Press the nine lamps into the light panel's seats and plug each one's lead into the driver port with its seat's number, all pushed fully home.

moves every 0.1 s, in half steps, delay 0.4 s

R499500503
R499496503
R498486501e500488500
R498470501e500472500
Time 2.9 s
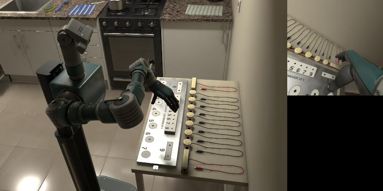C538 R504718511499600500592501462096t515488623i521606624m504606625r487607622l472604602e468660438

R497456502e500458500
R498448504e500452500
R499442503e497448499
R499448503e499452498
R499454503e500456500
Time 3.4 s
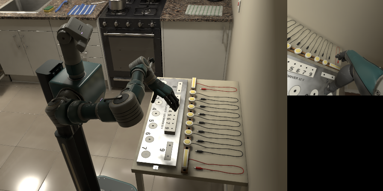C538 R504713511499600501592501462096t515488623i521606624m504606625r487607622l472604602e468655438

R499458503e502458499
R499456503e500456500
R497456502e500458500
R497456502e500458500
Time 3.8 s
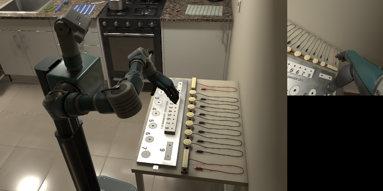C538 R504704511499600501592501462096t515488623i521606624m504606625r487607622l472604602e467647438

R499456503e500458500
R499458503e500460500
R499462503e502462499
R497470502e503464498
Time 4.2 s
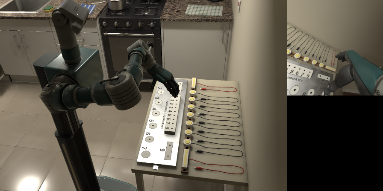C538 R504694511499600500592501462096t515488623i521606624m504606625r487607622l472604602e467635438

R498482504
hold
R499500503
hold
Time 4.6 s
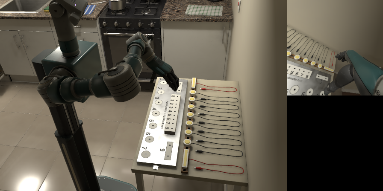C538 R504685511499600501592501462096t515488623i521606624m504606625r487607622l472604602e468627438

hold
hold
B500501500
B499505500
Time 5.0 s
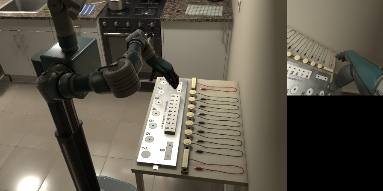C538 R504684511499600501592501462096t515488623i521606624m504606625r487607622l472604602e468626438

B498511500
B497517501
B496522501
B495527501
B495532501
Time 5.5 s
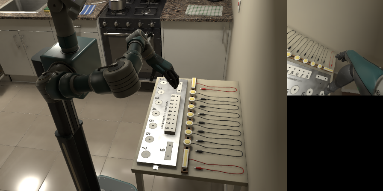C538 R504684511499600501592501462096t515488623i521606624m504606625r487607622l472604602e468626439

B494536501
B493541501
B492545502
B491550502
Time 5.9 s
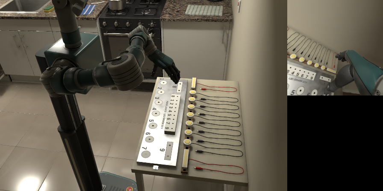C538 R506684523499600501593501462096t515488623i521606624m504606625r487607622l472604602e471626451

B491553502
B490557502
B490560502
B489563502
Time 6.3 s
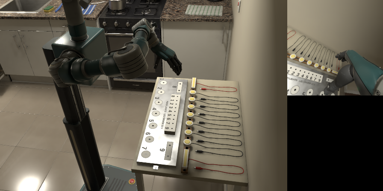C538 R510684542499600501593501463096t515488623i521606624m504606625r487607622l472604602e475626469

B489565502
B488566502
B488568502
B488569503
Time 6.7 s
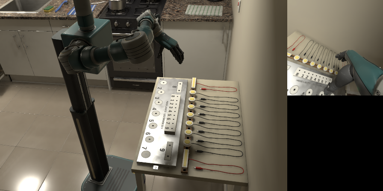C538 R515684563499600501593501463096t515488623i521606624m504606625r487607622l472604602e479626487

B488570503
B488570503
B488570502
B488569502
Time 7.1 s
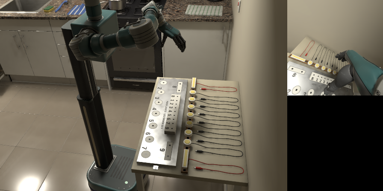C538 R521684591499600501593501463096t515488623i521606624m504606625r487607622l472604602e485626514

B488567502
B488566502
B489564502
B489562502
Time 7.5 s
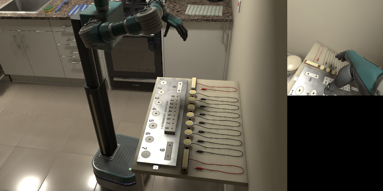C538 R527684620499600501593501464096t515488623i521606624m504606625r487607622l472604602e492626543

B490559502
B490556502
B491553502
B491549502
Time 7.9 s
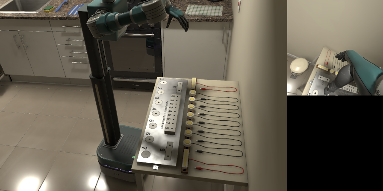C538 R532684651499600500594501465096t515488623i521606624m504606625r487607622l472604602e499626577

B492545502
B493540501
B494536501
B495531501
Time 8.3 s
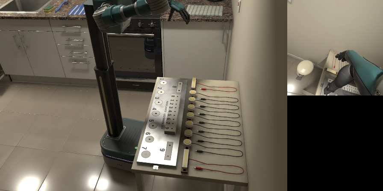C538 R537684674499600500594501465096t515488623i521606624m504606625r487607622l472604602e503626600

B496526501
B497520501
B497515501
B498509500
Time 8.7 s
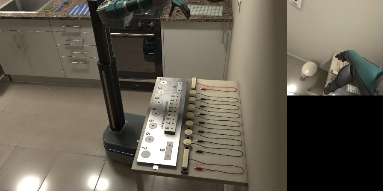C538 R539684690499600500594501466096t515488623i521606624m504606625r487607622l472604602e506626615

B499504500
hold
hold
hold
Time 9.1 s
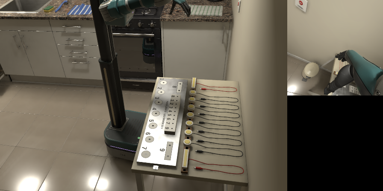C538 R541684697499600500594501466096t515488623i521606624m504606625r487607622l472604602e508626622

hold
hold
hold
Ri501500500r500494501l500499500
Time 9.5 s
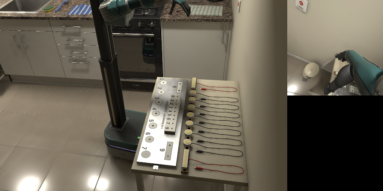C538 R541684696499600501594501466096t515488623i521606624m504606625r487607622l472604602e508626622

Ri502500500m501500500r500467498l502482507
Rm502500500r502439474l505451500
Rm502500500r502447453l507439474
Ri501500500r504473453l505459452
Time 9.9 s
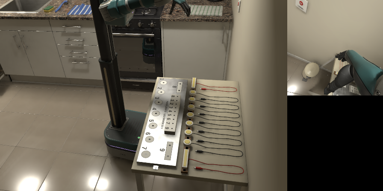C538 R541684696499600501594501466096t515488623i521606624m504606625r487606622l472604602e508626622

Rl503486463
Rr500499492l500500483
Rr500500498
Rr500500498l500501497
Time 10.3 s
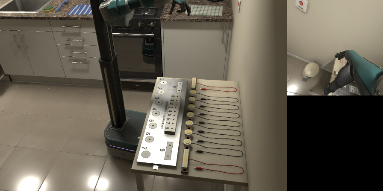C538 R541684696499600501594501466096t515488623i523606624m506606625r490541578l478538578e508626622

R496504505504500502500r500500498
R491510512507500505500r500500498
R486516520513498511500r500500498e501512495
R479522528519498517500l501500500e502514492
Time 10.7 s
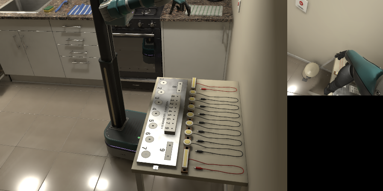C538 R541684696499600501594501466096t515488623i524605624m506606625r490540569l478538561e508626622

R473526534525498520500e502522487
R467530542533500525500e503530485
R460528551539500531500e502534483
R455524558545502534500e501540478
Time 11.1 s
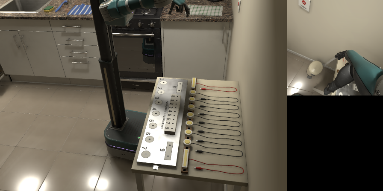C538 R539686699494600507594508467096t515488623i524605624m506606625r490540567l478539560e508628622

R451516563550506538500e501546478
R448506570556510544500e500550477
R448492574561512550500e497556471
R453476574567518551500e494560469
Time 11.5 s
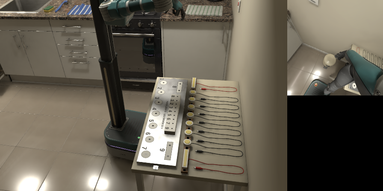C538 R530692711473590535589537473096t515488623i524605624m506606625r490540566l479539560e509635618

R462460570569522555500e492564470
R474444563572528560500e489568474
R494432554574534563500e486570471
R516424539574540568500e482572473
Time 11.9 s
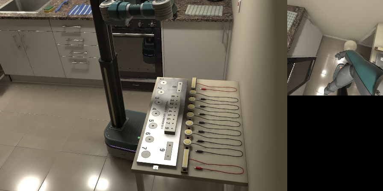C538 R520691724455561565572568487096t515488623i524605624m506606625r490540566l479539560e509642615

R540422521573544571500e479578475
R566426499573550573500e473578474
R591438477572554576500e470578476
R611456452570560580500
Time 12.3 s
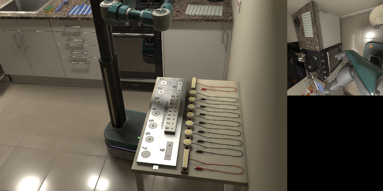C538 R518674738463493592533592521096t515488623i524605624m506606625r490540566l479539560e506658609

R628478426568564585500
R638502399571566591500
R643530373574568596500e452586484
R640558347577570601500
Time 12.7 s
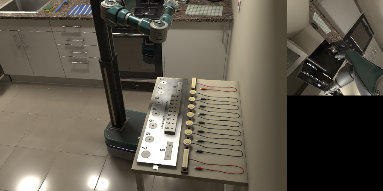C538 R537659733516441579501580560096t515488623i524605624m506606625r490540566l479539560e501672604

R625586325585572606500
R602612306596572606500
R572634301604574604500
R536644308606574595500e436562493
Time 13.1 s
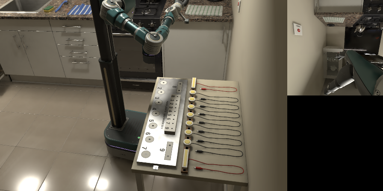C538 R565662710575443532496544590096t515488623i524605624m506606625r490540566l479539560e494683601

R503644327602574584500e439552494
R477638349596574574500e440546496
R456628373588570564500e443540498
R444616396579566556500e448534498
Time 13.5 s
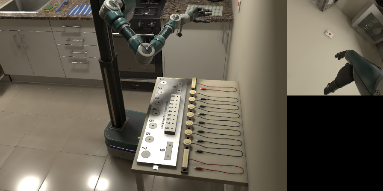C538 R584689668594513468533486593096t515488623i524605624m506606625r490540566l479539560e482698599

R436602414569562550500e452528498
R436586433558558545500e458522499
R438570448550552538500
R445556460539544531500
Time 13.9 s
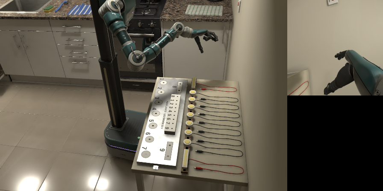C538 R575722636546582464587469539096t515488623i524605624m506606625r490540566l479539560e467709597

R452542470530534524500
R463532480523526519500
R472520488515518514500
R485510495507510508500
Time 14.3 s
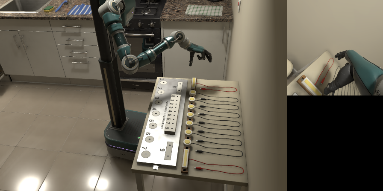C538 R561739625511599488599488495096t515488623i524605624m506606625r490540566l479539560e459713597

R493502500502504503500
hold
R499498503
hold
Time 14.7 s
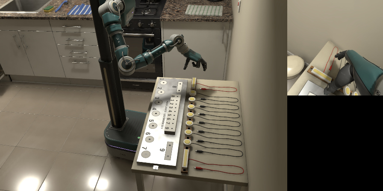C538 R555743622500600500598500481096t515488623i524605624m506606625r490540566l479539560e456714597

hold
hold
R499498505
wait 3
R499502503t500504501i500493501m500496500
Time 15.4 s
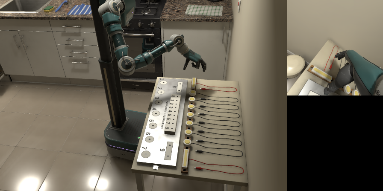C538 R555744622500600500598500480096t515488623i524605624m506606625r490540566l479539560e456714597

R499506503t500509501i500487501m500491500
R499510503t500511501i500486500m500488500
R499512503t500513500i500489500m500488500
R499512503t500512500i500488500m500488500
R499514503t500512500i500487500m500488500
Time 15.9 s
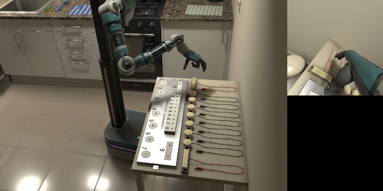C538 R555744622500600500598500480096t515490624i524600625m506604625r490540566l479539560e456715597

R499516503t500513500i500488500m500488500
R499520503t500511500i500495500m500488500
R500522500t500502500m500499500
R500522500t501511499i499493499m500495499r500501498l500500498
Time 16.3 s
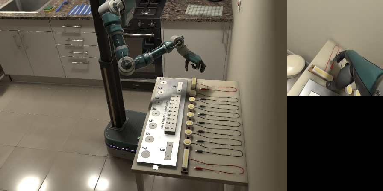C538 R555746622500600500598500480068t515505624i524585625m506590625r490540566l479539560e455715598

R499522503t500502500i500499500m500497500r500501500l500500499
R499522503t500507499i500496500m500494499r500500499
R499522503t499498500i501503500m500499500r500500501l500500501
R499520503i500502500
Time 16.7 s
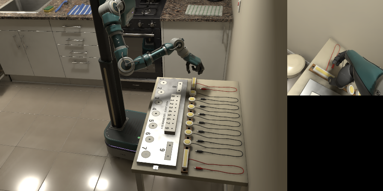C538 R555750622500600500598500480044t515517624i524575625m506577625r490540566l479539560e454716599

R498520504
R499518503
R499516503
R499514503
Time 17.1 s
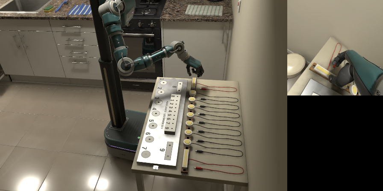C538 R555755622500600500598500480034t515523624i524572625m506572625r490540565l479539559e453717600

R498512501
R498510501
R499508503
R498506504
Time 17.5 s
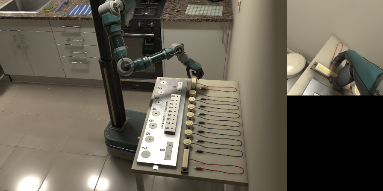C538 R555759622500600500598500480038t515520624i523574625m506573625r490540566l478539559e453718601

R498504504
hold
hold
R499498503
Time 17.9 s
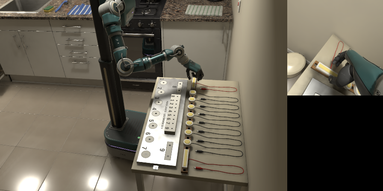C538 R555761622500600500598500480038t515520624i523574625m506573625r490540566l478539559e452719601

R499500503t500502500i500498500m500498500
R499512503t500504500i500496500m500496500
R498524501t500504500i500496500m500496500
R498530501t500504500i500496500m500496500
R499528503t500503500i500496500m500496500
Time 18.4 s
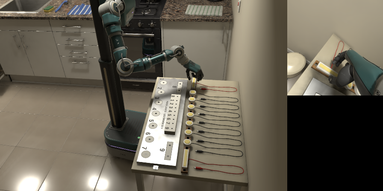C538 R555762622500600500598500480038t515521624i523573625m506573625r490540566l478539559e452719602

R499518503t500503500i500496500m500496500
Rt500503500i500496500m500496500
Rt500503500i500496500m500496500
Rt500504500i500496500m500496500
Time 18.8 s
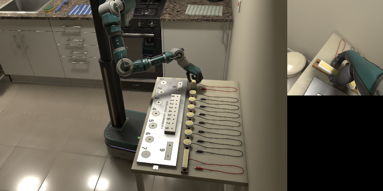C538 R555767622500600500598500480028t515525624i523569625m506568625r490540566l478539559e452720602

Rt500499500i501500500m501500500
Rt500507499i500497499m500497499r500500499
Rt501513497i499494498m500494498r500500497l501500497
Rt501517495i498491498m499492497
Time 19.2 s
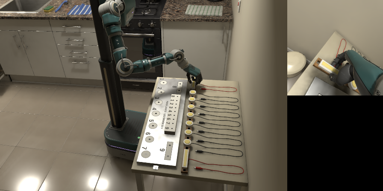C538 R555769622500600500598500480022t515527624i524564626m506564625r490540566l478539559e451721603

R499496503r500500497
R499486503t501516495m500492497r500500497l501500498
R497474502r500500497l501501498
R488458500r500500497l500500498
R477450497r500500497l500500498
R449464488
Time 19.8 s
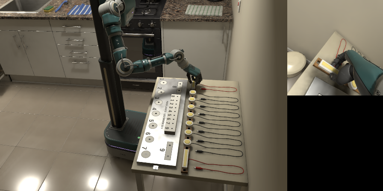C538 R555768622500600500598500480019t515529624i523563626m506563625r490540563l479539557e451721603

R422486481r500501498l500501498e429478461
R407500475e412472456
R411502478
R438516485r499501499l500501499
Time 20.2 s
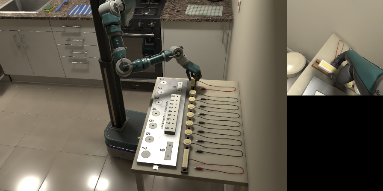C538 R552760621500600500598500480019t515529624i523563626m507563625r490540559l479539554e448718599

R469530495
R491524501
R497510502r500501499l500501499
hold
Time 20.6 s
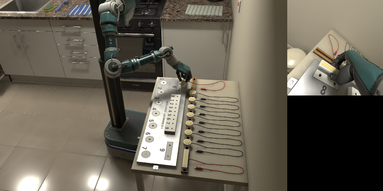C538 R534760616500600500598500480019t515529624i523563626m507563625r490541558l479540552e431713592

hold
R498504501500502500500t502519494i499490497m499490496r500501500
R498508501500504500500t503529489i498485495m499485494l500500501
R499512503t503530488i498484494m499485493
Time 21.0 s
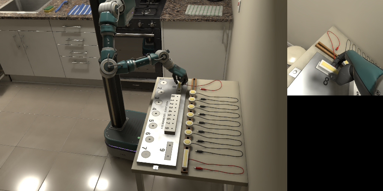C538 R532764616500600500598500480019t515529624i523563626m507563625r490542556l478542551e430714593

R499512503t503531488m499485493
R497514502i498484494l501500500
R494516501
R494520501
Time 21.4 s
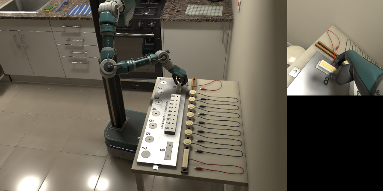C538 R532765615500600500598500479019t515529624i523563626m507563625r490543556l478542551e430714593

R494522501
R494524501
R493526500
hold
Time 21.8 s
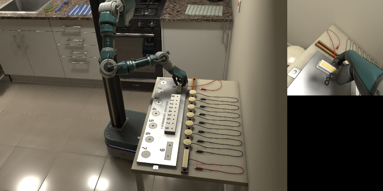C538 R532767615501600500598499478018t515529624i524562625m507562625r490543556l478542551e429715594

hold
hold
R494508501t503528489i497487495m499487494
R492498502t501514495i498496498m499496498r500498503l500499501
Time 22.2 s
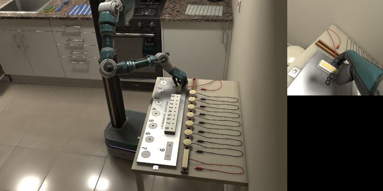C538 R532768615501600500598499478018t515529624i524562625m507562625r490543556l478542551e429715594

R494498501t500496500i500507500m499507500r500498507l501498504
R494494501t500490500i500510500m499510500r500498508l501498505
R496472500t499488501i500510500m500510500l500499503
R498450504t500492500i500506500m500506500r500499503l500500502
R499440503t500498500i500501500m500501500r500500502l500500502
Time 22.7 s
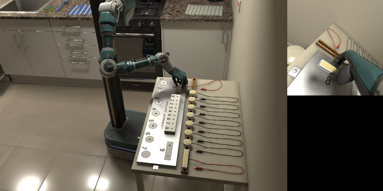C538 R532768615500600501598500479021t515530624i524565625m507566625r490541560l478541553e429715594

R500446504r500500501
R499466503l500500502
R499486503
hold
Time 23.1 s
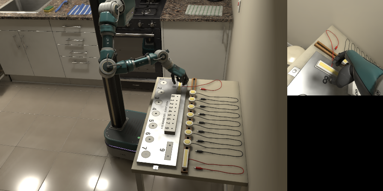C538 R531760615500600500598500478041t515519624i524574625m506575625r490540566l479540557e429713592

Rl500499501
R502500499t500497500i500503500m500503500
R515498486t500495500i500505500m500505500
R531494470l501500500
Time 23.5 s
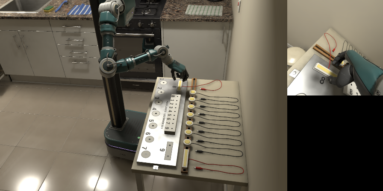C538 R531756615500600500598500478039t515520624i524574625m506574625r490540566l478540559e430712591

R552492454499498498500
R562494443
R563502440500498500500
R557512446500498500500
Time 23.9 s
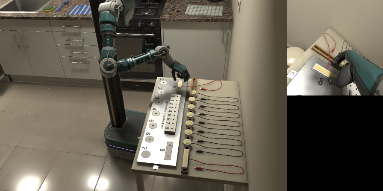C538 R534756612500600500598500479048t515516624i524578625m506578625r490540566l478539560e432711590

R539528463
R519536484
R503526498
R498510501
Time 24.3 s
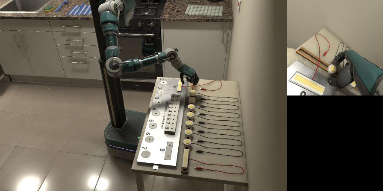C538 R546756601499600500598501480049t515515624i524579625m506579625r490540566l479539560e439710590

hold
hold
R499512503t500504500i500497500m500498500
R499526503t500506500i500495500m500496500
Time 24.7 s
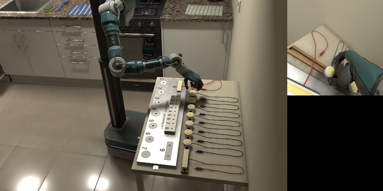C538 R550762597500600500598500480049t515515624i524579625m506579625r490540566l479539560e444711591

R498532504i500495500m500496500
R497528502t500504500i500495500m500496500
R497518502t500503500i500495500m500496500
Rt500503500i500495500m500496500
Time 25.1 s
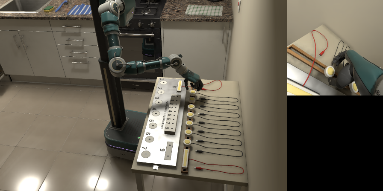C538 R550764597500600500598500480043t515518624i524576625m506577625r490540566l479539560e444712592

Rt500503500i500495500m500496500
Rt500499500i500499500m500500501
Rt500507499i499496499m500497499r500500499l500500499
Rt501514497i499493498m500494498r500500497l500500497
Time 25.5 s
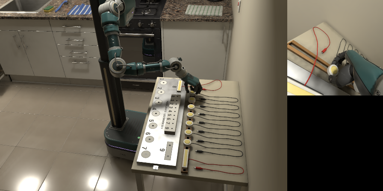C538 R550768597500600500598500480035t515522624i524570626m506572625r490540566l479539560e443714593

Rt501517496i499491498m500492497
Rr500500497l501500497
R499496503r500500497
R499486503r500500497l501501498
R499470503r500500497l500500498
R494448506
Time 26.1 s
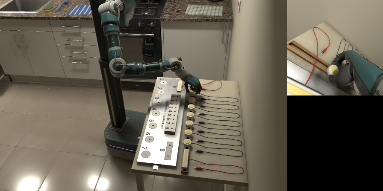C538 R549768597500600500598500480032t515523624i524569625m507571625r490540563l479539557e443714593

R484436512r500501497l500500498e489476477
R460450530
R433478553
R418496566r499501499l500501499
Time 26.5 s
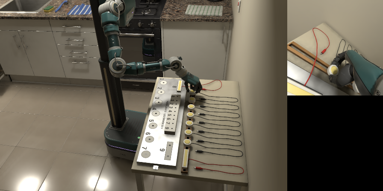C538 R550765597500600500598500480032t515523624i524569625m507571625r490540560l479540554e443712592

R416500567
R419500563
R419502563r500501499l500501499
R417500564
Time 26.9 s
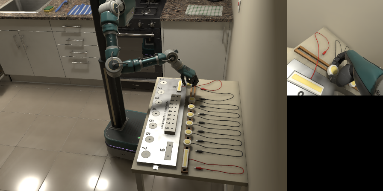C538 R540757605500600500598500480032t515523624i524569625m507571625r490541558l479540552e434710589

R418502566
R419506563
R428514558
R451530540
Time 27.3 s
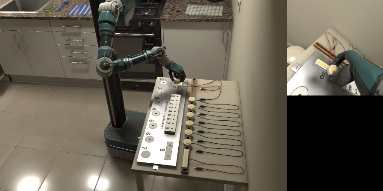C538 R523757617500600500598499480032t515523624i524569625m507571625r490542557l478541551e421709590

R479542519
R496532505
R501512502
hold
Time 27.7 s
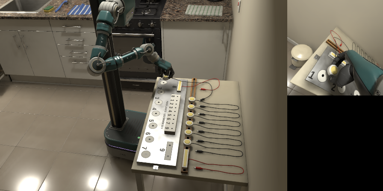C538 R508758629500600500598500480032t515523624i524569625m507571625r490542556l478542551e411709593

hold
R502504503t502519495i499490497m499491497r500501500
R505510504501500497500t503529491i498485496m499486496
R504512502t503530490i498484496m499485495
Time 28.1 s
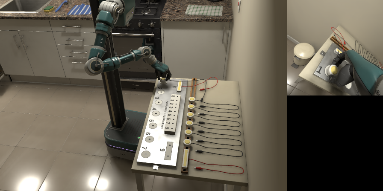C538 R507764630500600500598500480032t515523624i524569625m507571625r490542556l478542551e410710594

R501514502t503531490
R498514501
R498518501
R497520499e497496499
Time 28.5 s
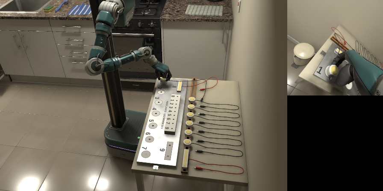C538 R507765631501600500598499480031t515524624i524568625m506571625r490543556l478542551e411711595

R497524499e497496499
R496526498
R497524499
hold
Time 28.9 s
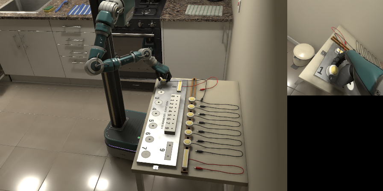C538 R508767631502600501598498480030t515523624i524567625m506570625r490543556l478542551e410711595

hold
hold
R496508498t501516496i499492498m500493498
R495500499t500501500i500499500m500499500
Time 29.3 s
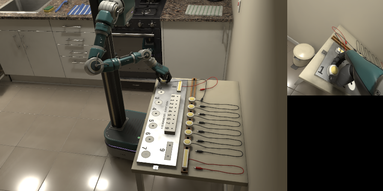C538 R508768631502600500598498480030t515524624i524567625m506570625r490543556l478542551e410711595

R497498499t500499500i500501500m500501500
R497496499t500498500
R497476502t499498500i499501500m500501500
R497454502t499497500i499502500m500502500
R498442504t500493500i499509499m500508500r500499502l500499503
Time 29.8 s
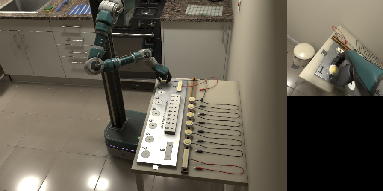C538 R507767630501600501598499480033t515523624i525569626m506571625r490543556l478542551e410711595

R499448503i500508500m500506500r500497504
R500468504i500505500r500498506l501498506
R499488503t500499500r500499504
R499498503m501500500l500500503
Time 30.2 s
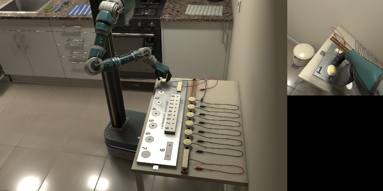C538 R507762630501600500598499480038t515520624i524572626m506574625r490543556l478542551e410709593

Rr500500502l500500502
R499500503r500500502
Rt500497501i499504501m499496498
Rt500489501i497513501m498479488
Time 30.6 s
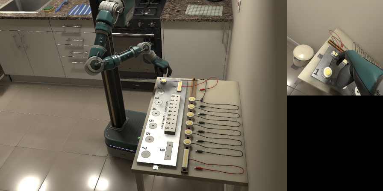C538 R507756630501600500598499480049t515515624i524579626m506579625r490540562l479539557e411707592

Rt500480500i495521499m499467468r500500501
Rt500478498i494521497m501474459
Ri494513497m501488469r500500501l501500501
Rt500493498m501498483r500500501
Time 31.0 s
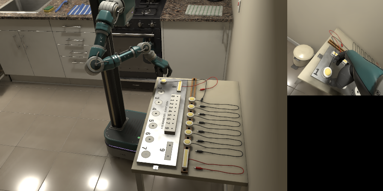C538 R507756630501600500598499480052t515510625i523585627m505570621r490540564l478539559e411708592

Rm500499492
Rm500500496
hold
hold
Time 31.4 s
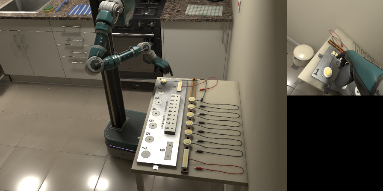C538 R507756630501600500598499480071t515489623i516606624m506544578r490540566l479539560e411708592

R514498492498502501500t500507502i500492502
R531498477498504501500t500513502i500487502
R548498463497506499500t501515500i500484497
R557498455496508500500t500512496i500488493
R562498452497508502500t500509490i500490486
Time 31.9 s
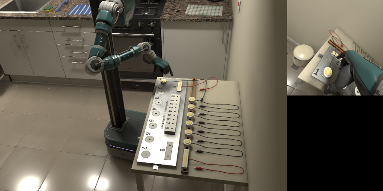C538 R507756630501600500598499480071t515488623i515605624m506544574r490540566l479539560e412708592

R564496451497510502500t501511484i501489486
R564496451496510500500t501509486i501490490
R564496451496508500500t501511492i502490496
R563498449496508500500t500510497i501490499
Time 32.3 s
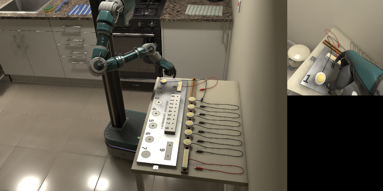C538 R517756622500600498597499476043t515506622i515585620m506544574r490540566l479539560e420710592

R563496449496510500500t501512499i501495500
R562496452496510500500i501495500e556502500
R564496451496508500500t500498500i501497499m500500499l500500499
R563498449496508500500i500498500m501500500l500499500
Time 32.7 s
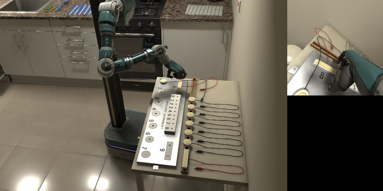C538 R531756611499600496595500470023t517519607i517571607m506544574r490540566l479539560e431713592

R561498450496510500500t500500501m500500501l500499500
R559508454496510500500t500503500m500500501l500500501
R556522458496508500500t501504500l500501500
R542544469t501504498i501495498m500500499r500500499l500501499
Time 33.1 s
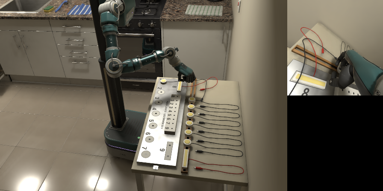C538 R544755600497600494593500464014t517526606i518565607m506544574r490540566l479539559e443713593

R527560479497502499500t501509496i502490496m500500497r500500497l500500497
R513558490497502499500t500500499i500499500m500500499r500500501l500499500
R509542495t500498501i499505502m500500501r500500501l500500501
R503522498
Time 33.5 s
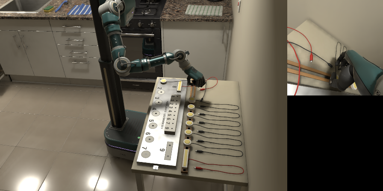C538 R555758591496600492591500459012t517527607i518565608m506544575r490540566l479539560e452714595

hold
hold
hold
R510512501500504500500
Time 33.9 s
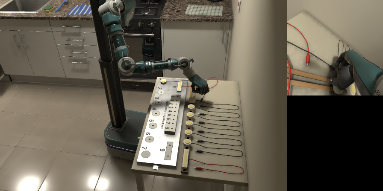C538 R559769587495599491590500457009t518530605i518563607m506544574r490540566l478539559e456716599

R522526501500506500500
R523532503
R513526502
R501520502
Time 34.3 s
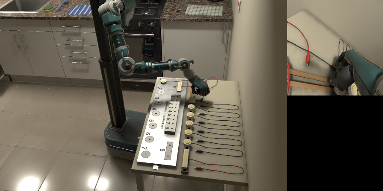C538 R560770587496599491590500457010t518529606i518565607m506544574r490540566l478539559e457716600

R498516501
hold
Rt499498501
hold
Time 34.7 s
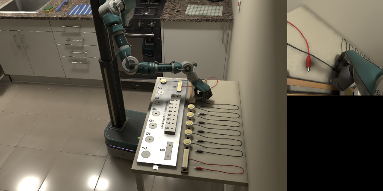C538 R563776587495599491589500455010t518530606i518565607m506544574r490540566l478539559e461717603

hold
Rt499503501i500495500
hold
Rt500503500
Rt500502500i500496501
R499500503t500502500i500496501
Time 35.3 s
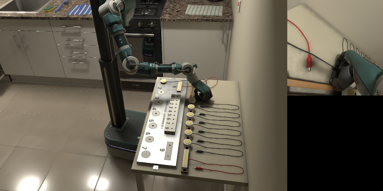C538 R563778587495599491589500455009t518531606i518565607m506544574r490540566l478539559e461718603

Rt500502500i500495500
Rt500502500i500495500
Rt500503500i500495500
Rt500498500i500499500
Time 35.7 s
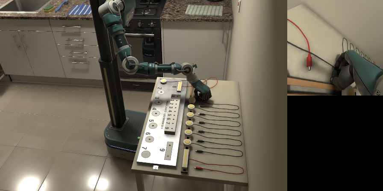C538 R563778587496599491589500455002t517535606i518559608m506544574r490540566l478539559e461718603

Rt500501498i500499498m500500499r500500499l501500499
Rt501503497i501498498m500500497r500500497l501500497
hold
Ri500497500m500500497r500500497l500500497
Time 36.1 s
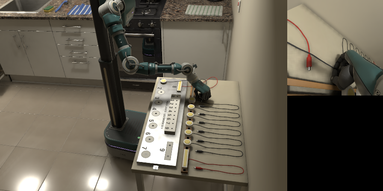C538 R563777587496599491589500455000t517536607i519554608m506544574r490540566l478539559e461718603

Ri500497499m500500497r500500497
Rm500500497r500500497l500500498
Rm500500497r500500497l501501498
Rt500502500m500500497r500501498
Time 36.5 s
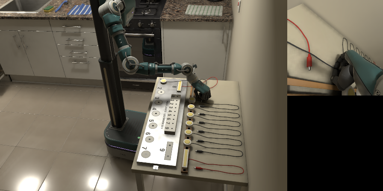C538 R563778587496599491589500455000t518537605i519554607m506544571r490540563l479539557e461718603

R499486503t500501500i500499500l500501499
R498464504m500501500r499501500
R496438500503502498500m500500501r499501501l500500501
R489422497509504495500e482478469
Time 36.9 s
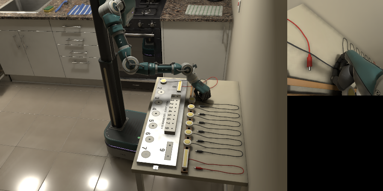C538 R563778587496599491589500455000t518536605i519554607m507544568r490540560l479540554e461718603

R482412497518504487500
R475408493525506483500
R465418492530508480500
R459434489532508479500t500502499i500498499
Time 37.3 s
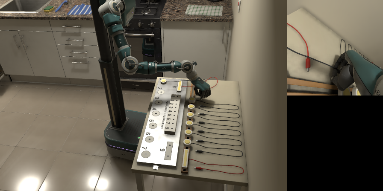C538 R563770587496600492589500454000t518536606i519554607m507544567r490541560l479541554e458716600

R449458488534506478500t500503499i500497499
R444478487534508478500m500500499r500500499l500500499
R438490485532508479500t501504499
R438494485532508479500i501496498m500501498r500501498l500500498
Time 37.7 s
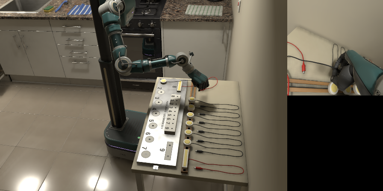C538 R558752586509599510586497450000t518536606i519554607m507544567r490541560l479541554e447712593

R438494485532508479500t500502499i500497499m500501499r500501499l501500499
R436496486532508479500m500500501l501500500
R437496488532506479500r500500501l501500501
R439496487532506479500m500500502r500499502l500500502
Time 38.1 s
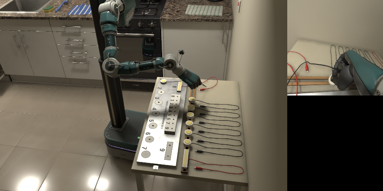C538 R547748583525592531583496444000t518537606i519554608m507544566r490541559l478541554e429710590

R446508487532508479500
R459528494530508480500
R475546501527506482500
R491554505520504486500
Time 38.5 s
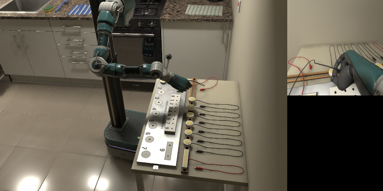C538 R536746581538580546580497440000t517536606i519553608m507544566r490542559l479541553e417708590

R501546509512504493500
R504522507505502497500
R500504504
hold
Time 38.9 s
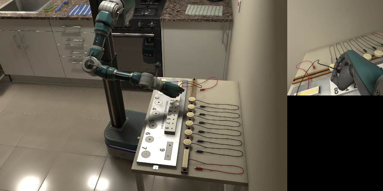C538 R528752580552561560576499435000t517536606i519553608m507544567r490541560l478541555e409713598

hold
hold
hold
R497504502
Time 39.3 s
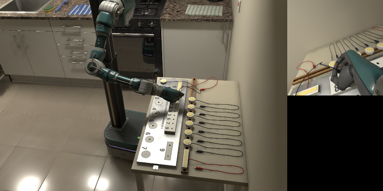C538 R528757580554557561575500434000t517536606i519553608m507544567r490541560l478541555e410716600

R494510501
R495514503
R500514504
R501510506
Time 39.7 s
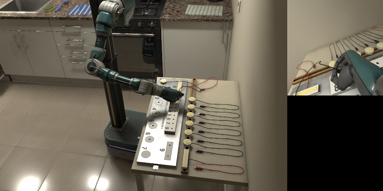C538 R528757580554557561575500434000t517536606i519553608m507544567r490541560l478541555e410716600

R499508503
R496504500
R495504499
R495502499
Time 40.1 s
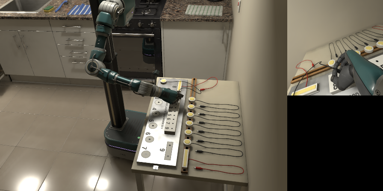C538 R528760580554557562575500434000t517536606i519553608m507544567r490541560l478541555e411718602

R497500499
R495494496
R493490492
R490490490
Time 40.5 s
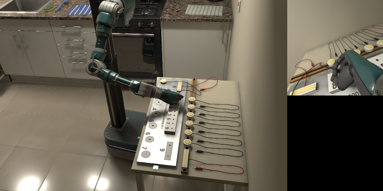C538 R527761580554557561575500434000t517537606i519553608m507544567r490541560l478541555e411718602

R490492490
R490494487
R491496489
hold
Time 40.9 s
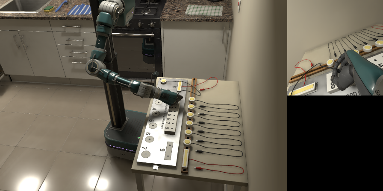C538 R526760578554557562575500434000t517537606i519553608m507544567r490541560l478541555e410717602

hold
R499498503
hold
hold
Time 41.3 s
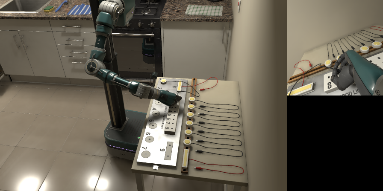C538 R524759576554557562575500434000t517537606i519553608m507544567r490541560l478541555e410717602

R501492506
R504488511
R511488519
R514494524
R515496526e502498496
R514496524e502498496
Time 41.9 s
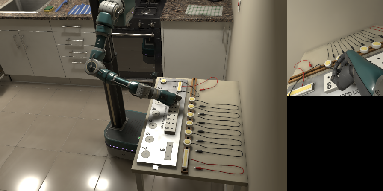C538 R525758576554557561575500434000t517537606i519553608m507544567r490541560l478541555e409717601

Re502500499
R502498508
hold
hold
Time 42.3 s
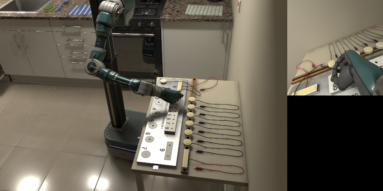C538 R528758581554557562575500434000t517537606i519553608m507544567r490541560l478541555e410716600

R496504500
R493510500
R494514501
R499512503
R501510502
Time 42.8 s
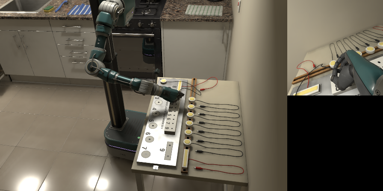C538 R529758581554557561575500434000t517537606i519553608m507544567r490541560l478541555e410716601

R498508501
R496506500
R495504499
hold
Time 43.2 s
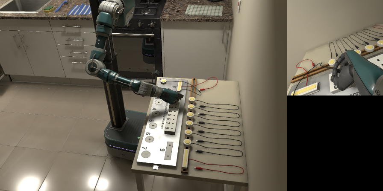C538 R528760581554557562575500434000t517537606i519553608m507544567r490541560l478541555e411718602

R497502499t501503499
R495496496i501497498
R492492491m500500499r500501499l500500499
R491490489t500504499i501496498m500500498r500501498
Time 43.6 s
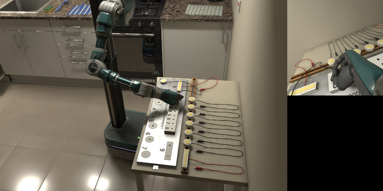C538 R527761581554558561575500434000t517537606i519553608m507544567r490541560l479541555e411718603

R491490492t500503499i500497498
R492492493t500502499m500499500r499500500
R493492492m500500502r500500501l500500501
R494494490
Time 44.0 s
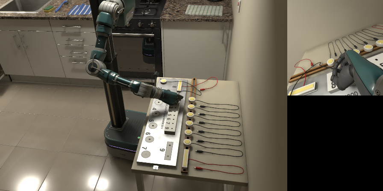C538 R527761579554558561575500434000t518537606i519553608m507544567r490541560l479541554e411718602

R492496491
R495498496
hold
hold
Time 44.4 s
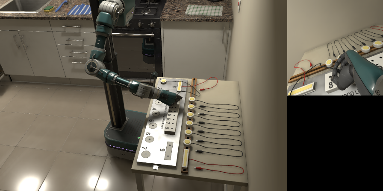C538 R525759577554557561575500434000t517537606i519553608m507544567r490542560l478541554e410717601

hold
R499470503493498504500
R503442505484494509500
R515428510476492514500
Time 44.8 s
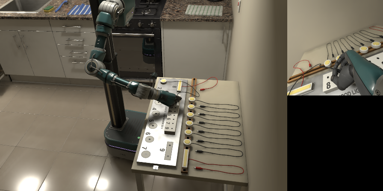C538 R524759575554557561575500434000t517537606i519553608m507544568r490542560l478541554e410717601

R532436516473490518500
R560458523472488519500
R580482530470488520500
R592498535470488520500
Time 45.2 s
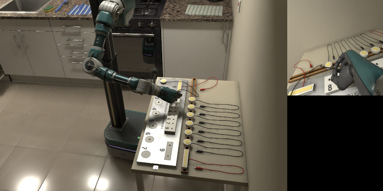C538 R525751576549566557577498436000t517537606i519553608m507544568r490542560l478541554e408709594

R594500534470490520500
R594502534469490518500
R595500535469488518500t500503499
R595502535469488518500m500500499
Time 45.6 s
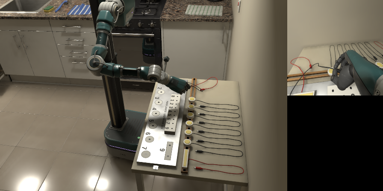C538 R540747580533582546583498444000t517537606i519553608m507544568r490542560l478541554e422705587

R593506536469490518500t501504499i501496498r500500499l501500499
R584526532472490516500m500500498r500500498
R570546529476492514500l500500498
R541576518484496509500m500500498
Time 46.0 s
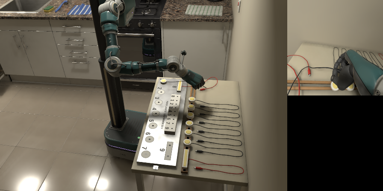C538 R557748585520593532587498451000t517537606i519553608m507544568r490542560l478541554e440709589

R514594508r500501499
R497598502
R496584500
R498560504
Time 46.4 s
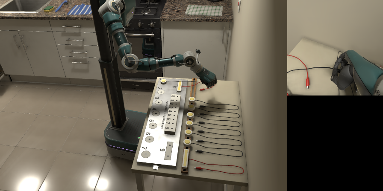C538 R574757590507599514590500457000t518538606i519553608m507544565r490542558l478541553e465710597

R497538502
R498516504t500502499i500497498m500500501
Rm500500502r500499501l501500501
Rr500499502l501500502
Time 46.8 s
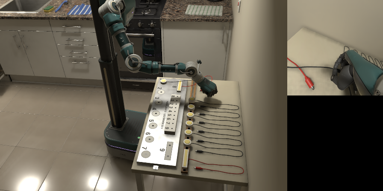C538 R574775590507599514590500457000t518538606i519553608m507544564r490543558l478541552e466714602

R498498501m500500502
Rt500502499i500498499
Rt500501500i500499500m500500499r500500499l500500499
Rt500499500i500501500m500500499
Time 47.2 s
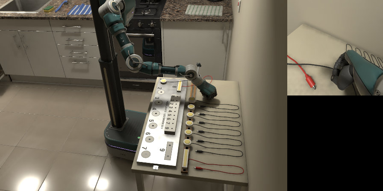C538 R573777590507599514590500457000t517537606i519553608m507544566r490542558l479541553e466715603

Rt500498500
Rt500497500i500502500
Rt500497500i499504500
Rt500492500i499510499m500499504r500499503l500500502
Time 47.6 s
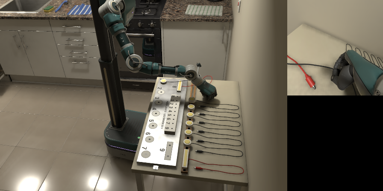C538 R573777590507599514590500457000t517537606i519554609m507544566r490542559l479541553e466715603

Rt500493501i499509499m500500502r500499504
Rt500497500m499500506r500499504l501498503
Rm499500505r500500504l501498503
Rr500500502
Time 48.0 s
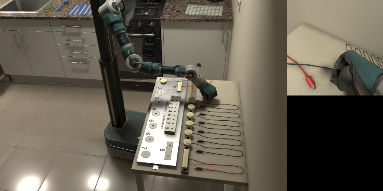C538 R573777590507599514590500457002t517534606i518557609m507544566r490542559l479540553e466715603

Rm500500502r500500502l500500502
hold
Rl500500501
R499496503r500500501l500500501
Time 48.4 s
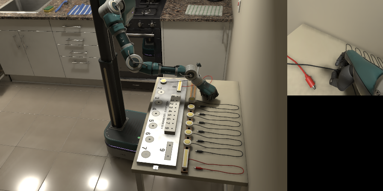C538 R573777590507599514590500457010t517530606i518565608m506543573r490540564l479538557e466715603

R499482503
R498468504498500501500
R493464504493500504500
R488472507483500507500
R483484510477500511500
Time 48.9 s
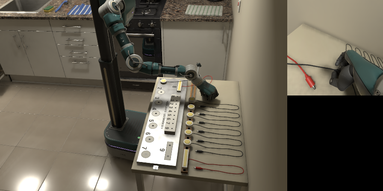C538 R574776590507599514590500457010t517530606i518565608m506543574r490540566l479539559e466715603

R481492511473500513500
R484496509477500511500
R488498507482500508500
R491498505490500506500
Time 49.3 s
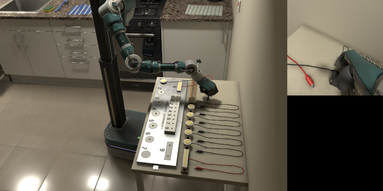C538 R571770591502600504590500457010t517530606i518565608m506543574r490540566l479539559e465714601

hold
hold
hold
R504504500499490498500
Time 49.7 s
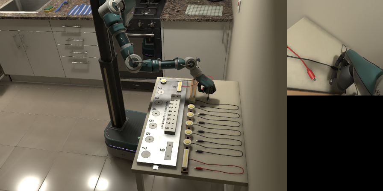C538 R569770591496600491590500457010t517530606i518565608m506543574r490540566l479539559e465715602

R510512497499482498500
R512516493500476500500
R515518494500474500500e516482491
R511520496500480500500
R505520497500488500500
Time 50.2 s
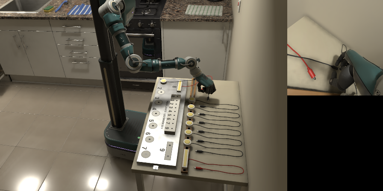C538 R569771591496599490592500461010t517530606i518565608m506543574r490540566l479539559e466714602

R499518503
R499514503
hold
R499502503
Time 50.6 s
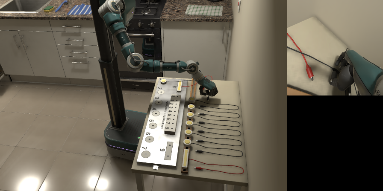C538 R572775589497599490597500475010t517530606i518565608m506543574r490540566l479539559e468712601

hold
hold
R498502504
R498504504
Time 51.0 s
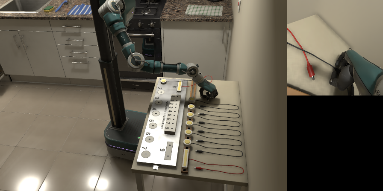C538 R572778589497599490597500476010t517530606i518565607m506543574r490540566l479539559e469712602

hold
hold
Ri500500501
Rt501500500
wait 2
R498504504t500505500i500496501
hold
R497504502i501496501
Ri501496500
Rt500501500i501496500
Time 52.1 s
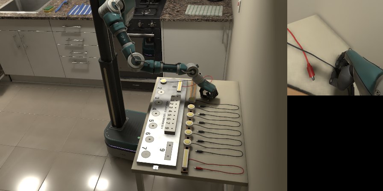C538 R572778589498600490597500476009t518530606i518564607m506543574r490540566l479539559e469712602

R495504503498500501500t500501500i500496501
Rt500502500i500496501
Rt500503500i500496501
Rt500503500i500496500
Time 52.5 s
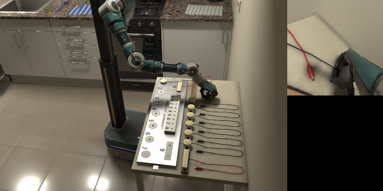C538 R573778589498600490597500476002t518535606i519559607m506543574r490540566l479539559e469712602

Rt500499500i499500500
Rt500502498i500497498m500500499r500500498l500501499
Rt501504498i501496498m500500497r500500497l501500497
Rl501500497
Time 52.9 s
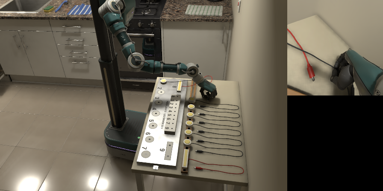C538 R573778589498599490597499476000t518537607i519555608m506543574r490540566l479539559e469712602

Rt500503499m500500497r500500497l501500497
Rm500500497r500500497
Rm500500497l500500498
R497504502m500500497r499500497l500501498
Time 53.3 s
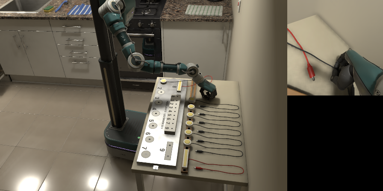C538 R573778589498599490597499476000t518537606i519554607m506543572r491540564l479539557e469712602

R497492502
R497470502m500500497r500501498l500501499
R494444501503502498500i500497499m500501498l500501499
R490426499509504495500t500502499i500498499m500501499r500502500l500501500
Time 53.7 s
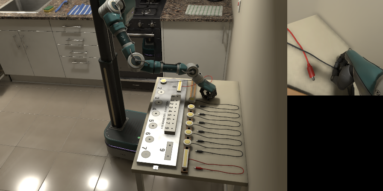C538 R573778589498599490597499476000t518537606i519554607m506543568r491540561l479539554e469712602

R479420496515506494500m500500501l500500501
R474414494523510489500m500500502r500500501
R465418492529512486500i500498499m500500502l500499501
R460428491530514485500
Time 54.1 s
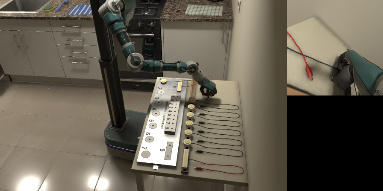C538 R572772589498600491597500476000t517537606i519554607m506544565r490541558l479541553e467711600

R452448489530514485500t501503499i501497499
R443468485532514484500m500500499l500501500
R434484483532514484500t501504498i501496498r499501499l500501499
R430492483530514485500m500500498e414488479
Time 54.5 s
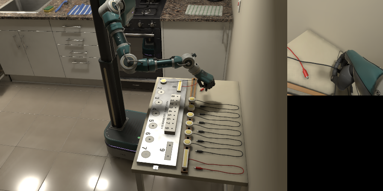C538 R568756588506600505595496469000t517537606i519554607m506544567r490541559l478540554e458709593

R431496485530512485500i500497499r500501499
R431496485530512485500t500503499
R431496485532514484500m500500501l501500500
R430496483532514484500t500502499i500498499r500499501
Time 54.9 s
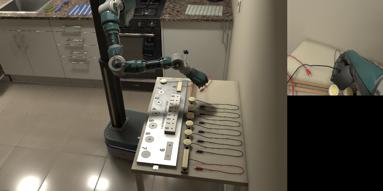C538 R555748585520594527590493457000t518537606i520553607m506544566r490542559l478541553e438707587

R430498483530512485500m500500502l501499501
R431496485530512485500
R441508490530514485500r500500501
R458528495529512486500
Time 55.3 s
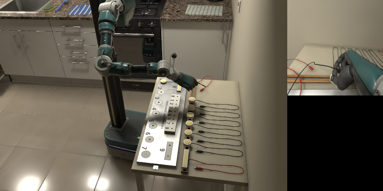C538 R542747582534583544584493447000t517537606i519553608m506544566r490542558l478541553e420703585

R478548501525510488500
R494554506520508491500
R501544509513506495500
R501522506
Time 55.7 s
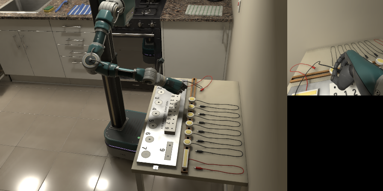C538 R530746579546570555579496439000t517537606i519554608m506544567r490541560l479540554e410700586

hold
hold
hold
hold
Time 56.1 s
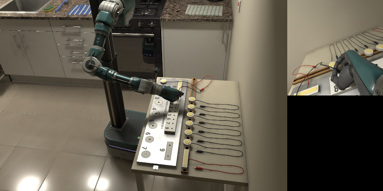C538 R528756580554557561575500434000t517537606i519554608m506544567r490541560l479540554e409711596

hold
hold
hold
hold
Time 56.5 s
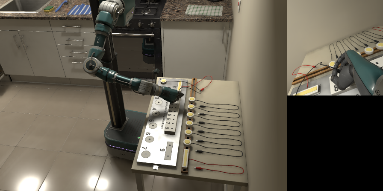C538 R528757580554557561575500434000t517537606i519554608m506544567r490541560l479540554e409711596

R499502505
R499508505
R499512505
R500510504
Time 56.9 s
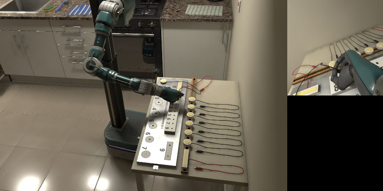C538 R528757580554557561575500434000t517537606i519554608m506544567r490541560l479540554e409711596

R500508504
R499506503
R496504500
R495504499
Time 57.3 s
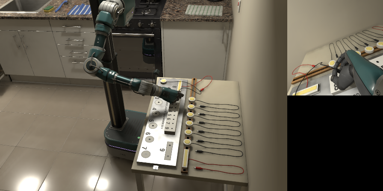C538 R528758581554557561575500434000t517537606i519554608m506544567r490541560l479540554e409713597

R495502499
hold
R494496494
R491492489
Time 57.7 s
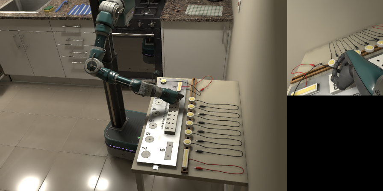C538 R528760580554557561575500434000t517537606i519554608m506544567r490541560l479540554e410714598

R487492486t500503498i500497498
R487494486t500504498i501496498r500500499
R488496488m500500499l500501499
R491498489m500500498r500501498
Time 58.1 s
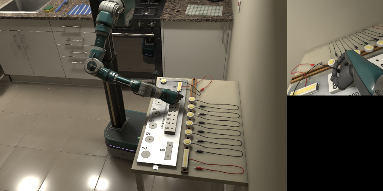C538 R527760580554557561575500434000t518537606i519554608m506544567r490541560l479540554e409713598

R493498492l500501499
hold
hold
Rt500503499i500497498m500500501
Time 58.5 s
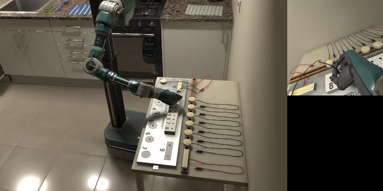C538 R525758576554557561575500434000t518537606i519554608m507544567r490541559l479541553e408713597

R500500504r500499501l500499501
R500504504m500500502
R500508504r500499502l500499502
R500512507
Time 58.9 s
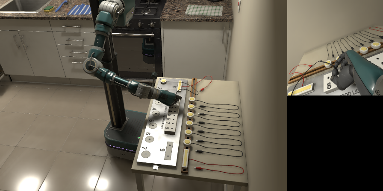C538 R524758575554557561575500434000t518537606i519554608m507544565r490542558l479541553e408713597

R500516507l501500500
R500520507t500504499i501496498r499501499
R499524505m500500499l500501499
R499526505i501495498m500500498r500501498l500501499
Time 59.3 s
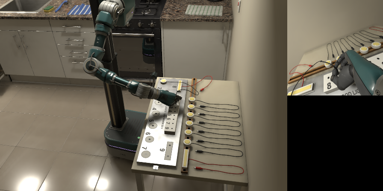C538 R525759576555557561575500434000t518537606i519554608m507544567r490541560l478540554e409713598

R496524505l500501499
hold
Rr500500499l500500499
hold
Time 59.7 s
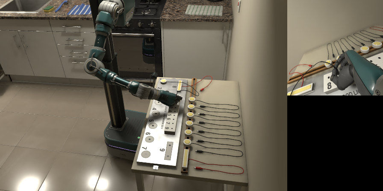C538 R525760576555557561575499434000t519537605i519554607m507544567r490542560l479540554e410715599

hold
R498508504i500496499
R499498503t499499501i500502500m500500503r500500502l501500502
R499498503t498493501i498509500m500500506r500497504l501498506
R498496501t499491500i498512500m500499508r500498506l500499504
R490492490t498490501m500500506r500499505
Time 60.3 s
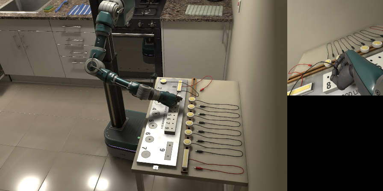C538 R525761576555557561575499434000t519538605i519554607m507544565r490542558l478541552e410715599

R481480479498500501500m500500502l500500502
R477464476492500507500t500498500m500500501r500500502
R480448482485500511500e472434452
R487448489484500512500l500500501
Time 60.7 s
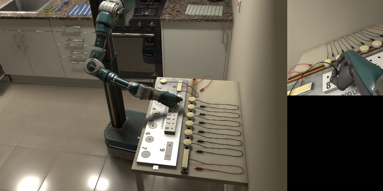C538 R525761576554557561575500434008t518530606i518564608m507543573r490540563l478540557e409714598

R491456496487500510500
R497474502492500507500
hold
hold
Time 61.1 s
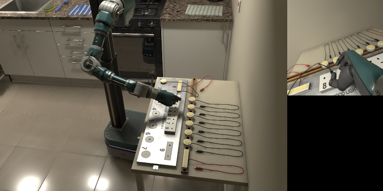C538 R521753570551564557575500434013t517527606i517566608m507543574r490540566l478540559e404703590

hold
hold
Rt500498504i500504506m499500504
R499498503t501488514i500516515m499502521
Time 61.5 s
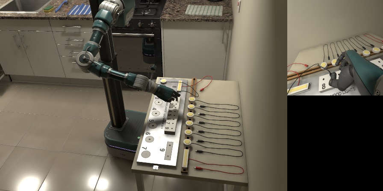C538 R520749570548569554575500434013t517527606i517566608m507543574r490540566l478540559e403697587

Rt500475518i504530516m498523542
Rt500467511i504531508m500555543
Rt498475503i505517502m501553526
Rt498487499i504506500m502537507
Rt498495499i503503500m501516500
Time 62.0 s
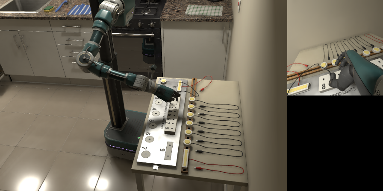C538 R520749570548569554575500434027t518519617i517579621m506543590r490540566l478540559e403698587

hold
R500498504t499502500i500498500m500498499
R508498507493494504500t500509502i500491501m500490500
R520498511483490507500t500513501i500486501m500489500
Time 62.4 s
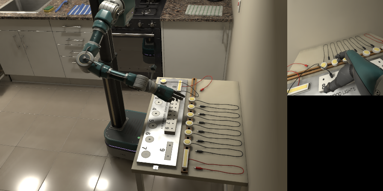C538 R520749570548569554575500434096t516489624i523604625m506602626r490540566l478540559e403698587

R532496516477484511500t500514500i500487500m500488500
R537496520473482513500t500510500i500489500m500488500
R537496520470480515500t500510500i500488500m500488500
R535498521470480515500i500495500m500490500
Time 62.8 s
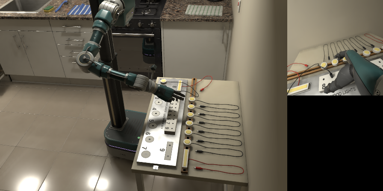C538 R520750570547570554576500435094t515492624i524600625m506601625r490540566l478540559e404697587

R537496520469480514500i500495500m500495500
R538496522469482514500t500503500i500498500m500497500
R538498522469482514500t500503500
R538500522470480515500t500503500i500498500m500497500
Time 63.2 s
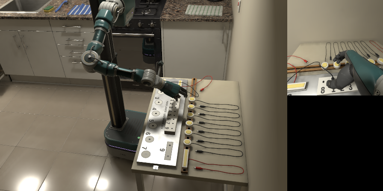C538 R528750573532584543585496447058t515509625i524581626m506583626r490540566l478540559e414695582

R538498522470480515500t500511499i499494500m500493499r500501498l501500498
R538502522471480514500t500502500i500499500m500499500r500501500l501499500
R535516521470482513500t500498500i500502500m500503500r500500501
R533536520470482513500
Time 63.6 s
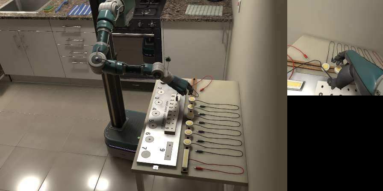C538 R536750576518595527592495460051t515513625i524579626m506579626r490540566l478540559e424698581

R526550517478486510500l500500501
R516554512486492508500
R506536506492496502500
R500514504497498499500
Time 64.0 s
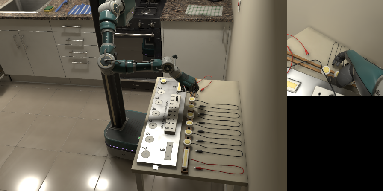C538 R542752579506599511596497472045t515517624i524577626m506577625r490540565l479539559e433701583

hold
hold
R499512503t500503500i500497500m500497500
R500524504t500506500i500495500m500495500
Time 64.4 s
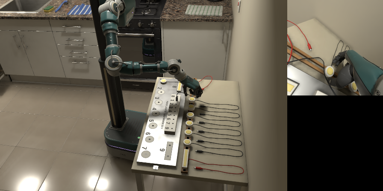C538 R546762580500600500598500480049t515515624i524579626m506579625r490540566l479539560e440706586

R499532505i500495500m500495500
R499528503t500505500i500495500m500495500
R499518503t500504500i500494500m500495500
Rt500504500i500494500m500495500
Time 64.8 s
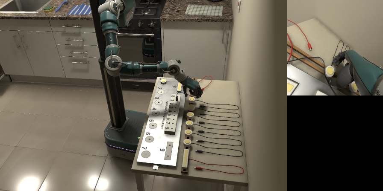C538 R546764580500600500598500480046t515516624i524577626m506577625r490540566l479539560e440707587

Rt500501500i500499500m500499500
Rt500508499i500496499m500496499r500500499l500500499
Rt501515497i499492498m500493498r500500497l500500497
Rt501518496i499491498m500491497l501500497
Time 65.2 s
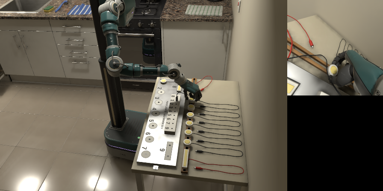C538 R546768580500600500598500480035t515521625i524571626m506572625r490540566l479539560e441708588

Ri499491498r500500497l501501497
Rr500500497l501501497
R499496503t501517496r500500497
R499484503r500500497l500500498
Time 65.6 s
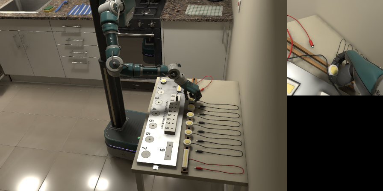C538 R546768581500600500598500480032t515523625i524569625m506570625r490540564l479539557e441708588

R498464501
R498434501r499501497l500500498
R496412505
R487398510
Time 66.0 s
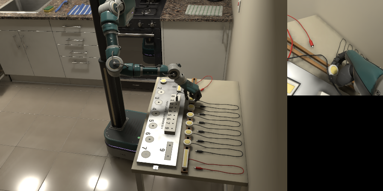C538 R546768581500600500598500480032t515523625i524569625m506570625r491540560l479540554e441708588

R471402517r500501499l500501499
R443434533e450456474
R415470549
R400494558r500501499l500501499
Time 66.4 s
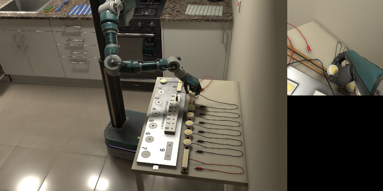C538 R545752581500600500598500480032t515523625i524569625m506570625r490541558l479540552e439702584

R398498559
R401502560
R401504560
R401512557
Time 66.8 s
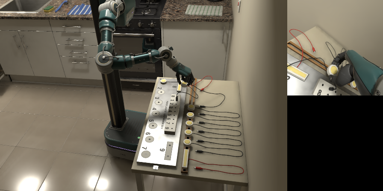C538 R530743589501600500598499480032t515523625i524569625m506570625r490542557l478541551e425693579

R411524554
R439558538
R470588520
R491592508
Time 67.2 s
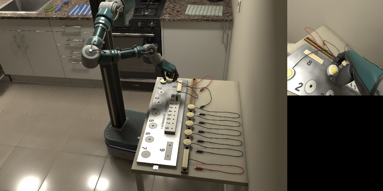C538 R510744601501600500598499480032t515523625i524569625m506570625r490542556l478542551e410679577

R498572504
R499540503
hold
hold
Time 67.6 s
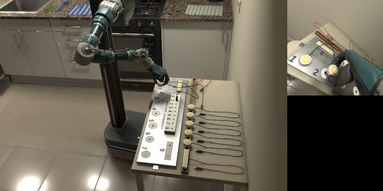C538 R502756606500600500598500480032t515523625i524569625m506570625r490542556l478542551e406680578

hold
hold
R503504501t502521495i498490498m500490497r500501500
R505510501t503531490i498485496m500485495
R504514502t503532489i498484495m499484494
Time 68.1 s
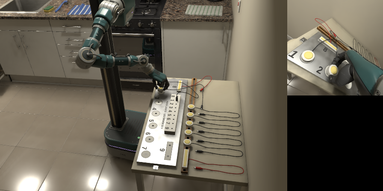C538 R502764606500600500598500480032t515523625i524569625m506570625r490542556l478542551e405688582

R500514500t503533489i498483495
R498514501
R497518499
R497520499500500500500
R496522498
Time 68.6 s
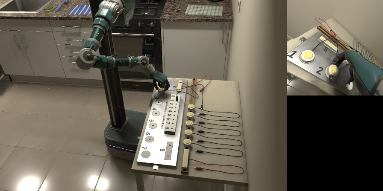C538 R503765606500600500598500480031t515523625i524568625m506569625r490543556l478542551e405690582

R496524498
R497524499
hold
R496520498
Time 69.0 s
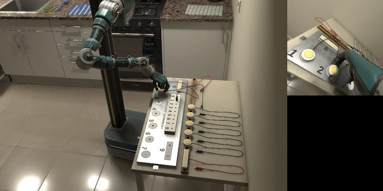C538 R502767606501600500598499480030t515523625i525567625m505569625r490543556l478542551e405691583

hold
hold
R495508499t501517496i498492498m500492498
R495500499t500499500i500499500m500499500
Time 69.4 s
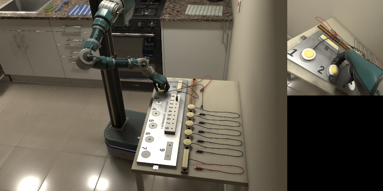C538 R502768606501600500598499480030t515523625i525568625m505569625r490543556l478542551e405692583

R497500499i500501500m500500499
R497496499t500498500m500501500
R497476502t499499500i500501500m500502500
R497452502t499498500i500502500m500503500
R498442504t500493500i499508500m500508500r500499502l500499503
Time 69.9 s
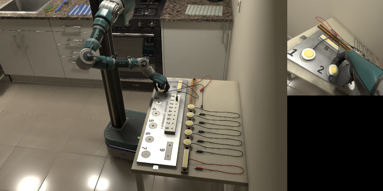C538 R502768605501600500598499480034t515521625i525570626m505570625r490543556l478542551e405691583

R499448503m500506500r500498506
R500466504m501504500r500499505l501498506
Rt500499500
R499498503i499500500r500500502l500500503
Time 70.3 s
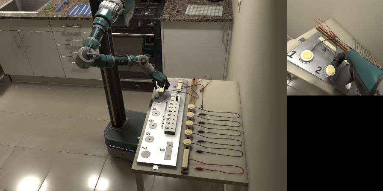C538 R502760605501600500598499480041t515518625i525574626m505575625r490543557l478541551e405685580

Rr500500502l500500502
Rl500500502
Rr500500502
Ri500501500
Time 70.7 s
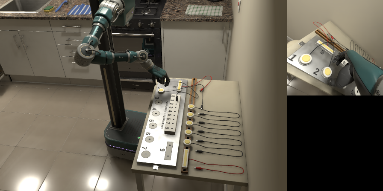C538 R502756605501600500598500480050t515514625i524579626m506579625r490541563l478540557e405682579

Rt500494501i498508501m499491497
Rt500485501i495518501m498474480
Rt500478499i494521499m499468461r500499501
Rt500481497i494516496m501479458
Rm501492473
Rm501499490
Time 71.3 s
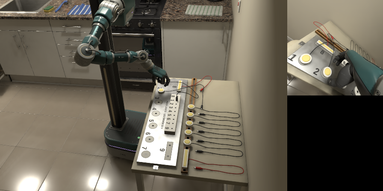C538 R502756605501600500598500480055t515507626i521589627m505565618r490541565l478539559e405682579

Rm501499496
Rm500500498
hold
hold
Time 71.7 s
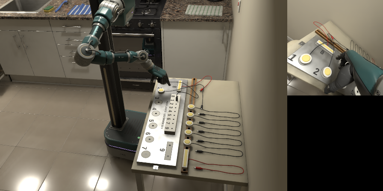C538 R502756605501600500598500480069t515489623i516601625m506544577r490540566l478539559e405682579

hold
R511480496498502501500t500509501i499498500
R524462486498504501500t500514501i499492500
R541446476497506499500t500514499i500491500
R554446469496508500500t500512492i500493498
R567458461497510502500t501514484i500492490
R576476456497510502500t501510485i501488482
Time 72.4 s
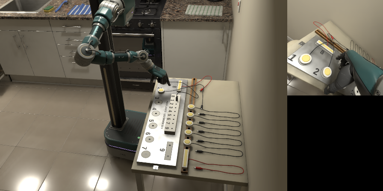C538 R503754604500600500598500479062t515494624i515598626m506544574r490540566l478539559e407681578

R579492452497510502500t501510491i502490485
R579496452494510501500t501511496i502491492
R579498452494510501500t501511499i501490499
R579498452496510500500t501509500i501489500
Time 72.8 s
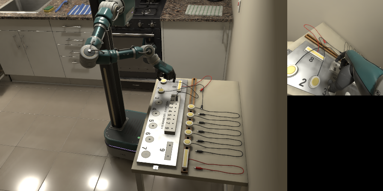C538 R513745598500600498597500474040t516511616i515587623m506544574r490540566l478539559e412685578

R579498452496512500500t500500499i500497498m500500499
R579500452496512500500t499493500i500498500m501500500
R577508453493510500500t500498500i500498500m500500501
R570520457495508499500t500502501m500500501
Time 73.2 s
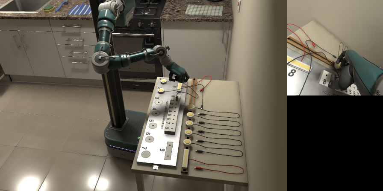C538 R530744587498600495595501468019t517524606i517572608m506544574r490540566l478539559e426697581

R552546470496506500500
R533572481497504499500t500504500i500499500e534520522
R517590490497504499500t500506498i501494498m500500498r500500499l501500499e520524523
R509590492t500501499i500499500m500500499r500500501l501500500
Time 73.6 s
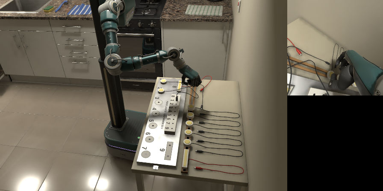C538 R548746575496600492592501460016t517524607i517566608m506544575r490540566l478539559e446704586

R505576497t500502499i500497499r499500500
R504556500t501499501i500502501m500500501r500500501
R501528502
R499510503
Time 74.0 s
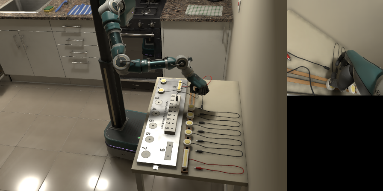C538 R555760571495600491590501457008t517530606i518562607m506543573r490540565l479539559e452708590

hold
hold
R506504503500492500500
R514510504500484500500
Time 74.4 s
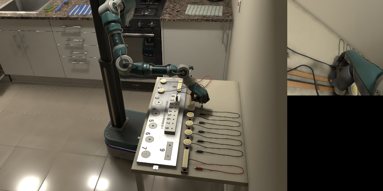C538 R556770571495600491590501457009t518529606i518564607m506543574r490540566l479539559e454710593

R518516503499478498500
R518518503499478498500
R513520502500484500500
R506518503500492500500
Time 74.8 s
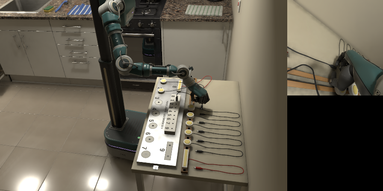C538 R557771571496600491592500460010t518529607i518564608m506543574r490540566l479539559e455710593

R500518504
R498516504
Rt499500500
Rt499499500
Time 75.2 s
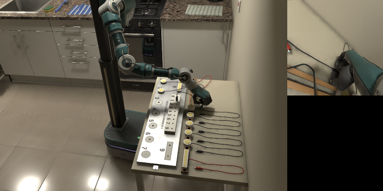C538 R560775570497599490596500472010t518529607i518564608m506543574r490540566l479539559e458710593

hold
Rt499498500
Ri499501501
Rt499497501
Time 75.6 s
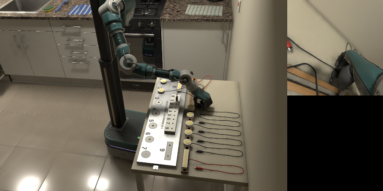C538 R561778571497600490596500473008t518530606i518564607m506543574r490540566l479539559e459710594

Rt500500501i500498501
Rt500503501i500496501
Ri501495500
Rt500504500i501495500
Ri501495501
Rt500502500i500496501
Rt500502500i500496501
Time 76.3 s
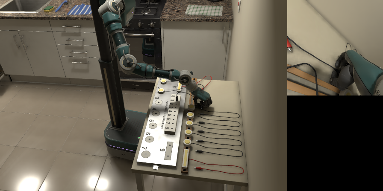C538 R560778571497600490596500473004t518533607i518560608m506543574r490540566l479539559e458710594

Rt500502500i500495500
Rt500499500i500498500
Rt500501498i500499498m500500499r500500499
Rt501503497i501498498m500500497r500500497l500500497
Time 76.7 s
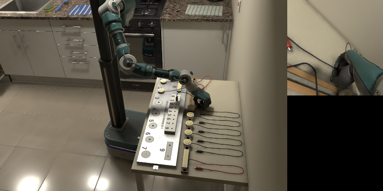C538 R560778571498600490596500473000t518536607i519555608m506543574r490540566l479539559e458710594

hold
Rt500503499i500497500m500500497r500500497
R498502504m500500497r500500497l500500498
Ri500497499m500500497l500500498
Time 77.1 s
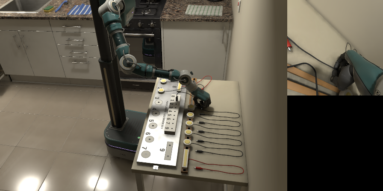C538 R560778570498600490596500473000t517536606i519554607m506543573r490540566l479539559e459710594

R497498502m500500497r500500497l500501498
R497478502t501504499m500500497l500501498
R497454502m500500497r499501498l500501498
R494430501506498499500t500502499i500498499m500501498
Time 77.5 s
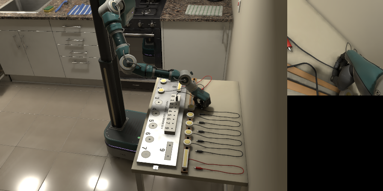C538 R560778571498600490596500473000t517536606i519553607m507544569r491540561l479540555e459710594

R488418503514498496500m500501500r500501500l501500500
R479408500525498495500m500500502r500501501l500500501
R470410501533498493500
R462422499539498491500
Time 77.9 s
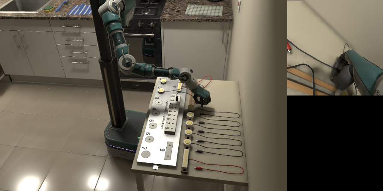C538 R560770571498600492596500473000t518536606i519553607m507544565r490541559l478541553e456708592

R453442499539498491500t501503499i501497499
R446466499539498491500m500500499r500500499
R440484500539496491500t501504498i501496498l501500499
R437494499539496491500m500501498r500501498
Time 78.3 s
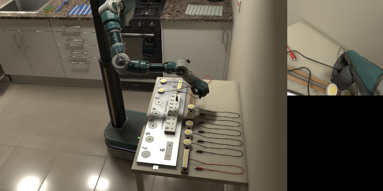C538 R556755571502600509597500474000t517536606i519553607m507544567r490542560l478541554e451704586

R434494499539498491500
R436494500539498491500
R437494499537498492500
R438496501537496492500e466504506
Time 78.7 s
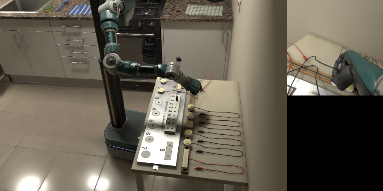C538 R545748572508593535597501476000t518536606i520553607m507544566r490542559l479541553e440701583

R438500501537496492500
R449516504536498491500
R464538509534498492500
R481552511528498496500
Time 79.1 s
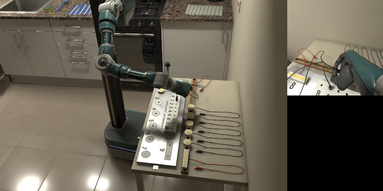C538 R531747572513578561598501478000t518536606i520553607m507545565r490542558l479541553e428701583

R495552512520498498500t500503499i500498499
R501534509t500502499m500499501r500499501l500500501
Rm500499502r500499502
R498498504500500500500
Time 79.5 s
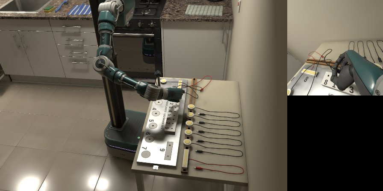C538 R523751573516562577598500479000t518536606i520553607m507545565r490542558l479541553e426705586

Rm500500502l500499501
R499498503
hold
hold
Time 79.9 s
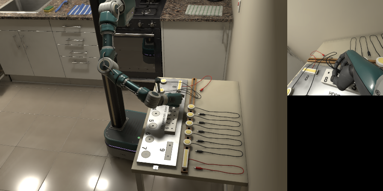C538 R523757574516557580598500480000t518536606i519553607m507544567r490541560l479541554e430709589

hold
hold
hold
hold
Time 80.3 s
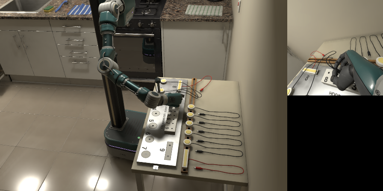C538 R523757574516557581598500480000t518536606i519553607m507544568r490541560l478540554e431709589

hold
R497502499
R496506498
R497510502
R499510505
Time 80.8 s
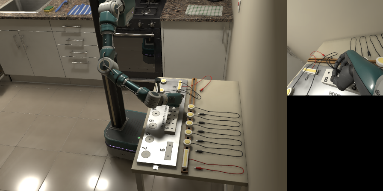C538 R523757574516557581598500480000t518536606i519553607m507544568r490541560l478540554e430709589

R499510505
R499506503
R497504499
R496502498
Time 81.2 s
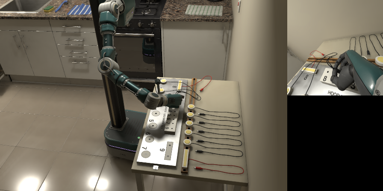C538 R523759574516557581598500480000t518536606i519553607m507544568r490541560l478540554e431710590

R497502499
R499500498
R499496494
R497492488t500503499
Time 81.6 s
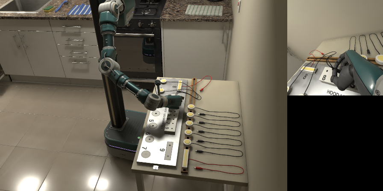C538 R523760573516557581598500480000t518536606i519553608m507544568r490541560l478540554e432710590

R496492486i500497499
R496494486m500500499r500500499l500501499
R496496486t500504499i501496498m500500498
R496498486r500501498
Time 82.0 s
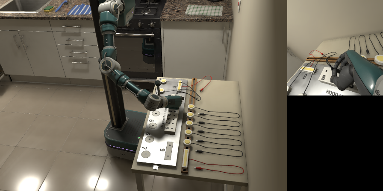C538 R523759572516557581598500480000t518536606i519553608m507544568r490541560l478540554e434710589

Rm500500498l501501499
R497500499
hold
hold
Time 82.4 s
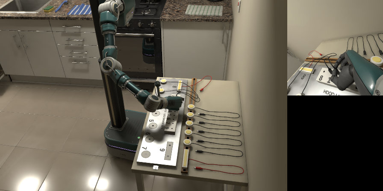C538 R522758568516557581598500480000t518537606i519553608m507544566r490542559l478541553e436709588

R499504505
R499508505
R500512507
R498516508
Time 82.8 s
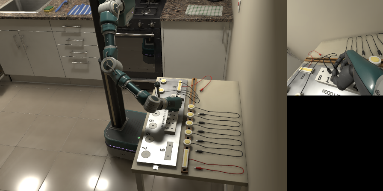C538 R522759568516557581598500480000t518537606i519553608m507544565r490542558l479542553e436708588

R498518508
R497522506
R496524505
R496520505
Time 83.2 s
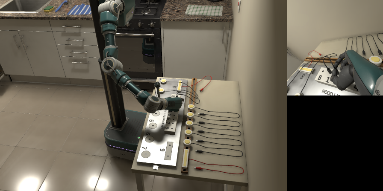C538 R523759568517557581598500480000t518537606i519553608m507544565r490542558l479542553e437709589

hold
hold
R494518506
hold
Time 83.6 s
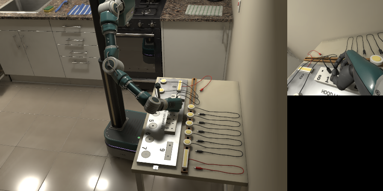C538 R523761569517557581598499480000t519537605i520553608m507544565r490542558l479542553e438709589

hold
R498508504t499502500i500497499
R499500503t498498501i499504500m500500504r500499503l500500501
R499498503t498492502i498511500m500500506r500498504l501498504
R498498501t499491501i498513500m500500506r500498507l500499503
R496492489t498491501m499500506
R492480475497500499500t499496500r500500503l500500502
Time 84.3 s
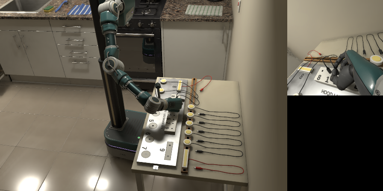C538 R523761569516557580598500480000t519537605i519553608m507544565r490542558l479542553e438709589

R492462470489500502500t500499500l500500502
R491448477483500503500r500500501
R494446485480500502500l500500502e463470475
R496456493483500503500e470472480
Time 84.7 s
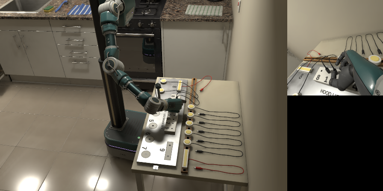C538 R523760566516557580598500480013t517527607i517566607m506544573r490540565l479540556e438709589

R497474499489500502500l500499501
hold
hold
R509484516491504505500t500502500i500498500
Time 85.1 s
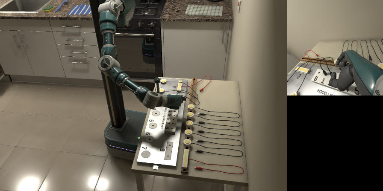C538 R521750561515567573598500480013t517527607i517567607m506544574r490540566l479540559e432702584

R521470532483510510500t500504499i500497499m500500499r500500499
R531460549475514512500t500502500i500498500m501500500r499500500
R540462560470518513500t500503499i500497499m500500499r500500499
R547470570469518514500t501508497i502492497m500500497r500500497l500500498
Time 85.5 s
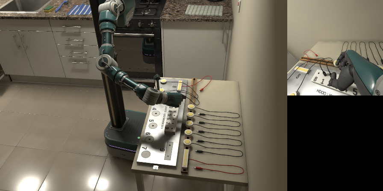C538 R522749561514570570598501479013t517527607i517567607m506544574r490540566l479539559e430701583

R553484576469518514500t500499500i500499500m500500501r500501500l501500500
R557492578470518515500i499503501m500500502r500500501
R557494578470518515500i499504502r500500502
R557496578469520514500l500500501
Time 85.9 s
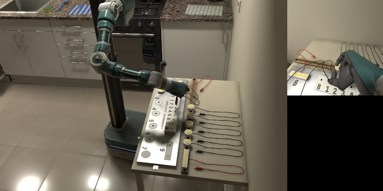C538 R530742572513584553595505468005t518533605i518562606m506543572r490540565l478539559e423694579

R557498578469520514500
R557496578467520515500
R559496577467518515500
R559498577467518515500
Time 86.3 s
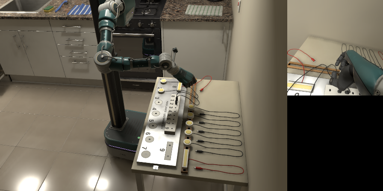C538 R542742586509594532589507455010t517530606i518564608m506543574r490540566l479539559e432696580

R558508575467518515500
R546538563473516513500
R535572549480512509500
R521600532487508505500
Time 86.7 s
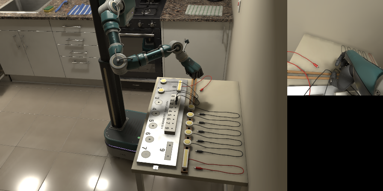C538 R554742601502599510582504442010t517529606i518564608m506543574r490540566l479539560e453705588

R512606521492504502500e515528538
R505596513495502503500
R503574510
R502542508
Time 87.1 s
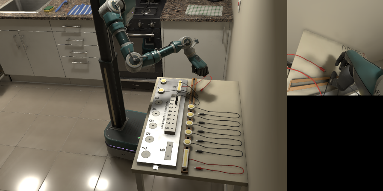C538 R562754610495600495576501435010t517529606i518564608m506543574r490540566l479539560e467712600

hold
hold
hold
hold
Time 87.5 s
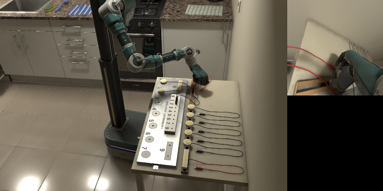C538 R563770612493599493575501434010t517529606i518564608m506543574r490540566l479539560e468715605

R510512497
R521526492
R521530492
R513526495
R503520498
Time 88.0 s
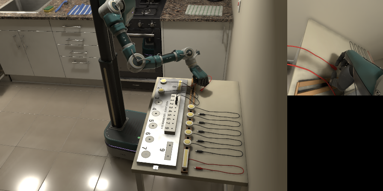C538 R564771612493600493575501434010t517529606i518564608m506543574r490540566l479539560e469716605

R498516501
R498510504
hold
R498502504
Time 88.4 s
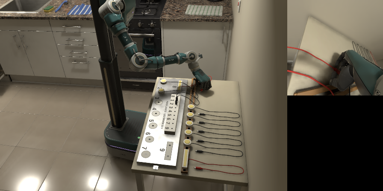C538 R567776610493599493575501434010t517529606i518564608m506543574r490540566l479539560e471716608

hold
Rt499498501
hold
Rt500501501i500498501
Rt500504500i500496501
hold
Rt500504500i501495501
Ri501495500
Rt500502500
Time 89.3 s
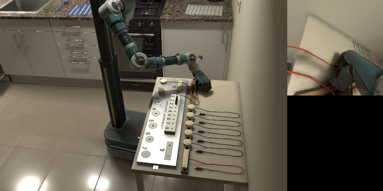C538 R567778610493600493575500434008t518530607i518563607m506543574r490540566l479539560e472716609

Rt500502500i500495501
Rt500502500i500496501
Rt500503500i500496501
Rt500500499i500499499m500500499r500500499
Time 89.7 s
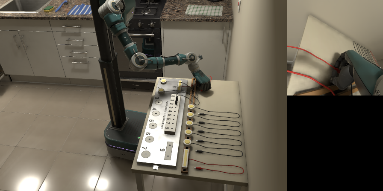C538 R567778610493600493575500434000t518535607i519557607m506543574r490540566l479539560e471716609

Rt500502497i500498498m500500497r500500497l500500497
Rm500500497
Rt501504498i501497499m500500497r500500497
Rm500500497r500500497l501501498
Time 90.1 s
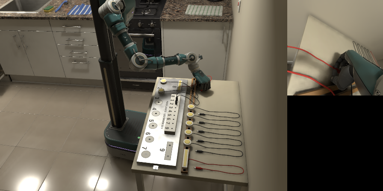C538 R567777610494600493575500434000t518536607i519554608m506543574r490540566l479539560e472716609

Rm500500497r500500497l501501498
Rt500503499i500497499m500500497r500500497l500501498
Rm500500497l500500498
R498498504m500500497r500501498l500500498
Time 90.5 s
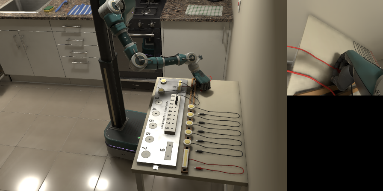C538 R567778610493600493575500434000t518537605i519554607m506544571r490540563l479539557e471716609

R498476504
R497452502499500498500
R494430497500506493500t500502499i500498499m500501500r499502499
R487426494502514487500i500498500m500501501r499501500e484488472
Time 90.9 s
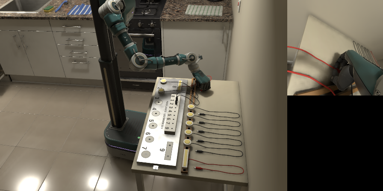C538 R567778610493600493575500434000t518537606i519554607m506544567r490540559l479540554e471716609

R482426489505520481500m500500502r500500501l500500501
R479430487507526475500r500500502
R476436486507528473500t500503499
R473440486507528473500i501497498
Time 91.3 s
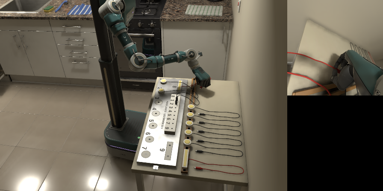C538 R567770610495600493574499433000t518537606i519554607m506544565r490541558l479540553e470715606

R470454480507528473500i501496498r500500499
R464472477507528473500t501504499m500501499l500500499
R457488474506528474500m500501498r500500498
R455494471506528474500t500503499i500497499m500500499r500500499e441508490
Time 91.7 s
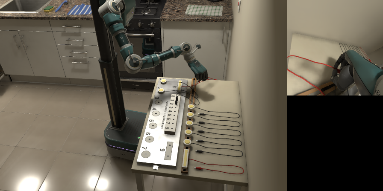C538 R563755607511599497561491421000t517537606i519554608m506544567r490542560l478540554e464715601

R455496471507526473500t500502499m500499501r500500501l501500500
R455496471507526473500l501500501
R453496472507528473500m500500502
R453496472507528473500r500500501l500500501
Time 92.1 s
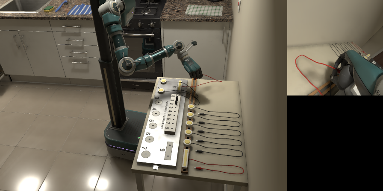C538 R556748601531595497539484409000t517537606i519553608m506545566r490542558l478540553e451718599

R454496473507528473500
R454498473506528474500e450506506
R456498472506528474500e452504505
R456496472506528474500e454504508
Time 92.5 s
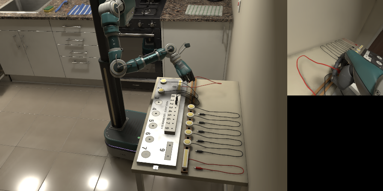C538 R547747595549587494517484403000t517537606i519553608m507544567r490542560l479540554e438720599

R456498472507528473500e454506513
R459502473507528473500e459510517
R470520480507528473500e472518528
R483540487506528474500e487526538
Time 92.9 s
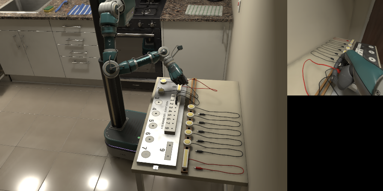C538 R539746588563577487495487401000t517537606i519553608m507544568r490542560l478540554e428721601

R496552493504524479500
R503550498503518482500
R504532502
hold
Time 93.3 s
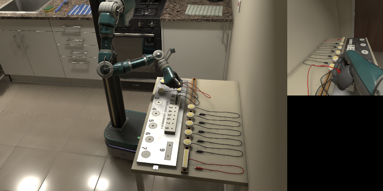C538 R532748583573565477474495404000t517537606i519553608m507544568r490542560l478540554e423724606

R498502501
R498500501
hold
hold
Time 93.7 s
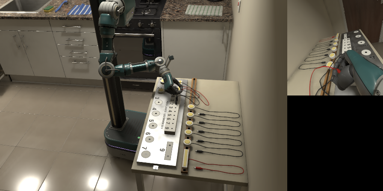C538 R533756582576557470464500407000t517537606i519553608m507544568r490542560l478540554e424728612

R496504505
R494510506
R496512505
R499512503
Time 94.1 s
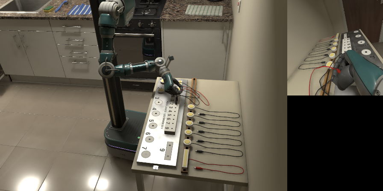C538 R533757581576558470464500407000t517537606i519553608m507544568r490542560l478540554e424728612

R500510500
R498510501t501504498i501497498
R495508503m500500499r500500499
R493508504t501505498i501496498l501500499
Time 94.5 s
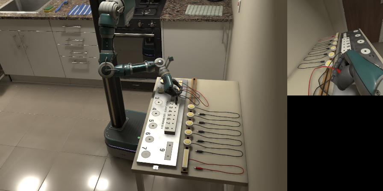C538 R532759582576558470464500407000t517536606i519553608m507544568r490542560l478540554e423728612

R492504502m500500498r500501498
R492502502l500501498
R488498503m500501498
R483496503r500500499
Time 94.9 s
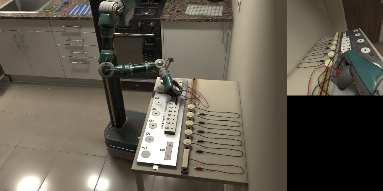C538 R532760582576557470464500407000t518537606i520552608m507544567r490542560l478540554e423728613

R480496505
R480498505e483492491
R481498507
R482500506
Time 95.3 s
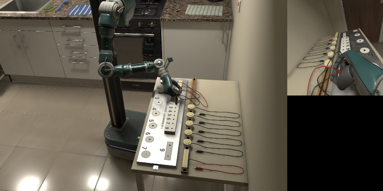C538 R530759583576557470464500407000t518537606i520552609m507545565r490542558l478541552e422728613

R487500505
hold
hold
R497502502
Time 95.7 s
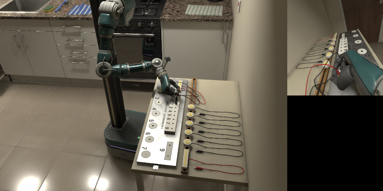C538 R527759583576557470464500407000t518536607i520553609m507545565r490542558l478541552e419727612

hold
R498504501
R501508502
R501514502
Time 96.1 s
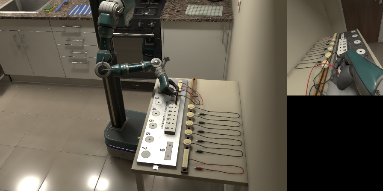C538 R526759583576557470464500407000t518536607i520553609m507545565r490542558l478541552e418727612

R501518502
R500520500
R501522502
R501524502
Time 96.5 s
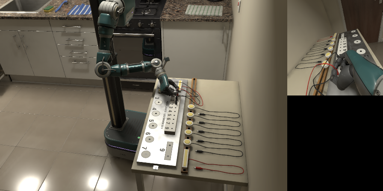C538 R527759583577557470464500407000t519536606i520553609m507545565r490542558l478541552e418727612

R499522503
hold
R499518503
hold
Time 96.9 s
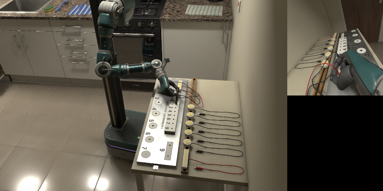C538 R527761583577557470464500407000t519537606i520553608m507545565r490542558l478541552e419728613

hold
R499508503t499504499i500497498m500499501l500500501
R499498503t498500499i499502499m500499504r500498503l501498502
R499498503t498495501i499508500m500500506r500499504l500499503
R496496505t499493502i499510500m500500506r500498504l501499506
R482488513t499493503i498510501m500500506r500499506e484492493
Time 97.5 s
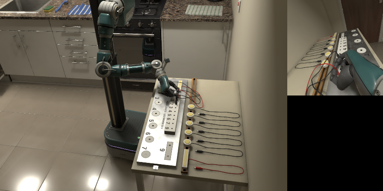C538 R527761583577557470464500407000t519537606i520553608m507545565r490542558l478541552e419728613

R467472519501500502500t500497500i498507500e473486490
R465442516503500510500t500500499i498505500r500500502e476480479
R476414510507500517500i500501500r500501501e495478471
R486410504507500517500i500498500e510482469
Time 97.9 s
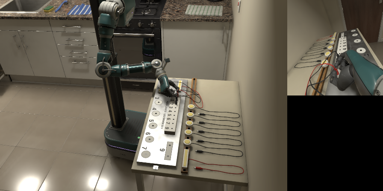C538 R527760583576558470464500407006t518531607i519561607m507544571r490540562l479540557e418728613

R492426502506500515500e515486475
R497456502i500498500
R499482503500500504500
hold
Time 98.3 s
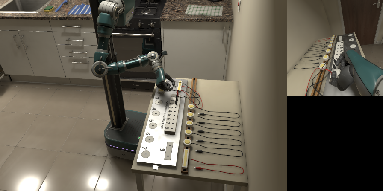C538 R520748585571564472463501407010t518530607i517566608m507544574r490540566l479540559e415724609

hold
B500499500
B501495499
B503488498
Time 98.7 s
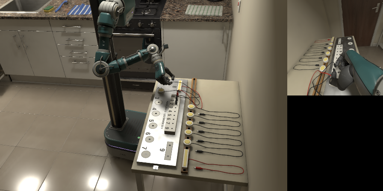C538 R520741585568569474463500407009t518530607i518564608m507544574r490540566l479540559e417723606

B506479496
B508470494
R499500498 B510462492
B511457491
B512453490
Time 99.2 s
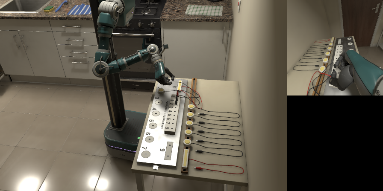C538 R519740583567569473463500407009t518530607i518564608m507544574r490540566l479540559e416723602

B513450490
B513449490
B513450490
B512453490
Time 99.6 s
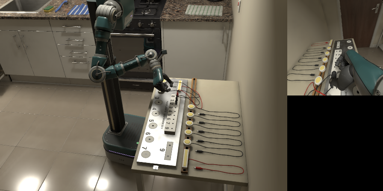C538 R515741567567569472461500408009t518530607i518564608m507544574r490540566l479540559e413723590

B511457491
B509463492
B507470494
B505478495
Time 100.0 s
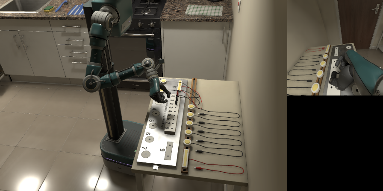C538 R509741540566569470458500409009t518530607i518564608m507544574r490540566l479540559e407723564

B503486497
hold
hold
hold
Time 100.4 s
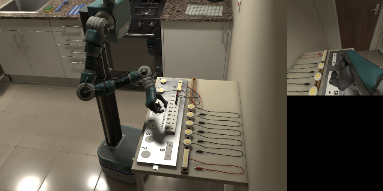C538 R503741524565569468456500410009t518530607i518564608m507544574r490540566l479540559e403723552

hold
hold
hold
hold
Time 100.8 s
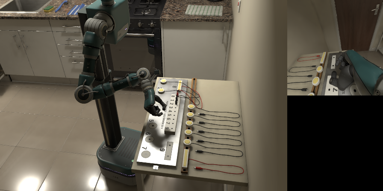C538 R503741522565569468456500410009t518530607i518564608m507544574r490540566l479540559e402723550

hold
hold
Rt500499502i500502503m500500501
Rt500490511i499512513m499502516
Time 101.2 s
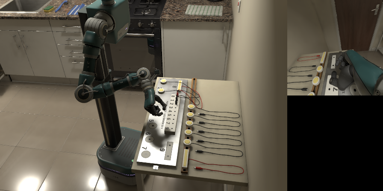C538 R503741521565569468456500410009t518530607i518564608m507544574r490540566l479540559e402723550

Rt501477517i501526517m498513536
Rt500465514i504535511m499545546
Rt499471505i506524503m501558531
Rt497483499i505510499m502539513
Rt497492498i503504499m501522500
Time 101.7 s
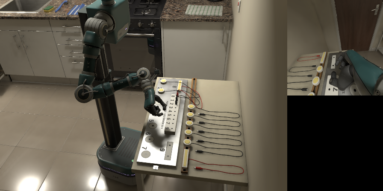C538 R503741522565569468456500410014t518527611i517569614m506543579r490540566l479540559e402723550

hold
Rm500505499
Rt500506501i500497501m500499500
R505500509498492504500t500512501i500491501m500492500
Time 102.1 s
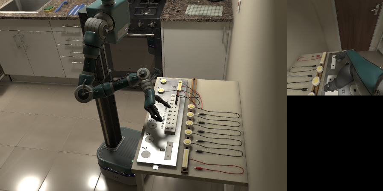C538 R503741521565569468456500410094t517492624i522602625m506598626r490540566l479540559e402723550

R515502517496484509500t500515501i500489501m500488500
R522504526495476515500t500513500i500489500m500488500
R528506532494470517500t500513500i500490500m500488500
R532506535492466518500t500508500i500490500m500488500
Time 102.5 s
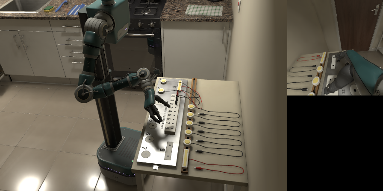C538 R503741522565569468456500410096t515492624i524603625m506605625r490540566l479540559e402722550

R532506535493466520500t500507500i500490500m500488500e514484473
R531504533493466520500t500507500i500501500m500499500r500500499
R531504533493466520500t500499500i500500499m500499500r499500500
R532506535492466518500t500499500i500499500m500498500
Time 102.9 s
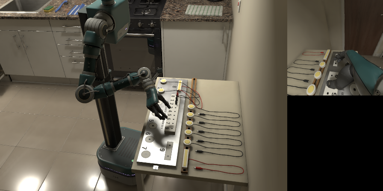C538 R507742526563574476470494405067t515508624i523589626m506591625r490540566l479540559e404721548

R533506536492466518500t501511498i500491499m500491498r500500498l500500499
R533506536493464520500t500501500i500497500m500497500r501500500l500499501
R532506535493466520500i500499500
R532506535492466518500i500501500r500500501l500500501e530486480
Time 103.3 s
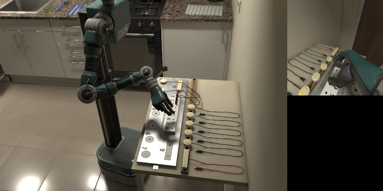C538 R514744534555582488499486401054t515514624i523584625m506582625r490540566l479540559e409719543

R533506536494466517500
R535504535495466519500
R533506536493466520500
R533506536492466518500
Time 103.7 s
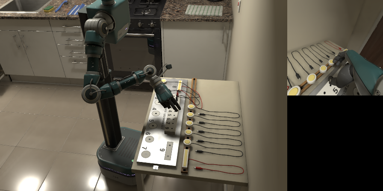C538 R520745540547588495522483404047t515517624i523579625m506578625r491540566l479539560e413718540

R533506536492466518500
R533506536493466520500
R533506536493466520500
R533506536493466520500
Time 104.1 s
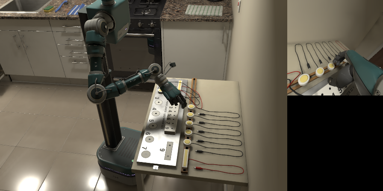C538 R527747547534594501547484413049t515515624i523579625m506578625r490540566l479539560e421716538

R533508536494466517500
R534520538494466517500
R533538536492466518500e547492505
R528552532494470517500
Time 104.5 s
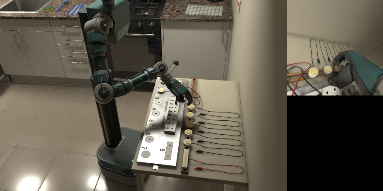C538 R533749554520598503568488428049t515515624i523579625m506578625r490540566l479539560e430715537

R522556526496478514500
R512540516498488508500
R502516508498494501500
hold
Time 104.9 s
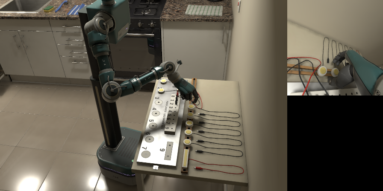C538 R540755562505600501586496450049t515515624i523579625m506578625r490540566l479539560e442713538

hold
R501512502t500502500i500499500m500498500
R501526502t500506500i500495500m500495500
R501532502m500495500
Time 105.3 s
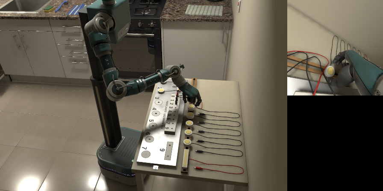C538 R543762564500600500590500457049t515515624i523579625m506578625r490540566l479539560e444714540

R499528503t500505500i500496500m500495500
R499518503t500504500i500496500m500495500
Rt500504500i500496500m500495500
Rt500501500i500496500m501500500
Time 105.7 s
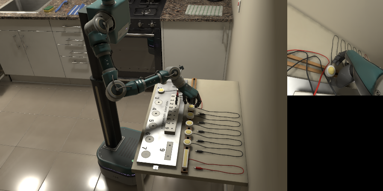C538 R543765564500600500590500457045t515517624i523577625m506576625r490540566l479539560e444715541

Rt500499500i500495500m500501500
hold
Ri500494500
Ri500494500
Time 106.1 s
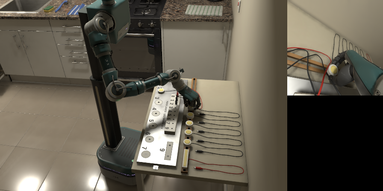C538 R543768564501600500590499457036t515521625i524573625m507572626r490540566l479539560e444716542

Ri500496500
Rt500508499i499495499m500496499r500500499l500500499
Rt501514498i499492498m500493498r500500497l500500497
Rt501518496i499489497m500491497l501500497
Rr500500497
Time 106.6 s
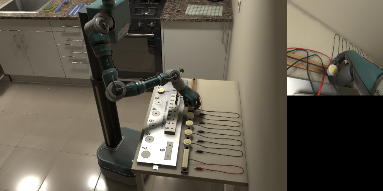C538 R543768564501600500590499457037t515520625i524571626m506572626r490540566l479539560e444716542

Rt501517496r500500497l501501498
Rr500500497l501500498
Rr500500497l500500498
R498500504r500500497l500500498
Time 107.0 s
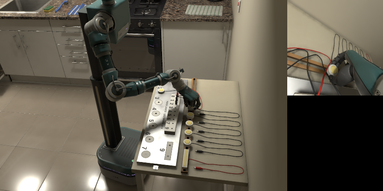C538 R543768564501600500590499457033t515523624i524571626m506570625r490540563l479539557e444716542

R498488504
R498468504r500501498l500501498
R498438504
R495414503500498500500e511472475
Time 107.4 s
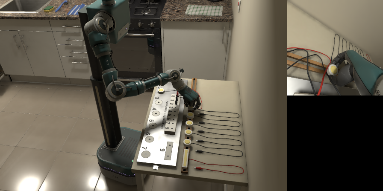C538 R543768564501600500590499457033t515523624i525571626m506570625r491540560l479540554e444716542

R488400507r499501499l500501499e511466471
R474402511501496502500
R444432523501496502500
R413468534498496501500r500501499
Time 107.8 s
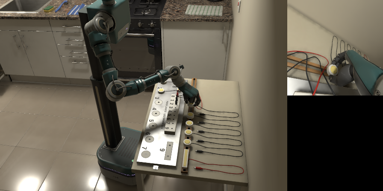C538 R543757564501600500590499457032t515523624i525570626m506570625r491541557l479541552e444713539

R395492542498496501500
R393498543
R393502543501498502500e433494484
R395504542501496502500
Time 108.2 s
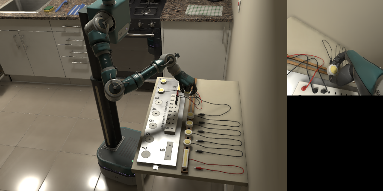C538 R532743568500600500591499460032t515523624i525570626m506570625r490542557l478542551e440709534

R397514541
R405528539
R434560527500498500500
R470588513
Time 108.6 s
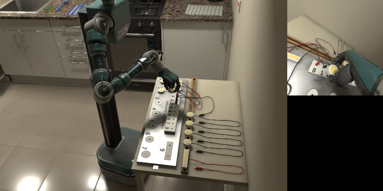C538 R511743576500600500592500462032t515523624i525570626m506570625r490542556l478542551e426709531

R493592504
R499572503e487508510
R499540503
hold
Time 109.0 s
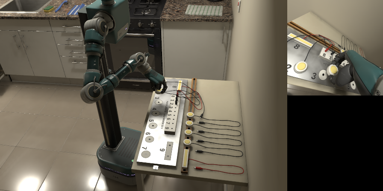C538 R497754581501600500593499463032t515523624i525570626m506570625r490542556l478542551e414710533

hold
hold
hold
R498504501500500488500t502520495i498488497m500490497
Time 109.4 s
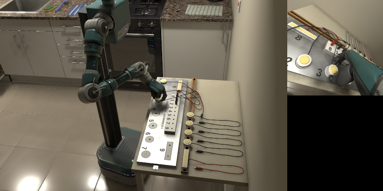C538 R497764581500600500593500463032t515523624i525570626m506570625r490542556l478542551e412711534

R496508500499500478500t503530490i497483495m499485495
R494512501499500482500t503532489m499484494r500501500
R495512503i497482495
R499514503
R497518502
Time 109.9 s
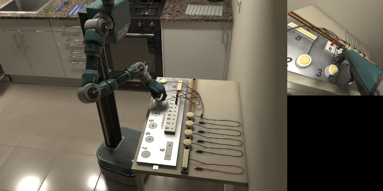C538 R498764581503600500593497463032t515523624i525569626m506570625r490542556l478542551e411711534

R496520500
R496522500
R496524500
R496524500
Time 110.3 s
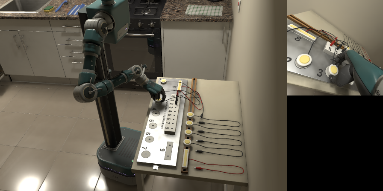C538 R497766581511599500592489463031t515524624i524569626m505569625r490543556l478542551e407711535

R496520500
hold
hold
R496508500t503528491i498483495m500486495
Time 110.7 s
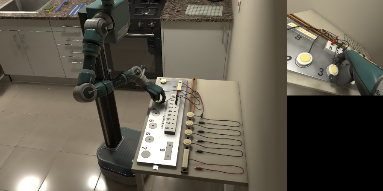C538 R497768581512599500592489463031t515524624i524570626m505569625r490543556l478542551e407711535

R496500500t501514496i499493498m501495498r500498504l500500502
R496500500t500497500i499504500m501505500r500496505l501497505
R497496502t500491500i499508499m501509500r500499505l500498504
R498476501t499490500i499509499m501509500r500500503
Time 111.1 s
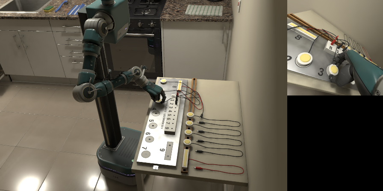C538 R497768581512599500592489463031t515524624i524570626m505570625r490543556l478542551e406711535

R500452500i500508500m500505500r500500502l500500502
R499440503t500497500i500503500m500501500r500500502e508480482
R499446505i500499500r500500502
R500468504t500501500i500498500m500499500r500500502l501500502
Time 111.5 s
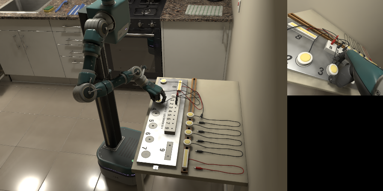C538 R496766581511599500592490463046t515517624i523577625m506578625r490541562l478539556e406711535

R499488503r500500502
Rl500500502
Rl500500501
hold
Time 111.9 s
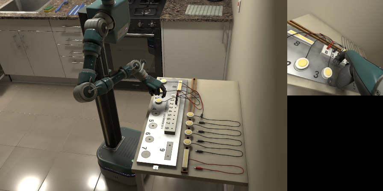C538 R497756581511599500592490463050t515514624i524579625m506579625r490540564l479539558e408708532

Rt500497501i499504501m500495498
Rt500489502i497513502m499482489
Rt500480500i495519500m499470471
Rt500478498i494518498m500472459
Ri494513497m501487466
Ri497507498m501496481
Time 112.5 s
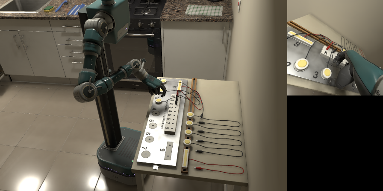C538 R496756581511599500592490463053t515510625i522585627m506571621r490540566l479539560e408708532

Rm500499492
hold
R501496502t501506501i500497501
R511484498t500512501i499492502
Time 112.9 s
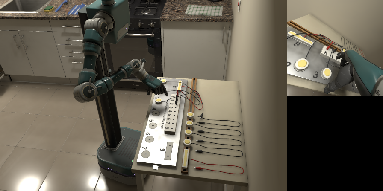C538 R496756581511599500592490463070t515489623i516605624m506544579r490540566l479539560e408708532

R523468491498500501500t500514500i499489501
R536454486498502504500t500511495i500488499
R547448482496502505500t500511490i500489494
R560456476496504505500t501511484i501488486
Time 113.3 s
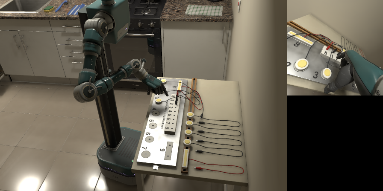C538 R497755581511599500592490463063t515495624i515602625m506543574r490540566l479539560e409708532

R569470471497504506500t501510487i501488484
R574486468497504506500t501511492i501490489e563498498
R575494466496504505500t501510497i501490496
R577498465496504505500t501511499i501490499
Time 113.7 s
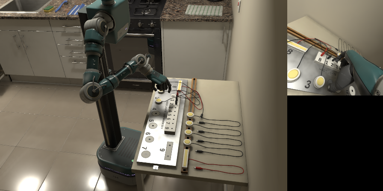C538 R505747577508600498592491462040t515510617i515586621m506543574r490540566l479539560e415708531

R575498466496502505500t499500499i500499499
R576498467496502505500t500503499i501495498m500500498r500500498l500500498
R576498467496504505500t500497500i501496500m500501500r500500501l501500500
R576498467496504505500t500502501i500496501m500500501r500500501l500500501
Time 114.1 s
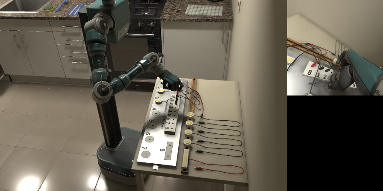C538 R520744569504600495591495459019t517523606i517571608m506543574r490540566l479539560e428709531

R574502468496504505500t501503500i500498501l500500501e560488511
R568518470498502504500t501504500
R558536476497502502500t500502499i500497499
R537560483497502502500t500507497i501491496m500500497r500500497l500500498
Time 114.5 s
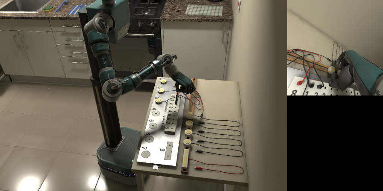C538 R536744562499600493591498458015t517525606i518566607m506544573r490540566l479539559e441709534

R521574492t499500500i500499500m500501500r499500500l501500500
R510582497t500499501i499503501r500500501
R508578498i499505502m500500502l500500501
R506564499
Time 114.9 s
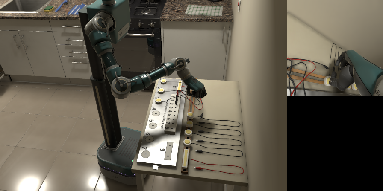C538 R550751555496599491590500456007t517530605i518562606m506543574r490541565l479539559e453708538

R504546500
R501524502
hold
hold
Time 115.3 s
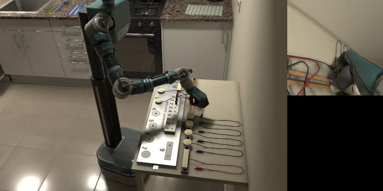C538 R552767554495599491590500456010t517530606i518565607m506543575r490540566l479539560e453713542

hold
R514512496500496500500
R527524491500490500500
R527530491498490501500
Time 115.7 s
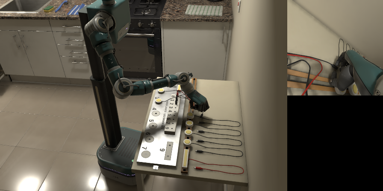C538 R552770554496599491590500456010t517529606i518565608m506543575r490540566l479539560e453714544

R516526495
R506522499500498500500e508498502
R500516500
R498508501
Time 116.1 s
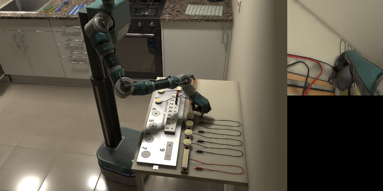C538 R556774552496599490592500460010t517529606i518565608m506543575r490540566l479539560e456714545

R498504504
hold
Ri500500501
hold
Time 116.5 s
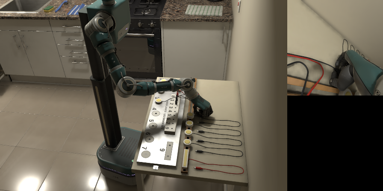C538 R557778551496599490592500461010t517529606i518564607m506543575r490540566l479539560e457714545

hold
Rt500505500i500496501
hold
Ri500496500
Ri500496500
Rt500501500i500496500
Rt500502500i500496501
Rt500502500i500496501
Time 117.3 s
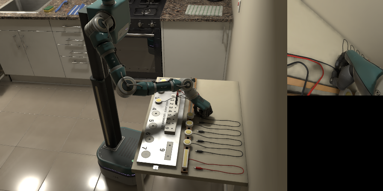C538 R557778552496599490592500461004t517534606i518561607m506543574r490540566l479539560e457714545

Rt500503500i500496501
Rt500503500i500496500
Rt500498500i500500501
Rt500500499i500498499m500500499r500500499l500500499
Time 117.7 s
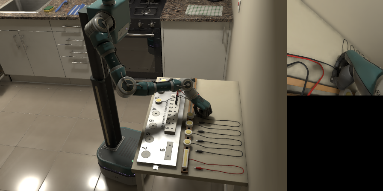C538 R557778552496599490592500461000t517536606i518557607m506543574r490540566l479539560e457714545

Rt501502498i501497498m500500497r500500497l501500497
Rm500500497
Rt500503498m500500497r500500497l501501497
Rt500503499i500497500m500500497r500500497
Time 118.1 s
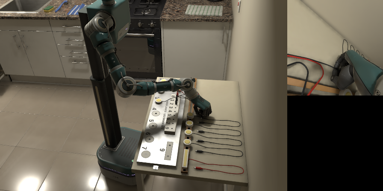C538 R557777552496599490592500461000t517536607i519555608m506543574r490540566l479539560e457714545

R498502504m500500497l500500498
Rm500500497r500500497l500500498
R497490502m500500497l500500498
R497468502t501504499m500500497r500501498l500501498
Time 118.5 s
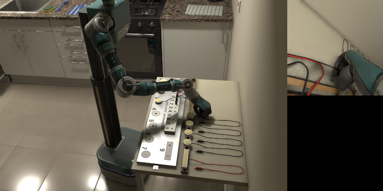C538 R557778551496599490592500461000t517537605i519554606m506543571r490540563l479540556e457714546

R495440503503498498500m500501498
R491422505510498497500t500502499i500498499m500501500r499501499l500501500
R482414506519496493500t500502499r499501500l500500501
R476408507530496492500m500500502r500500501
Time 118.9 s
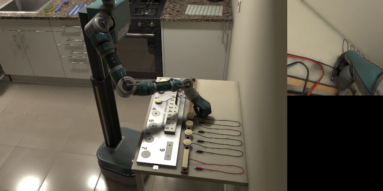C538 R557777552496599490592500461000t517537606i519554608m506543567r491540559l479540554e456713545

R467416507536494491500e452472454
R460432511538492490500e444474456
R451456515537492488500t501503499i501497499
R443478517538494490500t501504498i501496498m500500499
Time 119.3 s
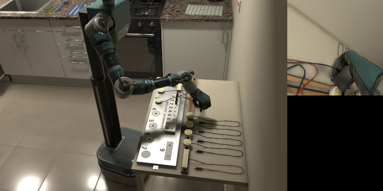C538 R556763552499600497593500462000t517537606i519554608m506544566r490542559l479541553e453710540

R441492518538494490500r500501499l500500499
R439496519538492490500m500500498
R439496519538492490500r499501498l500501499
R438496517538494490500
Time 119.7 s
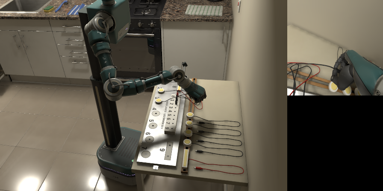C538 R548749555506597522594502467000t517537606i519554608m506544567r490541560l478540554e441706531

R439496519538494490500
R439496519537494488500
R447508520535492489500
R460528519533492490500
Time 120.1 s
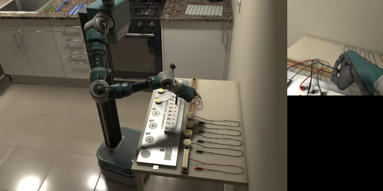C538 R535747560512586550596503473000t518537606i519553608m506544565r490542558l478541553e422703527

R475546517530494492500
R490556515524498493500t500503499i500497499
R497546511516498495500t500502499i500498499m500500501r500499501l501499501
R501524509m500500502r500499502
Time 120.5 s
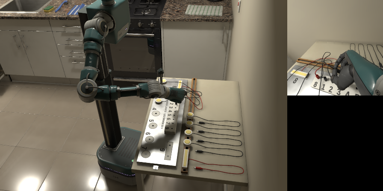C538 R524747563516572568597501477000t518537606i519553608m506544565r489542558l478541552e412701526

R500504504t500503499l501499502
Rm500500502
hold
hold
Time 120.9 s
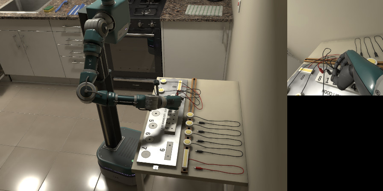C538 R521756566517558580598500479000t517537606i519553608m506544565r490542558l478541553e410710533

hold
hold
hold
R497502499
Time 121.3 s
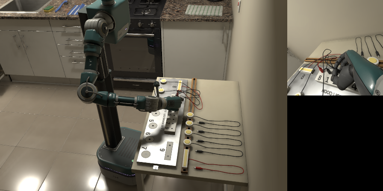C538 R521757567517557580598500480000t517537606i519554608m506544568r490541560l479540554e410711534

R496506498
R498510501
R499510505
R499510505
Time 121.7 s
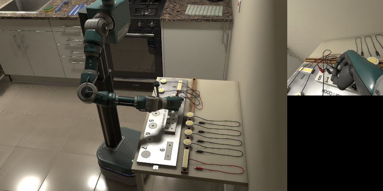C538 R521757567517557580598500480000t517537606i519554608m506544568r490541560l479540554e410711534

R498508501
R499506498
R498504497
hold
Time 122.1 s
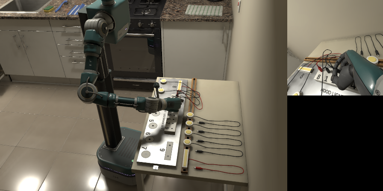C538 R521758566517557580598500480000t517537606i519554608m506544568r490541560l479540554e410711535

R498500497
R498498492
R497494488
R498494485i501496498
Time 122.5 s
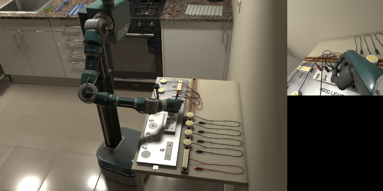C538 R521760566517557580598500480000t517537606i519554608m506544568r490541560l479540554e410712535

R498494485t501504499m500500499r500500499l500501499
R500496484t501504498m500501498
R498498485t500504498r500501498l500501498
R499500491m500500498
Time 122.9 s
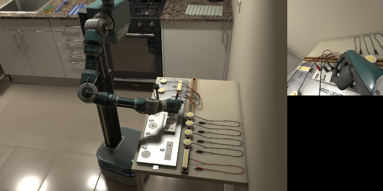C538 R521759564517557580598500480000t517537606i519554608m506544568r490541560l479540554e410712535

hold
R499500503
hold
hold
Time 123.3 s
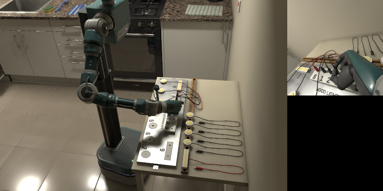C538 R521758560517557580598500480000t518537606i519554609m506545566r490542558l478541553e410711534

R498504504
R499508505
R500512507
R500516507
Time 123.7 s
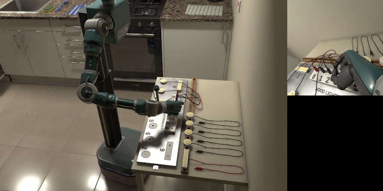C538 R521758560517557580598500480000t518537606i519554609m506544565r490542558l478541552e410711534

R499520505
R496522505
R495524503
R498518504
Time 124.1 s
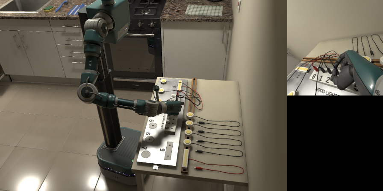C538 R521759561517557580598499480000t518537606i519554608m506544565r490542558l478541552e411712535

R496518505
hold
hold
R498508504t499503499i500497499
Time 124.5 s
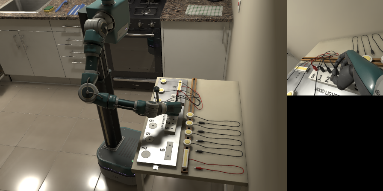C538 R521761561517557580598499480000t519537606i519554608m506544565r490542558l478541552e411713536

R499500503t498498500i499503500m500500504r500500502l501498502
R499498503t498492502i498510500m500500506r501497504l500499503
R500498500t499492500i498512500m500500506r500499504l501498506
R497492488t499491501i499509500m500500502e499488491
R495480475497500499500m500500502r500500502l500500504e497480483
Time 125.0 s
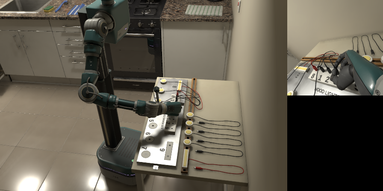C538 R521761561517557580598499480000t519537605i519554607m506544565r490542558l478541552e411713536

R492462470489500502500t500498501m500500503r500500502e490464471
R493450476483500503500r500500502l500500501
R495448484481500504500r500500502
R496456493483500503500
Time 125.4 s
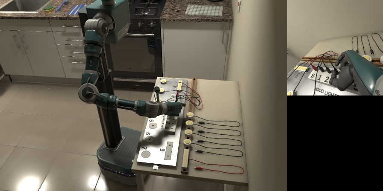C538 R521760559517557580598500480012t517528606i517566607m507544571r490541563l479539558e411710534

R497474499489500502500
hold
hold
hold
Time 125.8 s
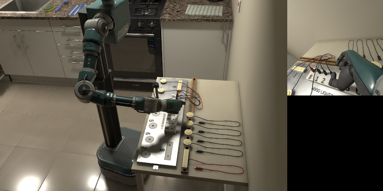C538 R520751554515566573598500480013t518527607i518567607m507544574r490541565l478539560e409701527

hold
hold
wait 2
Rt500500501i500501503m500500501
Rt500494508i499509511m499501512
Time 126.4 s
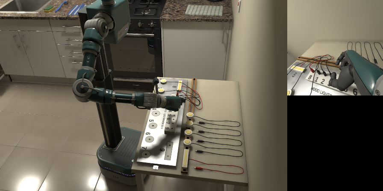C538 R520749553515568571598499480013t518527607i518567607m507544574r490541565l478539560e408700526

Rt500481516i501523517m498514534
Rt499469515i504531513m499536546
Rt498470507i506526504m501556535
Rt498480500i505513499m502545515
Ri503505499m501527502
Rt499497499m500510499
hold
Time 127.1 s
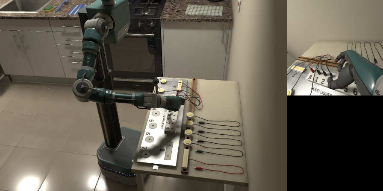C538 R520749553515568571598499480067t517501625i520598626m505568619r490541565l478539560e408700526

R502500503497500502500t500505502i500495501m500494500
R508498502490500503500t500511502i500489501m500488500
R514498501481500504500t500515501i500490500m500488500
R521496500475500505500t500511500i500494499m500489500
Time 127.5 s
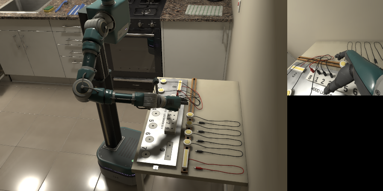C538 R520749553515568571598499480096t515488623i524604625m506606626r490541565l478539560e408700526

R522498499471500505500i500493499m500488500
R524496498471500505500i500490500m500488500
R523498500469500506500t500502498i500490500m500495500
R525498499469500506500t500508500i500496500m500495500
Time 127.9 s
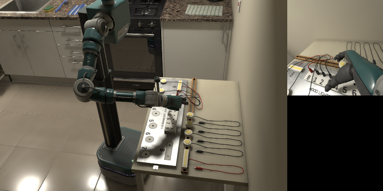C538 R522750553513575565598500480078t515500625i523592626m506594625r490541565l478539560e412698525

R525498499468500505500t500510500i500496500
R525498499470500504500t500507500i500496499m500495499l500500499
R523498500471500505500t499500500i500498500m500499500l501500500
R523498500469500506500t499500500
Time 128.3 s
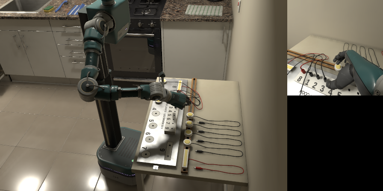C538 R527750551509587548598501480061t515506624i523582626m506582626r490541565l478539560e418698524

R525500499469500506500t500502500
R525500499471500505500
R522514499471502505500
R521538500472500504500
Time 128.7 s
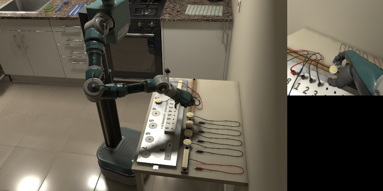C538 R532750549506596529598500480051t515513625i523579625m506578625r490541565l479539560e425700525

R516554500479500503500
R510552501488500503500
R504536502494500501500
R501516502496500500500
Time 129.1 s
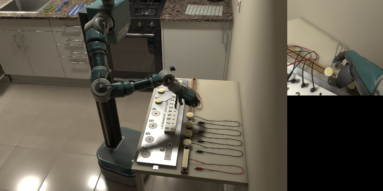C538 R537752548502600509598500479049t515515625i523579626m506578626r490541566l479539560e433703528

hold
hold
hold
hold
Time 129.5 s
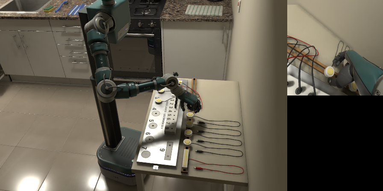C538 R539762547500600500598500480049t515515625i523579626m506578626r490541566l479539560e435707530

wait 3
R499512503t500505500i500495500m500495500
R499526503
R499534503t500505500i500494500m500495500
R499530503t500505500i500494500m500495500
R499518503t500504500i500494500m500495500
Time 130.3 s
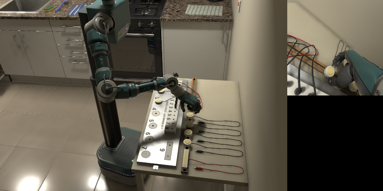C538 R539762547500600500598500480047t515516625i523578626m506577626r490541566l479539560e435707531

Rt500504500i500494500m500498500
Rt500503499i500497499m500498499
Rt500510498i500494498m500494498r500500499l500500498
Rt501516497i499491498m500491498r500500497l500500497
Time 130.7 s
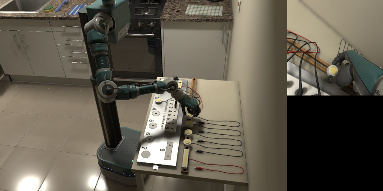C538 R539768547500600500598500480035t515521625i523570626m506571626r490541566l479539560e435709532

Rt501518496i499491498m500491498
Ri499491498r500500497l501500497
Rr500500497
R498498504l501501498
R498488504r500500497l500500498e499490491
R498470504
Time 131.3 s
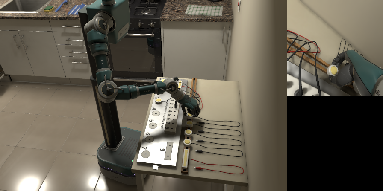C538 R539768547500600500598500480032t515523624i524569626m506570625r490541563l479539557e435709532

R497440502m500491497r500501497l500500498
R491422505
R468424509
R437442516r499501499l500501499
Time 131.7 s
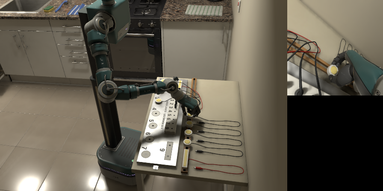C538 R539768547500600500598500480032t515523624i524569626m506570626r490540560l479540554e435709532

R412468519
R397488523
R394500525r500501499l500501499
R395500526
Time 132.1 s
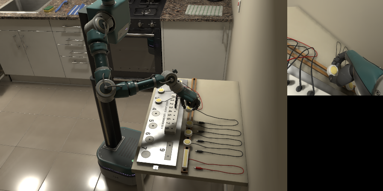C538 R537754548500600500598500480032t515523624i524569626m506570626r490541557l479539552e433704528

R395500526e417442481
R398504524
R413528521
R433554516
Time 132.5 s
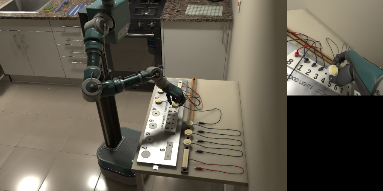C538 R517750552500600499598500480032t515523624i524569626m506570626r490542556l478541551e417698524

R462564510
R487558505
R499536503
hold
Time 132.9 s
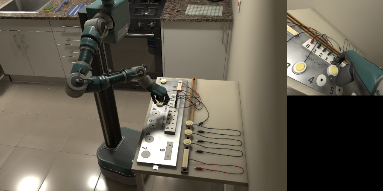C538 R495754557500600500598500480032t515523624i524569626m506570626r490543556l478541551e400687522

hold
hold
R499504503497500499500t502525493i498487497m499487496
R501508502496500498500t503532489i498483495m499484494
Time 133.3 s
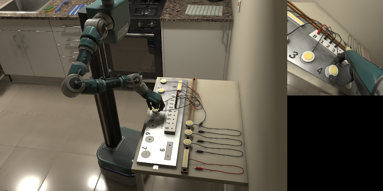C538 R492763557500600500598500480032t515523624i524569626m506570625r490543556l478541551e399691524

R499512503
R499512503t503533489m500484494
R498514501i497483495
R497518499
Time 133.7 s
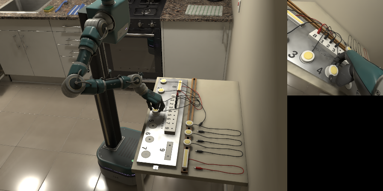C538 R492764557500600499598499480031t515523624i524568626m506569625r490543556l478541551e399691524

R496520500498500501500
R495522499
R495524499
R496524498
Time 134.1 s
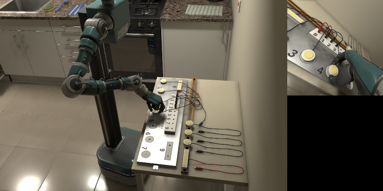C538 R492766557502600498598498480030t515523624i524568626m506569625r490543556l478541551e398692525

R495520499
hold
hold
R495508499t503530490i498485496m500485495r500500501l500500501
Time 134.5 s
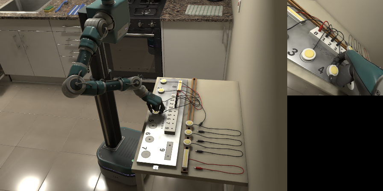C538 R492768557502600498598498480030t515523624i524568626m506569625r490543556l478541551e398693525

R495500499t502515496i499495498m500495498r500500503l500500503
R496500500t500498500i499506500m500505500r500498508l501498507
R496496500t500491500i500510500m500509500r500499506l501499504
R498476501t500490500i499510500m500508500r500499503
R499454503i499506500r500500502l500500502
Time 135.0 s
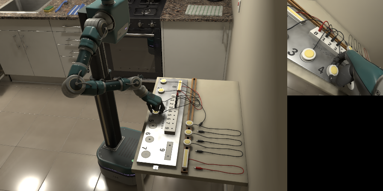C538 R492767557501600498598498480031t515524624i525568626m506570626r490543557l478541551e398693525

R500444504t500498500i499501500m500501500r500500502l500500502
R499448503r500500502
R499468503l500500501
Rr500499501
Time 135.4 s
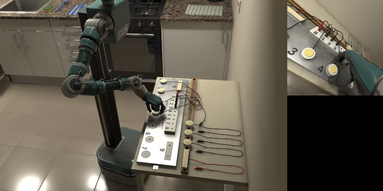C538 R492765556501600498598499480049t515515624i524579626m506579625r490541563l479540556e398690524

hold
Rl501499501
hold
Rt500497501i500504501m499495498
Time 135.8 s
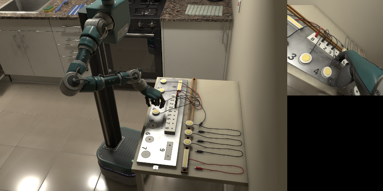C538 R492756557501600498598499480050t515515624i523579626m506579625r490541565l478540559e398687522

Rt500489501i497513501m499479487
Rt500480500i495519500m499467468
Rt500478498i494519498m500474459
Ri495513497m501487469
Rt500493498m501499484
Rm501500492
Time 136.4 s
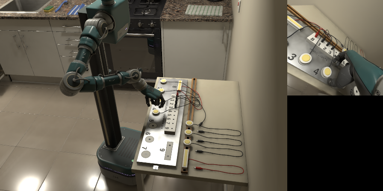C538 R492756557501600498598499480052t515510625i523585627m506570621r490540566l479539560e398687522

Rm500500496
R501498502t500507502i499498501
R513498499500504500500t500513502i499492502
R526498494500508500500t500515500i500489501
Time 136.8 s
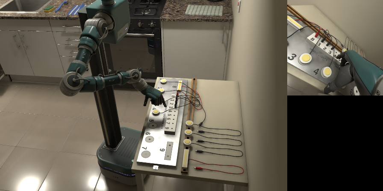C538 R492756557501600498598499480071t515489623i516605624m506544577r490540566l479539560e398687522

R544498488498510501500t500511496i500487499
R556498486497514502500t500509491i500489494e542538505
R563498484497516502500t501511484i500488486
R564498483497516502500t501509486i501489484
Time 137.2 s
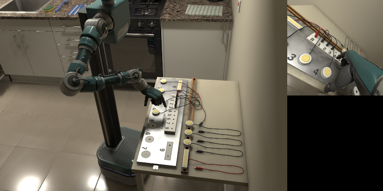C538 R494756556501600498598499478059t515498625i515600625m506544575r490540566l479539560e400689523

R566498482498516501500t500511491i501490489
R566496482497516499500t500511497i501490496
R566496482496516500500t501511499i501490499
R566496482497516502500t500501500i500499500
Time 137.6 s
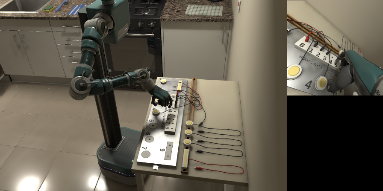C538 R505756552499600496595500469034t516513612i515581615m506544575r490540566l479539560e410698525

R566498482497518502500t501503499i501495498m500500497r500500498l500500498
R566498482496518500500t500497500i500496500m500500499r500501500l500501500
R564496483496516500500t500502500m500500501r500500501l500500501
R564496483497516499500t500503500r500500501l500500501
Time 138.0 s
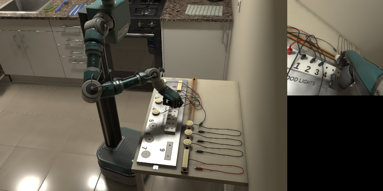C538 R517756549498600495591500459017t516525606i517569608m506544575r490540566l479539560e419704528

R565498481498516501500i500499500m500500501
R563504482497516502500t501502499i501496499e566504522
R555520484496514500500t501507497i502490496m500500497r500500497l500500498e557504522
R545538490497512499500t501500500i500499500m500501500r499500500l501500500
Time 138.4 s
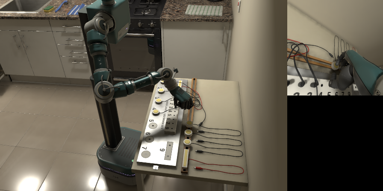C538 R532755544495600493585500448014t517526606i517565608m506543574r490540566l479539560e436710533

R531550494497508499500t500499501i499504501m500500501r500500501l500500501
R519552496l500500501
R511546498499502498500
R504534500
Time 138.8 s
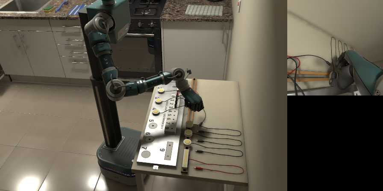C538 R545758540494599492579500439005t518532604i519559605m506543573r490540565l479539559e448711538

R503518501
hold
hold
hold
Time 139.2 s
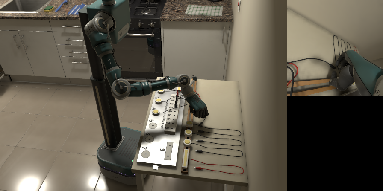C538 R549768538494599492577500436010t518529606i518565607m506543574r490540566l479539560e451714542

R511510496
R524524486
R525530488
R517526493
R506520499
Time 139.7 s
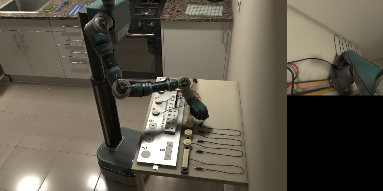C538 R549770538494599492577500436010t518529606i518565607m506543574r490540566l479539560e451714543

R500516500
R497510502
hold
Ri500500501
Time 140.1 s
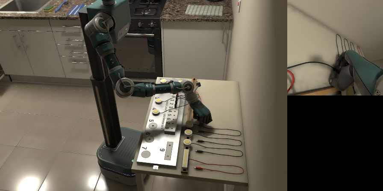C538 R554776536494599492577500436010t518529606i518565607m506543574r490540566l479539560e455715546

hold
hold
Rt500505501i500496501
hold
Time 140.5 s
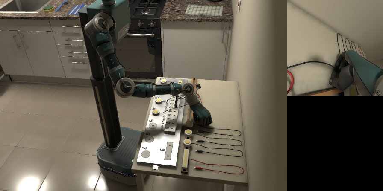C538 R554778535494599492577499436010t518529606i518564607m506543574r490540566l479539560e455715546

Rt500504500i500495500
Ri501495500
Ri501495500
Rt500502500i501496501
Rt500503500i500496501
Rt500503500i500496500
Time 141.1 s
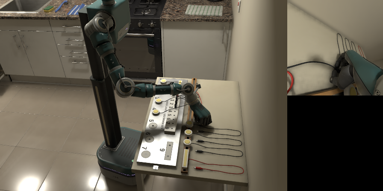C538 R554778535494599492577499436002t518534606i518559607m506543574r490540566l479539560e455715546

Rt500503500i500498500
Rt500500499i500499499m500500499r500500499
Rt501503498i501496498m500500497r500500497l501500497
hold
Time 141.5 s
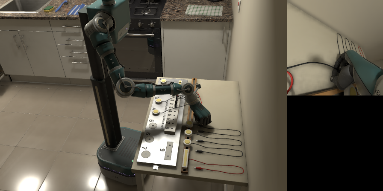C538 R554777535494600492577499436000t518536607i519554608m506543574r490540566l479539560e455715546

Rm500500497r500500497
Rm500500497r500500497l500500498
Rm500500497r500500497l500500498
Rm500500497r500500497l500500498
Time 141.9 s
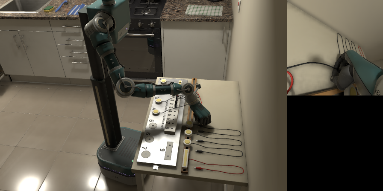C538 R554778535494599492577499436000t518537606i519553607m506543572r490540564l479539557e455715546

Rt500503498m500500497l500501498
R499488503
R498468504m500501498r500501498l500501498
R498442504502498499500t500503499e496482477
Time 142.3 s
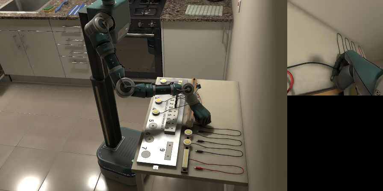C538 R554778535494599492577499436000t518537606i520553607m506543568r490540560l479539555e455715546

R492426507508496498500t500502499i500498499r499502500l500501500e486478469
R486420508515494494500m500500501l500500501e473476462
R478416510523490489500m500500502r500500502
R473420513530486487500l501499501
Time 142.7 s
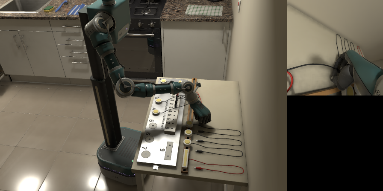C538 R554774535494600492577500436000t518537606i519553607m506544565r490541558l478540553e455715545

R468430516531484486500t500503499i500497499
R463450519533484485500r500501499
R456470523533486485500t501504498i501496498m500500499l500501499
R451486526533486485500m500500498r500501498
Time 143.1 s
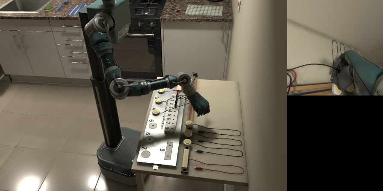C538 R550756538501600507581503442000t518537606i519553607m506544567r490541560l478540554e447709536

R448492530531486486500l500501499
R448494530531486486500l500500499
R448496530531486486500
R449498527533484485500
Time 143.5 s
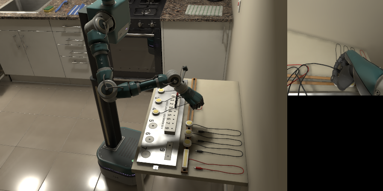C538 R542748543510595529587506452000t518537606i519553607m506544566r490542559l479541553e433707531

R449496527532484484500
R449496527530486485500
R448498530531486486500
R456510528531486486500
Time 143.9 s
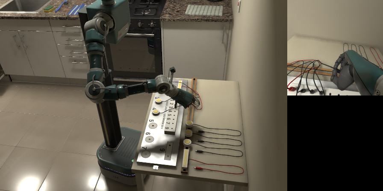C538 R532747549514585551593506463000t518537606i519553607m506544565r490542558l478541552e419705528

R468530525530486487500
R482548520526490489500t500503499i500497499
R494554517520492491500t500502499i500498499m500500501l500500501
R500544512512494493500m500500502r500499501
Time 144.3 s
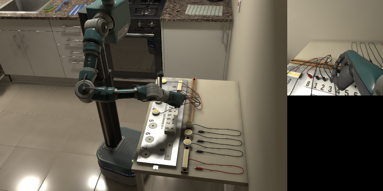C538 R523746555517572567596504472000t518537606i519553607m506544565r490542558l478541552e410703528

R500522507505496497500r500499502l501500502
Rm500500502
hold
hold
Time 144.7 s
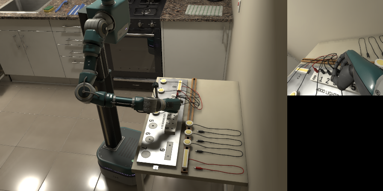C538 R520756559517558580598500479000t518537606i519553608m506544566r490542558l478541553e409713537

R498504501
R498506501
R499510503
R500510504
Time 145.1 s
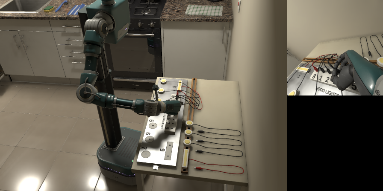C538 R520757559516557580598500480000t518537606i519553608m506544568r490541560l479541554e409713537

R499510503
R498508501
R497506499
R496504498
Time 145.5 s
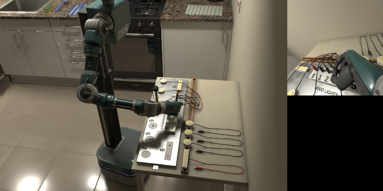C538 R520758559517557580598500480000t518537606i519553608m506544568r490541560l479541554e409714538

hold
R499498498
R499496494
R497492488
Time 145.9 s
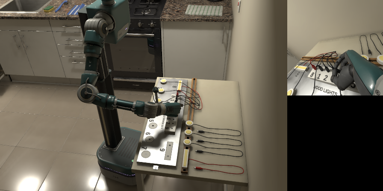C538 R520760558516557580598500480000t518537606i519553608m506544568r490541560l479541554e410715538

R498492485
R498494485e501490490
R498496485t500503499l500499500
R498498485i500496498
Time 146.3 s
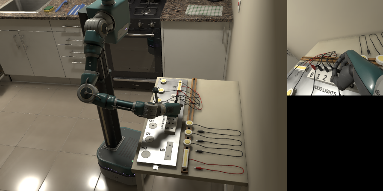C538 R519760557516557580598500480000t518537606i519553608m506544568r490541560l479541554e410715538

Rt500504499i501496498m500500499r499500499l500500499
R499500498i501495498m500500498r499501498
Rl500501498
Rt500504498m500500498
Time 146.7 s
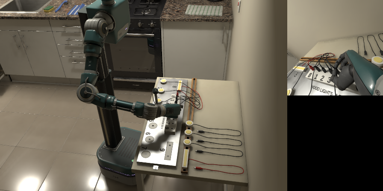C538 R519758553517557580598500480000t518537606i519554608m506544568r490541560l479540554e410713536

hold
R499504505
R499508505
R498514508
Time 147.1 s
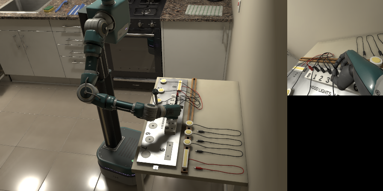C538 R519758552517557580598500480000t518537606i519554609m506544566r490542558l478541553e410713536

R498516508
R497520506
R496522505
R496524505
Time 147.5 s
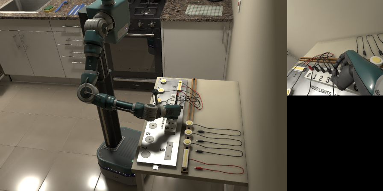C538 R519759553517557580598500480000t518536606i519553608m506544565r490542558l478541552e410714537

R498520504
hold
hold
hold
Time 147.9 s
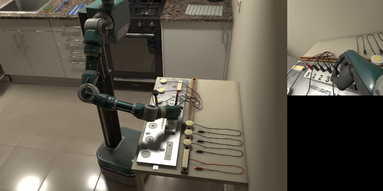C538 R520761553517557580598499480000t518536606i519553608m506544565r490542558l478541552e411715538

R496508505i500497499
R498500504t499499501i499503500m500500503r500500502l501499502
R499498503t499493501i499510500m500499504r500499505l501498503
R498498501t499491501i498513500m500499508r500499503l501498506
R497492490t499491502i499511500r500500502
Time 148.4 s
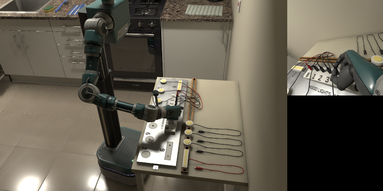C538 R520761553517557580598499480000t519537605i519553607m506544565r490542558l478541552e411715538

R493480476497500499500t499496500i499504500m500500505r500500502l500500503
R494462469489500502500
R495448475483500503500r500500502l500500501
R496446486481500504500r500500502
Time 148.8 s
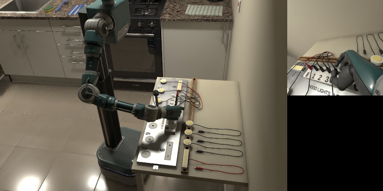C538 R520761553516558580598500480007t518531606i518562608m507543570r490541562l479539556e411714537

R496456493483500503500
R497474499489500502500r500499501
hold
R499500503
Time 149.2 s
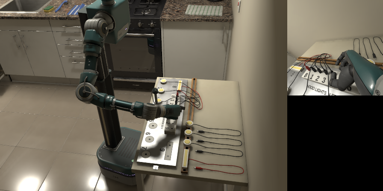C538 R518753546516564575598500480013t517527606i517567608m507543575r490541564l479539559e408707531

hold
hold
hold
Rt500499501i500501502
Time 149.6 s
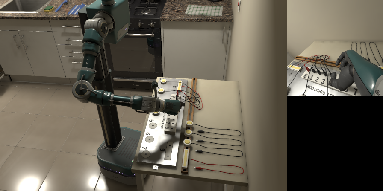C538 R518749546515569571598500480013t517527606i517567608m507543575r490540566l479539560e407704530

Rt501494509i500509511m499501511
Rt501481517i502523517m498514533
Rt499469515i502533512m499544546
Rt498471507i505526504m501557535
Rt498480500i505513500m502544515
Ri504504499m501523501
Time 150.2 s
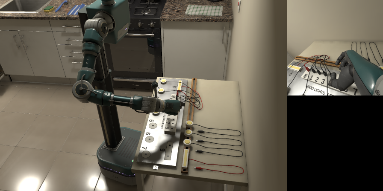C538 R518749545515569571598500480020t518523613i517574616m506543583r490540566l479539560e407704530

Rt499497499m500509499
hold
R503498501497502502500t500504501i501497500m500494500
R507498496489504504500t500510501i500492500m500487500
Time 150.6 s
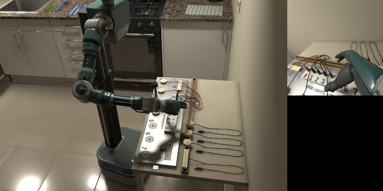C538 R518749545515569571598500480096t516489624i523605624m506601626r490540566l479539560e407704530

R514496492481508507500t500514501i500492499m500487500
R519498489474510511500t500513500m500488500
R525496488469512511500t500512500i500493499m500488500
R527496487468512512500t500512500i500489500m500488500
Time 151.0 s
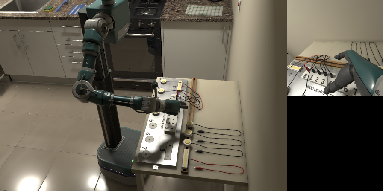C538 R519749545515570570598500479095t515490624i524598627m506602625r490540566l479539560e408703529

R526496485467512510500t500506500i500489500m500495500
R524498486467512510500t500504500i500495500m500496500
R525498488468512512500t500501500m500499500
R525500488468512512500t500511499i500496500m500494499r500500499l500501499
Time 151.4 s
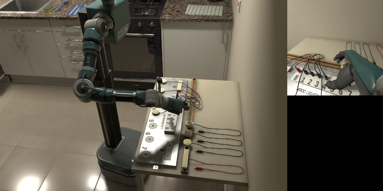C538 R523749542514583555596503472064t515508624i523588625m506585625r490540566l479539560e412699525

R527500487468514512500t499500500i500499500m500499500r500500501l501500500
R527500487467512510500t500510499i500494499m500495499r500500499l501500499
R527506487468512509500t500497501i500501500m500502501r500500501l500500501
R524528486469512511500t500497500e545518513
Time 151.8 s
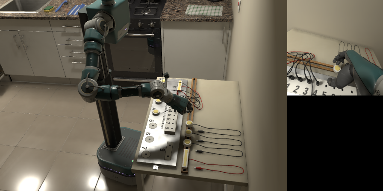C538 R528750537510594534593504463052t515513624i523580625m506580625r490540566l479539559e419701526

R519546489474510511500
R513554495481506507500
R506546499490504503500t500499500
R501526502496502500500
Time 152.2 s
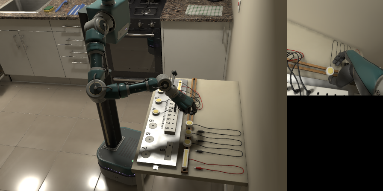C538 R534751533504599512589501455044t515518624i523577625m506577625r490540566l479539559e428705528

hold
hold
R499512503t500503500i500498500m500497500
R499526503t500505500i500495500m500494500
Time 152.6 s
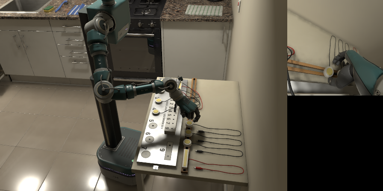C538 R536761531500600501587500451049t515515624i523579625m506579626r490540566l478539560e432708531

R499532503t500505500
R499528503t500504500i500495500m500494500
R499518503t500504500i500495500m500494500
Rt500504500i500495500m500494500
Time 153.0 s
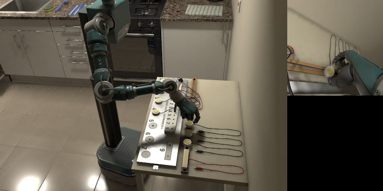C538 R536763531500600500587500451047t515516624i523578625m506577626r490540566l478539560e432709532

Rt500499500i500495500m500500499
R498502504i500494500
Ri500494500
Ri500493499
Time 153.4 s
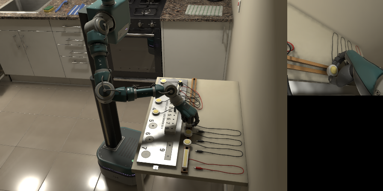C538 R536768531501600500587499451036t515521624i523572626m506570626r490540566l478539560e432711533

Rt500505500i500496499m500499500l501500499
Rt501511498i499493498m500496499r500500498l501500498
Rt501517496i498490497m500493498r500500497l501500497
Rt501517496i498489497m500492498r500500497
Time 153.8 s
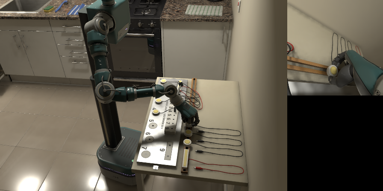C538 R536768531501600500587499450036t515519624i524570626m506571625r490540566l478539560e432711533

Rr500500497l501500497
Rm500493498r500500497
Rr500500497l500500498
Rr500500497l500500498
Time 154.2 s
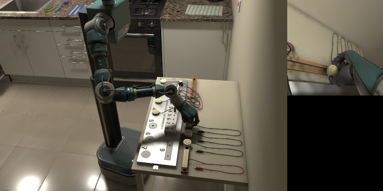C538 R536768531501600500587499451033t515522624i524570626m506570625r490540564l479539557e432711533

Rl500500498
R497500502r500501497l500501498
R497488502
R497474502499496503500
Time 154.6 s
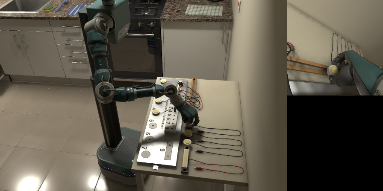C538 R536768531501600500587499451032t515522624i524570626m506570625r490540561l479539555e432711533

R498458504498486501500r500501499l500501499
R495452503500476500500
R479456503500468500500
R457464502500466500500r499501499l500501499
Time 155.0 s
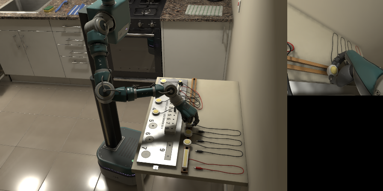C538 R536766531500600500587500451032t515523624i524570626m506570625r490541557l479540552e432710533

R429478505500466500500
R406490506500468500500
R393498507500470500500
R392500505501472502500
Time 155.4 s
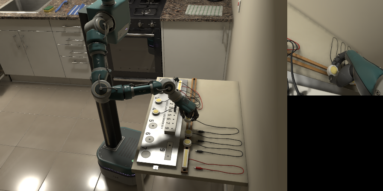C538 R532758531500600499595500470032t515523624i524569626m506570625r490542557l478541551e426703527

R394500504501472502500
R395500506501470502500
R395504506500470500500
R402512506500474500500
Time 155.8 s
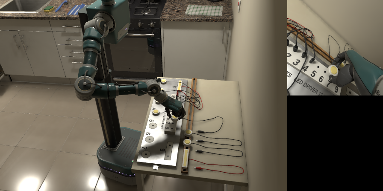C538 R512756532500600499600500491032t514523624i524569626m506570625r489542556l478542551e408690521

R434530506501484502500
R470542504501492502500
R495534503
hold
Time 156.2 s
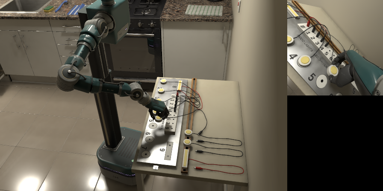C538 R491757532501600499599499511032t514523624i524569626m506570625r489542556l478542551e395671518

hold
hold
hold
R498502504505500493500
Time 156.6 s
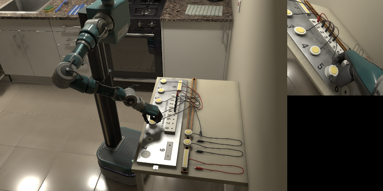C538 R487764532500600500599500515032t514523624i524569626m506570625r489542556l478542551e395672518

R498506504508500486500t503523493i498485496m500488496r500501500
R497510502t503530491i498482495m500485495
R498514504502500496500t503530490
R498514504t503531490i498482495
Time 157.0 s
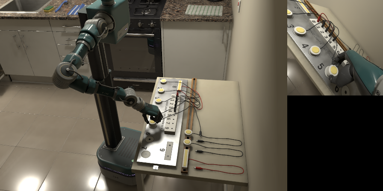C538 R487764533502600501599498515032t514523624i524569626m506570625r489542556l478542551e394671518

R495516503m499484494
R495518503t504531489i497481494
R494522501
R494524501
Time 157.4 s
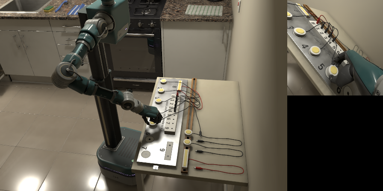C538 R487766533507600504599493515031t514523624i525568626m507570625r490543556l478542551e394672519

R494524501
R494518501
hold
hold
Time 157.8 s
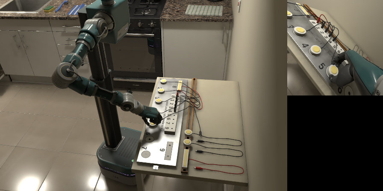C538 R487767532507600504599492515030t515524624i525568626m506570625r490543556l478542551e394672519

R495508503t503531490
R495500503t502522494i497488496m500490496r500499502l500499501
R495498503t501505499i499501499m500501499r500498506l501498505
R495494503t501493501i500509500m500508500l501497506
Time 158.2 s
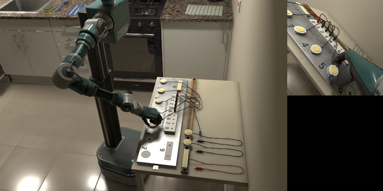C538 R487768532508600504599492515030t515524624i525568626m506569625r490543556l478542551e395673519

R495474503t501490501i499509500m500508500r500499507l501498506
R498454504t500490501i499508500m500507500
R499444505t500496500i499503500m500503500r500499503
R501448506r500500501l500500501
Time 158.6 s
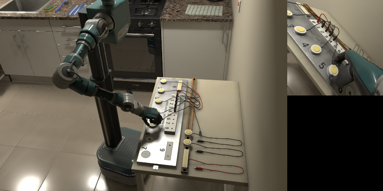C538 R487767532506600504599493515035t515523624i525573625m506574625r490541561l478540555e394672519

R501466506i500499500m500499500
R499486505
hold
hold
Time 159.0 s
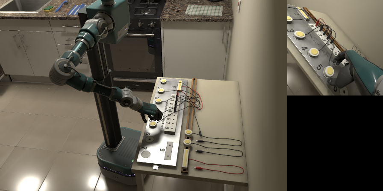C538 R486757532506600504599493515050t515515625i523579626m506580625r490540566l479539559e393664518

hold
hold
R500500507
R500502507
hold
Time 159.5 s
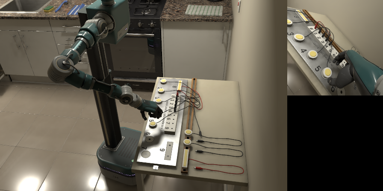C538 R486756532506600504599493515050t515515625i523579626m506579625r490540566l478539559e392663518

hold
hold
Ri500501500m500499500
Rt500494501i499508501m499490497
Rt500484501i496518501m499472479
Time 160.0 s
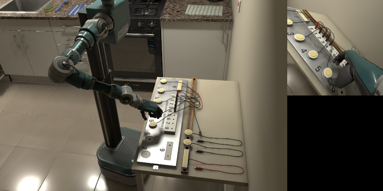C538 R486756532506600504599493515050t515515625i523579626m506579625r490540566l478539559e392663518

Rt500478499i493522499m500467460
Rt500481497i494517497m500480462
Rm501495475
Ri498503499m501499489
Rm500499494
Rt500499500m500499497
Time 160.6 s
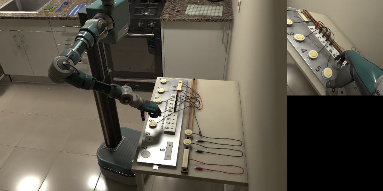C538 R486756532506600504599493515063t515496625i518600626m505546593r490540566l478539559e392663518

hold
hold
R502498503t500503501
R515498503498506501500t500512502i500494502
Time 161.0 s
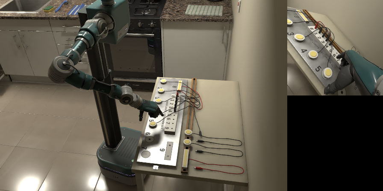C538 R486756532506600504599493515071t515488623i515605624m506544575r490540566l478539559e392663518

R532498500498510501500t500515501i500489502
R551498496497516502500t500513497i500488501
R565496492497520502500t500510492i500489496
R574496492494522501500t501511485i500490491e537566504
R575496489494522501500t501510486i501489484
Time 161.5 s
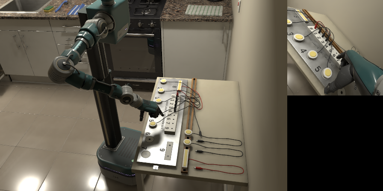C538 R488756532506600503599494512062t515495625i515602625m506543574r490540566l478539559e393667518

R575496489495522503500t501511490i501490486
R575498489495522503500t501511496i501490492
R576496491495522503500t501510499i501490498
R575498489495522503500t501509500i501489500
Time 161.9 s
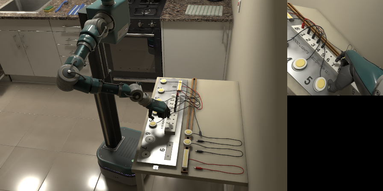C538 R502756530505600500600495499036t516512613i515584619m506543574r490540566l478539559e401680519

R575498489493522504500t499500499i500497499m500500499
R575498489492522502500t499494500i500498500m500501500
R574496492494522501500t500498500i500498500m500500501
R573500490495522503500t501502500m500500501
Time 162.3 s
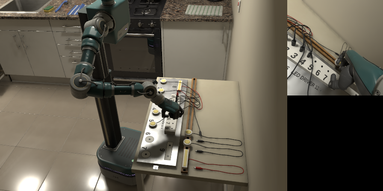C538 R515756527502600497599498485019t517524607i517572608m506543574r490540566l478539559e410691521

R568514490495520503500t501504500
R558532492494518501500t500503499i500498499
R541550495496512500500t500507498i501492497m500500498r500500498l501501499
R524558498497508499500t500501500i500499500m500500499r500500501l501500500
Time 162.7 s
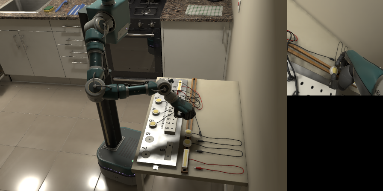C538 R533756524498600493595499468016t517524607i517566608m506544575r490540566l478539559e430702527

R513552499t500501500i500498500r500500501
R507538500t500499501i499503501m500500501l500500501
R503520501
hold
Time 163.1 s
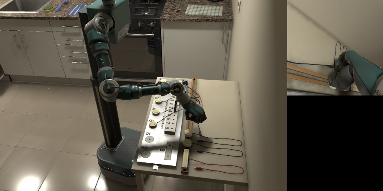C538 R544763521496600491591500458007t517530605i518561606m506543573r490540565l479539559e441708533

hold
hold
R499498503
hold
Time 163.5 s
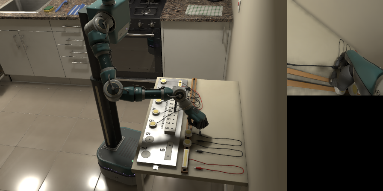C538 R545770521496599491590500457009t517529606i518564607m506543574r490540566l479539560e442710535

R500496500
hold
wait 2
R501502502498490501500
R506506499498480501500
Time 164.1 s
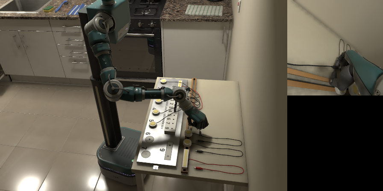C538 R545770521496599491590500457009t517529606i518564607m506543574r490540566l479539560e442709535

R510510497500470500500
R512512497500464500500
R512512497500460500500
R511512496500462500500
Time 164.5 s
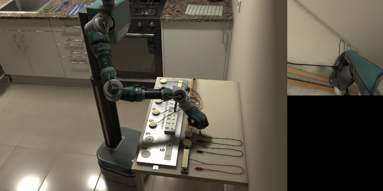C538 R546771520496599490593500463009t517529606i518564607m506543574r490540566l479539560e443709534

R508514498500472500500
R504516500500482500500
R501518502
R499516503e508498502
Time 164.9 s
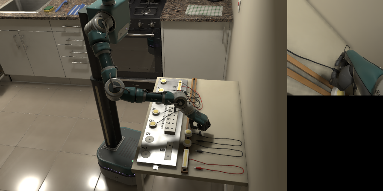C538 R549774519498599489599500489009t517529606i518564607m506543574r490540566l479539560e445706532

R498510504
R497504502
R497500502499500498500
Ri500501501
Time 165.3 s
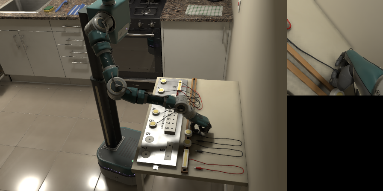C538 R550777519499599490600500497009t517530606i518564607m506543574r490540566l479539560e447705533

Rt501498501
hold
Rt501501500i500498500
Rt500504500i500495500
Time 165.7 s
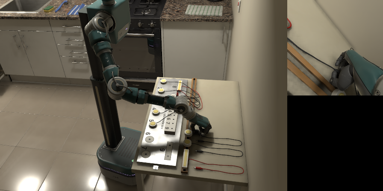C538 R550778519500599489600500497008t517531606i518564607m506543574r490540566l479539560e448705533

hold
Rt500503500i501496501
R499500503t500502500i500496501
Rt500502500i500496500
Rt500502500i500495500
Rt500502500i501495500
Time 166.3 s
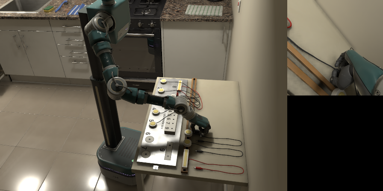C538 R549778519500599489600500497002t518534606i518559607m506543574r490540566l479539560e447705533

Rt500498500i500498500
Rt500500498i500499499m500500499r500500499
Rt500503497i500498498m500500497r500500497l500500497
Rl501500497
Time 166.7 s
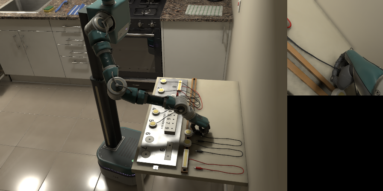C538 R550778518500599489600500497000t518536607i519555608m506543574r490540566l479539560e447705533

Ri500498500m500500497r500500497
Rm500500497r500500497l501501498
Rt501503500m500500497l500500498
R498496504i501497499m500500497r500500497l500500498
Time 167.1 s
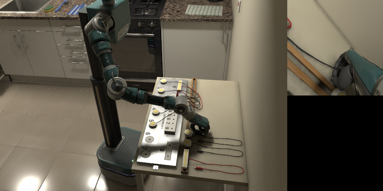C538 R550778518500599489600500497000t517536605i519554606m506543572r490540564l479539557e447705533

R498476504m500500497l500500498
R498452504502500499500t500503499m500500497r500501497
R497428506508502498500t500502499i500498499m500501498l500501499
R490418510515502498500m500501500r500501500
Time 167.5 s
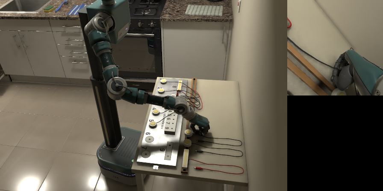C538 R549778519500599489600500497000t518537606i519554607m506543568r490540561l479539555e447705533

R483408515525504499500m500500502l500500501
R476408519533504497500r500500501
R469422527539504496500r500500501
R462444534539504496500t500503499
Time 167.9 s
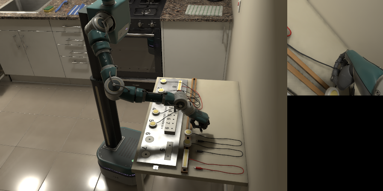C538 R549766520501600494600499496000t517537606i519554607m506544565r490541558l478540553e443701529

R454466541539506496500i500497499
R447484545539506496500m500500499r500501499l500501499
R446494546540506497500t501504498i501496498r500501498
R447496547540504497500m500501498
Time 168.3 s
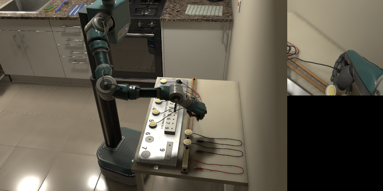C538 R544751524503599516600498493000t517537606i519554607m506544567r490541560l478540554e438697525

R447496547539504496500l501500499
R447496547539506496500e443498501
R447496547539506496500
R448500546539504496500t500503499
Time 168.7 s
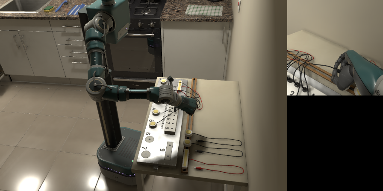C538 R532747535508589545599498487000t517537606i519553608m506544566r490542558l478541553e423697523

R456518544536504495500
R469538534533504497500t500504498
R485554525527504498500
R496554516520502498500t501502499i500498499m500500501l500500501
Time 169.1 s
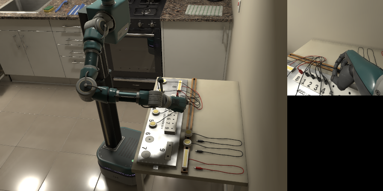C538 R522746545513573567599498483000t517537606i519553608m506545565r490542558l479541552e411697524

R500536512511502498500m500499502r500500501
Rr500499502l500500502
Rm500500502
hold
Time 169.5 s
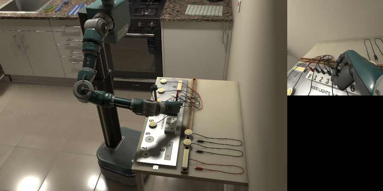C538 R518754550516560578598500480000t517537606i519553608m506545565r490542558l479541553e408704529

R498500501
R497504499
R496506498
R496510500
R498510504
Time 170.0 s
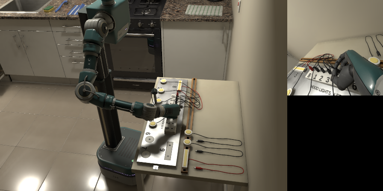C538 R518757551517557580598500479000t518537606i519553608m506544568r490541560l478541555e409708532

R499510503
R500508500
R499506498
R499504498
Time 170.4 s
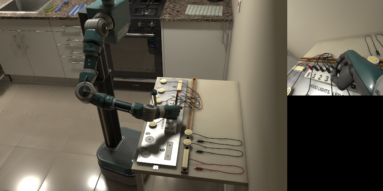C538 R518758551517557580598500479000t518537606i519553608m506544568r490541560l478541555e409709532

hold
R498500497
R498496492
R497492488t500503499
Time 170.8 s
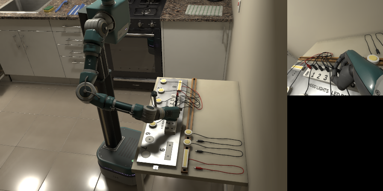C538 R518760550517557580598500480000t518537606i519553608m506544568r490541560l478541555e410709533

R498492485
R498494485t500504499i501496498m500500499r500501499l500500499
R498496485m500500498
R498498485r499501498l500500498
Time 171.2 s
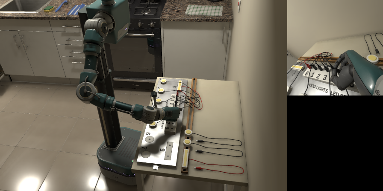C538 R518760549517557580598500479000t518537606i519553608m506544568r490541560l478541555e410709533

Rt500504498m500500498
R499500498
hold
hold
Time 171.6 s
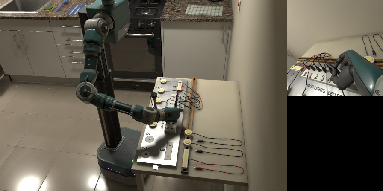C538 R517758546517557580598500479000t518537606i520554608m506544566r490542559l478541554e410708532

R499504505
R499508505
R499512505
R500516507
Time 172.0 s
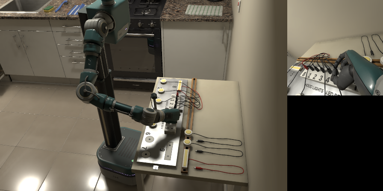C538 R517758544517557580598500479000t518537606i520554608m507544565r490542558l478541553e410708532

R500520507
R497522506
R495524503
R495518503
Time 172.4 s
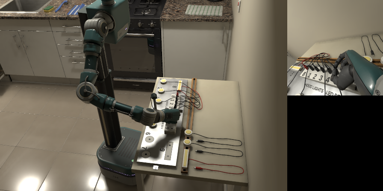C538 R518759545517557580598499479000t518537606i520554608m507544565r489542558l478541552e411709533

R495518503
hold
hold
R498508504r500500499
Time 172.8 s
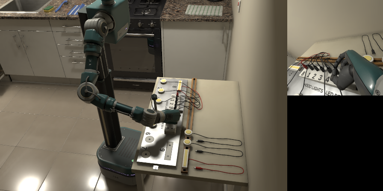C538 R518761545518557580598499479000t519537605i520554607m507544565r489542558l478541552e412710533

R499498503t498500500i499500499m500500502r500499501l501500501
Rt498495501i498507500m500500506r500500503l500500502
R500496500t498491502i498512500m500500506r500500505l501498505
R496492489t499491502i499512501m500501504r500499503l500499503
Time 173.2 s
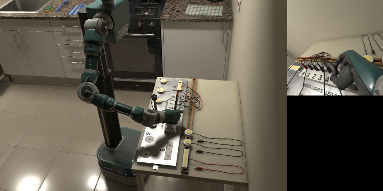C538 R518761545518557580598499479000t519537605i520554607m507544565r490542558l478541552e412710533

R492482475498500501500t499492501i499506500m500500502r500500502
R492462470489500502500t500497499m500499503r500500502l500500502e492466475
R495446475483500503500t500500499e486450464
R496446486481500504500r500500502
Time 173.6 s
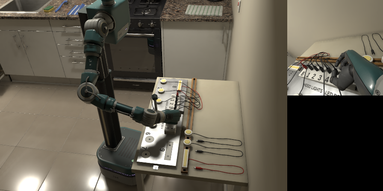C538 R518760544517557580598500479010t517530607i518565608m507544571r490541562l478539557e411710533

R496456493483500503500l501500501
R497474499r500499501l501500501
R498490501496500500500
Rr500499501
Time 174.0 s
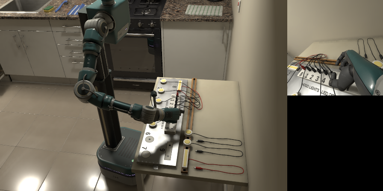C538 R517752538516565574598500479013t517527606i517567607m507543574r490541564l478539558e409701527

hold
Ri500500501
Rt500497504i500504506m499500504
Rt500487514i500516515m499502521
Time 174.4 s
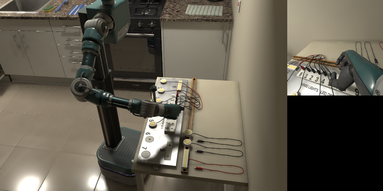C538 R516749537515569571598500479013t517528606i517567607m507543574r490540566l479539559e408698525

Rt500474518i502529516m498523542
Rt499468512i503529509m500555544
Rt499476503i506519501m501553526
Rt498488498i505508498m502537506
Rt498495498i503503499m501516499
Rt499497499
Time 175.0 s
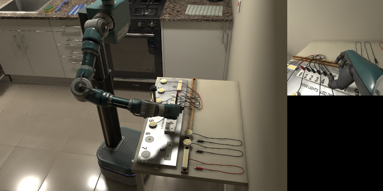C538 R516749537515569571598500479052t517507624i518592625m504556610r490540566l479539559e408698525

hold
hold
hold
hold
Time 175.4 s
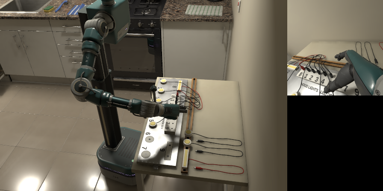C538 R516749537515569571598500479096t515490623i523603625m506604625r490540566l479539559e408698525

R506498494492500502500t500509501i500497500m500494500
R512496488483500503500t500512501i500491500m500489500
R518496480475500505500t500514501i501491500m500487501
R521498476469500506500t500513500i501493498m500487500
R523496473465500507500t500513500i500492499m500488500
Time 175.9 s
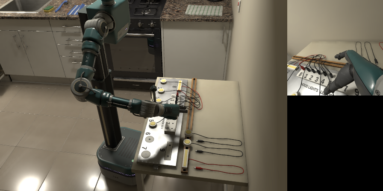C538 R516749537515569571598500479096t515488623i523603625m506606625r490540566l479539559e408698525

R523496473465500507500t500511500i500489500m500488500
R523498473466500506500t500505500i500494500m500495500
R523498473466500506500t500503500i500495500m500495500
R523498475466500506500i500499500m500498500
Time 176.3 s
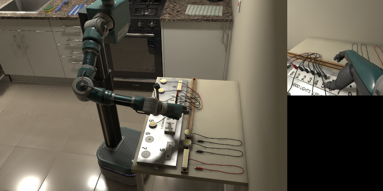C538 R520749532512581557598500480069t515506624i524591625m506589625r490540566l479539559e412694522

R523498475465500507500t500511499i500494500m500494499r500500498l500500499
R523500475465500507500t500501500i500499500m500499500r501500500l500499500
R524502474466500506500t500511498i500493499m500494499r500500499l500500499
R523522475469500506500t500495500i500500501m500502500r500500501l500500501
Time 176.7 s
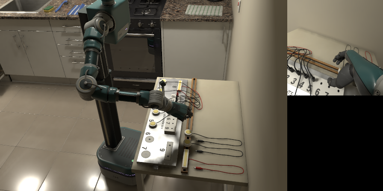C538 R525750525507593536598500480052t515514624i524582625m506580625r490540566l479539559e417693521

R520542479471500505500i500501500
R513554486479502503500m500503501
R508548493487502501500
R502530499494500501500
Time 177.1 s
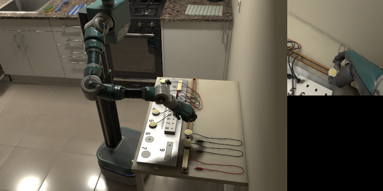C538 R529750519503599516598500480042t515520624i524578625m506577625r490540565l479539559e422693521

R500510500
hold
hold
R499512503t500503500i500498500m500497500
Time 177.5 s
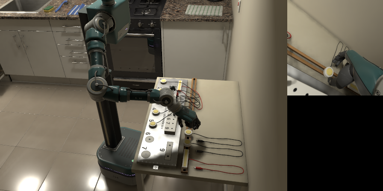C538 R532761514500600500598500480049t515515624i524579625m506579625r490540566l478539560e427698524

R499526503t500505500i500495500m500495500
R498534504m500495500
R498528504t500504500i500496500m500495500
R499516503t500504500i500496500m500495500
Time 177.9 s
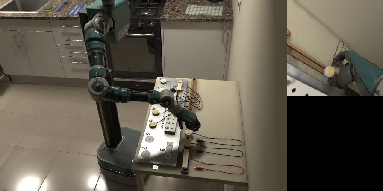C538 R533762514500600500598500480048t515515624i524578625m506578625r490540566l478539560e428698524

R499506503i500496500m500495500
Rt500499500i500496500m501500500
Ri500496500
Rt500501500i500501500m500498499
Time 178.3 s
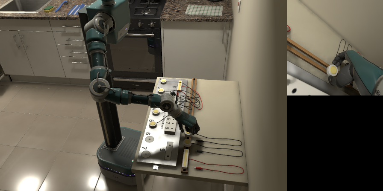C538 R532768514500600500598500480036t515521624i524573625m506571625r490540566l478539560e428701525

Rt500507500i500498500m499495499r500500499l501500499
Rt500510498i499497499m499494498r500500497l501500497
Rt500510498i499495499
R499496503t500510498i499495499m500494498r500500497l501500497
R499482503r500500497l501500497
R497464502500502500500t500510498e496482489
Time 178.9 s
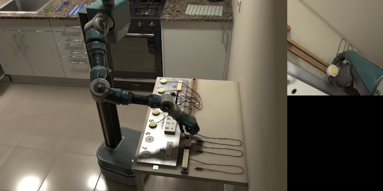C538 R533768514500600500598500480035t515521624i524570625m506570625r490540566l479539560e429701525

R485444502500510500500t501511498m500493498r500500497l500500498e481474483
R468436500500518500500l500500498e464470482
R433454497500520500500t501512498i500494499r500501497
R404480491500516500500t500514497m500492498l500501498
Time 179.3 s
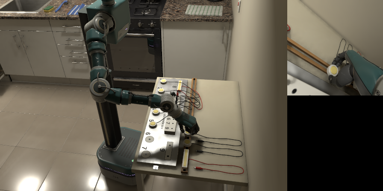C538 R533766514500600500598500480033t515522624i523569625m506570625r490540561l479539555e428699524

R386498487500512500500t500515497
R386500487500510500500r499501499l500501499
R387500489500510500500i499494498l500501499
R390500490501512502500
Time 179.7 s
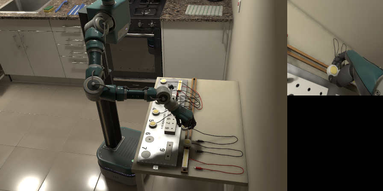C538 R523756513500600500595500469033t515522624i524569625m506569625r490540558l479539553e415692521

R389502488501512502500t501514497r500501499l500501499
R397508490501510502500
R430528495500506500500
R468544500500504500500
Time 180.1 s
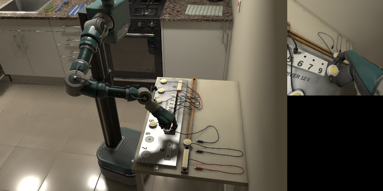C538 R503756510501600500593499462032t515522624i524569625m506570625r490541557l478541551e401681519

R490536503
hold
hold
hold
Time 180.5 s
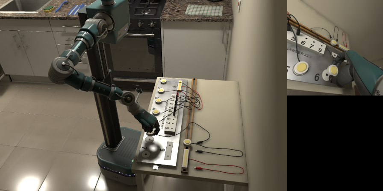C538 R483760508501600500590499456032t515522624i524569625m506569625r490542556l478542551e392666519

hold
R501506502497500502500t502518496i498492499m500490497r500501500
R501512502495500503500t503528492i498488497m500486495l500500501
R499514503t503529490i498486496m499485494
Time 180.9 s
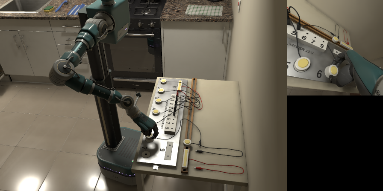C538 R482763508500600500589500455032t515522624i524569625m506569625r490542556l478542551e392668519

R498514501t503531490i498484496m499483494
R497514502l501500500
R497516502
R496520500
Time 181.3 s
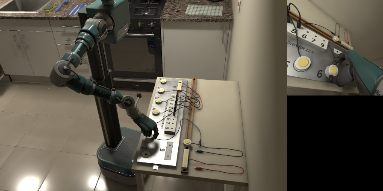C538 R482765508499600498589500455031t515523624i524568625m506569625r490543556l478542551e392670519

R494524501
R494526501
R494524501
hold
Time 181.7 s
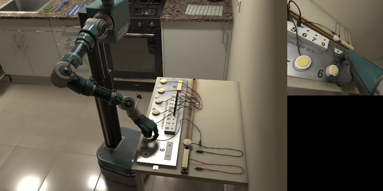C538 R482767508500600497589499455031t515523624i524568625m506568625r490543556l478542551e392672519

R494520501
hold
hold
R494508501t501516496i499492498m500491497
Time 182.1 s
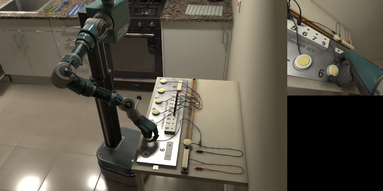C538 R482768508500600497589499455031t515523624i524568625m506568625r490543556l478542551e393673520

R494498501t500499500i500499500m500499500
R494498501i500501500m500501500
R495494503t500499500i500501500m500501500
R495474503t500499500i499501500m500502500
R498452504t500497500i499501500m500502500
R498442504t500493500i499508499m500508499r500499502l500499501
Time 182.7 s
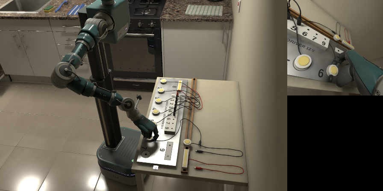C538 R482768508499600498589500455032t515522624i524569626m506569626r490543556l478542551e392672519

R500446504i500508500r500498506l500498505
R499466503t500497500r500499505l500499504
hold
Rm501500500r500500502l500500502
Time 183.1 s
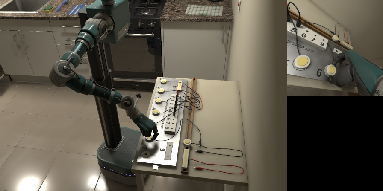C538 R482762508499600498589500455038t516519624i523572626m506573626r490543556l478542551e392665518

Rr500500502
Rr500500502
Rr500500502l501500502
Rt500499500i500501500m500499500
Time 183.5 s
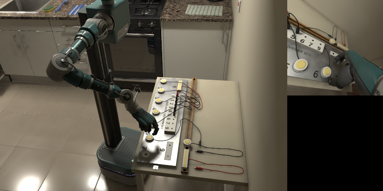C538 R482756508499600498589500455050t515514624i523579626m506579625r490541562l478540555e391661518

Rt499494501i498508501m499490497
Rt499484501i495517501m498472479
Rt500478499i495519499m499467460r500499501
Rt501481498i494516497m501480462l500499501
Rm501493477r500499501
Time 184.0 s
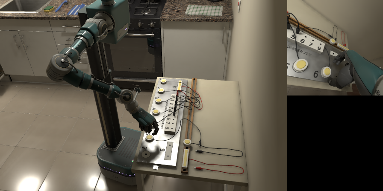C538 R482756508499600498589500455051t515513625i523582626m506576624r490541565l479540559e392661518

Ri498505498m501499489
Rm500499494
Rm500500496
hold
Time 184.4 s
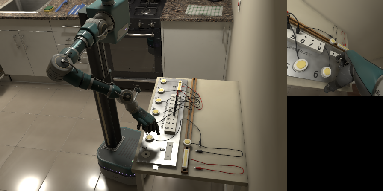C538 R482756508499600498589500455069t515490624i517603625m506544583r490540566l479539559e392661518

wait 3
R515498503498498501500t499510501i499488502
R533498501t499515501i499482499
R556498500498498501500t500514498i500484495
R565496497497496499500t500511493i500488487
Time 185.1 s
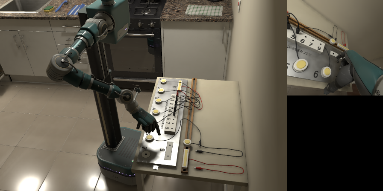C538 R482756508499600498589500455072t516488623i516606623m506543574r490540566l479539560e392661518

R572496497496496500500t500511486i501489485
R574496496496496500500t501510485i502490489e546564503
R576498500497496502500t501510490i502490496
R577496497497496502500t501512495i501490499
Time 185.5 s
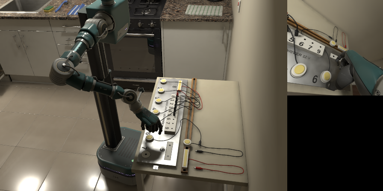C538 R490756507498600497590500456046t515504623i515586621m506543574r490540566l479539560e395673519

R575498498497496499500t501510498i500495500
R574496496497496499500t501509499i500495500
R573498499496496500500t499497500i500498500
R575496498496496500500t500502498i501492497m500500498r500500498l500501498
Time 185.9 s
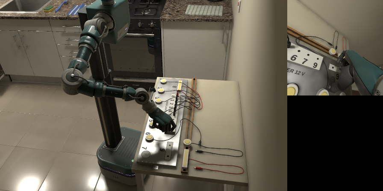C538 R503756506498600495591500459027t516516608i517573608m506543574r490540566l479539560e403683519

R575496498496496500500t501500500i500498500m500501500r499500500l501500500
R572500497497496499500t501503501m500500501r500500501
R566516499498496501500t500500501i500500501r500500501l500500501
R559532498497496499500t500507498i501493497m500500498r500500498l500500499
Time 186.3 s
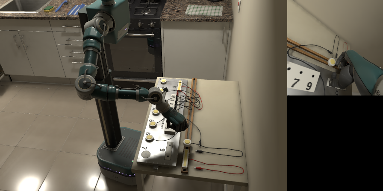C538 R521756505497600493593500462015t516525606i517566608m506543574r490540566l479539559e420694522

R542548501497498499500t500502500i500501500m500501500r500501500l500500501
R526556501m500500501r500500501l500500501
R512550500497500499500r500500501
R507538500
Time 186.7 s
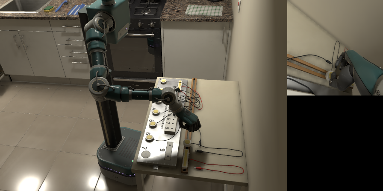C538 R536758503496600492594501465011t517527606i518563607m506543574r490540566l479539559e434699525

R504520502
hold
hold
R498498504
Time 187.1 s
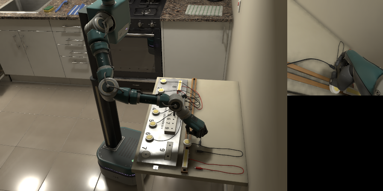C538 R541768503496599490594500466010t517529607i518565608m506543574r490540566l478539560e440704529

hold
hold
R513510499500496500500
R526524497500492500500
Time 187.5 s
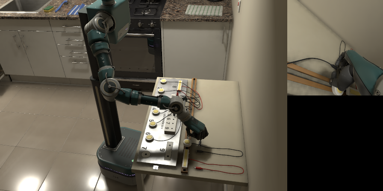C538 R541770503497599490594500466010t517529607i518565608m506543574r490540566l478539560e440704530

R527530498500492500500
R514526501498494501500
R505520501
R499514503
R498510504
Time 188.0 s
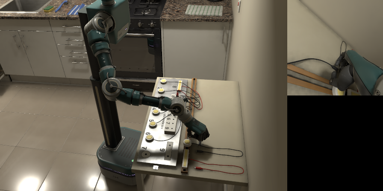C538 R545773502497599490595500469010t517529607i518565608m506543574r490540566l478539560e446705532

hold
hold
Rt500502500i500498501
Rt500504500i500496501
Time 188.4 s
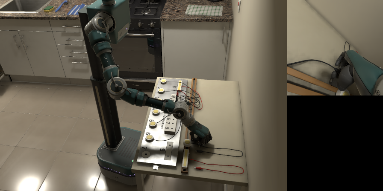C538 R546778502497599490596500471009t517530606i518565608m506543574r490540566l478539560e448706533

Rt500504500i500496501
Rt500503500i500495500
Ri500495500
Rt500502500i500495500
Rt500502500i500496501
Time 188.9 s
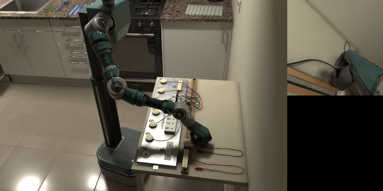C538 R546778502497599490596500471005t517533606i518562608m506543574r490540566l478539560e448706533

Rt500502500i500496501
Rt500503500i500496501
Rt500498500i500499500
Rt500501498i500498498m500500499r500500499l501500499
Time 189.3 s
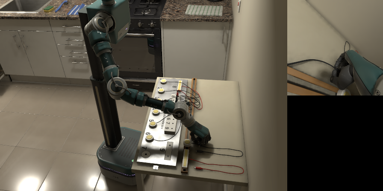C538 R546778502497599490596500471000t517536607i519557607m506543574r490540566l478539560e448706533

Rt501503498i501497498m500500497r500500497l501500497
Rt501503498
Rt500503498m500500497r500500497l501500497
Ri500497499m500500497r500500497l501500497
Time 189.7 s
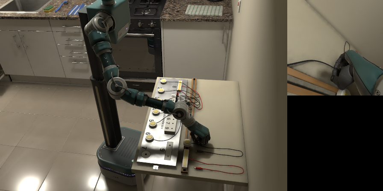C538 R546778502497599490596500471000t517536607i519555608m506543574r490540566l478539560e448706533

Rt500503499m500500497r500500497
Rm500500497r500500497l500500498
R497496502m500500497l500501498
R497478502
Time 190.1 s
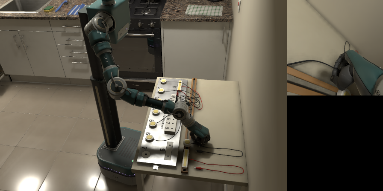C538 R546778502497599490596500471000t518537605i519554607m506543571r490540563l479539556e448706533

R498452504502500499500m500501498r500501499l500501499
R495428507508500498500t500502499i500498499l500501499e479472473
R489416513514498496500i500498500m500501500r499502500l500501500
R482410520524498493500m500500502l500500501
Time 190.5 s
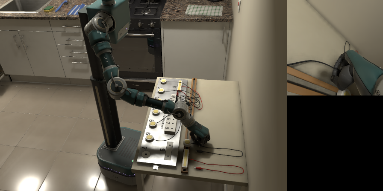C538 R546778502497599490596500471000t517537606i519553607m506543567r490540559l479540554e447705533

R477410527533498493500r500500501
R470424536539496491500t501503499
R463442544539496491500i501497498
R454466552539496491500i501496498m500500499r500501499
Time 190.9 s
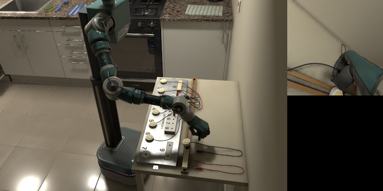C538 R545766503498600494596500471000t517537606i519554607m506544565r490541559l479541553e443701528

R451482559539496491500t501504499l500500499
R448494562541496490500m500500498r500501498
R448496562539496491500
R447496561539498491500t500504498
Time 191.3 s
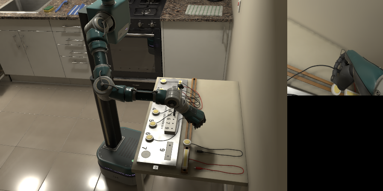C538 R540750510504598519596501473000t517537606i519554608m506544567r490541560l478541554e433697524

R448496562539498491500
R448498562539496491500
R452500560538496490500
R459518554536496491500
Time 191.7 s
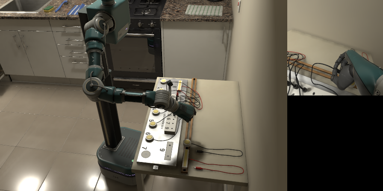C538 R530747523510589544597501476000t518538606i519553608m506544565r490542558l478541553e421697523

R471538545533496493500e485540530
R487554529526498494500e505546532
R498554517519498496500t500502499i500497498
R501536509511498498500m500500501r500500501l501500501
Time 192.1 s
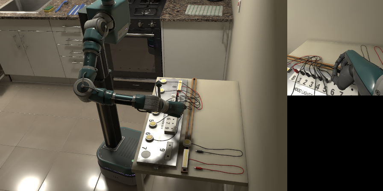C538 R520746536515574566598501478000t517538606i519553608m506544565r490542558l478541553e410699526

Rm500500502r500499502
hold
R498498504m500500502l500500501
hold
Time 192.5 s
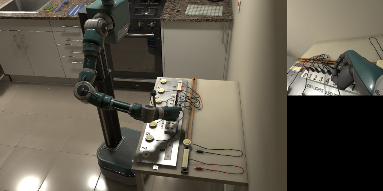C538 R517755543517559579598500479000t517538606i519553608m506544565r490542558l478541553e409708532

hold
R498502501
R496506500
R497510502
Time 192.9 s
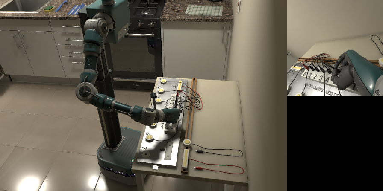C538 R517757543516557580598500480000t517537606i519553608m507544567r490541560l479540554e410709533

R499510505
R500510504
R498508501
R497506499
R498504497
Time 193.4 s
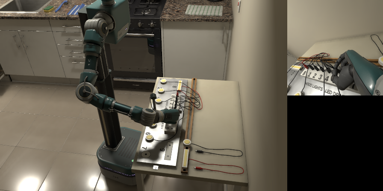C538 R516758543516557580598500480000t517537606i519553608m507544568r490541560l478540554e410710533

hold
R499500498
R498496492
R499492487
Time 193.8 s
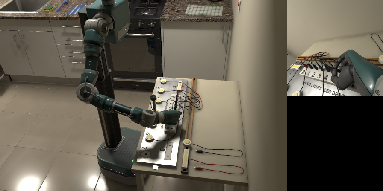C538 R516760543516557580598500480000t517537606i519553608m507544568r490541560l478540554e411711534

R499492482t501503499
R498496485t501504499i501496498m500500499l500500499
R498498485m500500498r500501499
R498498485t500504498r500501498
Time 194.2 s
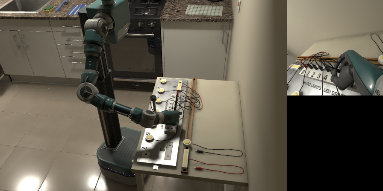C538 R516759542516557580598500480000t517537606i519553608m507544568r490541560l478540554e411710534

Rm500501498l501501499
hold
hold
R498504504
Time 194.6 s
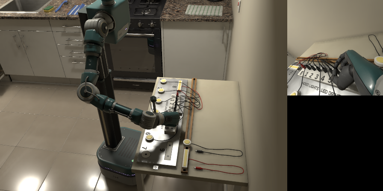C538 R516759538516557580598500480000t518537606i519554608m507544566r490542559l478540554e412710533

R498508504
R499514505
R499516505
R499520505
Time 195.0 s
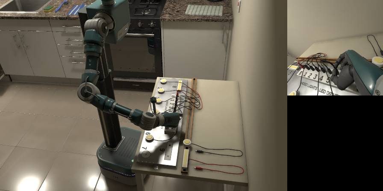C538 R516758537516557580598500480000t518537606i519554608m507545565r490542558l479541553e412710533

R496524505
R495524503
R495520503
hold
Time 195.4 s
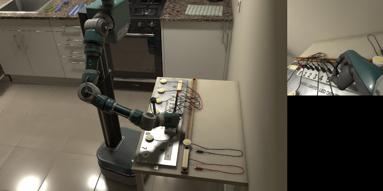C538 R516760538517557580598500480000t518537606i519554608m507545565r490542558l479541553e413711534

hold
hold
R498508504t499503500i500497499
R499498503t499498501i499503500m500499504r500499502l501499502
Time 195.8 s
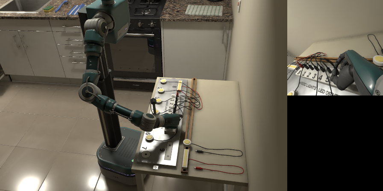C538 R516761538517557580598499480000t519537605i519554607m507545565r490542558l479541553e413711534

R499496503t498492502i498510500m500498508r500498504l501498504
R498496501t499491501i498512500m500499508r500498507l501497504
R497492490t499491501l501498503
R493482476497500499500t500496500r499500503l500500502
R492462470489500502500t500499500m500500501r499500502l500500501
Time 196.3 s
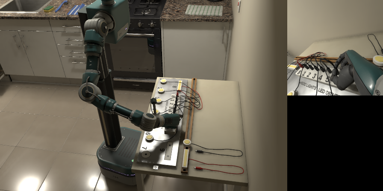C538 R516761537516557580598500480000t518536606i519556607m507544567r490542559l479541554e413711534

R492448475483500503500r500500501l500500501
R495446484481500504500l500500501e479452468
R496458493483500503500
R499474498489500502500l500501501
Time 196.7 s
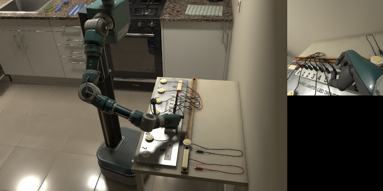C538 R516759535516558580598500480013t517527607i517566607m507543574r490540565l480538558e413710533

hold
hold
hold
hold
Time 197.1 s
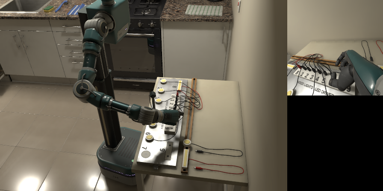C538 R515749530515568572598500480013t517527607i517566607m507543574r490540566l479538559e409701527

B501496500
B503487500
R498500501 B505477500
B507468500
B509462500
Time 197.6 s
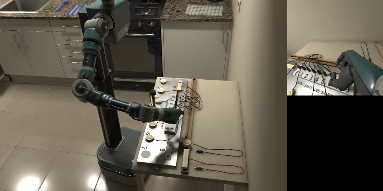C538 R515749530515568571598500480013t517527607i517566607m507543574r490540566l479539560e409701526

B510457500
B511455500
B511455500
B510457499
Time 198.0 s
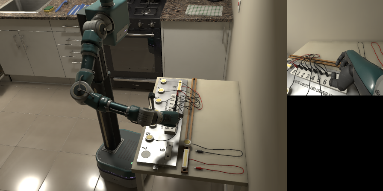C538 R513749522515568571598500480013t517527607i517566607m507543574r490540566l479539560e407701519

B509461499
B508467500
B506475500
B504484500
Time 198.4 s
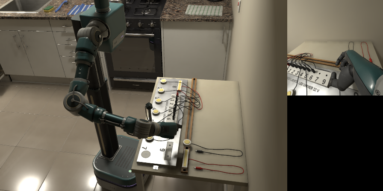C538 R509749501515568571598500480013t517527607i517566607m507543574r490540566l479539560e402701496

hold
hold
hold
Rt500499501i500501502m500500501 B500499500
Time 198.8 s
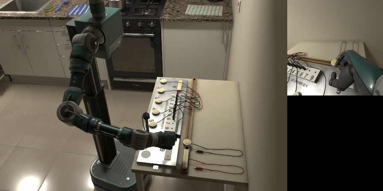C538 R506749488515568572598500480013t517527607i517566607m507543574r490540566l479539560e400701485

Rt501494509i500509511m499501512
Rt500481517i502524518m498511532
Rt499469515i502533513m499540546
Rt498471506i505526503m501559535
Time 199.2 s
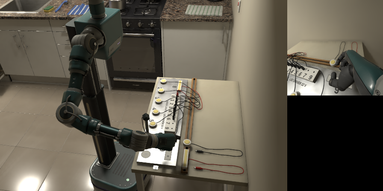C538 R506749488515569571598500480013t517527607i517566607m507543574r490540566l479539560e400700485

Rt498482500i505512498m502543515
Rt498491499i504504499m501525501
Rt499496499
hold
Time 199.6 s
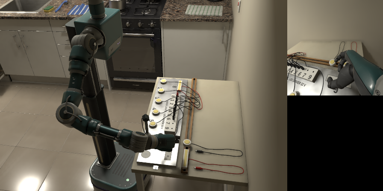C538 R506749487515568571598500480067t517501625i519599626m505568619r490540566l479539560e400701484

Rt500499500m500502500
hold
hold
R504498507495506503500t500511501i500494501m500493500
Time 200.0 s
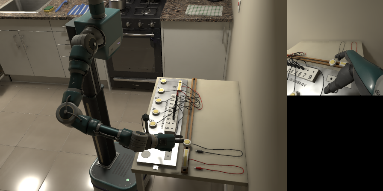C538 R506749487515568571598500480096t515489623i524605624m506605625r490540566l479539560e400701484

R510498510489514509500t500512501i500489501m500488500
R517498513483522515500t500511500i500488500m500488500
R521496516481526516500t500511500i500488500m500488500
R523496519479528515500t500513500i500488500m500488500
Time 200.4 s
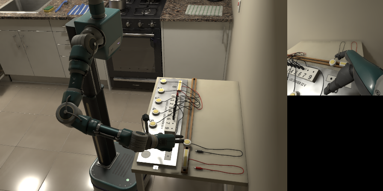C538 R507749487515569570598500479096t515491624i524604625m506604625r490540566l479539560e400700484

R523496519479528515500t500512500i500488500m500488500
R524498518479528515500t500505500i500495500m500495500
R523498516480528517500t500503500i500496500m500495500
R524498518480528517500t500506500i500496500r500500499l500500499
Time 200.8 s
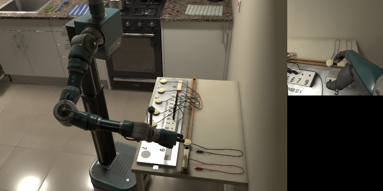C538 R511750489518579558592507462065t515507624i523587625m506588625r490540566l479539560e399694480

R525498515479528515500t500501500i500498500m500498500r499500500l500499500
R525498515479528515500t500506500i500496500m500496500l500500499
R525500515478528518500t500499500i500501500m501500500l500500501
R526500517478528518500m500501500
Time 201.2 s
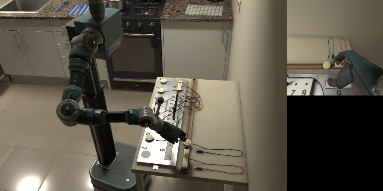C538 R516750492518589543582510444050t515515624i523579625m506579625r490540566l479539560e404695480

R526500517479528515500t500497500r501500500
R523500516479528515500l501500500
R523504516478528518500
R525520515478528518500
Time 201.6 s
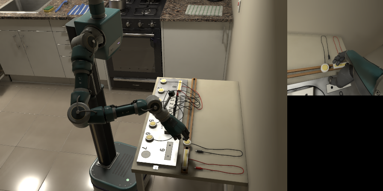C538 R521750494514596525568509427047t515516624i523578625m507578625r489540566l478539560e415703484

R526536517480526517500
R520552514485520514500e553520536
R512554509489514509500e535516528
R503536505e516510516
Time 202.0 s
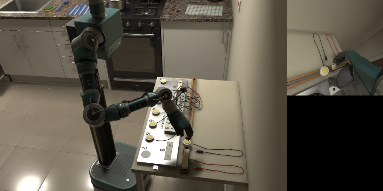C538 R526752496506599509551504414049t515515624i523579625m506579625r490540566l479539560e430709491

hold
hold
hold
R499512503t500503500i500497500m500497500
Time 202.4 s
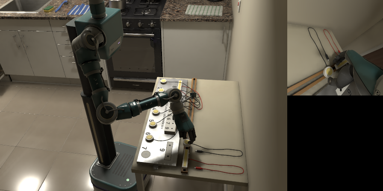C538 R529762497500600500542500409049t515515624i523579625m506579625r490540566l479539560e438713497

R499526503t500505500i500495500m500495500
R498532504t500505500i500495500m500495500
R498528504t500504500i500495500m500495500
R498516504t500504500i500495500m500495500
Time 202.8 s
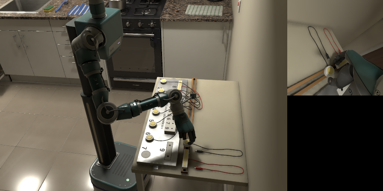C538 R529762497500600500542500409048t515516624i523578625m506578625r490540566l479539560e438713497

R499506503t500504500i500495500m500495500
Rt500504500i501500500m500495500
Rt500502500i500499500m500499500
Rt501508498i499496499m500497498r500501498l500500498
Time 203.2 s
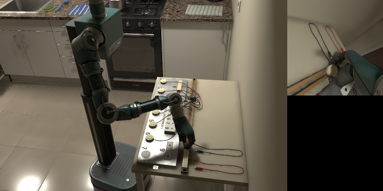C538 R529768497500600500542500409036t515521624i524572625m506572625r490540566l479539560e437715499

Rt501514497i499493499m500494498r500500497l500500497
Rt501516496i499492498m500493497
Ri499491498m500492497r500500497l501500497
R499496503r500500497
R499484503m500492498l501501498
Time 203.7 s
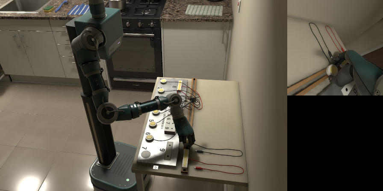C538 R529768497500600500542500409032t515523624i524570625m506570625r491540564l479539558e437715499

R499472503500496500500r499500497l500500498
R498472501500484500500
R499482503500472500500r500501497l500500498
R499488503498464501500
R497488502500460500500e475476468
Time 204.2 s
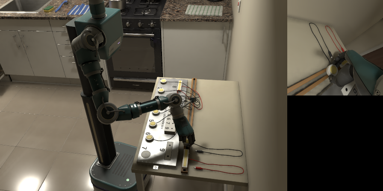C538 R529766498500600500542500409032t515523624i524570625m506569625r491540561l479540555e437714498

R482488497500460500500r499501499l500501499e459470461
R464490493500460500500e444466459
R442494488500460500500e424462456
R423498482500460500500r500501499l500501499e408452454
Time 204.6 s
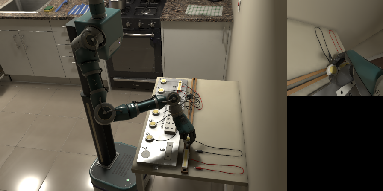C538 R529763497499600500559500420032t515523624i524570625m506569625r491541557l479540553e433711493

R415498480500460500500e402440455
R412498480500460500500
R415498480502460499500
R415500480502460499500
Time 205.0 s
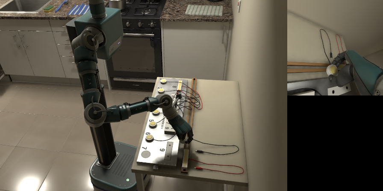C538 R520761495499600500580500440032t515523624i524570625m506569625r490541557l478541552e419703484

R414500479500460500500
R414500479500460500500
R414500479501460502500
R416500479501462502500
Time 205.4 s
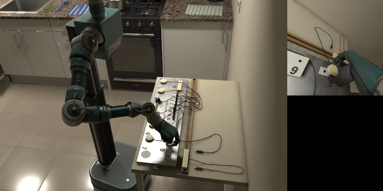C538 R503761491500600500594500465032t515523624i524570625m506569625r490542556l478541551e400688478

R433506484500470500500
R453512490500480500500
R475510496500488500500
R491504501
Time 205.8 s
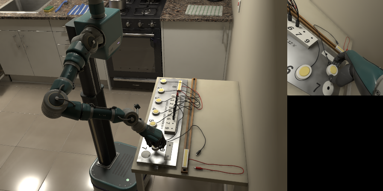C538 R485761486500600500600500493032t515523624i524570625m506569625r490542556l478541551e389671475

hold
hold
hold
hold
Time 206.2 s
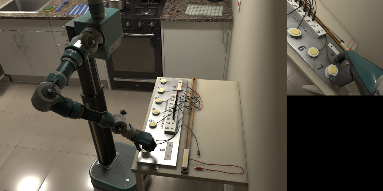C538 R477763484500600500600500506032t515523624i524570625m506569625r490542556l478541551e387666475

R499500505
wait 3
R499504503t501524493i499488497m500489496r500501500
R501508502502500499500t502530490i499485496m499485494
R501512502t502530490
R501514502t502530490i498484496
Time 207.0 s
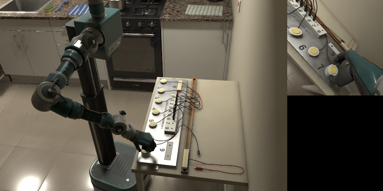C538 R477763484500600500600500506032t515523624i524570625m506569625r490542556l478541551e387667475

R498514504
R496516505
R495518503
R494522501t505531490
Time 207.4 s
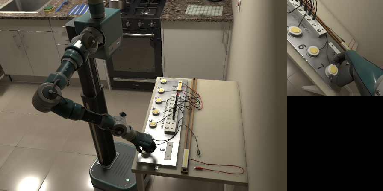C538 R477765483501600501600499506030t514524624i525569625m505568625r490543556l478541551e387668475

R494524501
R495524503
R493518504
hold
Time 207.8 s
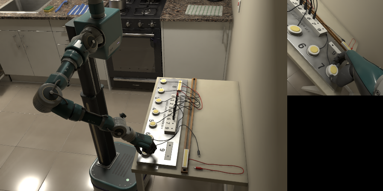C538 R477767483501600501600498506030t513524624i525569625m505568624r490543556l478541551e388669475

hold
R495508503t502516496i498492498m500493498
R493498504t499500500i500499500m500499500
R495498503t500499500i500501500m500501500
R495494503t500498500i500501500m500501500
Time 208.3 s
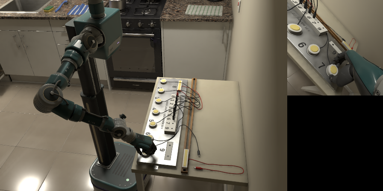C538 R477768483502600501600498506030t514524624i525569625m505568624r490543556l478541551e388670475

R496476505t500498500i500501500m500501500
R496454505t500497500i500502500m500501500
R499442505t501492500i499507500m500507500r500499502l500500502
R499446505m501507500r500498506l500499503
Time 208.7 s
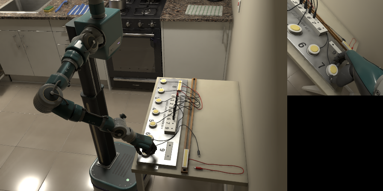C538 R477767483501600501600499506034t514522624i526571626m505571625r490543556l478541551e388669475

R500468504t501496500i499504500r500499505l501498506
R500488504
Rr500500502l500500503
Rr500500502l500500502
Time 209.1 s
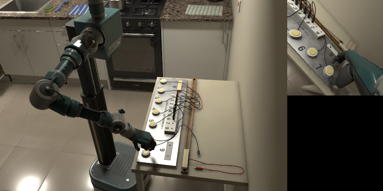C538 R476759483501600501600499506045t514517624i525577626m505576625r490542557l478541552e385664475

hold
Rt500497501i498504501m500496498r500499501
Rt500489501i496513501m499480488r500499501
Rt500480501i495519500m499468469r500499501
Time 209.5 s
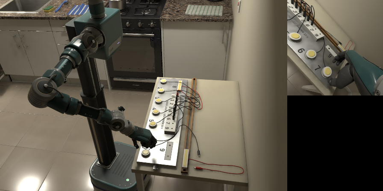C538 R476756483500600501600499506049t515515624i524579626m506579625r490541563l478540558e384661475

Rt500478498i494519497m500473461r500500502l500500501
Ri494513497m501487469
Rm501499484
Ri499503499m501499492
Rt500499500m500500495
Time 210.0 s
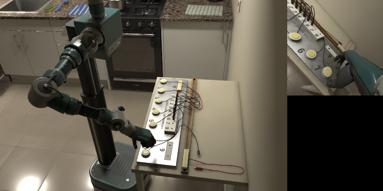C538 R476756483501600501600499506060t515498626i520596627m505550601r490540564l478539559e384661475

Rm500499497
hold
hold
hold
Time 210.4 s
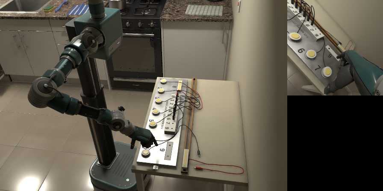C538 R476756483500600501600499506072t515488623i515606624m506544577r490540566l478539559e384661475

R515498505498502501500t500505501i499488502
R535498508t500510502i499483500
R556498509497502499500t500512501i500484496
R567498507496504500500t500511499i500488488
R574496508496504500500t500509494i501489484
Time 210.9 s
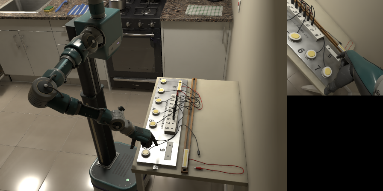C538 R477756483500600500600500506069t515489623i515602624m506543574r490540566l478539559e385662475

R575496510496504500500t500510487i501490488
R576496511495504499500t501511484i502490495
R575498510495504499500t501511488i501491499e557546502
R577498509495504499500t501512494i500495500e562542503
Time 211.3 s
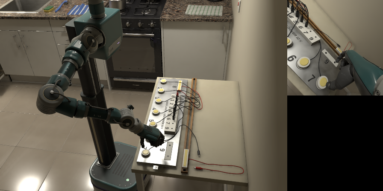C538 R490756484500600498600500504042t515505623i515580613m506543574r490540566l478539559e392672474

R577498509496504500500t501510498i501495500
R575496510496504500500t501509499i500498500
R575496510495504499500t500500499i501496498m500500499r500500499l501500499
R577496509495504499500t499495500i500498500m500501500r500499500l501500500
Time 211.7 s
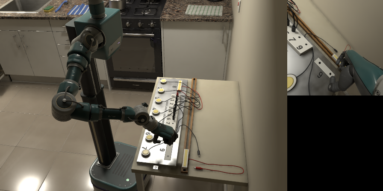C538 R504756485500600496600500501024t516518608i517569608m506543574r490540566l478539559e401681475

R575500510495504499500t500500501m500501500
R570514508t501503500m500500501r500500501
R560532507496502500500t501504500
R542548505496502500500t500502499i500498499
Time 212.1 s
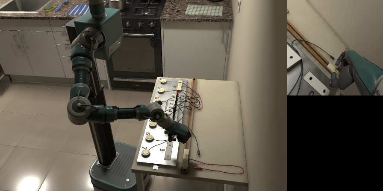C538 R522755486499600493600500498016t517524606i518565607m506544574r490540565l479539559e418690477

R528556505t500507498i501492497m500500498r500501498l500500498
R514554504t500501500i500499500m500500499r499500500l500499500
R508538502t500502500i500499500r499500500
R502520503t500499501i499504501m500500501r500500501l500500501
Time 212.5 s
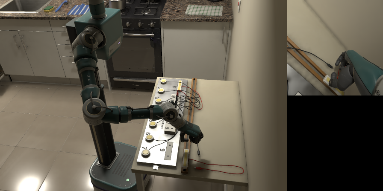C538 R535761487499600490600501496012t517527606i517565608m506543575r490540566l479539559e430696482

hold
hold
hold
hold
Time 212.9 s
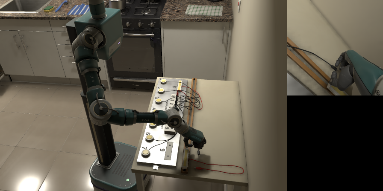C538 R537770487499599490600501496008t517530606i518563607m506543574r490540566l479539559e434700485

hold
R500498500
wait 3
R514510504
R528524505499498498500
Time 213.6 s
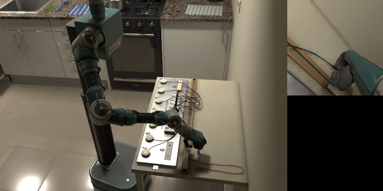C538 R537770486499599490600500496009t517530606i518565607m506543574r490540566l479539560e434700485

R529530506
R518526503500498500500
R506520503500498500500
R501516502
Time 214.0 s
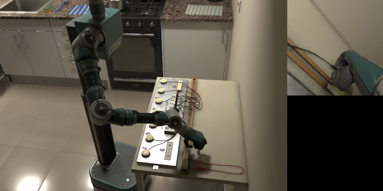C538 R538771486499599490600500496010t517530606i518565607m506543574r490540566l479539560e435701486

hold
hold
Rt501498501
Rt501497501
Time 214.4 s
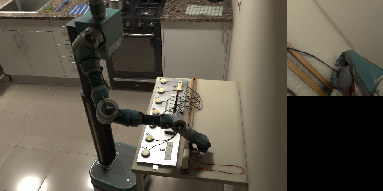C538 R543776487500599490600500498009t517530606i518565607m506543574r490540566l479539560e440703489

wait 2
Rt500503500i500495500
hold
Rt500503500
R499500503t500502500i500495500
Rt500502500
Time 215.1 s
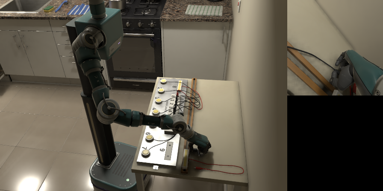C538 R543777487500599490600500498009t517531606i518565607m506543574r490540566l479539560e440703489

Rt500502500i500496500
Rt500502500i500496500
Rt500502500i500496500
Rt500503500i500496500
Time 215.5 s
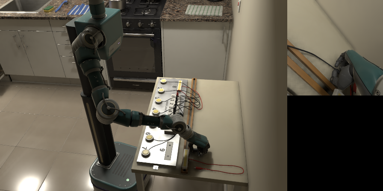C538 R543778487500599490600500498001t517535606i518558607m506543574r490540566l479539560e440703489

Rt500500499i500499500
Rt501503498i501496498m500500498r500500498l500500498
Rt501504498m500500497r500500497
Rm500500497r500500497l501500497
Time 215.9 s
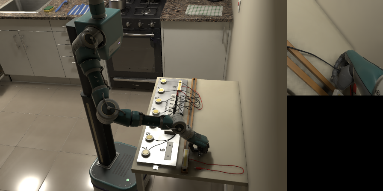C538 R543778487500599490600500498000t517537607i519555608m506543574r490540566l479539560e440703490

Rm500500497r500500497
Rm500500497r500500497l501501498
Rm500500497r500500497l500500498
Rm500500497r500500497l500500498
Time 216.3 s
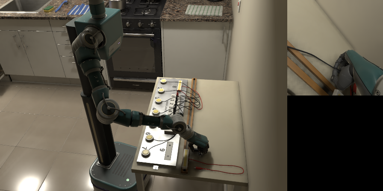C538 R543778487500599490600500498000t518537606i519553607m506543572r490540564l478539558e440703490

R498488504
R498464504m500501498r500501498l500501498
R497438506503500498500t500503499i500497499m500501498e490472478
R494422510511502498500t500502499i500498499m500501500r500502500l500501500
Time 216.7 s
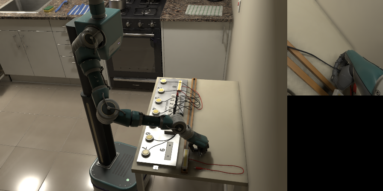C538 R543778487500599490600500498000t518537606i519553607m506543568r490540561l479540555e440703489

R488414519520504498500m500500501r500501501
R481410527531504498500m500499502l500500501
R475416537537506497500r500500501l500500501
R467432547539506496500
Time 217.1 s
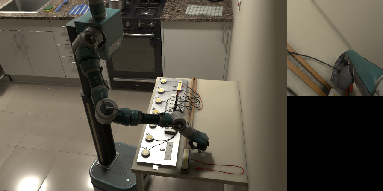C538 R542771487500600490600500498000t517537606i519554607m506544565r490541558l479540553e439701487

R460456558539506496500i501497499
R455476566539504496500t501503499
R454490573540504497500t501504498m500501500r499500499
R453496574538506498500i500496498m500501499l501500499
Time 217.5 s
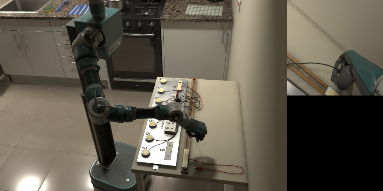C538 R539754492502600509600498495000t517537606i519554608m506544567r490542559l478541554e432695482

R453496574537506497500m500501498r500500498
R451496575539506496500e451502499
R451496575539506496500t500502499i500498499m500499500r500501500
R451498575539506496500m500499501r500500501l500500501
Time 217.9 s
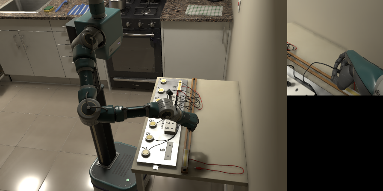C538 R531748506506593536599497490000t517537606i520553608m506544567r490542560l478541554e422695480

R457508569537504497500m500500502
R465528560536504498500m500500502r500499501
R478546543530504496500
R492556526524504498500
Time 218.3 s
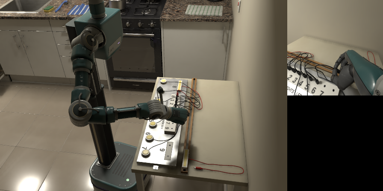C538 R520746524511578561599498484000t517537606i519553608m507544566r490542558l479541553e410696480

R498546513515502498500
R500524507
hold
hold
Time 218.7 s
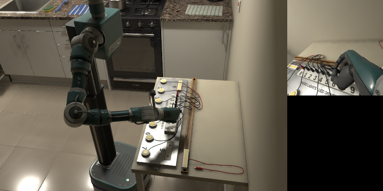C538 R515752534516561577598500480000t517537606i519553608m507544568r490541560l478541554e405704486

R499502498
R501504495
R501508497
R499508503
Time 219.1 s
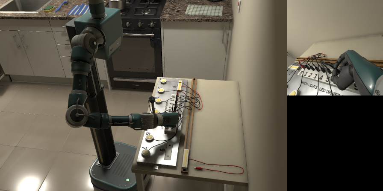C538 R515757535516557580598500480000t517537606i519553608m507544568r490541560l478541554e405707488

R499508505
R499508503
R499506498
R498504497
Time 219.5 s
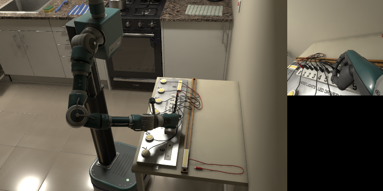C538 R515758534516558580598500480000t517537606i519553608m507544568r490541560l478541554e405708489

hold
R499502498
R499498494
R498494489t500503499
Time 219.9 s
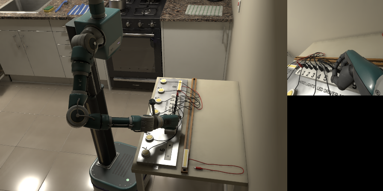C538 R515759534516557580598500480000t517537606i519553608m507544568r490541560l478541554e405709490

R499494487i500497498
R499496487t501504498i501496498m500500499r500501499
R497498488m500501498l500500499
R497498488r500501498
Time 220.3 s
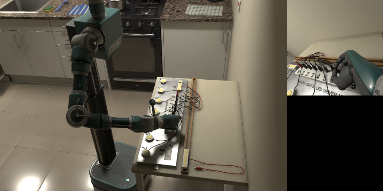C538 R515759533516558580598500480000t518537606i519554608m507544568r490541560l478541554e405709490

Rt500504498m500500498l500500499
R499500498
Rt500503499i500497498
Rm500500501r500500501l501500501
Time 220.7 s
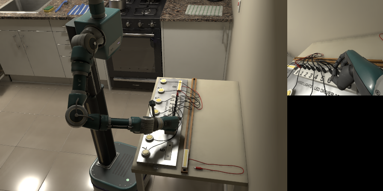C538 R514758530516558580598500480000t518537606i519554608m507545566r490542559l478541553e405708489

Rm500500502
R498504504i501496498
R499508505t500504498
R499514505i501495497m500500499r500500499l500500499
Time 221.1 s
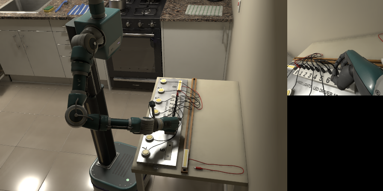C538 R514758529516558580598500480000t518537606i519554608m507544565r490542558l478541553e405708489

R500518507
R497520506m500500498
R496524505
R495524503
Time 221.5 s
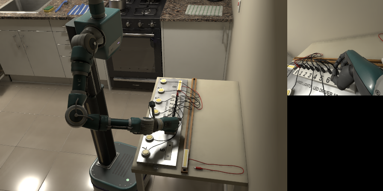C538 R515759529517557580598500480000t518537606i519554608m507544566r490542559l479541553e405709490

R495520503
hold
hold
hold
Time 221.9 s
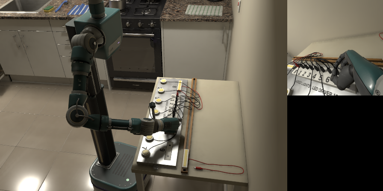C538 R515761530517557580598499480000t519537605i519554607m507544564r490542558l479541553e405710491

R496508505t499503500i500497499
R499500505t499498501i500503500m500500504r500499502l500500502
R499498505t499493503i499510501r500497504l501497503
R499496503t499491502i498512501m500500508r500499506l500498505
R497490490t499491502
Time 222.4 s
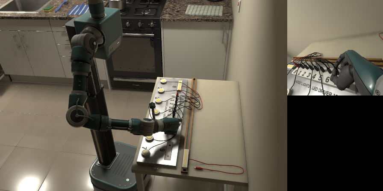C538 R515761530517557580598499480000t519537605i519554607m507544564r490542558l479541553e405710491

R494482474498500501500t499495500m500500505r499501503l500501503e494482485
R492464470489500502500t500499499r500500502l501500502e492460470
R493448476483500503500t500500499e495442459
R495446484480500502500
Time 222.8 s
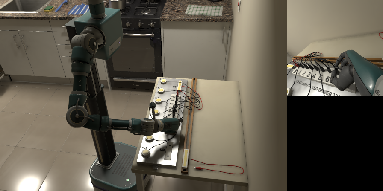C538 R515761530516558580598500480009t518530607i518564608m507544571r490540563l479538557e405709490

R498458492483500503500
R499474498
hold
hold
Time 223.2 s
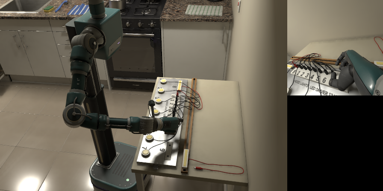C538 R513753523515564575598500480013t518527607i517566608m507544574r490540566l479539560e404699483

hold
hold
hold
Rt500499501i500501502
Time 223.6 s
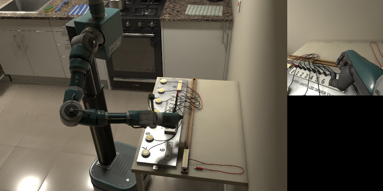C538 R513749522515568572598500480013t518527606i517566608m507544574r490540566l479539560e404696481

Rt500494508i500509510m499501511
Rt500481517i502523517m498514535
Rt499470515i502533512m499537546
Rt500471508i505527504m501557535
Rt499480500i505514499m502547514
Rt498491498i504504499m501526501
hold
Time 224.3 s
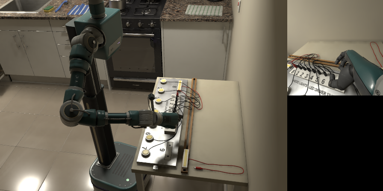C538 R513749522515568572598500480039t518514621i518585624m505550601r490540566l479539560e404696481

hold
Rm500501500
hold
hold
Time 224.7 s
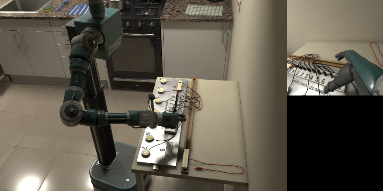C538 R513749522515568572598500480096t516489623i523606624m506603626r490540566l479539560e404696481

hold
R503498489492500502500t500510501i500490501m500494500
R507498475483500503500t500516501i500485501m500489500
R510498457477500504500t500516501i500486501m500488500
R512498449472500504500t500514500i500487500m500488500
R514496441471500505500t500514500i500487500m500488500
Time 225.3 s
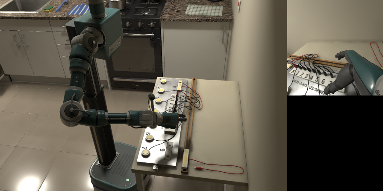C538 R513749521514569571598500480096t515491623i523603625m506605625r490540566l479539560e404696481

R515498443469500506500t500513500i500488500m500488500
R515498443469500506500t500504500i500495500m500488500
R515498443469500506500t500502500i500495500m500490500
R515498443469500506500t500502500m500495500
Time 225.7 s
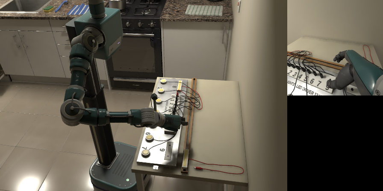C538 R516749510512581557598500480060t515511624i523583625m506588625r490540566l479539560e407692479

R513500444468500505500m500497500
R513500444468500505500t500503500i500498500
R513500444469502506500t501511498i500494499m500494498r500500498l500501498
R516500444471502505500t500502500i500499500m500499500r499500500l500501500
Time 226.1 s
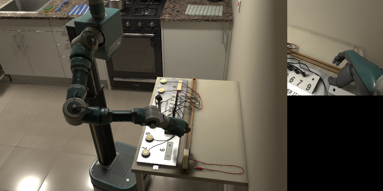C538 R519750497507592538598501480043t515517624i523575625m506575625r490540566l479539560e411690477

R514506445471500505500t500498500i500502500
R513526451472500504500t499495501m500503501l500500501
R509548460477500504500r500500501
R507554473483500503500
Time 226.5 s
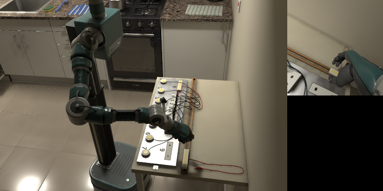C538 R522751484503598518598500480031t516525623i523571625m506571624r490540565l479539559e415690477

R503544482489500502500
R501524495
R498508501497500499500
hold
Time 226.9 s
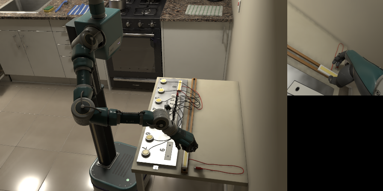C538 R524759474500600502598500480039t515520624i523574625m506574625r490540566l479539560e419693479

hold
R500512504t500503500i500498500m500498500
R500526504t500505500i500496500m500495500
R500532504t500505500i500496500
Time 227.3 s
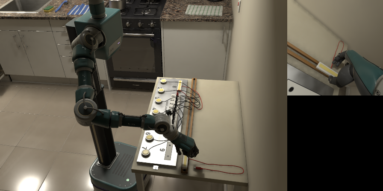C538 R524762473500600500598500480039t515520624i523574625m506574625r490540566l479539560e420694479

R498528501t500505500i500496500m500495500e508504502
R498516504t500504500i500496500m500495500e504500500
R499504503t500504500i500496500m500495500
Rt500504500i500496500m500495500
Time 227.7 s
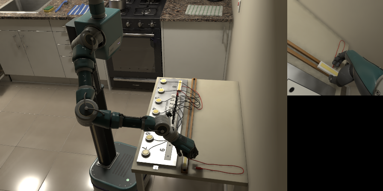C538 R524766473500600500598500480031t515524624i523570625m506570625r490540566l479539560e421696480

Rt500504500i500496500m500498500
Rt500499500i500496500m500501500
Rt500503499i500499500m500498499
Rt501510497i499496499m500494498r500500498l500500499
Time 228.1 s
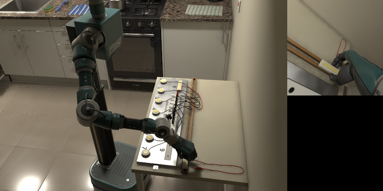C538 R524769473500600500598500480022t515528625i523566625m506565625r490540566l479539560e421696480

Rt501516496i499494498m500492497r500500497l501500497
R499496503t501517495i499493498m500491497r500500497
R498486504r500500497l501501497
R498472504r500500497
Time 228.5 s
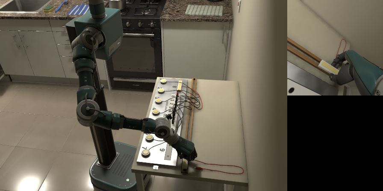C538 R524769473500600500598500480021t515528624i524564625m506564625r490540566l479539559e421696480

R491458508r500500497l500500498
R480452517r500500497l500500498
R456464535
R435484552r500501497l500501498
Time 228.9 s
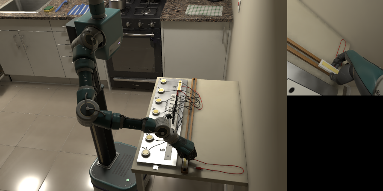C538 R524767473500600500598500480019t515530624i523564625m507564625r490540562l479540556e421696480

R424498560
R428504558
R451518543r500501499l500501498
R475528524
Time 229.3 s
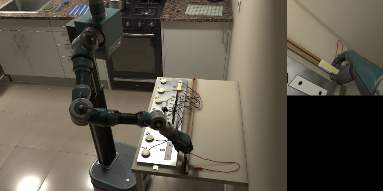C538 R517759479500600500598500480019t515530624i523564625m507564625r490541558l478540553e412691478

R492524509
Rr500501499
hold
hold
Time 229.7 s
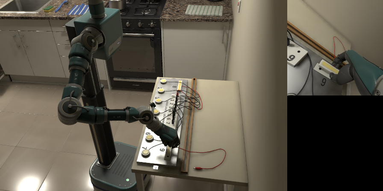C538 R506762488500600500598500480019t515530624i523564625m507564625r490542557l478542551e404690478

hold
hold
R499498503
R499500503t502523492i499489496m499488495l500500501
R499504503500502500500t503530488i498486495m499485493
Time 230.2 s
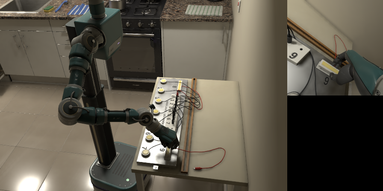C538 R506764488500600500598500480019t515530624i523564625m507564625r490543556l478542551e404690478

R499510503t503531488i498486495
R498512501m499485493l501500500
R497512502i498486495
R497514502
R497516502
R494520501
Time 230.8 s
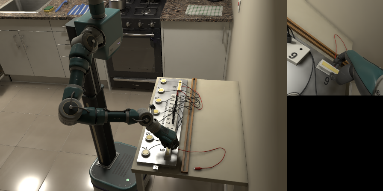C538 R506765488500600500598500479018t515530624i523563625m507563625r490543556l478542551e404691478

R494522501
R494524501
R494524501
hold
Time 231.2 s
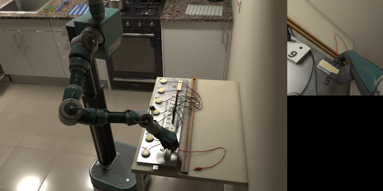C538 R506767487501600500598499479018t515530624i523563625m507563625r490543556l478542551e404692479

hold
hold
R494506501t503529489i498487496m499486495r499500500
R494498501t501515495i499496498m499495498r500498502l500499501
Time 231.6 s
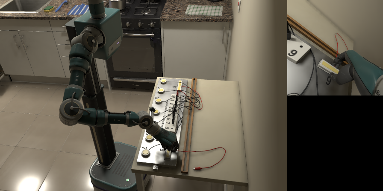C538 R506768487501600500598499479018t515530624i523563625m507563625r490543556l478542551e404693479

R494498501t500497499i500506500m499506500r500498507l501498505
R494494501t500489500i500510500m499510500r500499506l501498507
R497472502t499488500i500509500m500510500r500500504l500499506
R499450503i500505500m500506500r500500502l500499504
R500440504t500497500m500501500r500500502l500500502
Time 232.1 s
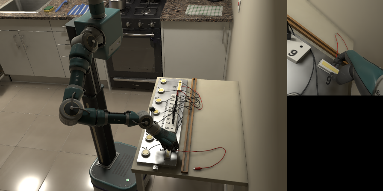C538 R505768487500600500598500479019t515530624i523565625m507565625r490541557l478541552e404692479

R499446505r500500502
R498464504t500501500r500500502
R499486503
hold
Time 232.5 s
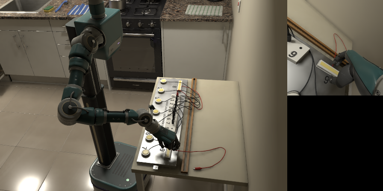C538 R505762487500600500598500479041t515519624i523574625m506575625r490541563l479539559e403689477

hold
hold
Rt500497501i500504501m500496498
Rt500487502i497515502m499481487
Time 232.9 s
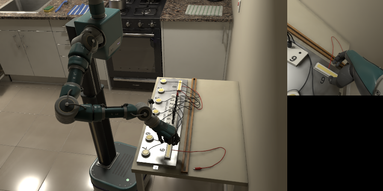C538 R505756487500600500598500479040t515520624i523574625m506574625r490541566l478539560e402687477

Rt500477501i495523501m499473471
Rt500474498i493521498m500478461
Rt500481497i494515496m501489469
Rm501497484
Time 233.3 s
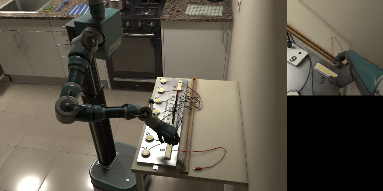C538 R505756487500600500598500479044t515515625i523581627m506566620r490541566l479539560e402687477

Ri499504499m500498493
Rm500500495
hold
Rt500502501i500493502
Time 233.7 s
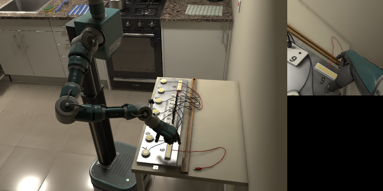C538 R505756487500600500598500479071t515488623i515604624m506543579r490541566l479539560e402687477

R506498499498508501500t500507502i500489502
R516498491498518501500t500512501i500488501
R527498487498530501500t501513501i500488495e526520506
R530498485498536501500t501510500i500490490
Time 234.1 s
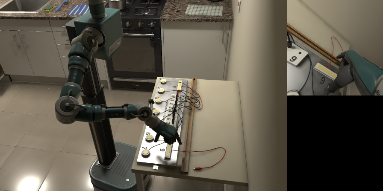C538 R505756487500600500598500479071t515488623i515604624m506543575r490541566l479539560e402687477

R534496483497538502500i501489483
R533496481498540504500t500501497i501490487
R533498481498540504500t500505492i501490493
R534498483497540502500t500511484i501490498
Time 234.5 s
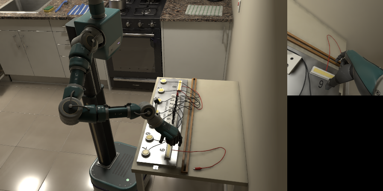C538 R509756485499600499594501465049t515502626i515587623m506543575r490541566l479539560e405689477

R534498483497538502500t500511485i501490500
R533496481497538502500t501510490i501495500
R533498481497538502500t501509496i500496500
R536498482497540502500t501510499i500498500
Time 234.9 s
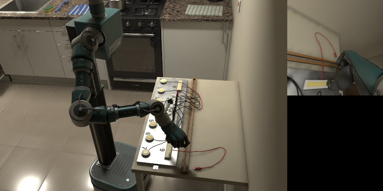C538 R516756480496600499578502437032t516511617i517571608m506543575r490541566l479539560e417698481

R534498483497540502500t500502500
R533496481497540502500t500503498i501493497m500500498r500500499l500500498
R533496481497538502500t500500499i500499500m500501500r500500501l501500500e567502524
R533498481498538504500t501504500m500500501r500500501e570496524
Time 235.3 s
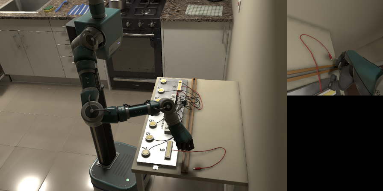C538 R523756475494600498558502418016t517524607i517565608m506543574r490541566l479539560e429703486

R533498481498538504500t501501501i500501501m500500501l500500501
R533500481497538502500t500506498i501494497m500500498r500500498l500500498
R534522483498536501500t500502500i500501500m500501500r500499500l500499500
R529550483498534501500m500500501
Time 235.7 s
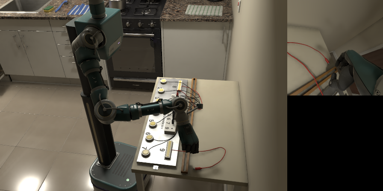C538 R530755471492600498536501407013t517526606i518563607m506544573r490540566l479539559e439704489

R521568488498524501500r500500501l500500501
R513566495498514501500
R503544498497506499500
hold
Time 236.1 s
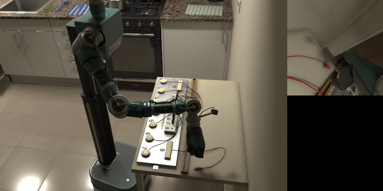C538 R537759467490600500511501401008t517530606i518562607m506544573r490540566l479539559e453703496

R497502502
hold
hold
R501508490500498500500
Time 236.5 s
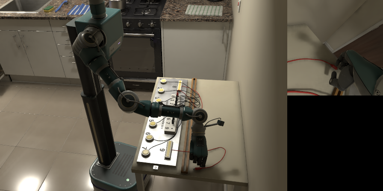C538 R539770465490599500501500400010t517529606i518564608m506543574r490540566l479539560e462704504

R502520476500494500500
R501526474500494500500
R500526484
R499522494
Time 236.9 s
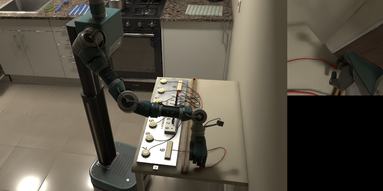C538 R539770465490599500501500400010t517529606i518564608m506543574r490540566l479539560e462704504

R498516501
R499508503
hold
hold
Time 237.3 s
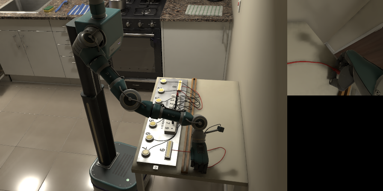C538 R540776460490599500504500400010t517529606i518564608m506543574r490540566l479539560e465703506

R498502504
R498504504
R498504504500498500500i499501501
hold
hold
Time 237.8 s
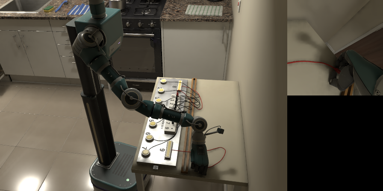C538 R540778460490599500504500400010t517529606i518564607m506543574r490540566l479539560e466703507

R498502504t500503500i500499501
R498500504t500505500i500496501
hold
Ri500496501
Rt500502500i500496500
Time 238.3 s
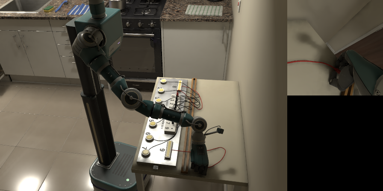C538 R540778460490600499505500400009t517529606i518564607m506543574r490540566l479539560e466703507

Ri500496500
Rt500502500i500496500
Rt500502500i500496501
Rt500503500i500496501
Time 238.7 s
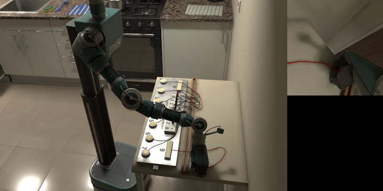C538 R540778460490599499505500400003t517534606i518560607m506543574r490540566l479539560e466703507

Rt500503500i500496501
Rt500500499i500499499
Rt501502498i501498498m500500497r500500497l500500498
Rl501500497
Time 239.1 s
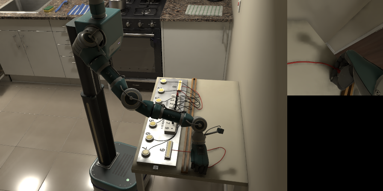C538 R540778460490599499505500400000t517536606i519556607m506543574r490540566l479539560e466703507

Rt500504498i500497499m500500497r500500497
R498496504m500500497r500500497l501501497
R498476504i500497499m500500497r500500497
R496452505m500500497r500500497l500500498
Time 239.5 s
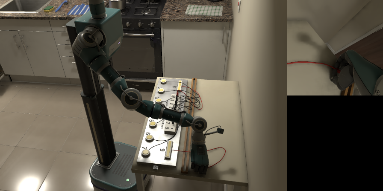C538 R540778460490599499505500400000t518537606i519554607m506543573r490540564l479539559e466703507

R493430511504494495500t501502499i501498499m500500497r500501498l500500498
R488424519508486491500i500498500m500501498l500501499e441498446
R483426526513478483500i500498499e426498441
R481430532516474479500i500497499r499501500
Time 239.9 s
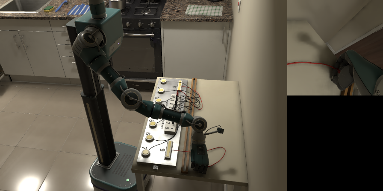C538 R540776460490599500505500400000t517537606i519554607m506543569r490540561l479540555e465703506

R481434534517472478500t500503499
R481438539519472477500i501496498m500500499r500501499l500500499
R477454548520472479500
R471470558519472477500m500500499r500501498
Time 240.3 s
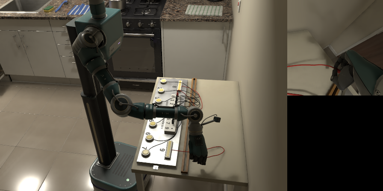C538 R538760464498600505516505401000t518537606i519554608m506544566r490541559l479541554e449704494

R469484566519470477500t500504498
R467492570519470477500
R466496573517472478500
R466496573517472478500
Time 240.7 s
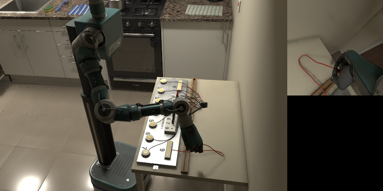C538 R535750471510598517533512407000t517537606i519554608m506544566r490542559l479541553e438704489

R466496573519472477500
R468498572519470477500e435490492
R467498570519472477500e442486492
R467498570519472477500
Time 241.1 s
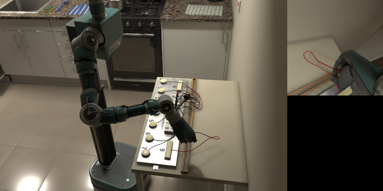C538 R528748487521592533556516419000t517538606i519554608m506544565r490542558l478541553e419705486

R468496572519472477500
R468496572517472478500
R469498574517470478500
R470504571517470478500
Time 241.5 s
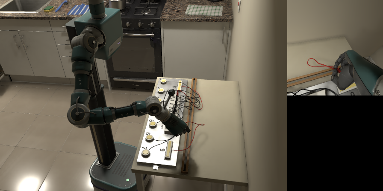C538 R522747502527583550574516434000t517538606i519554608m506544565r490542558l478541553e406703485

R477522560517472478500
R486540543518474480500
R496554525515478482500
R502550515510484485500
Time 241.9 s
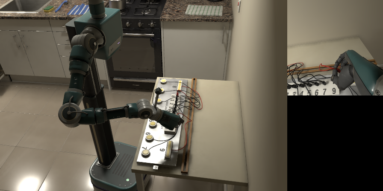C538 R516746517527571565587510453000t517538606i519554608m506544565r490542558l478541553e399701485

R501532509507490492500
hold
Rt501502499i500498499
Rm500500501r500499501l500500501
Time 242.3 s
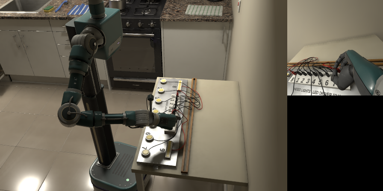C538 R513754525524560577595502468000t517538606i519554608m506544565r490542558l478541553e400706489

R499500503m500500502r500499502
R497502502
R494506501m500500502l501500501
R495510503
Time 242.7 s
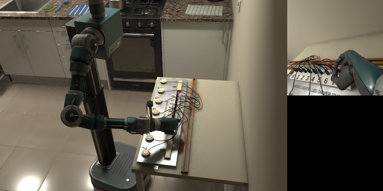C538 R513757526523557579596500471000t517537606i519554608m506544565r490542558l478541553e400709490

R497510506
R499510505
R499508503
R500506500
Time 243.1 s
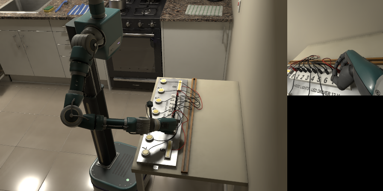C538 R513757525523557578596500471000t518537606i519554608m506544567r490541559l478541554e399709491

R498504497
hold
R498502497
R498500492
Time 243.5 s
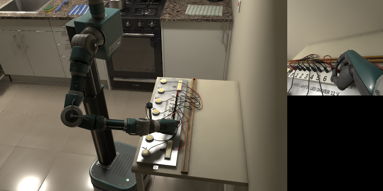C538 R513760526523557579596500471000t518537606i519554608m506544568r490541560l479541554e399710492

R496496486t500503499i501497499m500500499
R498494485i501496498r500500499l500500499
R499494487m500500498r500501499
R500494488i500498499m500500499
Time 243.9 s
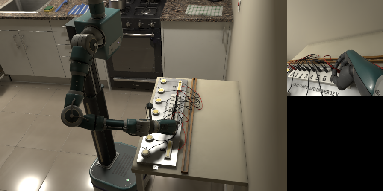C538 R513760525523557579596500471000t518537606i519554608m506544568r490541560l479541554e399710492

R500496488t500502499m500500501r500500501l500500501
R500498493
hold
R499498503
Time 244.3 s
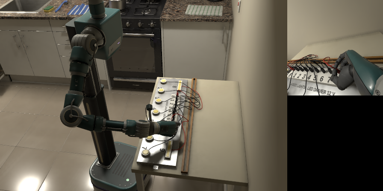C538 R512759521523557578596500471000t518537606i519554608m507544566r490542559l479541553e399710492

hold
hold
R501494509
R499490514
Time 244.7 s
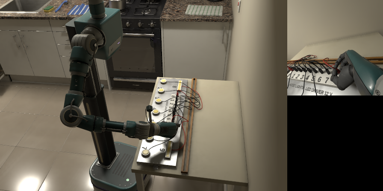C538 R512759520523557579596500471000t518537606i519554608m507544567r490542560l478541554e399710492

R501490522
R503496529
R505498532
R504500530
R502498520
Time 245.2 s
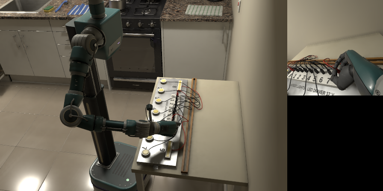C538 R513758521523557579596500471000t518537606i519554608m507544567r490542560l478541554e399709491

hold
hold
hold
R499506498
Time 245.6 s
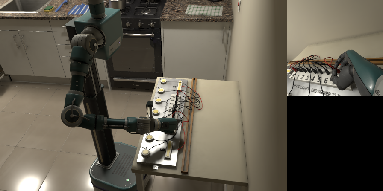C538 R513758527523557578596500472000t518537606i519554608m507544567r490542560l478541554e400709491

R498510497
R499512498
R500510504
R500510504
R498510501
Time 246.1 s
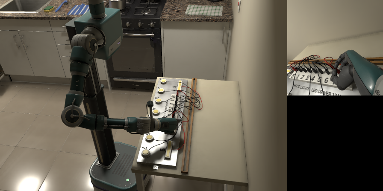C538 R514758526523557578596500471000t518537606i519554608m507544567r490542560l478541554e400710491

R496510498
R495508496
Rt499503499i500497499
R497498499i500498499
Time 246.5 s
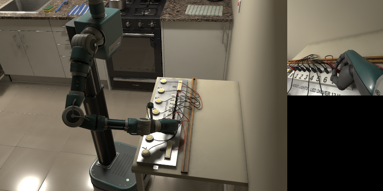C538 R514760526523557579596500471000t519537606i519554608m507544567r490542560l478541554e400711493

R498494497
R498490489
R499490487i501497498
R497490488
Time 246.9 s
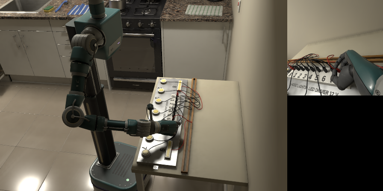C538 R513761526523557579596500471000t518537606i519554608m507544567r490542560l478541554e400712493

R496496489
R496496486
R496498486
R497500488t500503499i500496498m500500499
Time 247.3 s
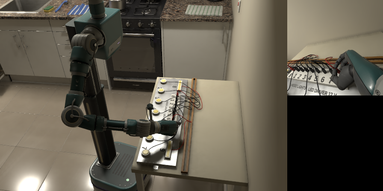C538 R513759524523557579596500471000t518537606i519554608m507544567r490542560l478541554e400711492

R499500494r500500499l500500499
Rt500504498m500500498r500500498
Rl500500498
Rr500501499
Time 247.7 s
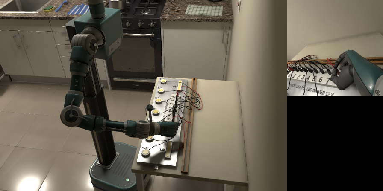C538 R513759520523557579596500471000t518537606i519554608m507544567r490542560l478541554e399710492

R498502504m500500499l501501499
R498504504
R499510505e502500499
R498514508e502504503
R498518508e501508506
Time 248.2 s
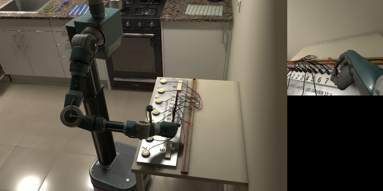C538 R513759520523557578596500471000t518537606i519554608m507544565r490542558l478541552e399710492

R498520508
R496524505
R493526504
R495520503
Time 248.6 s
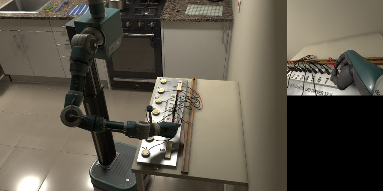C538 R513759520524557579596500471000t518537606i519554608m507544565r490543558l479541552e400710492

hold
hold
hold
R496510505t499503499i500497499
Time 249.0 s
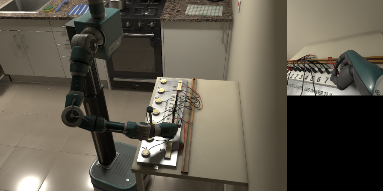C538 R513761520524557578596499471000t519537605i519554607m507544565r490543558l479541552e400712493

R498500504t499498500i500504500m500499503r500498503l501498502
R498498504t499493502i499510501m500499507r500499503l501498506
R497498499t499490502i499512501m500500505r500497504l500499504
R496492489t499491501i499509500m499500506r500498504l500500502
R492482475497500499500t499496500i499504500l500500502
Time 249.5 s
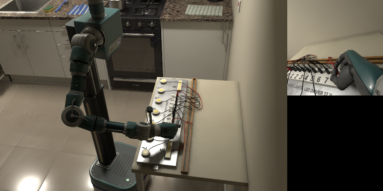C538 R513761520524557578596500471000t519537605i519554607m507544565r490542558l479541552e400711492

R490464471489500502500m500500503
R491448477484500505500r500501501l500500502
R494446485482500506500r500501501
R496456493484500505500
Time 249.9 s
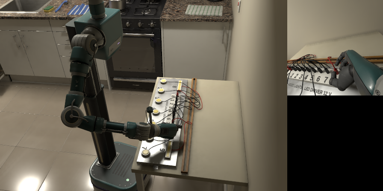C538 R512760518523558578596500471013t518527607i518566608m506543573r491539563l479540557e399710491

R497474499489500502500r499500501
R498490501496500500500
R498500504
R499500503
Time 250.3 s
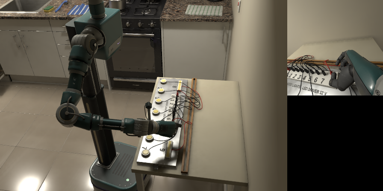C538 R511752513522565573596500471013t517527607i517567608m506543574r491540565l479539559e397701485

R498496504498500501500t500497500i500503500
R490486503490498503500t499491501i499508500
R483474503481498504500t498487503i498513503
R474462503472496507500t497487507i498513508
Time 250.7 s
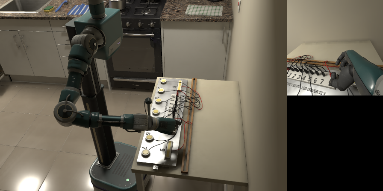C538 R511749513521568570596500471013t517527607i517567608m506543574r490540566l479540559e397698483

R466456506467496507500
R458464511464496509500t499496504i500504504
R453476518464496509500t499498502
R449486523464496509500t501499502
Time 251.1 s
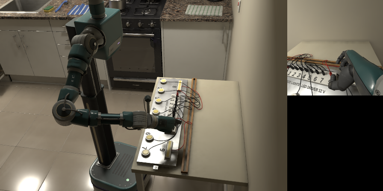C538 R508746512519575564596499472030t516516609i516578610m506543574r490540566l479540559e395691480

R446492527464496509500
R444496530464496509500
R444496530464496509500
R444496528463496508500
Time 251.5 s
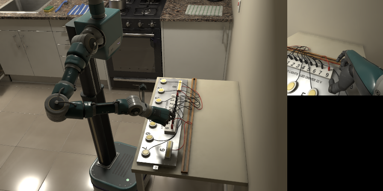C538 R499740513512589543597499475039t514510615i515585616m506543574r490540566l479540559e391681477

R446496527466496508500
R456498523472496507500
R467498519478498506500e500502500
R481500511486498504500
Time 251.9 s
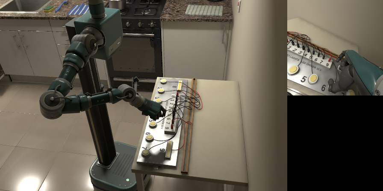C538 R488739518505598520597500478039t515510616i515585616m506543574r490540566l479540559e388679477

hold
hold
hold
hold
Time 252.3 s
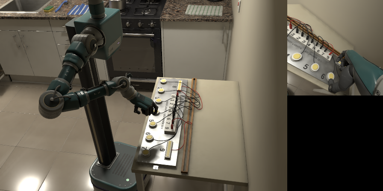C538 R480739521501600502598500479039t515510616i515585616m506543574r490540566l479540559e387680478

hold
hold
hold
hold
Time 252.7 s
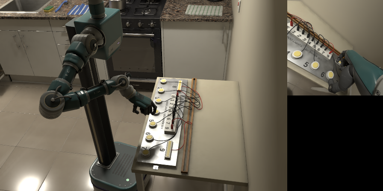C538 R479739521500600500598500480039t515510616i515585616m506543574r490540566l479540559e388680478

hold
hold
hold
hold
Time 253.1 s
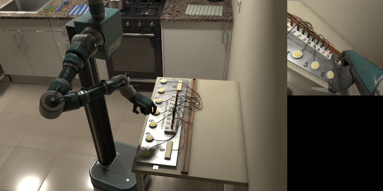C538 R479739521500600500598500480039t515510616i515585616m506543574r490540566l479540559e388680478

done
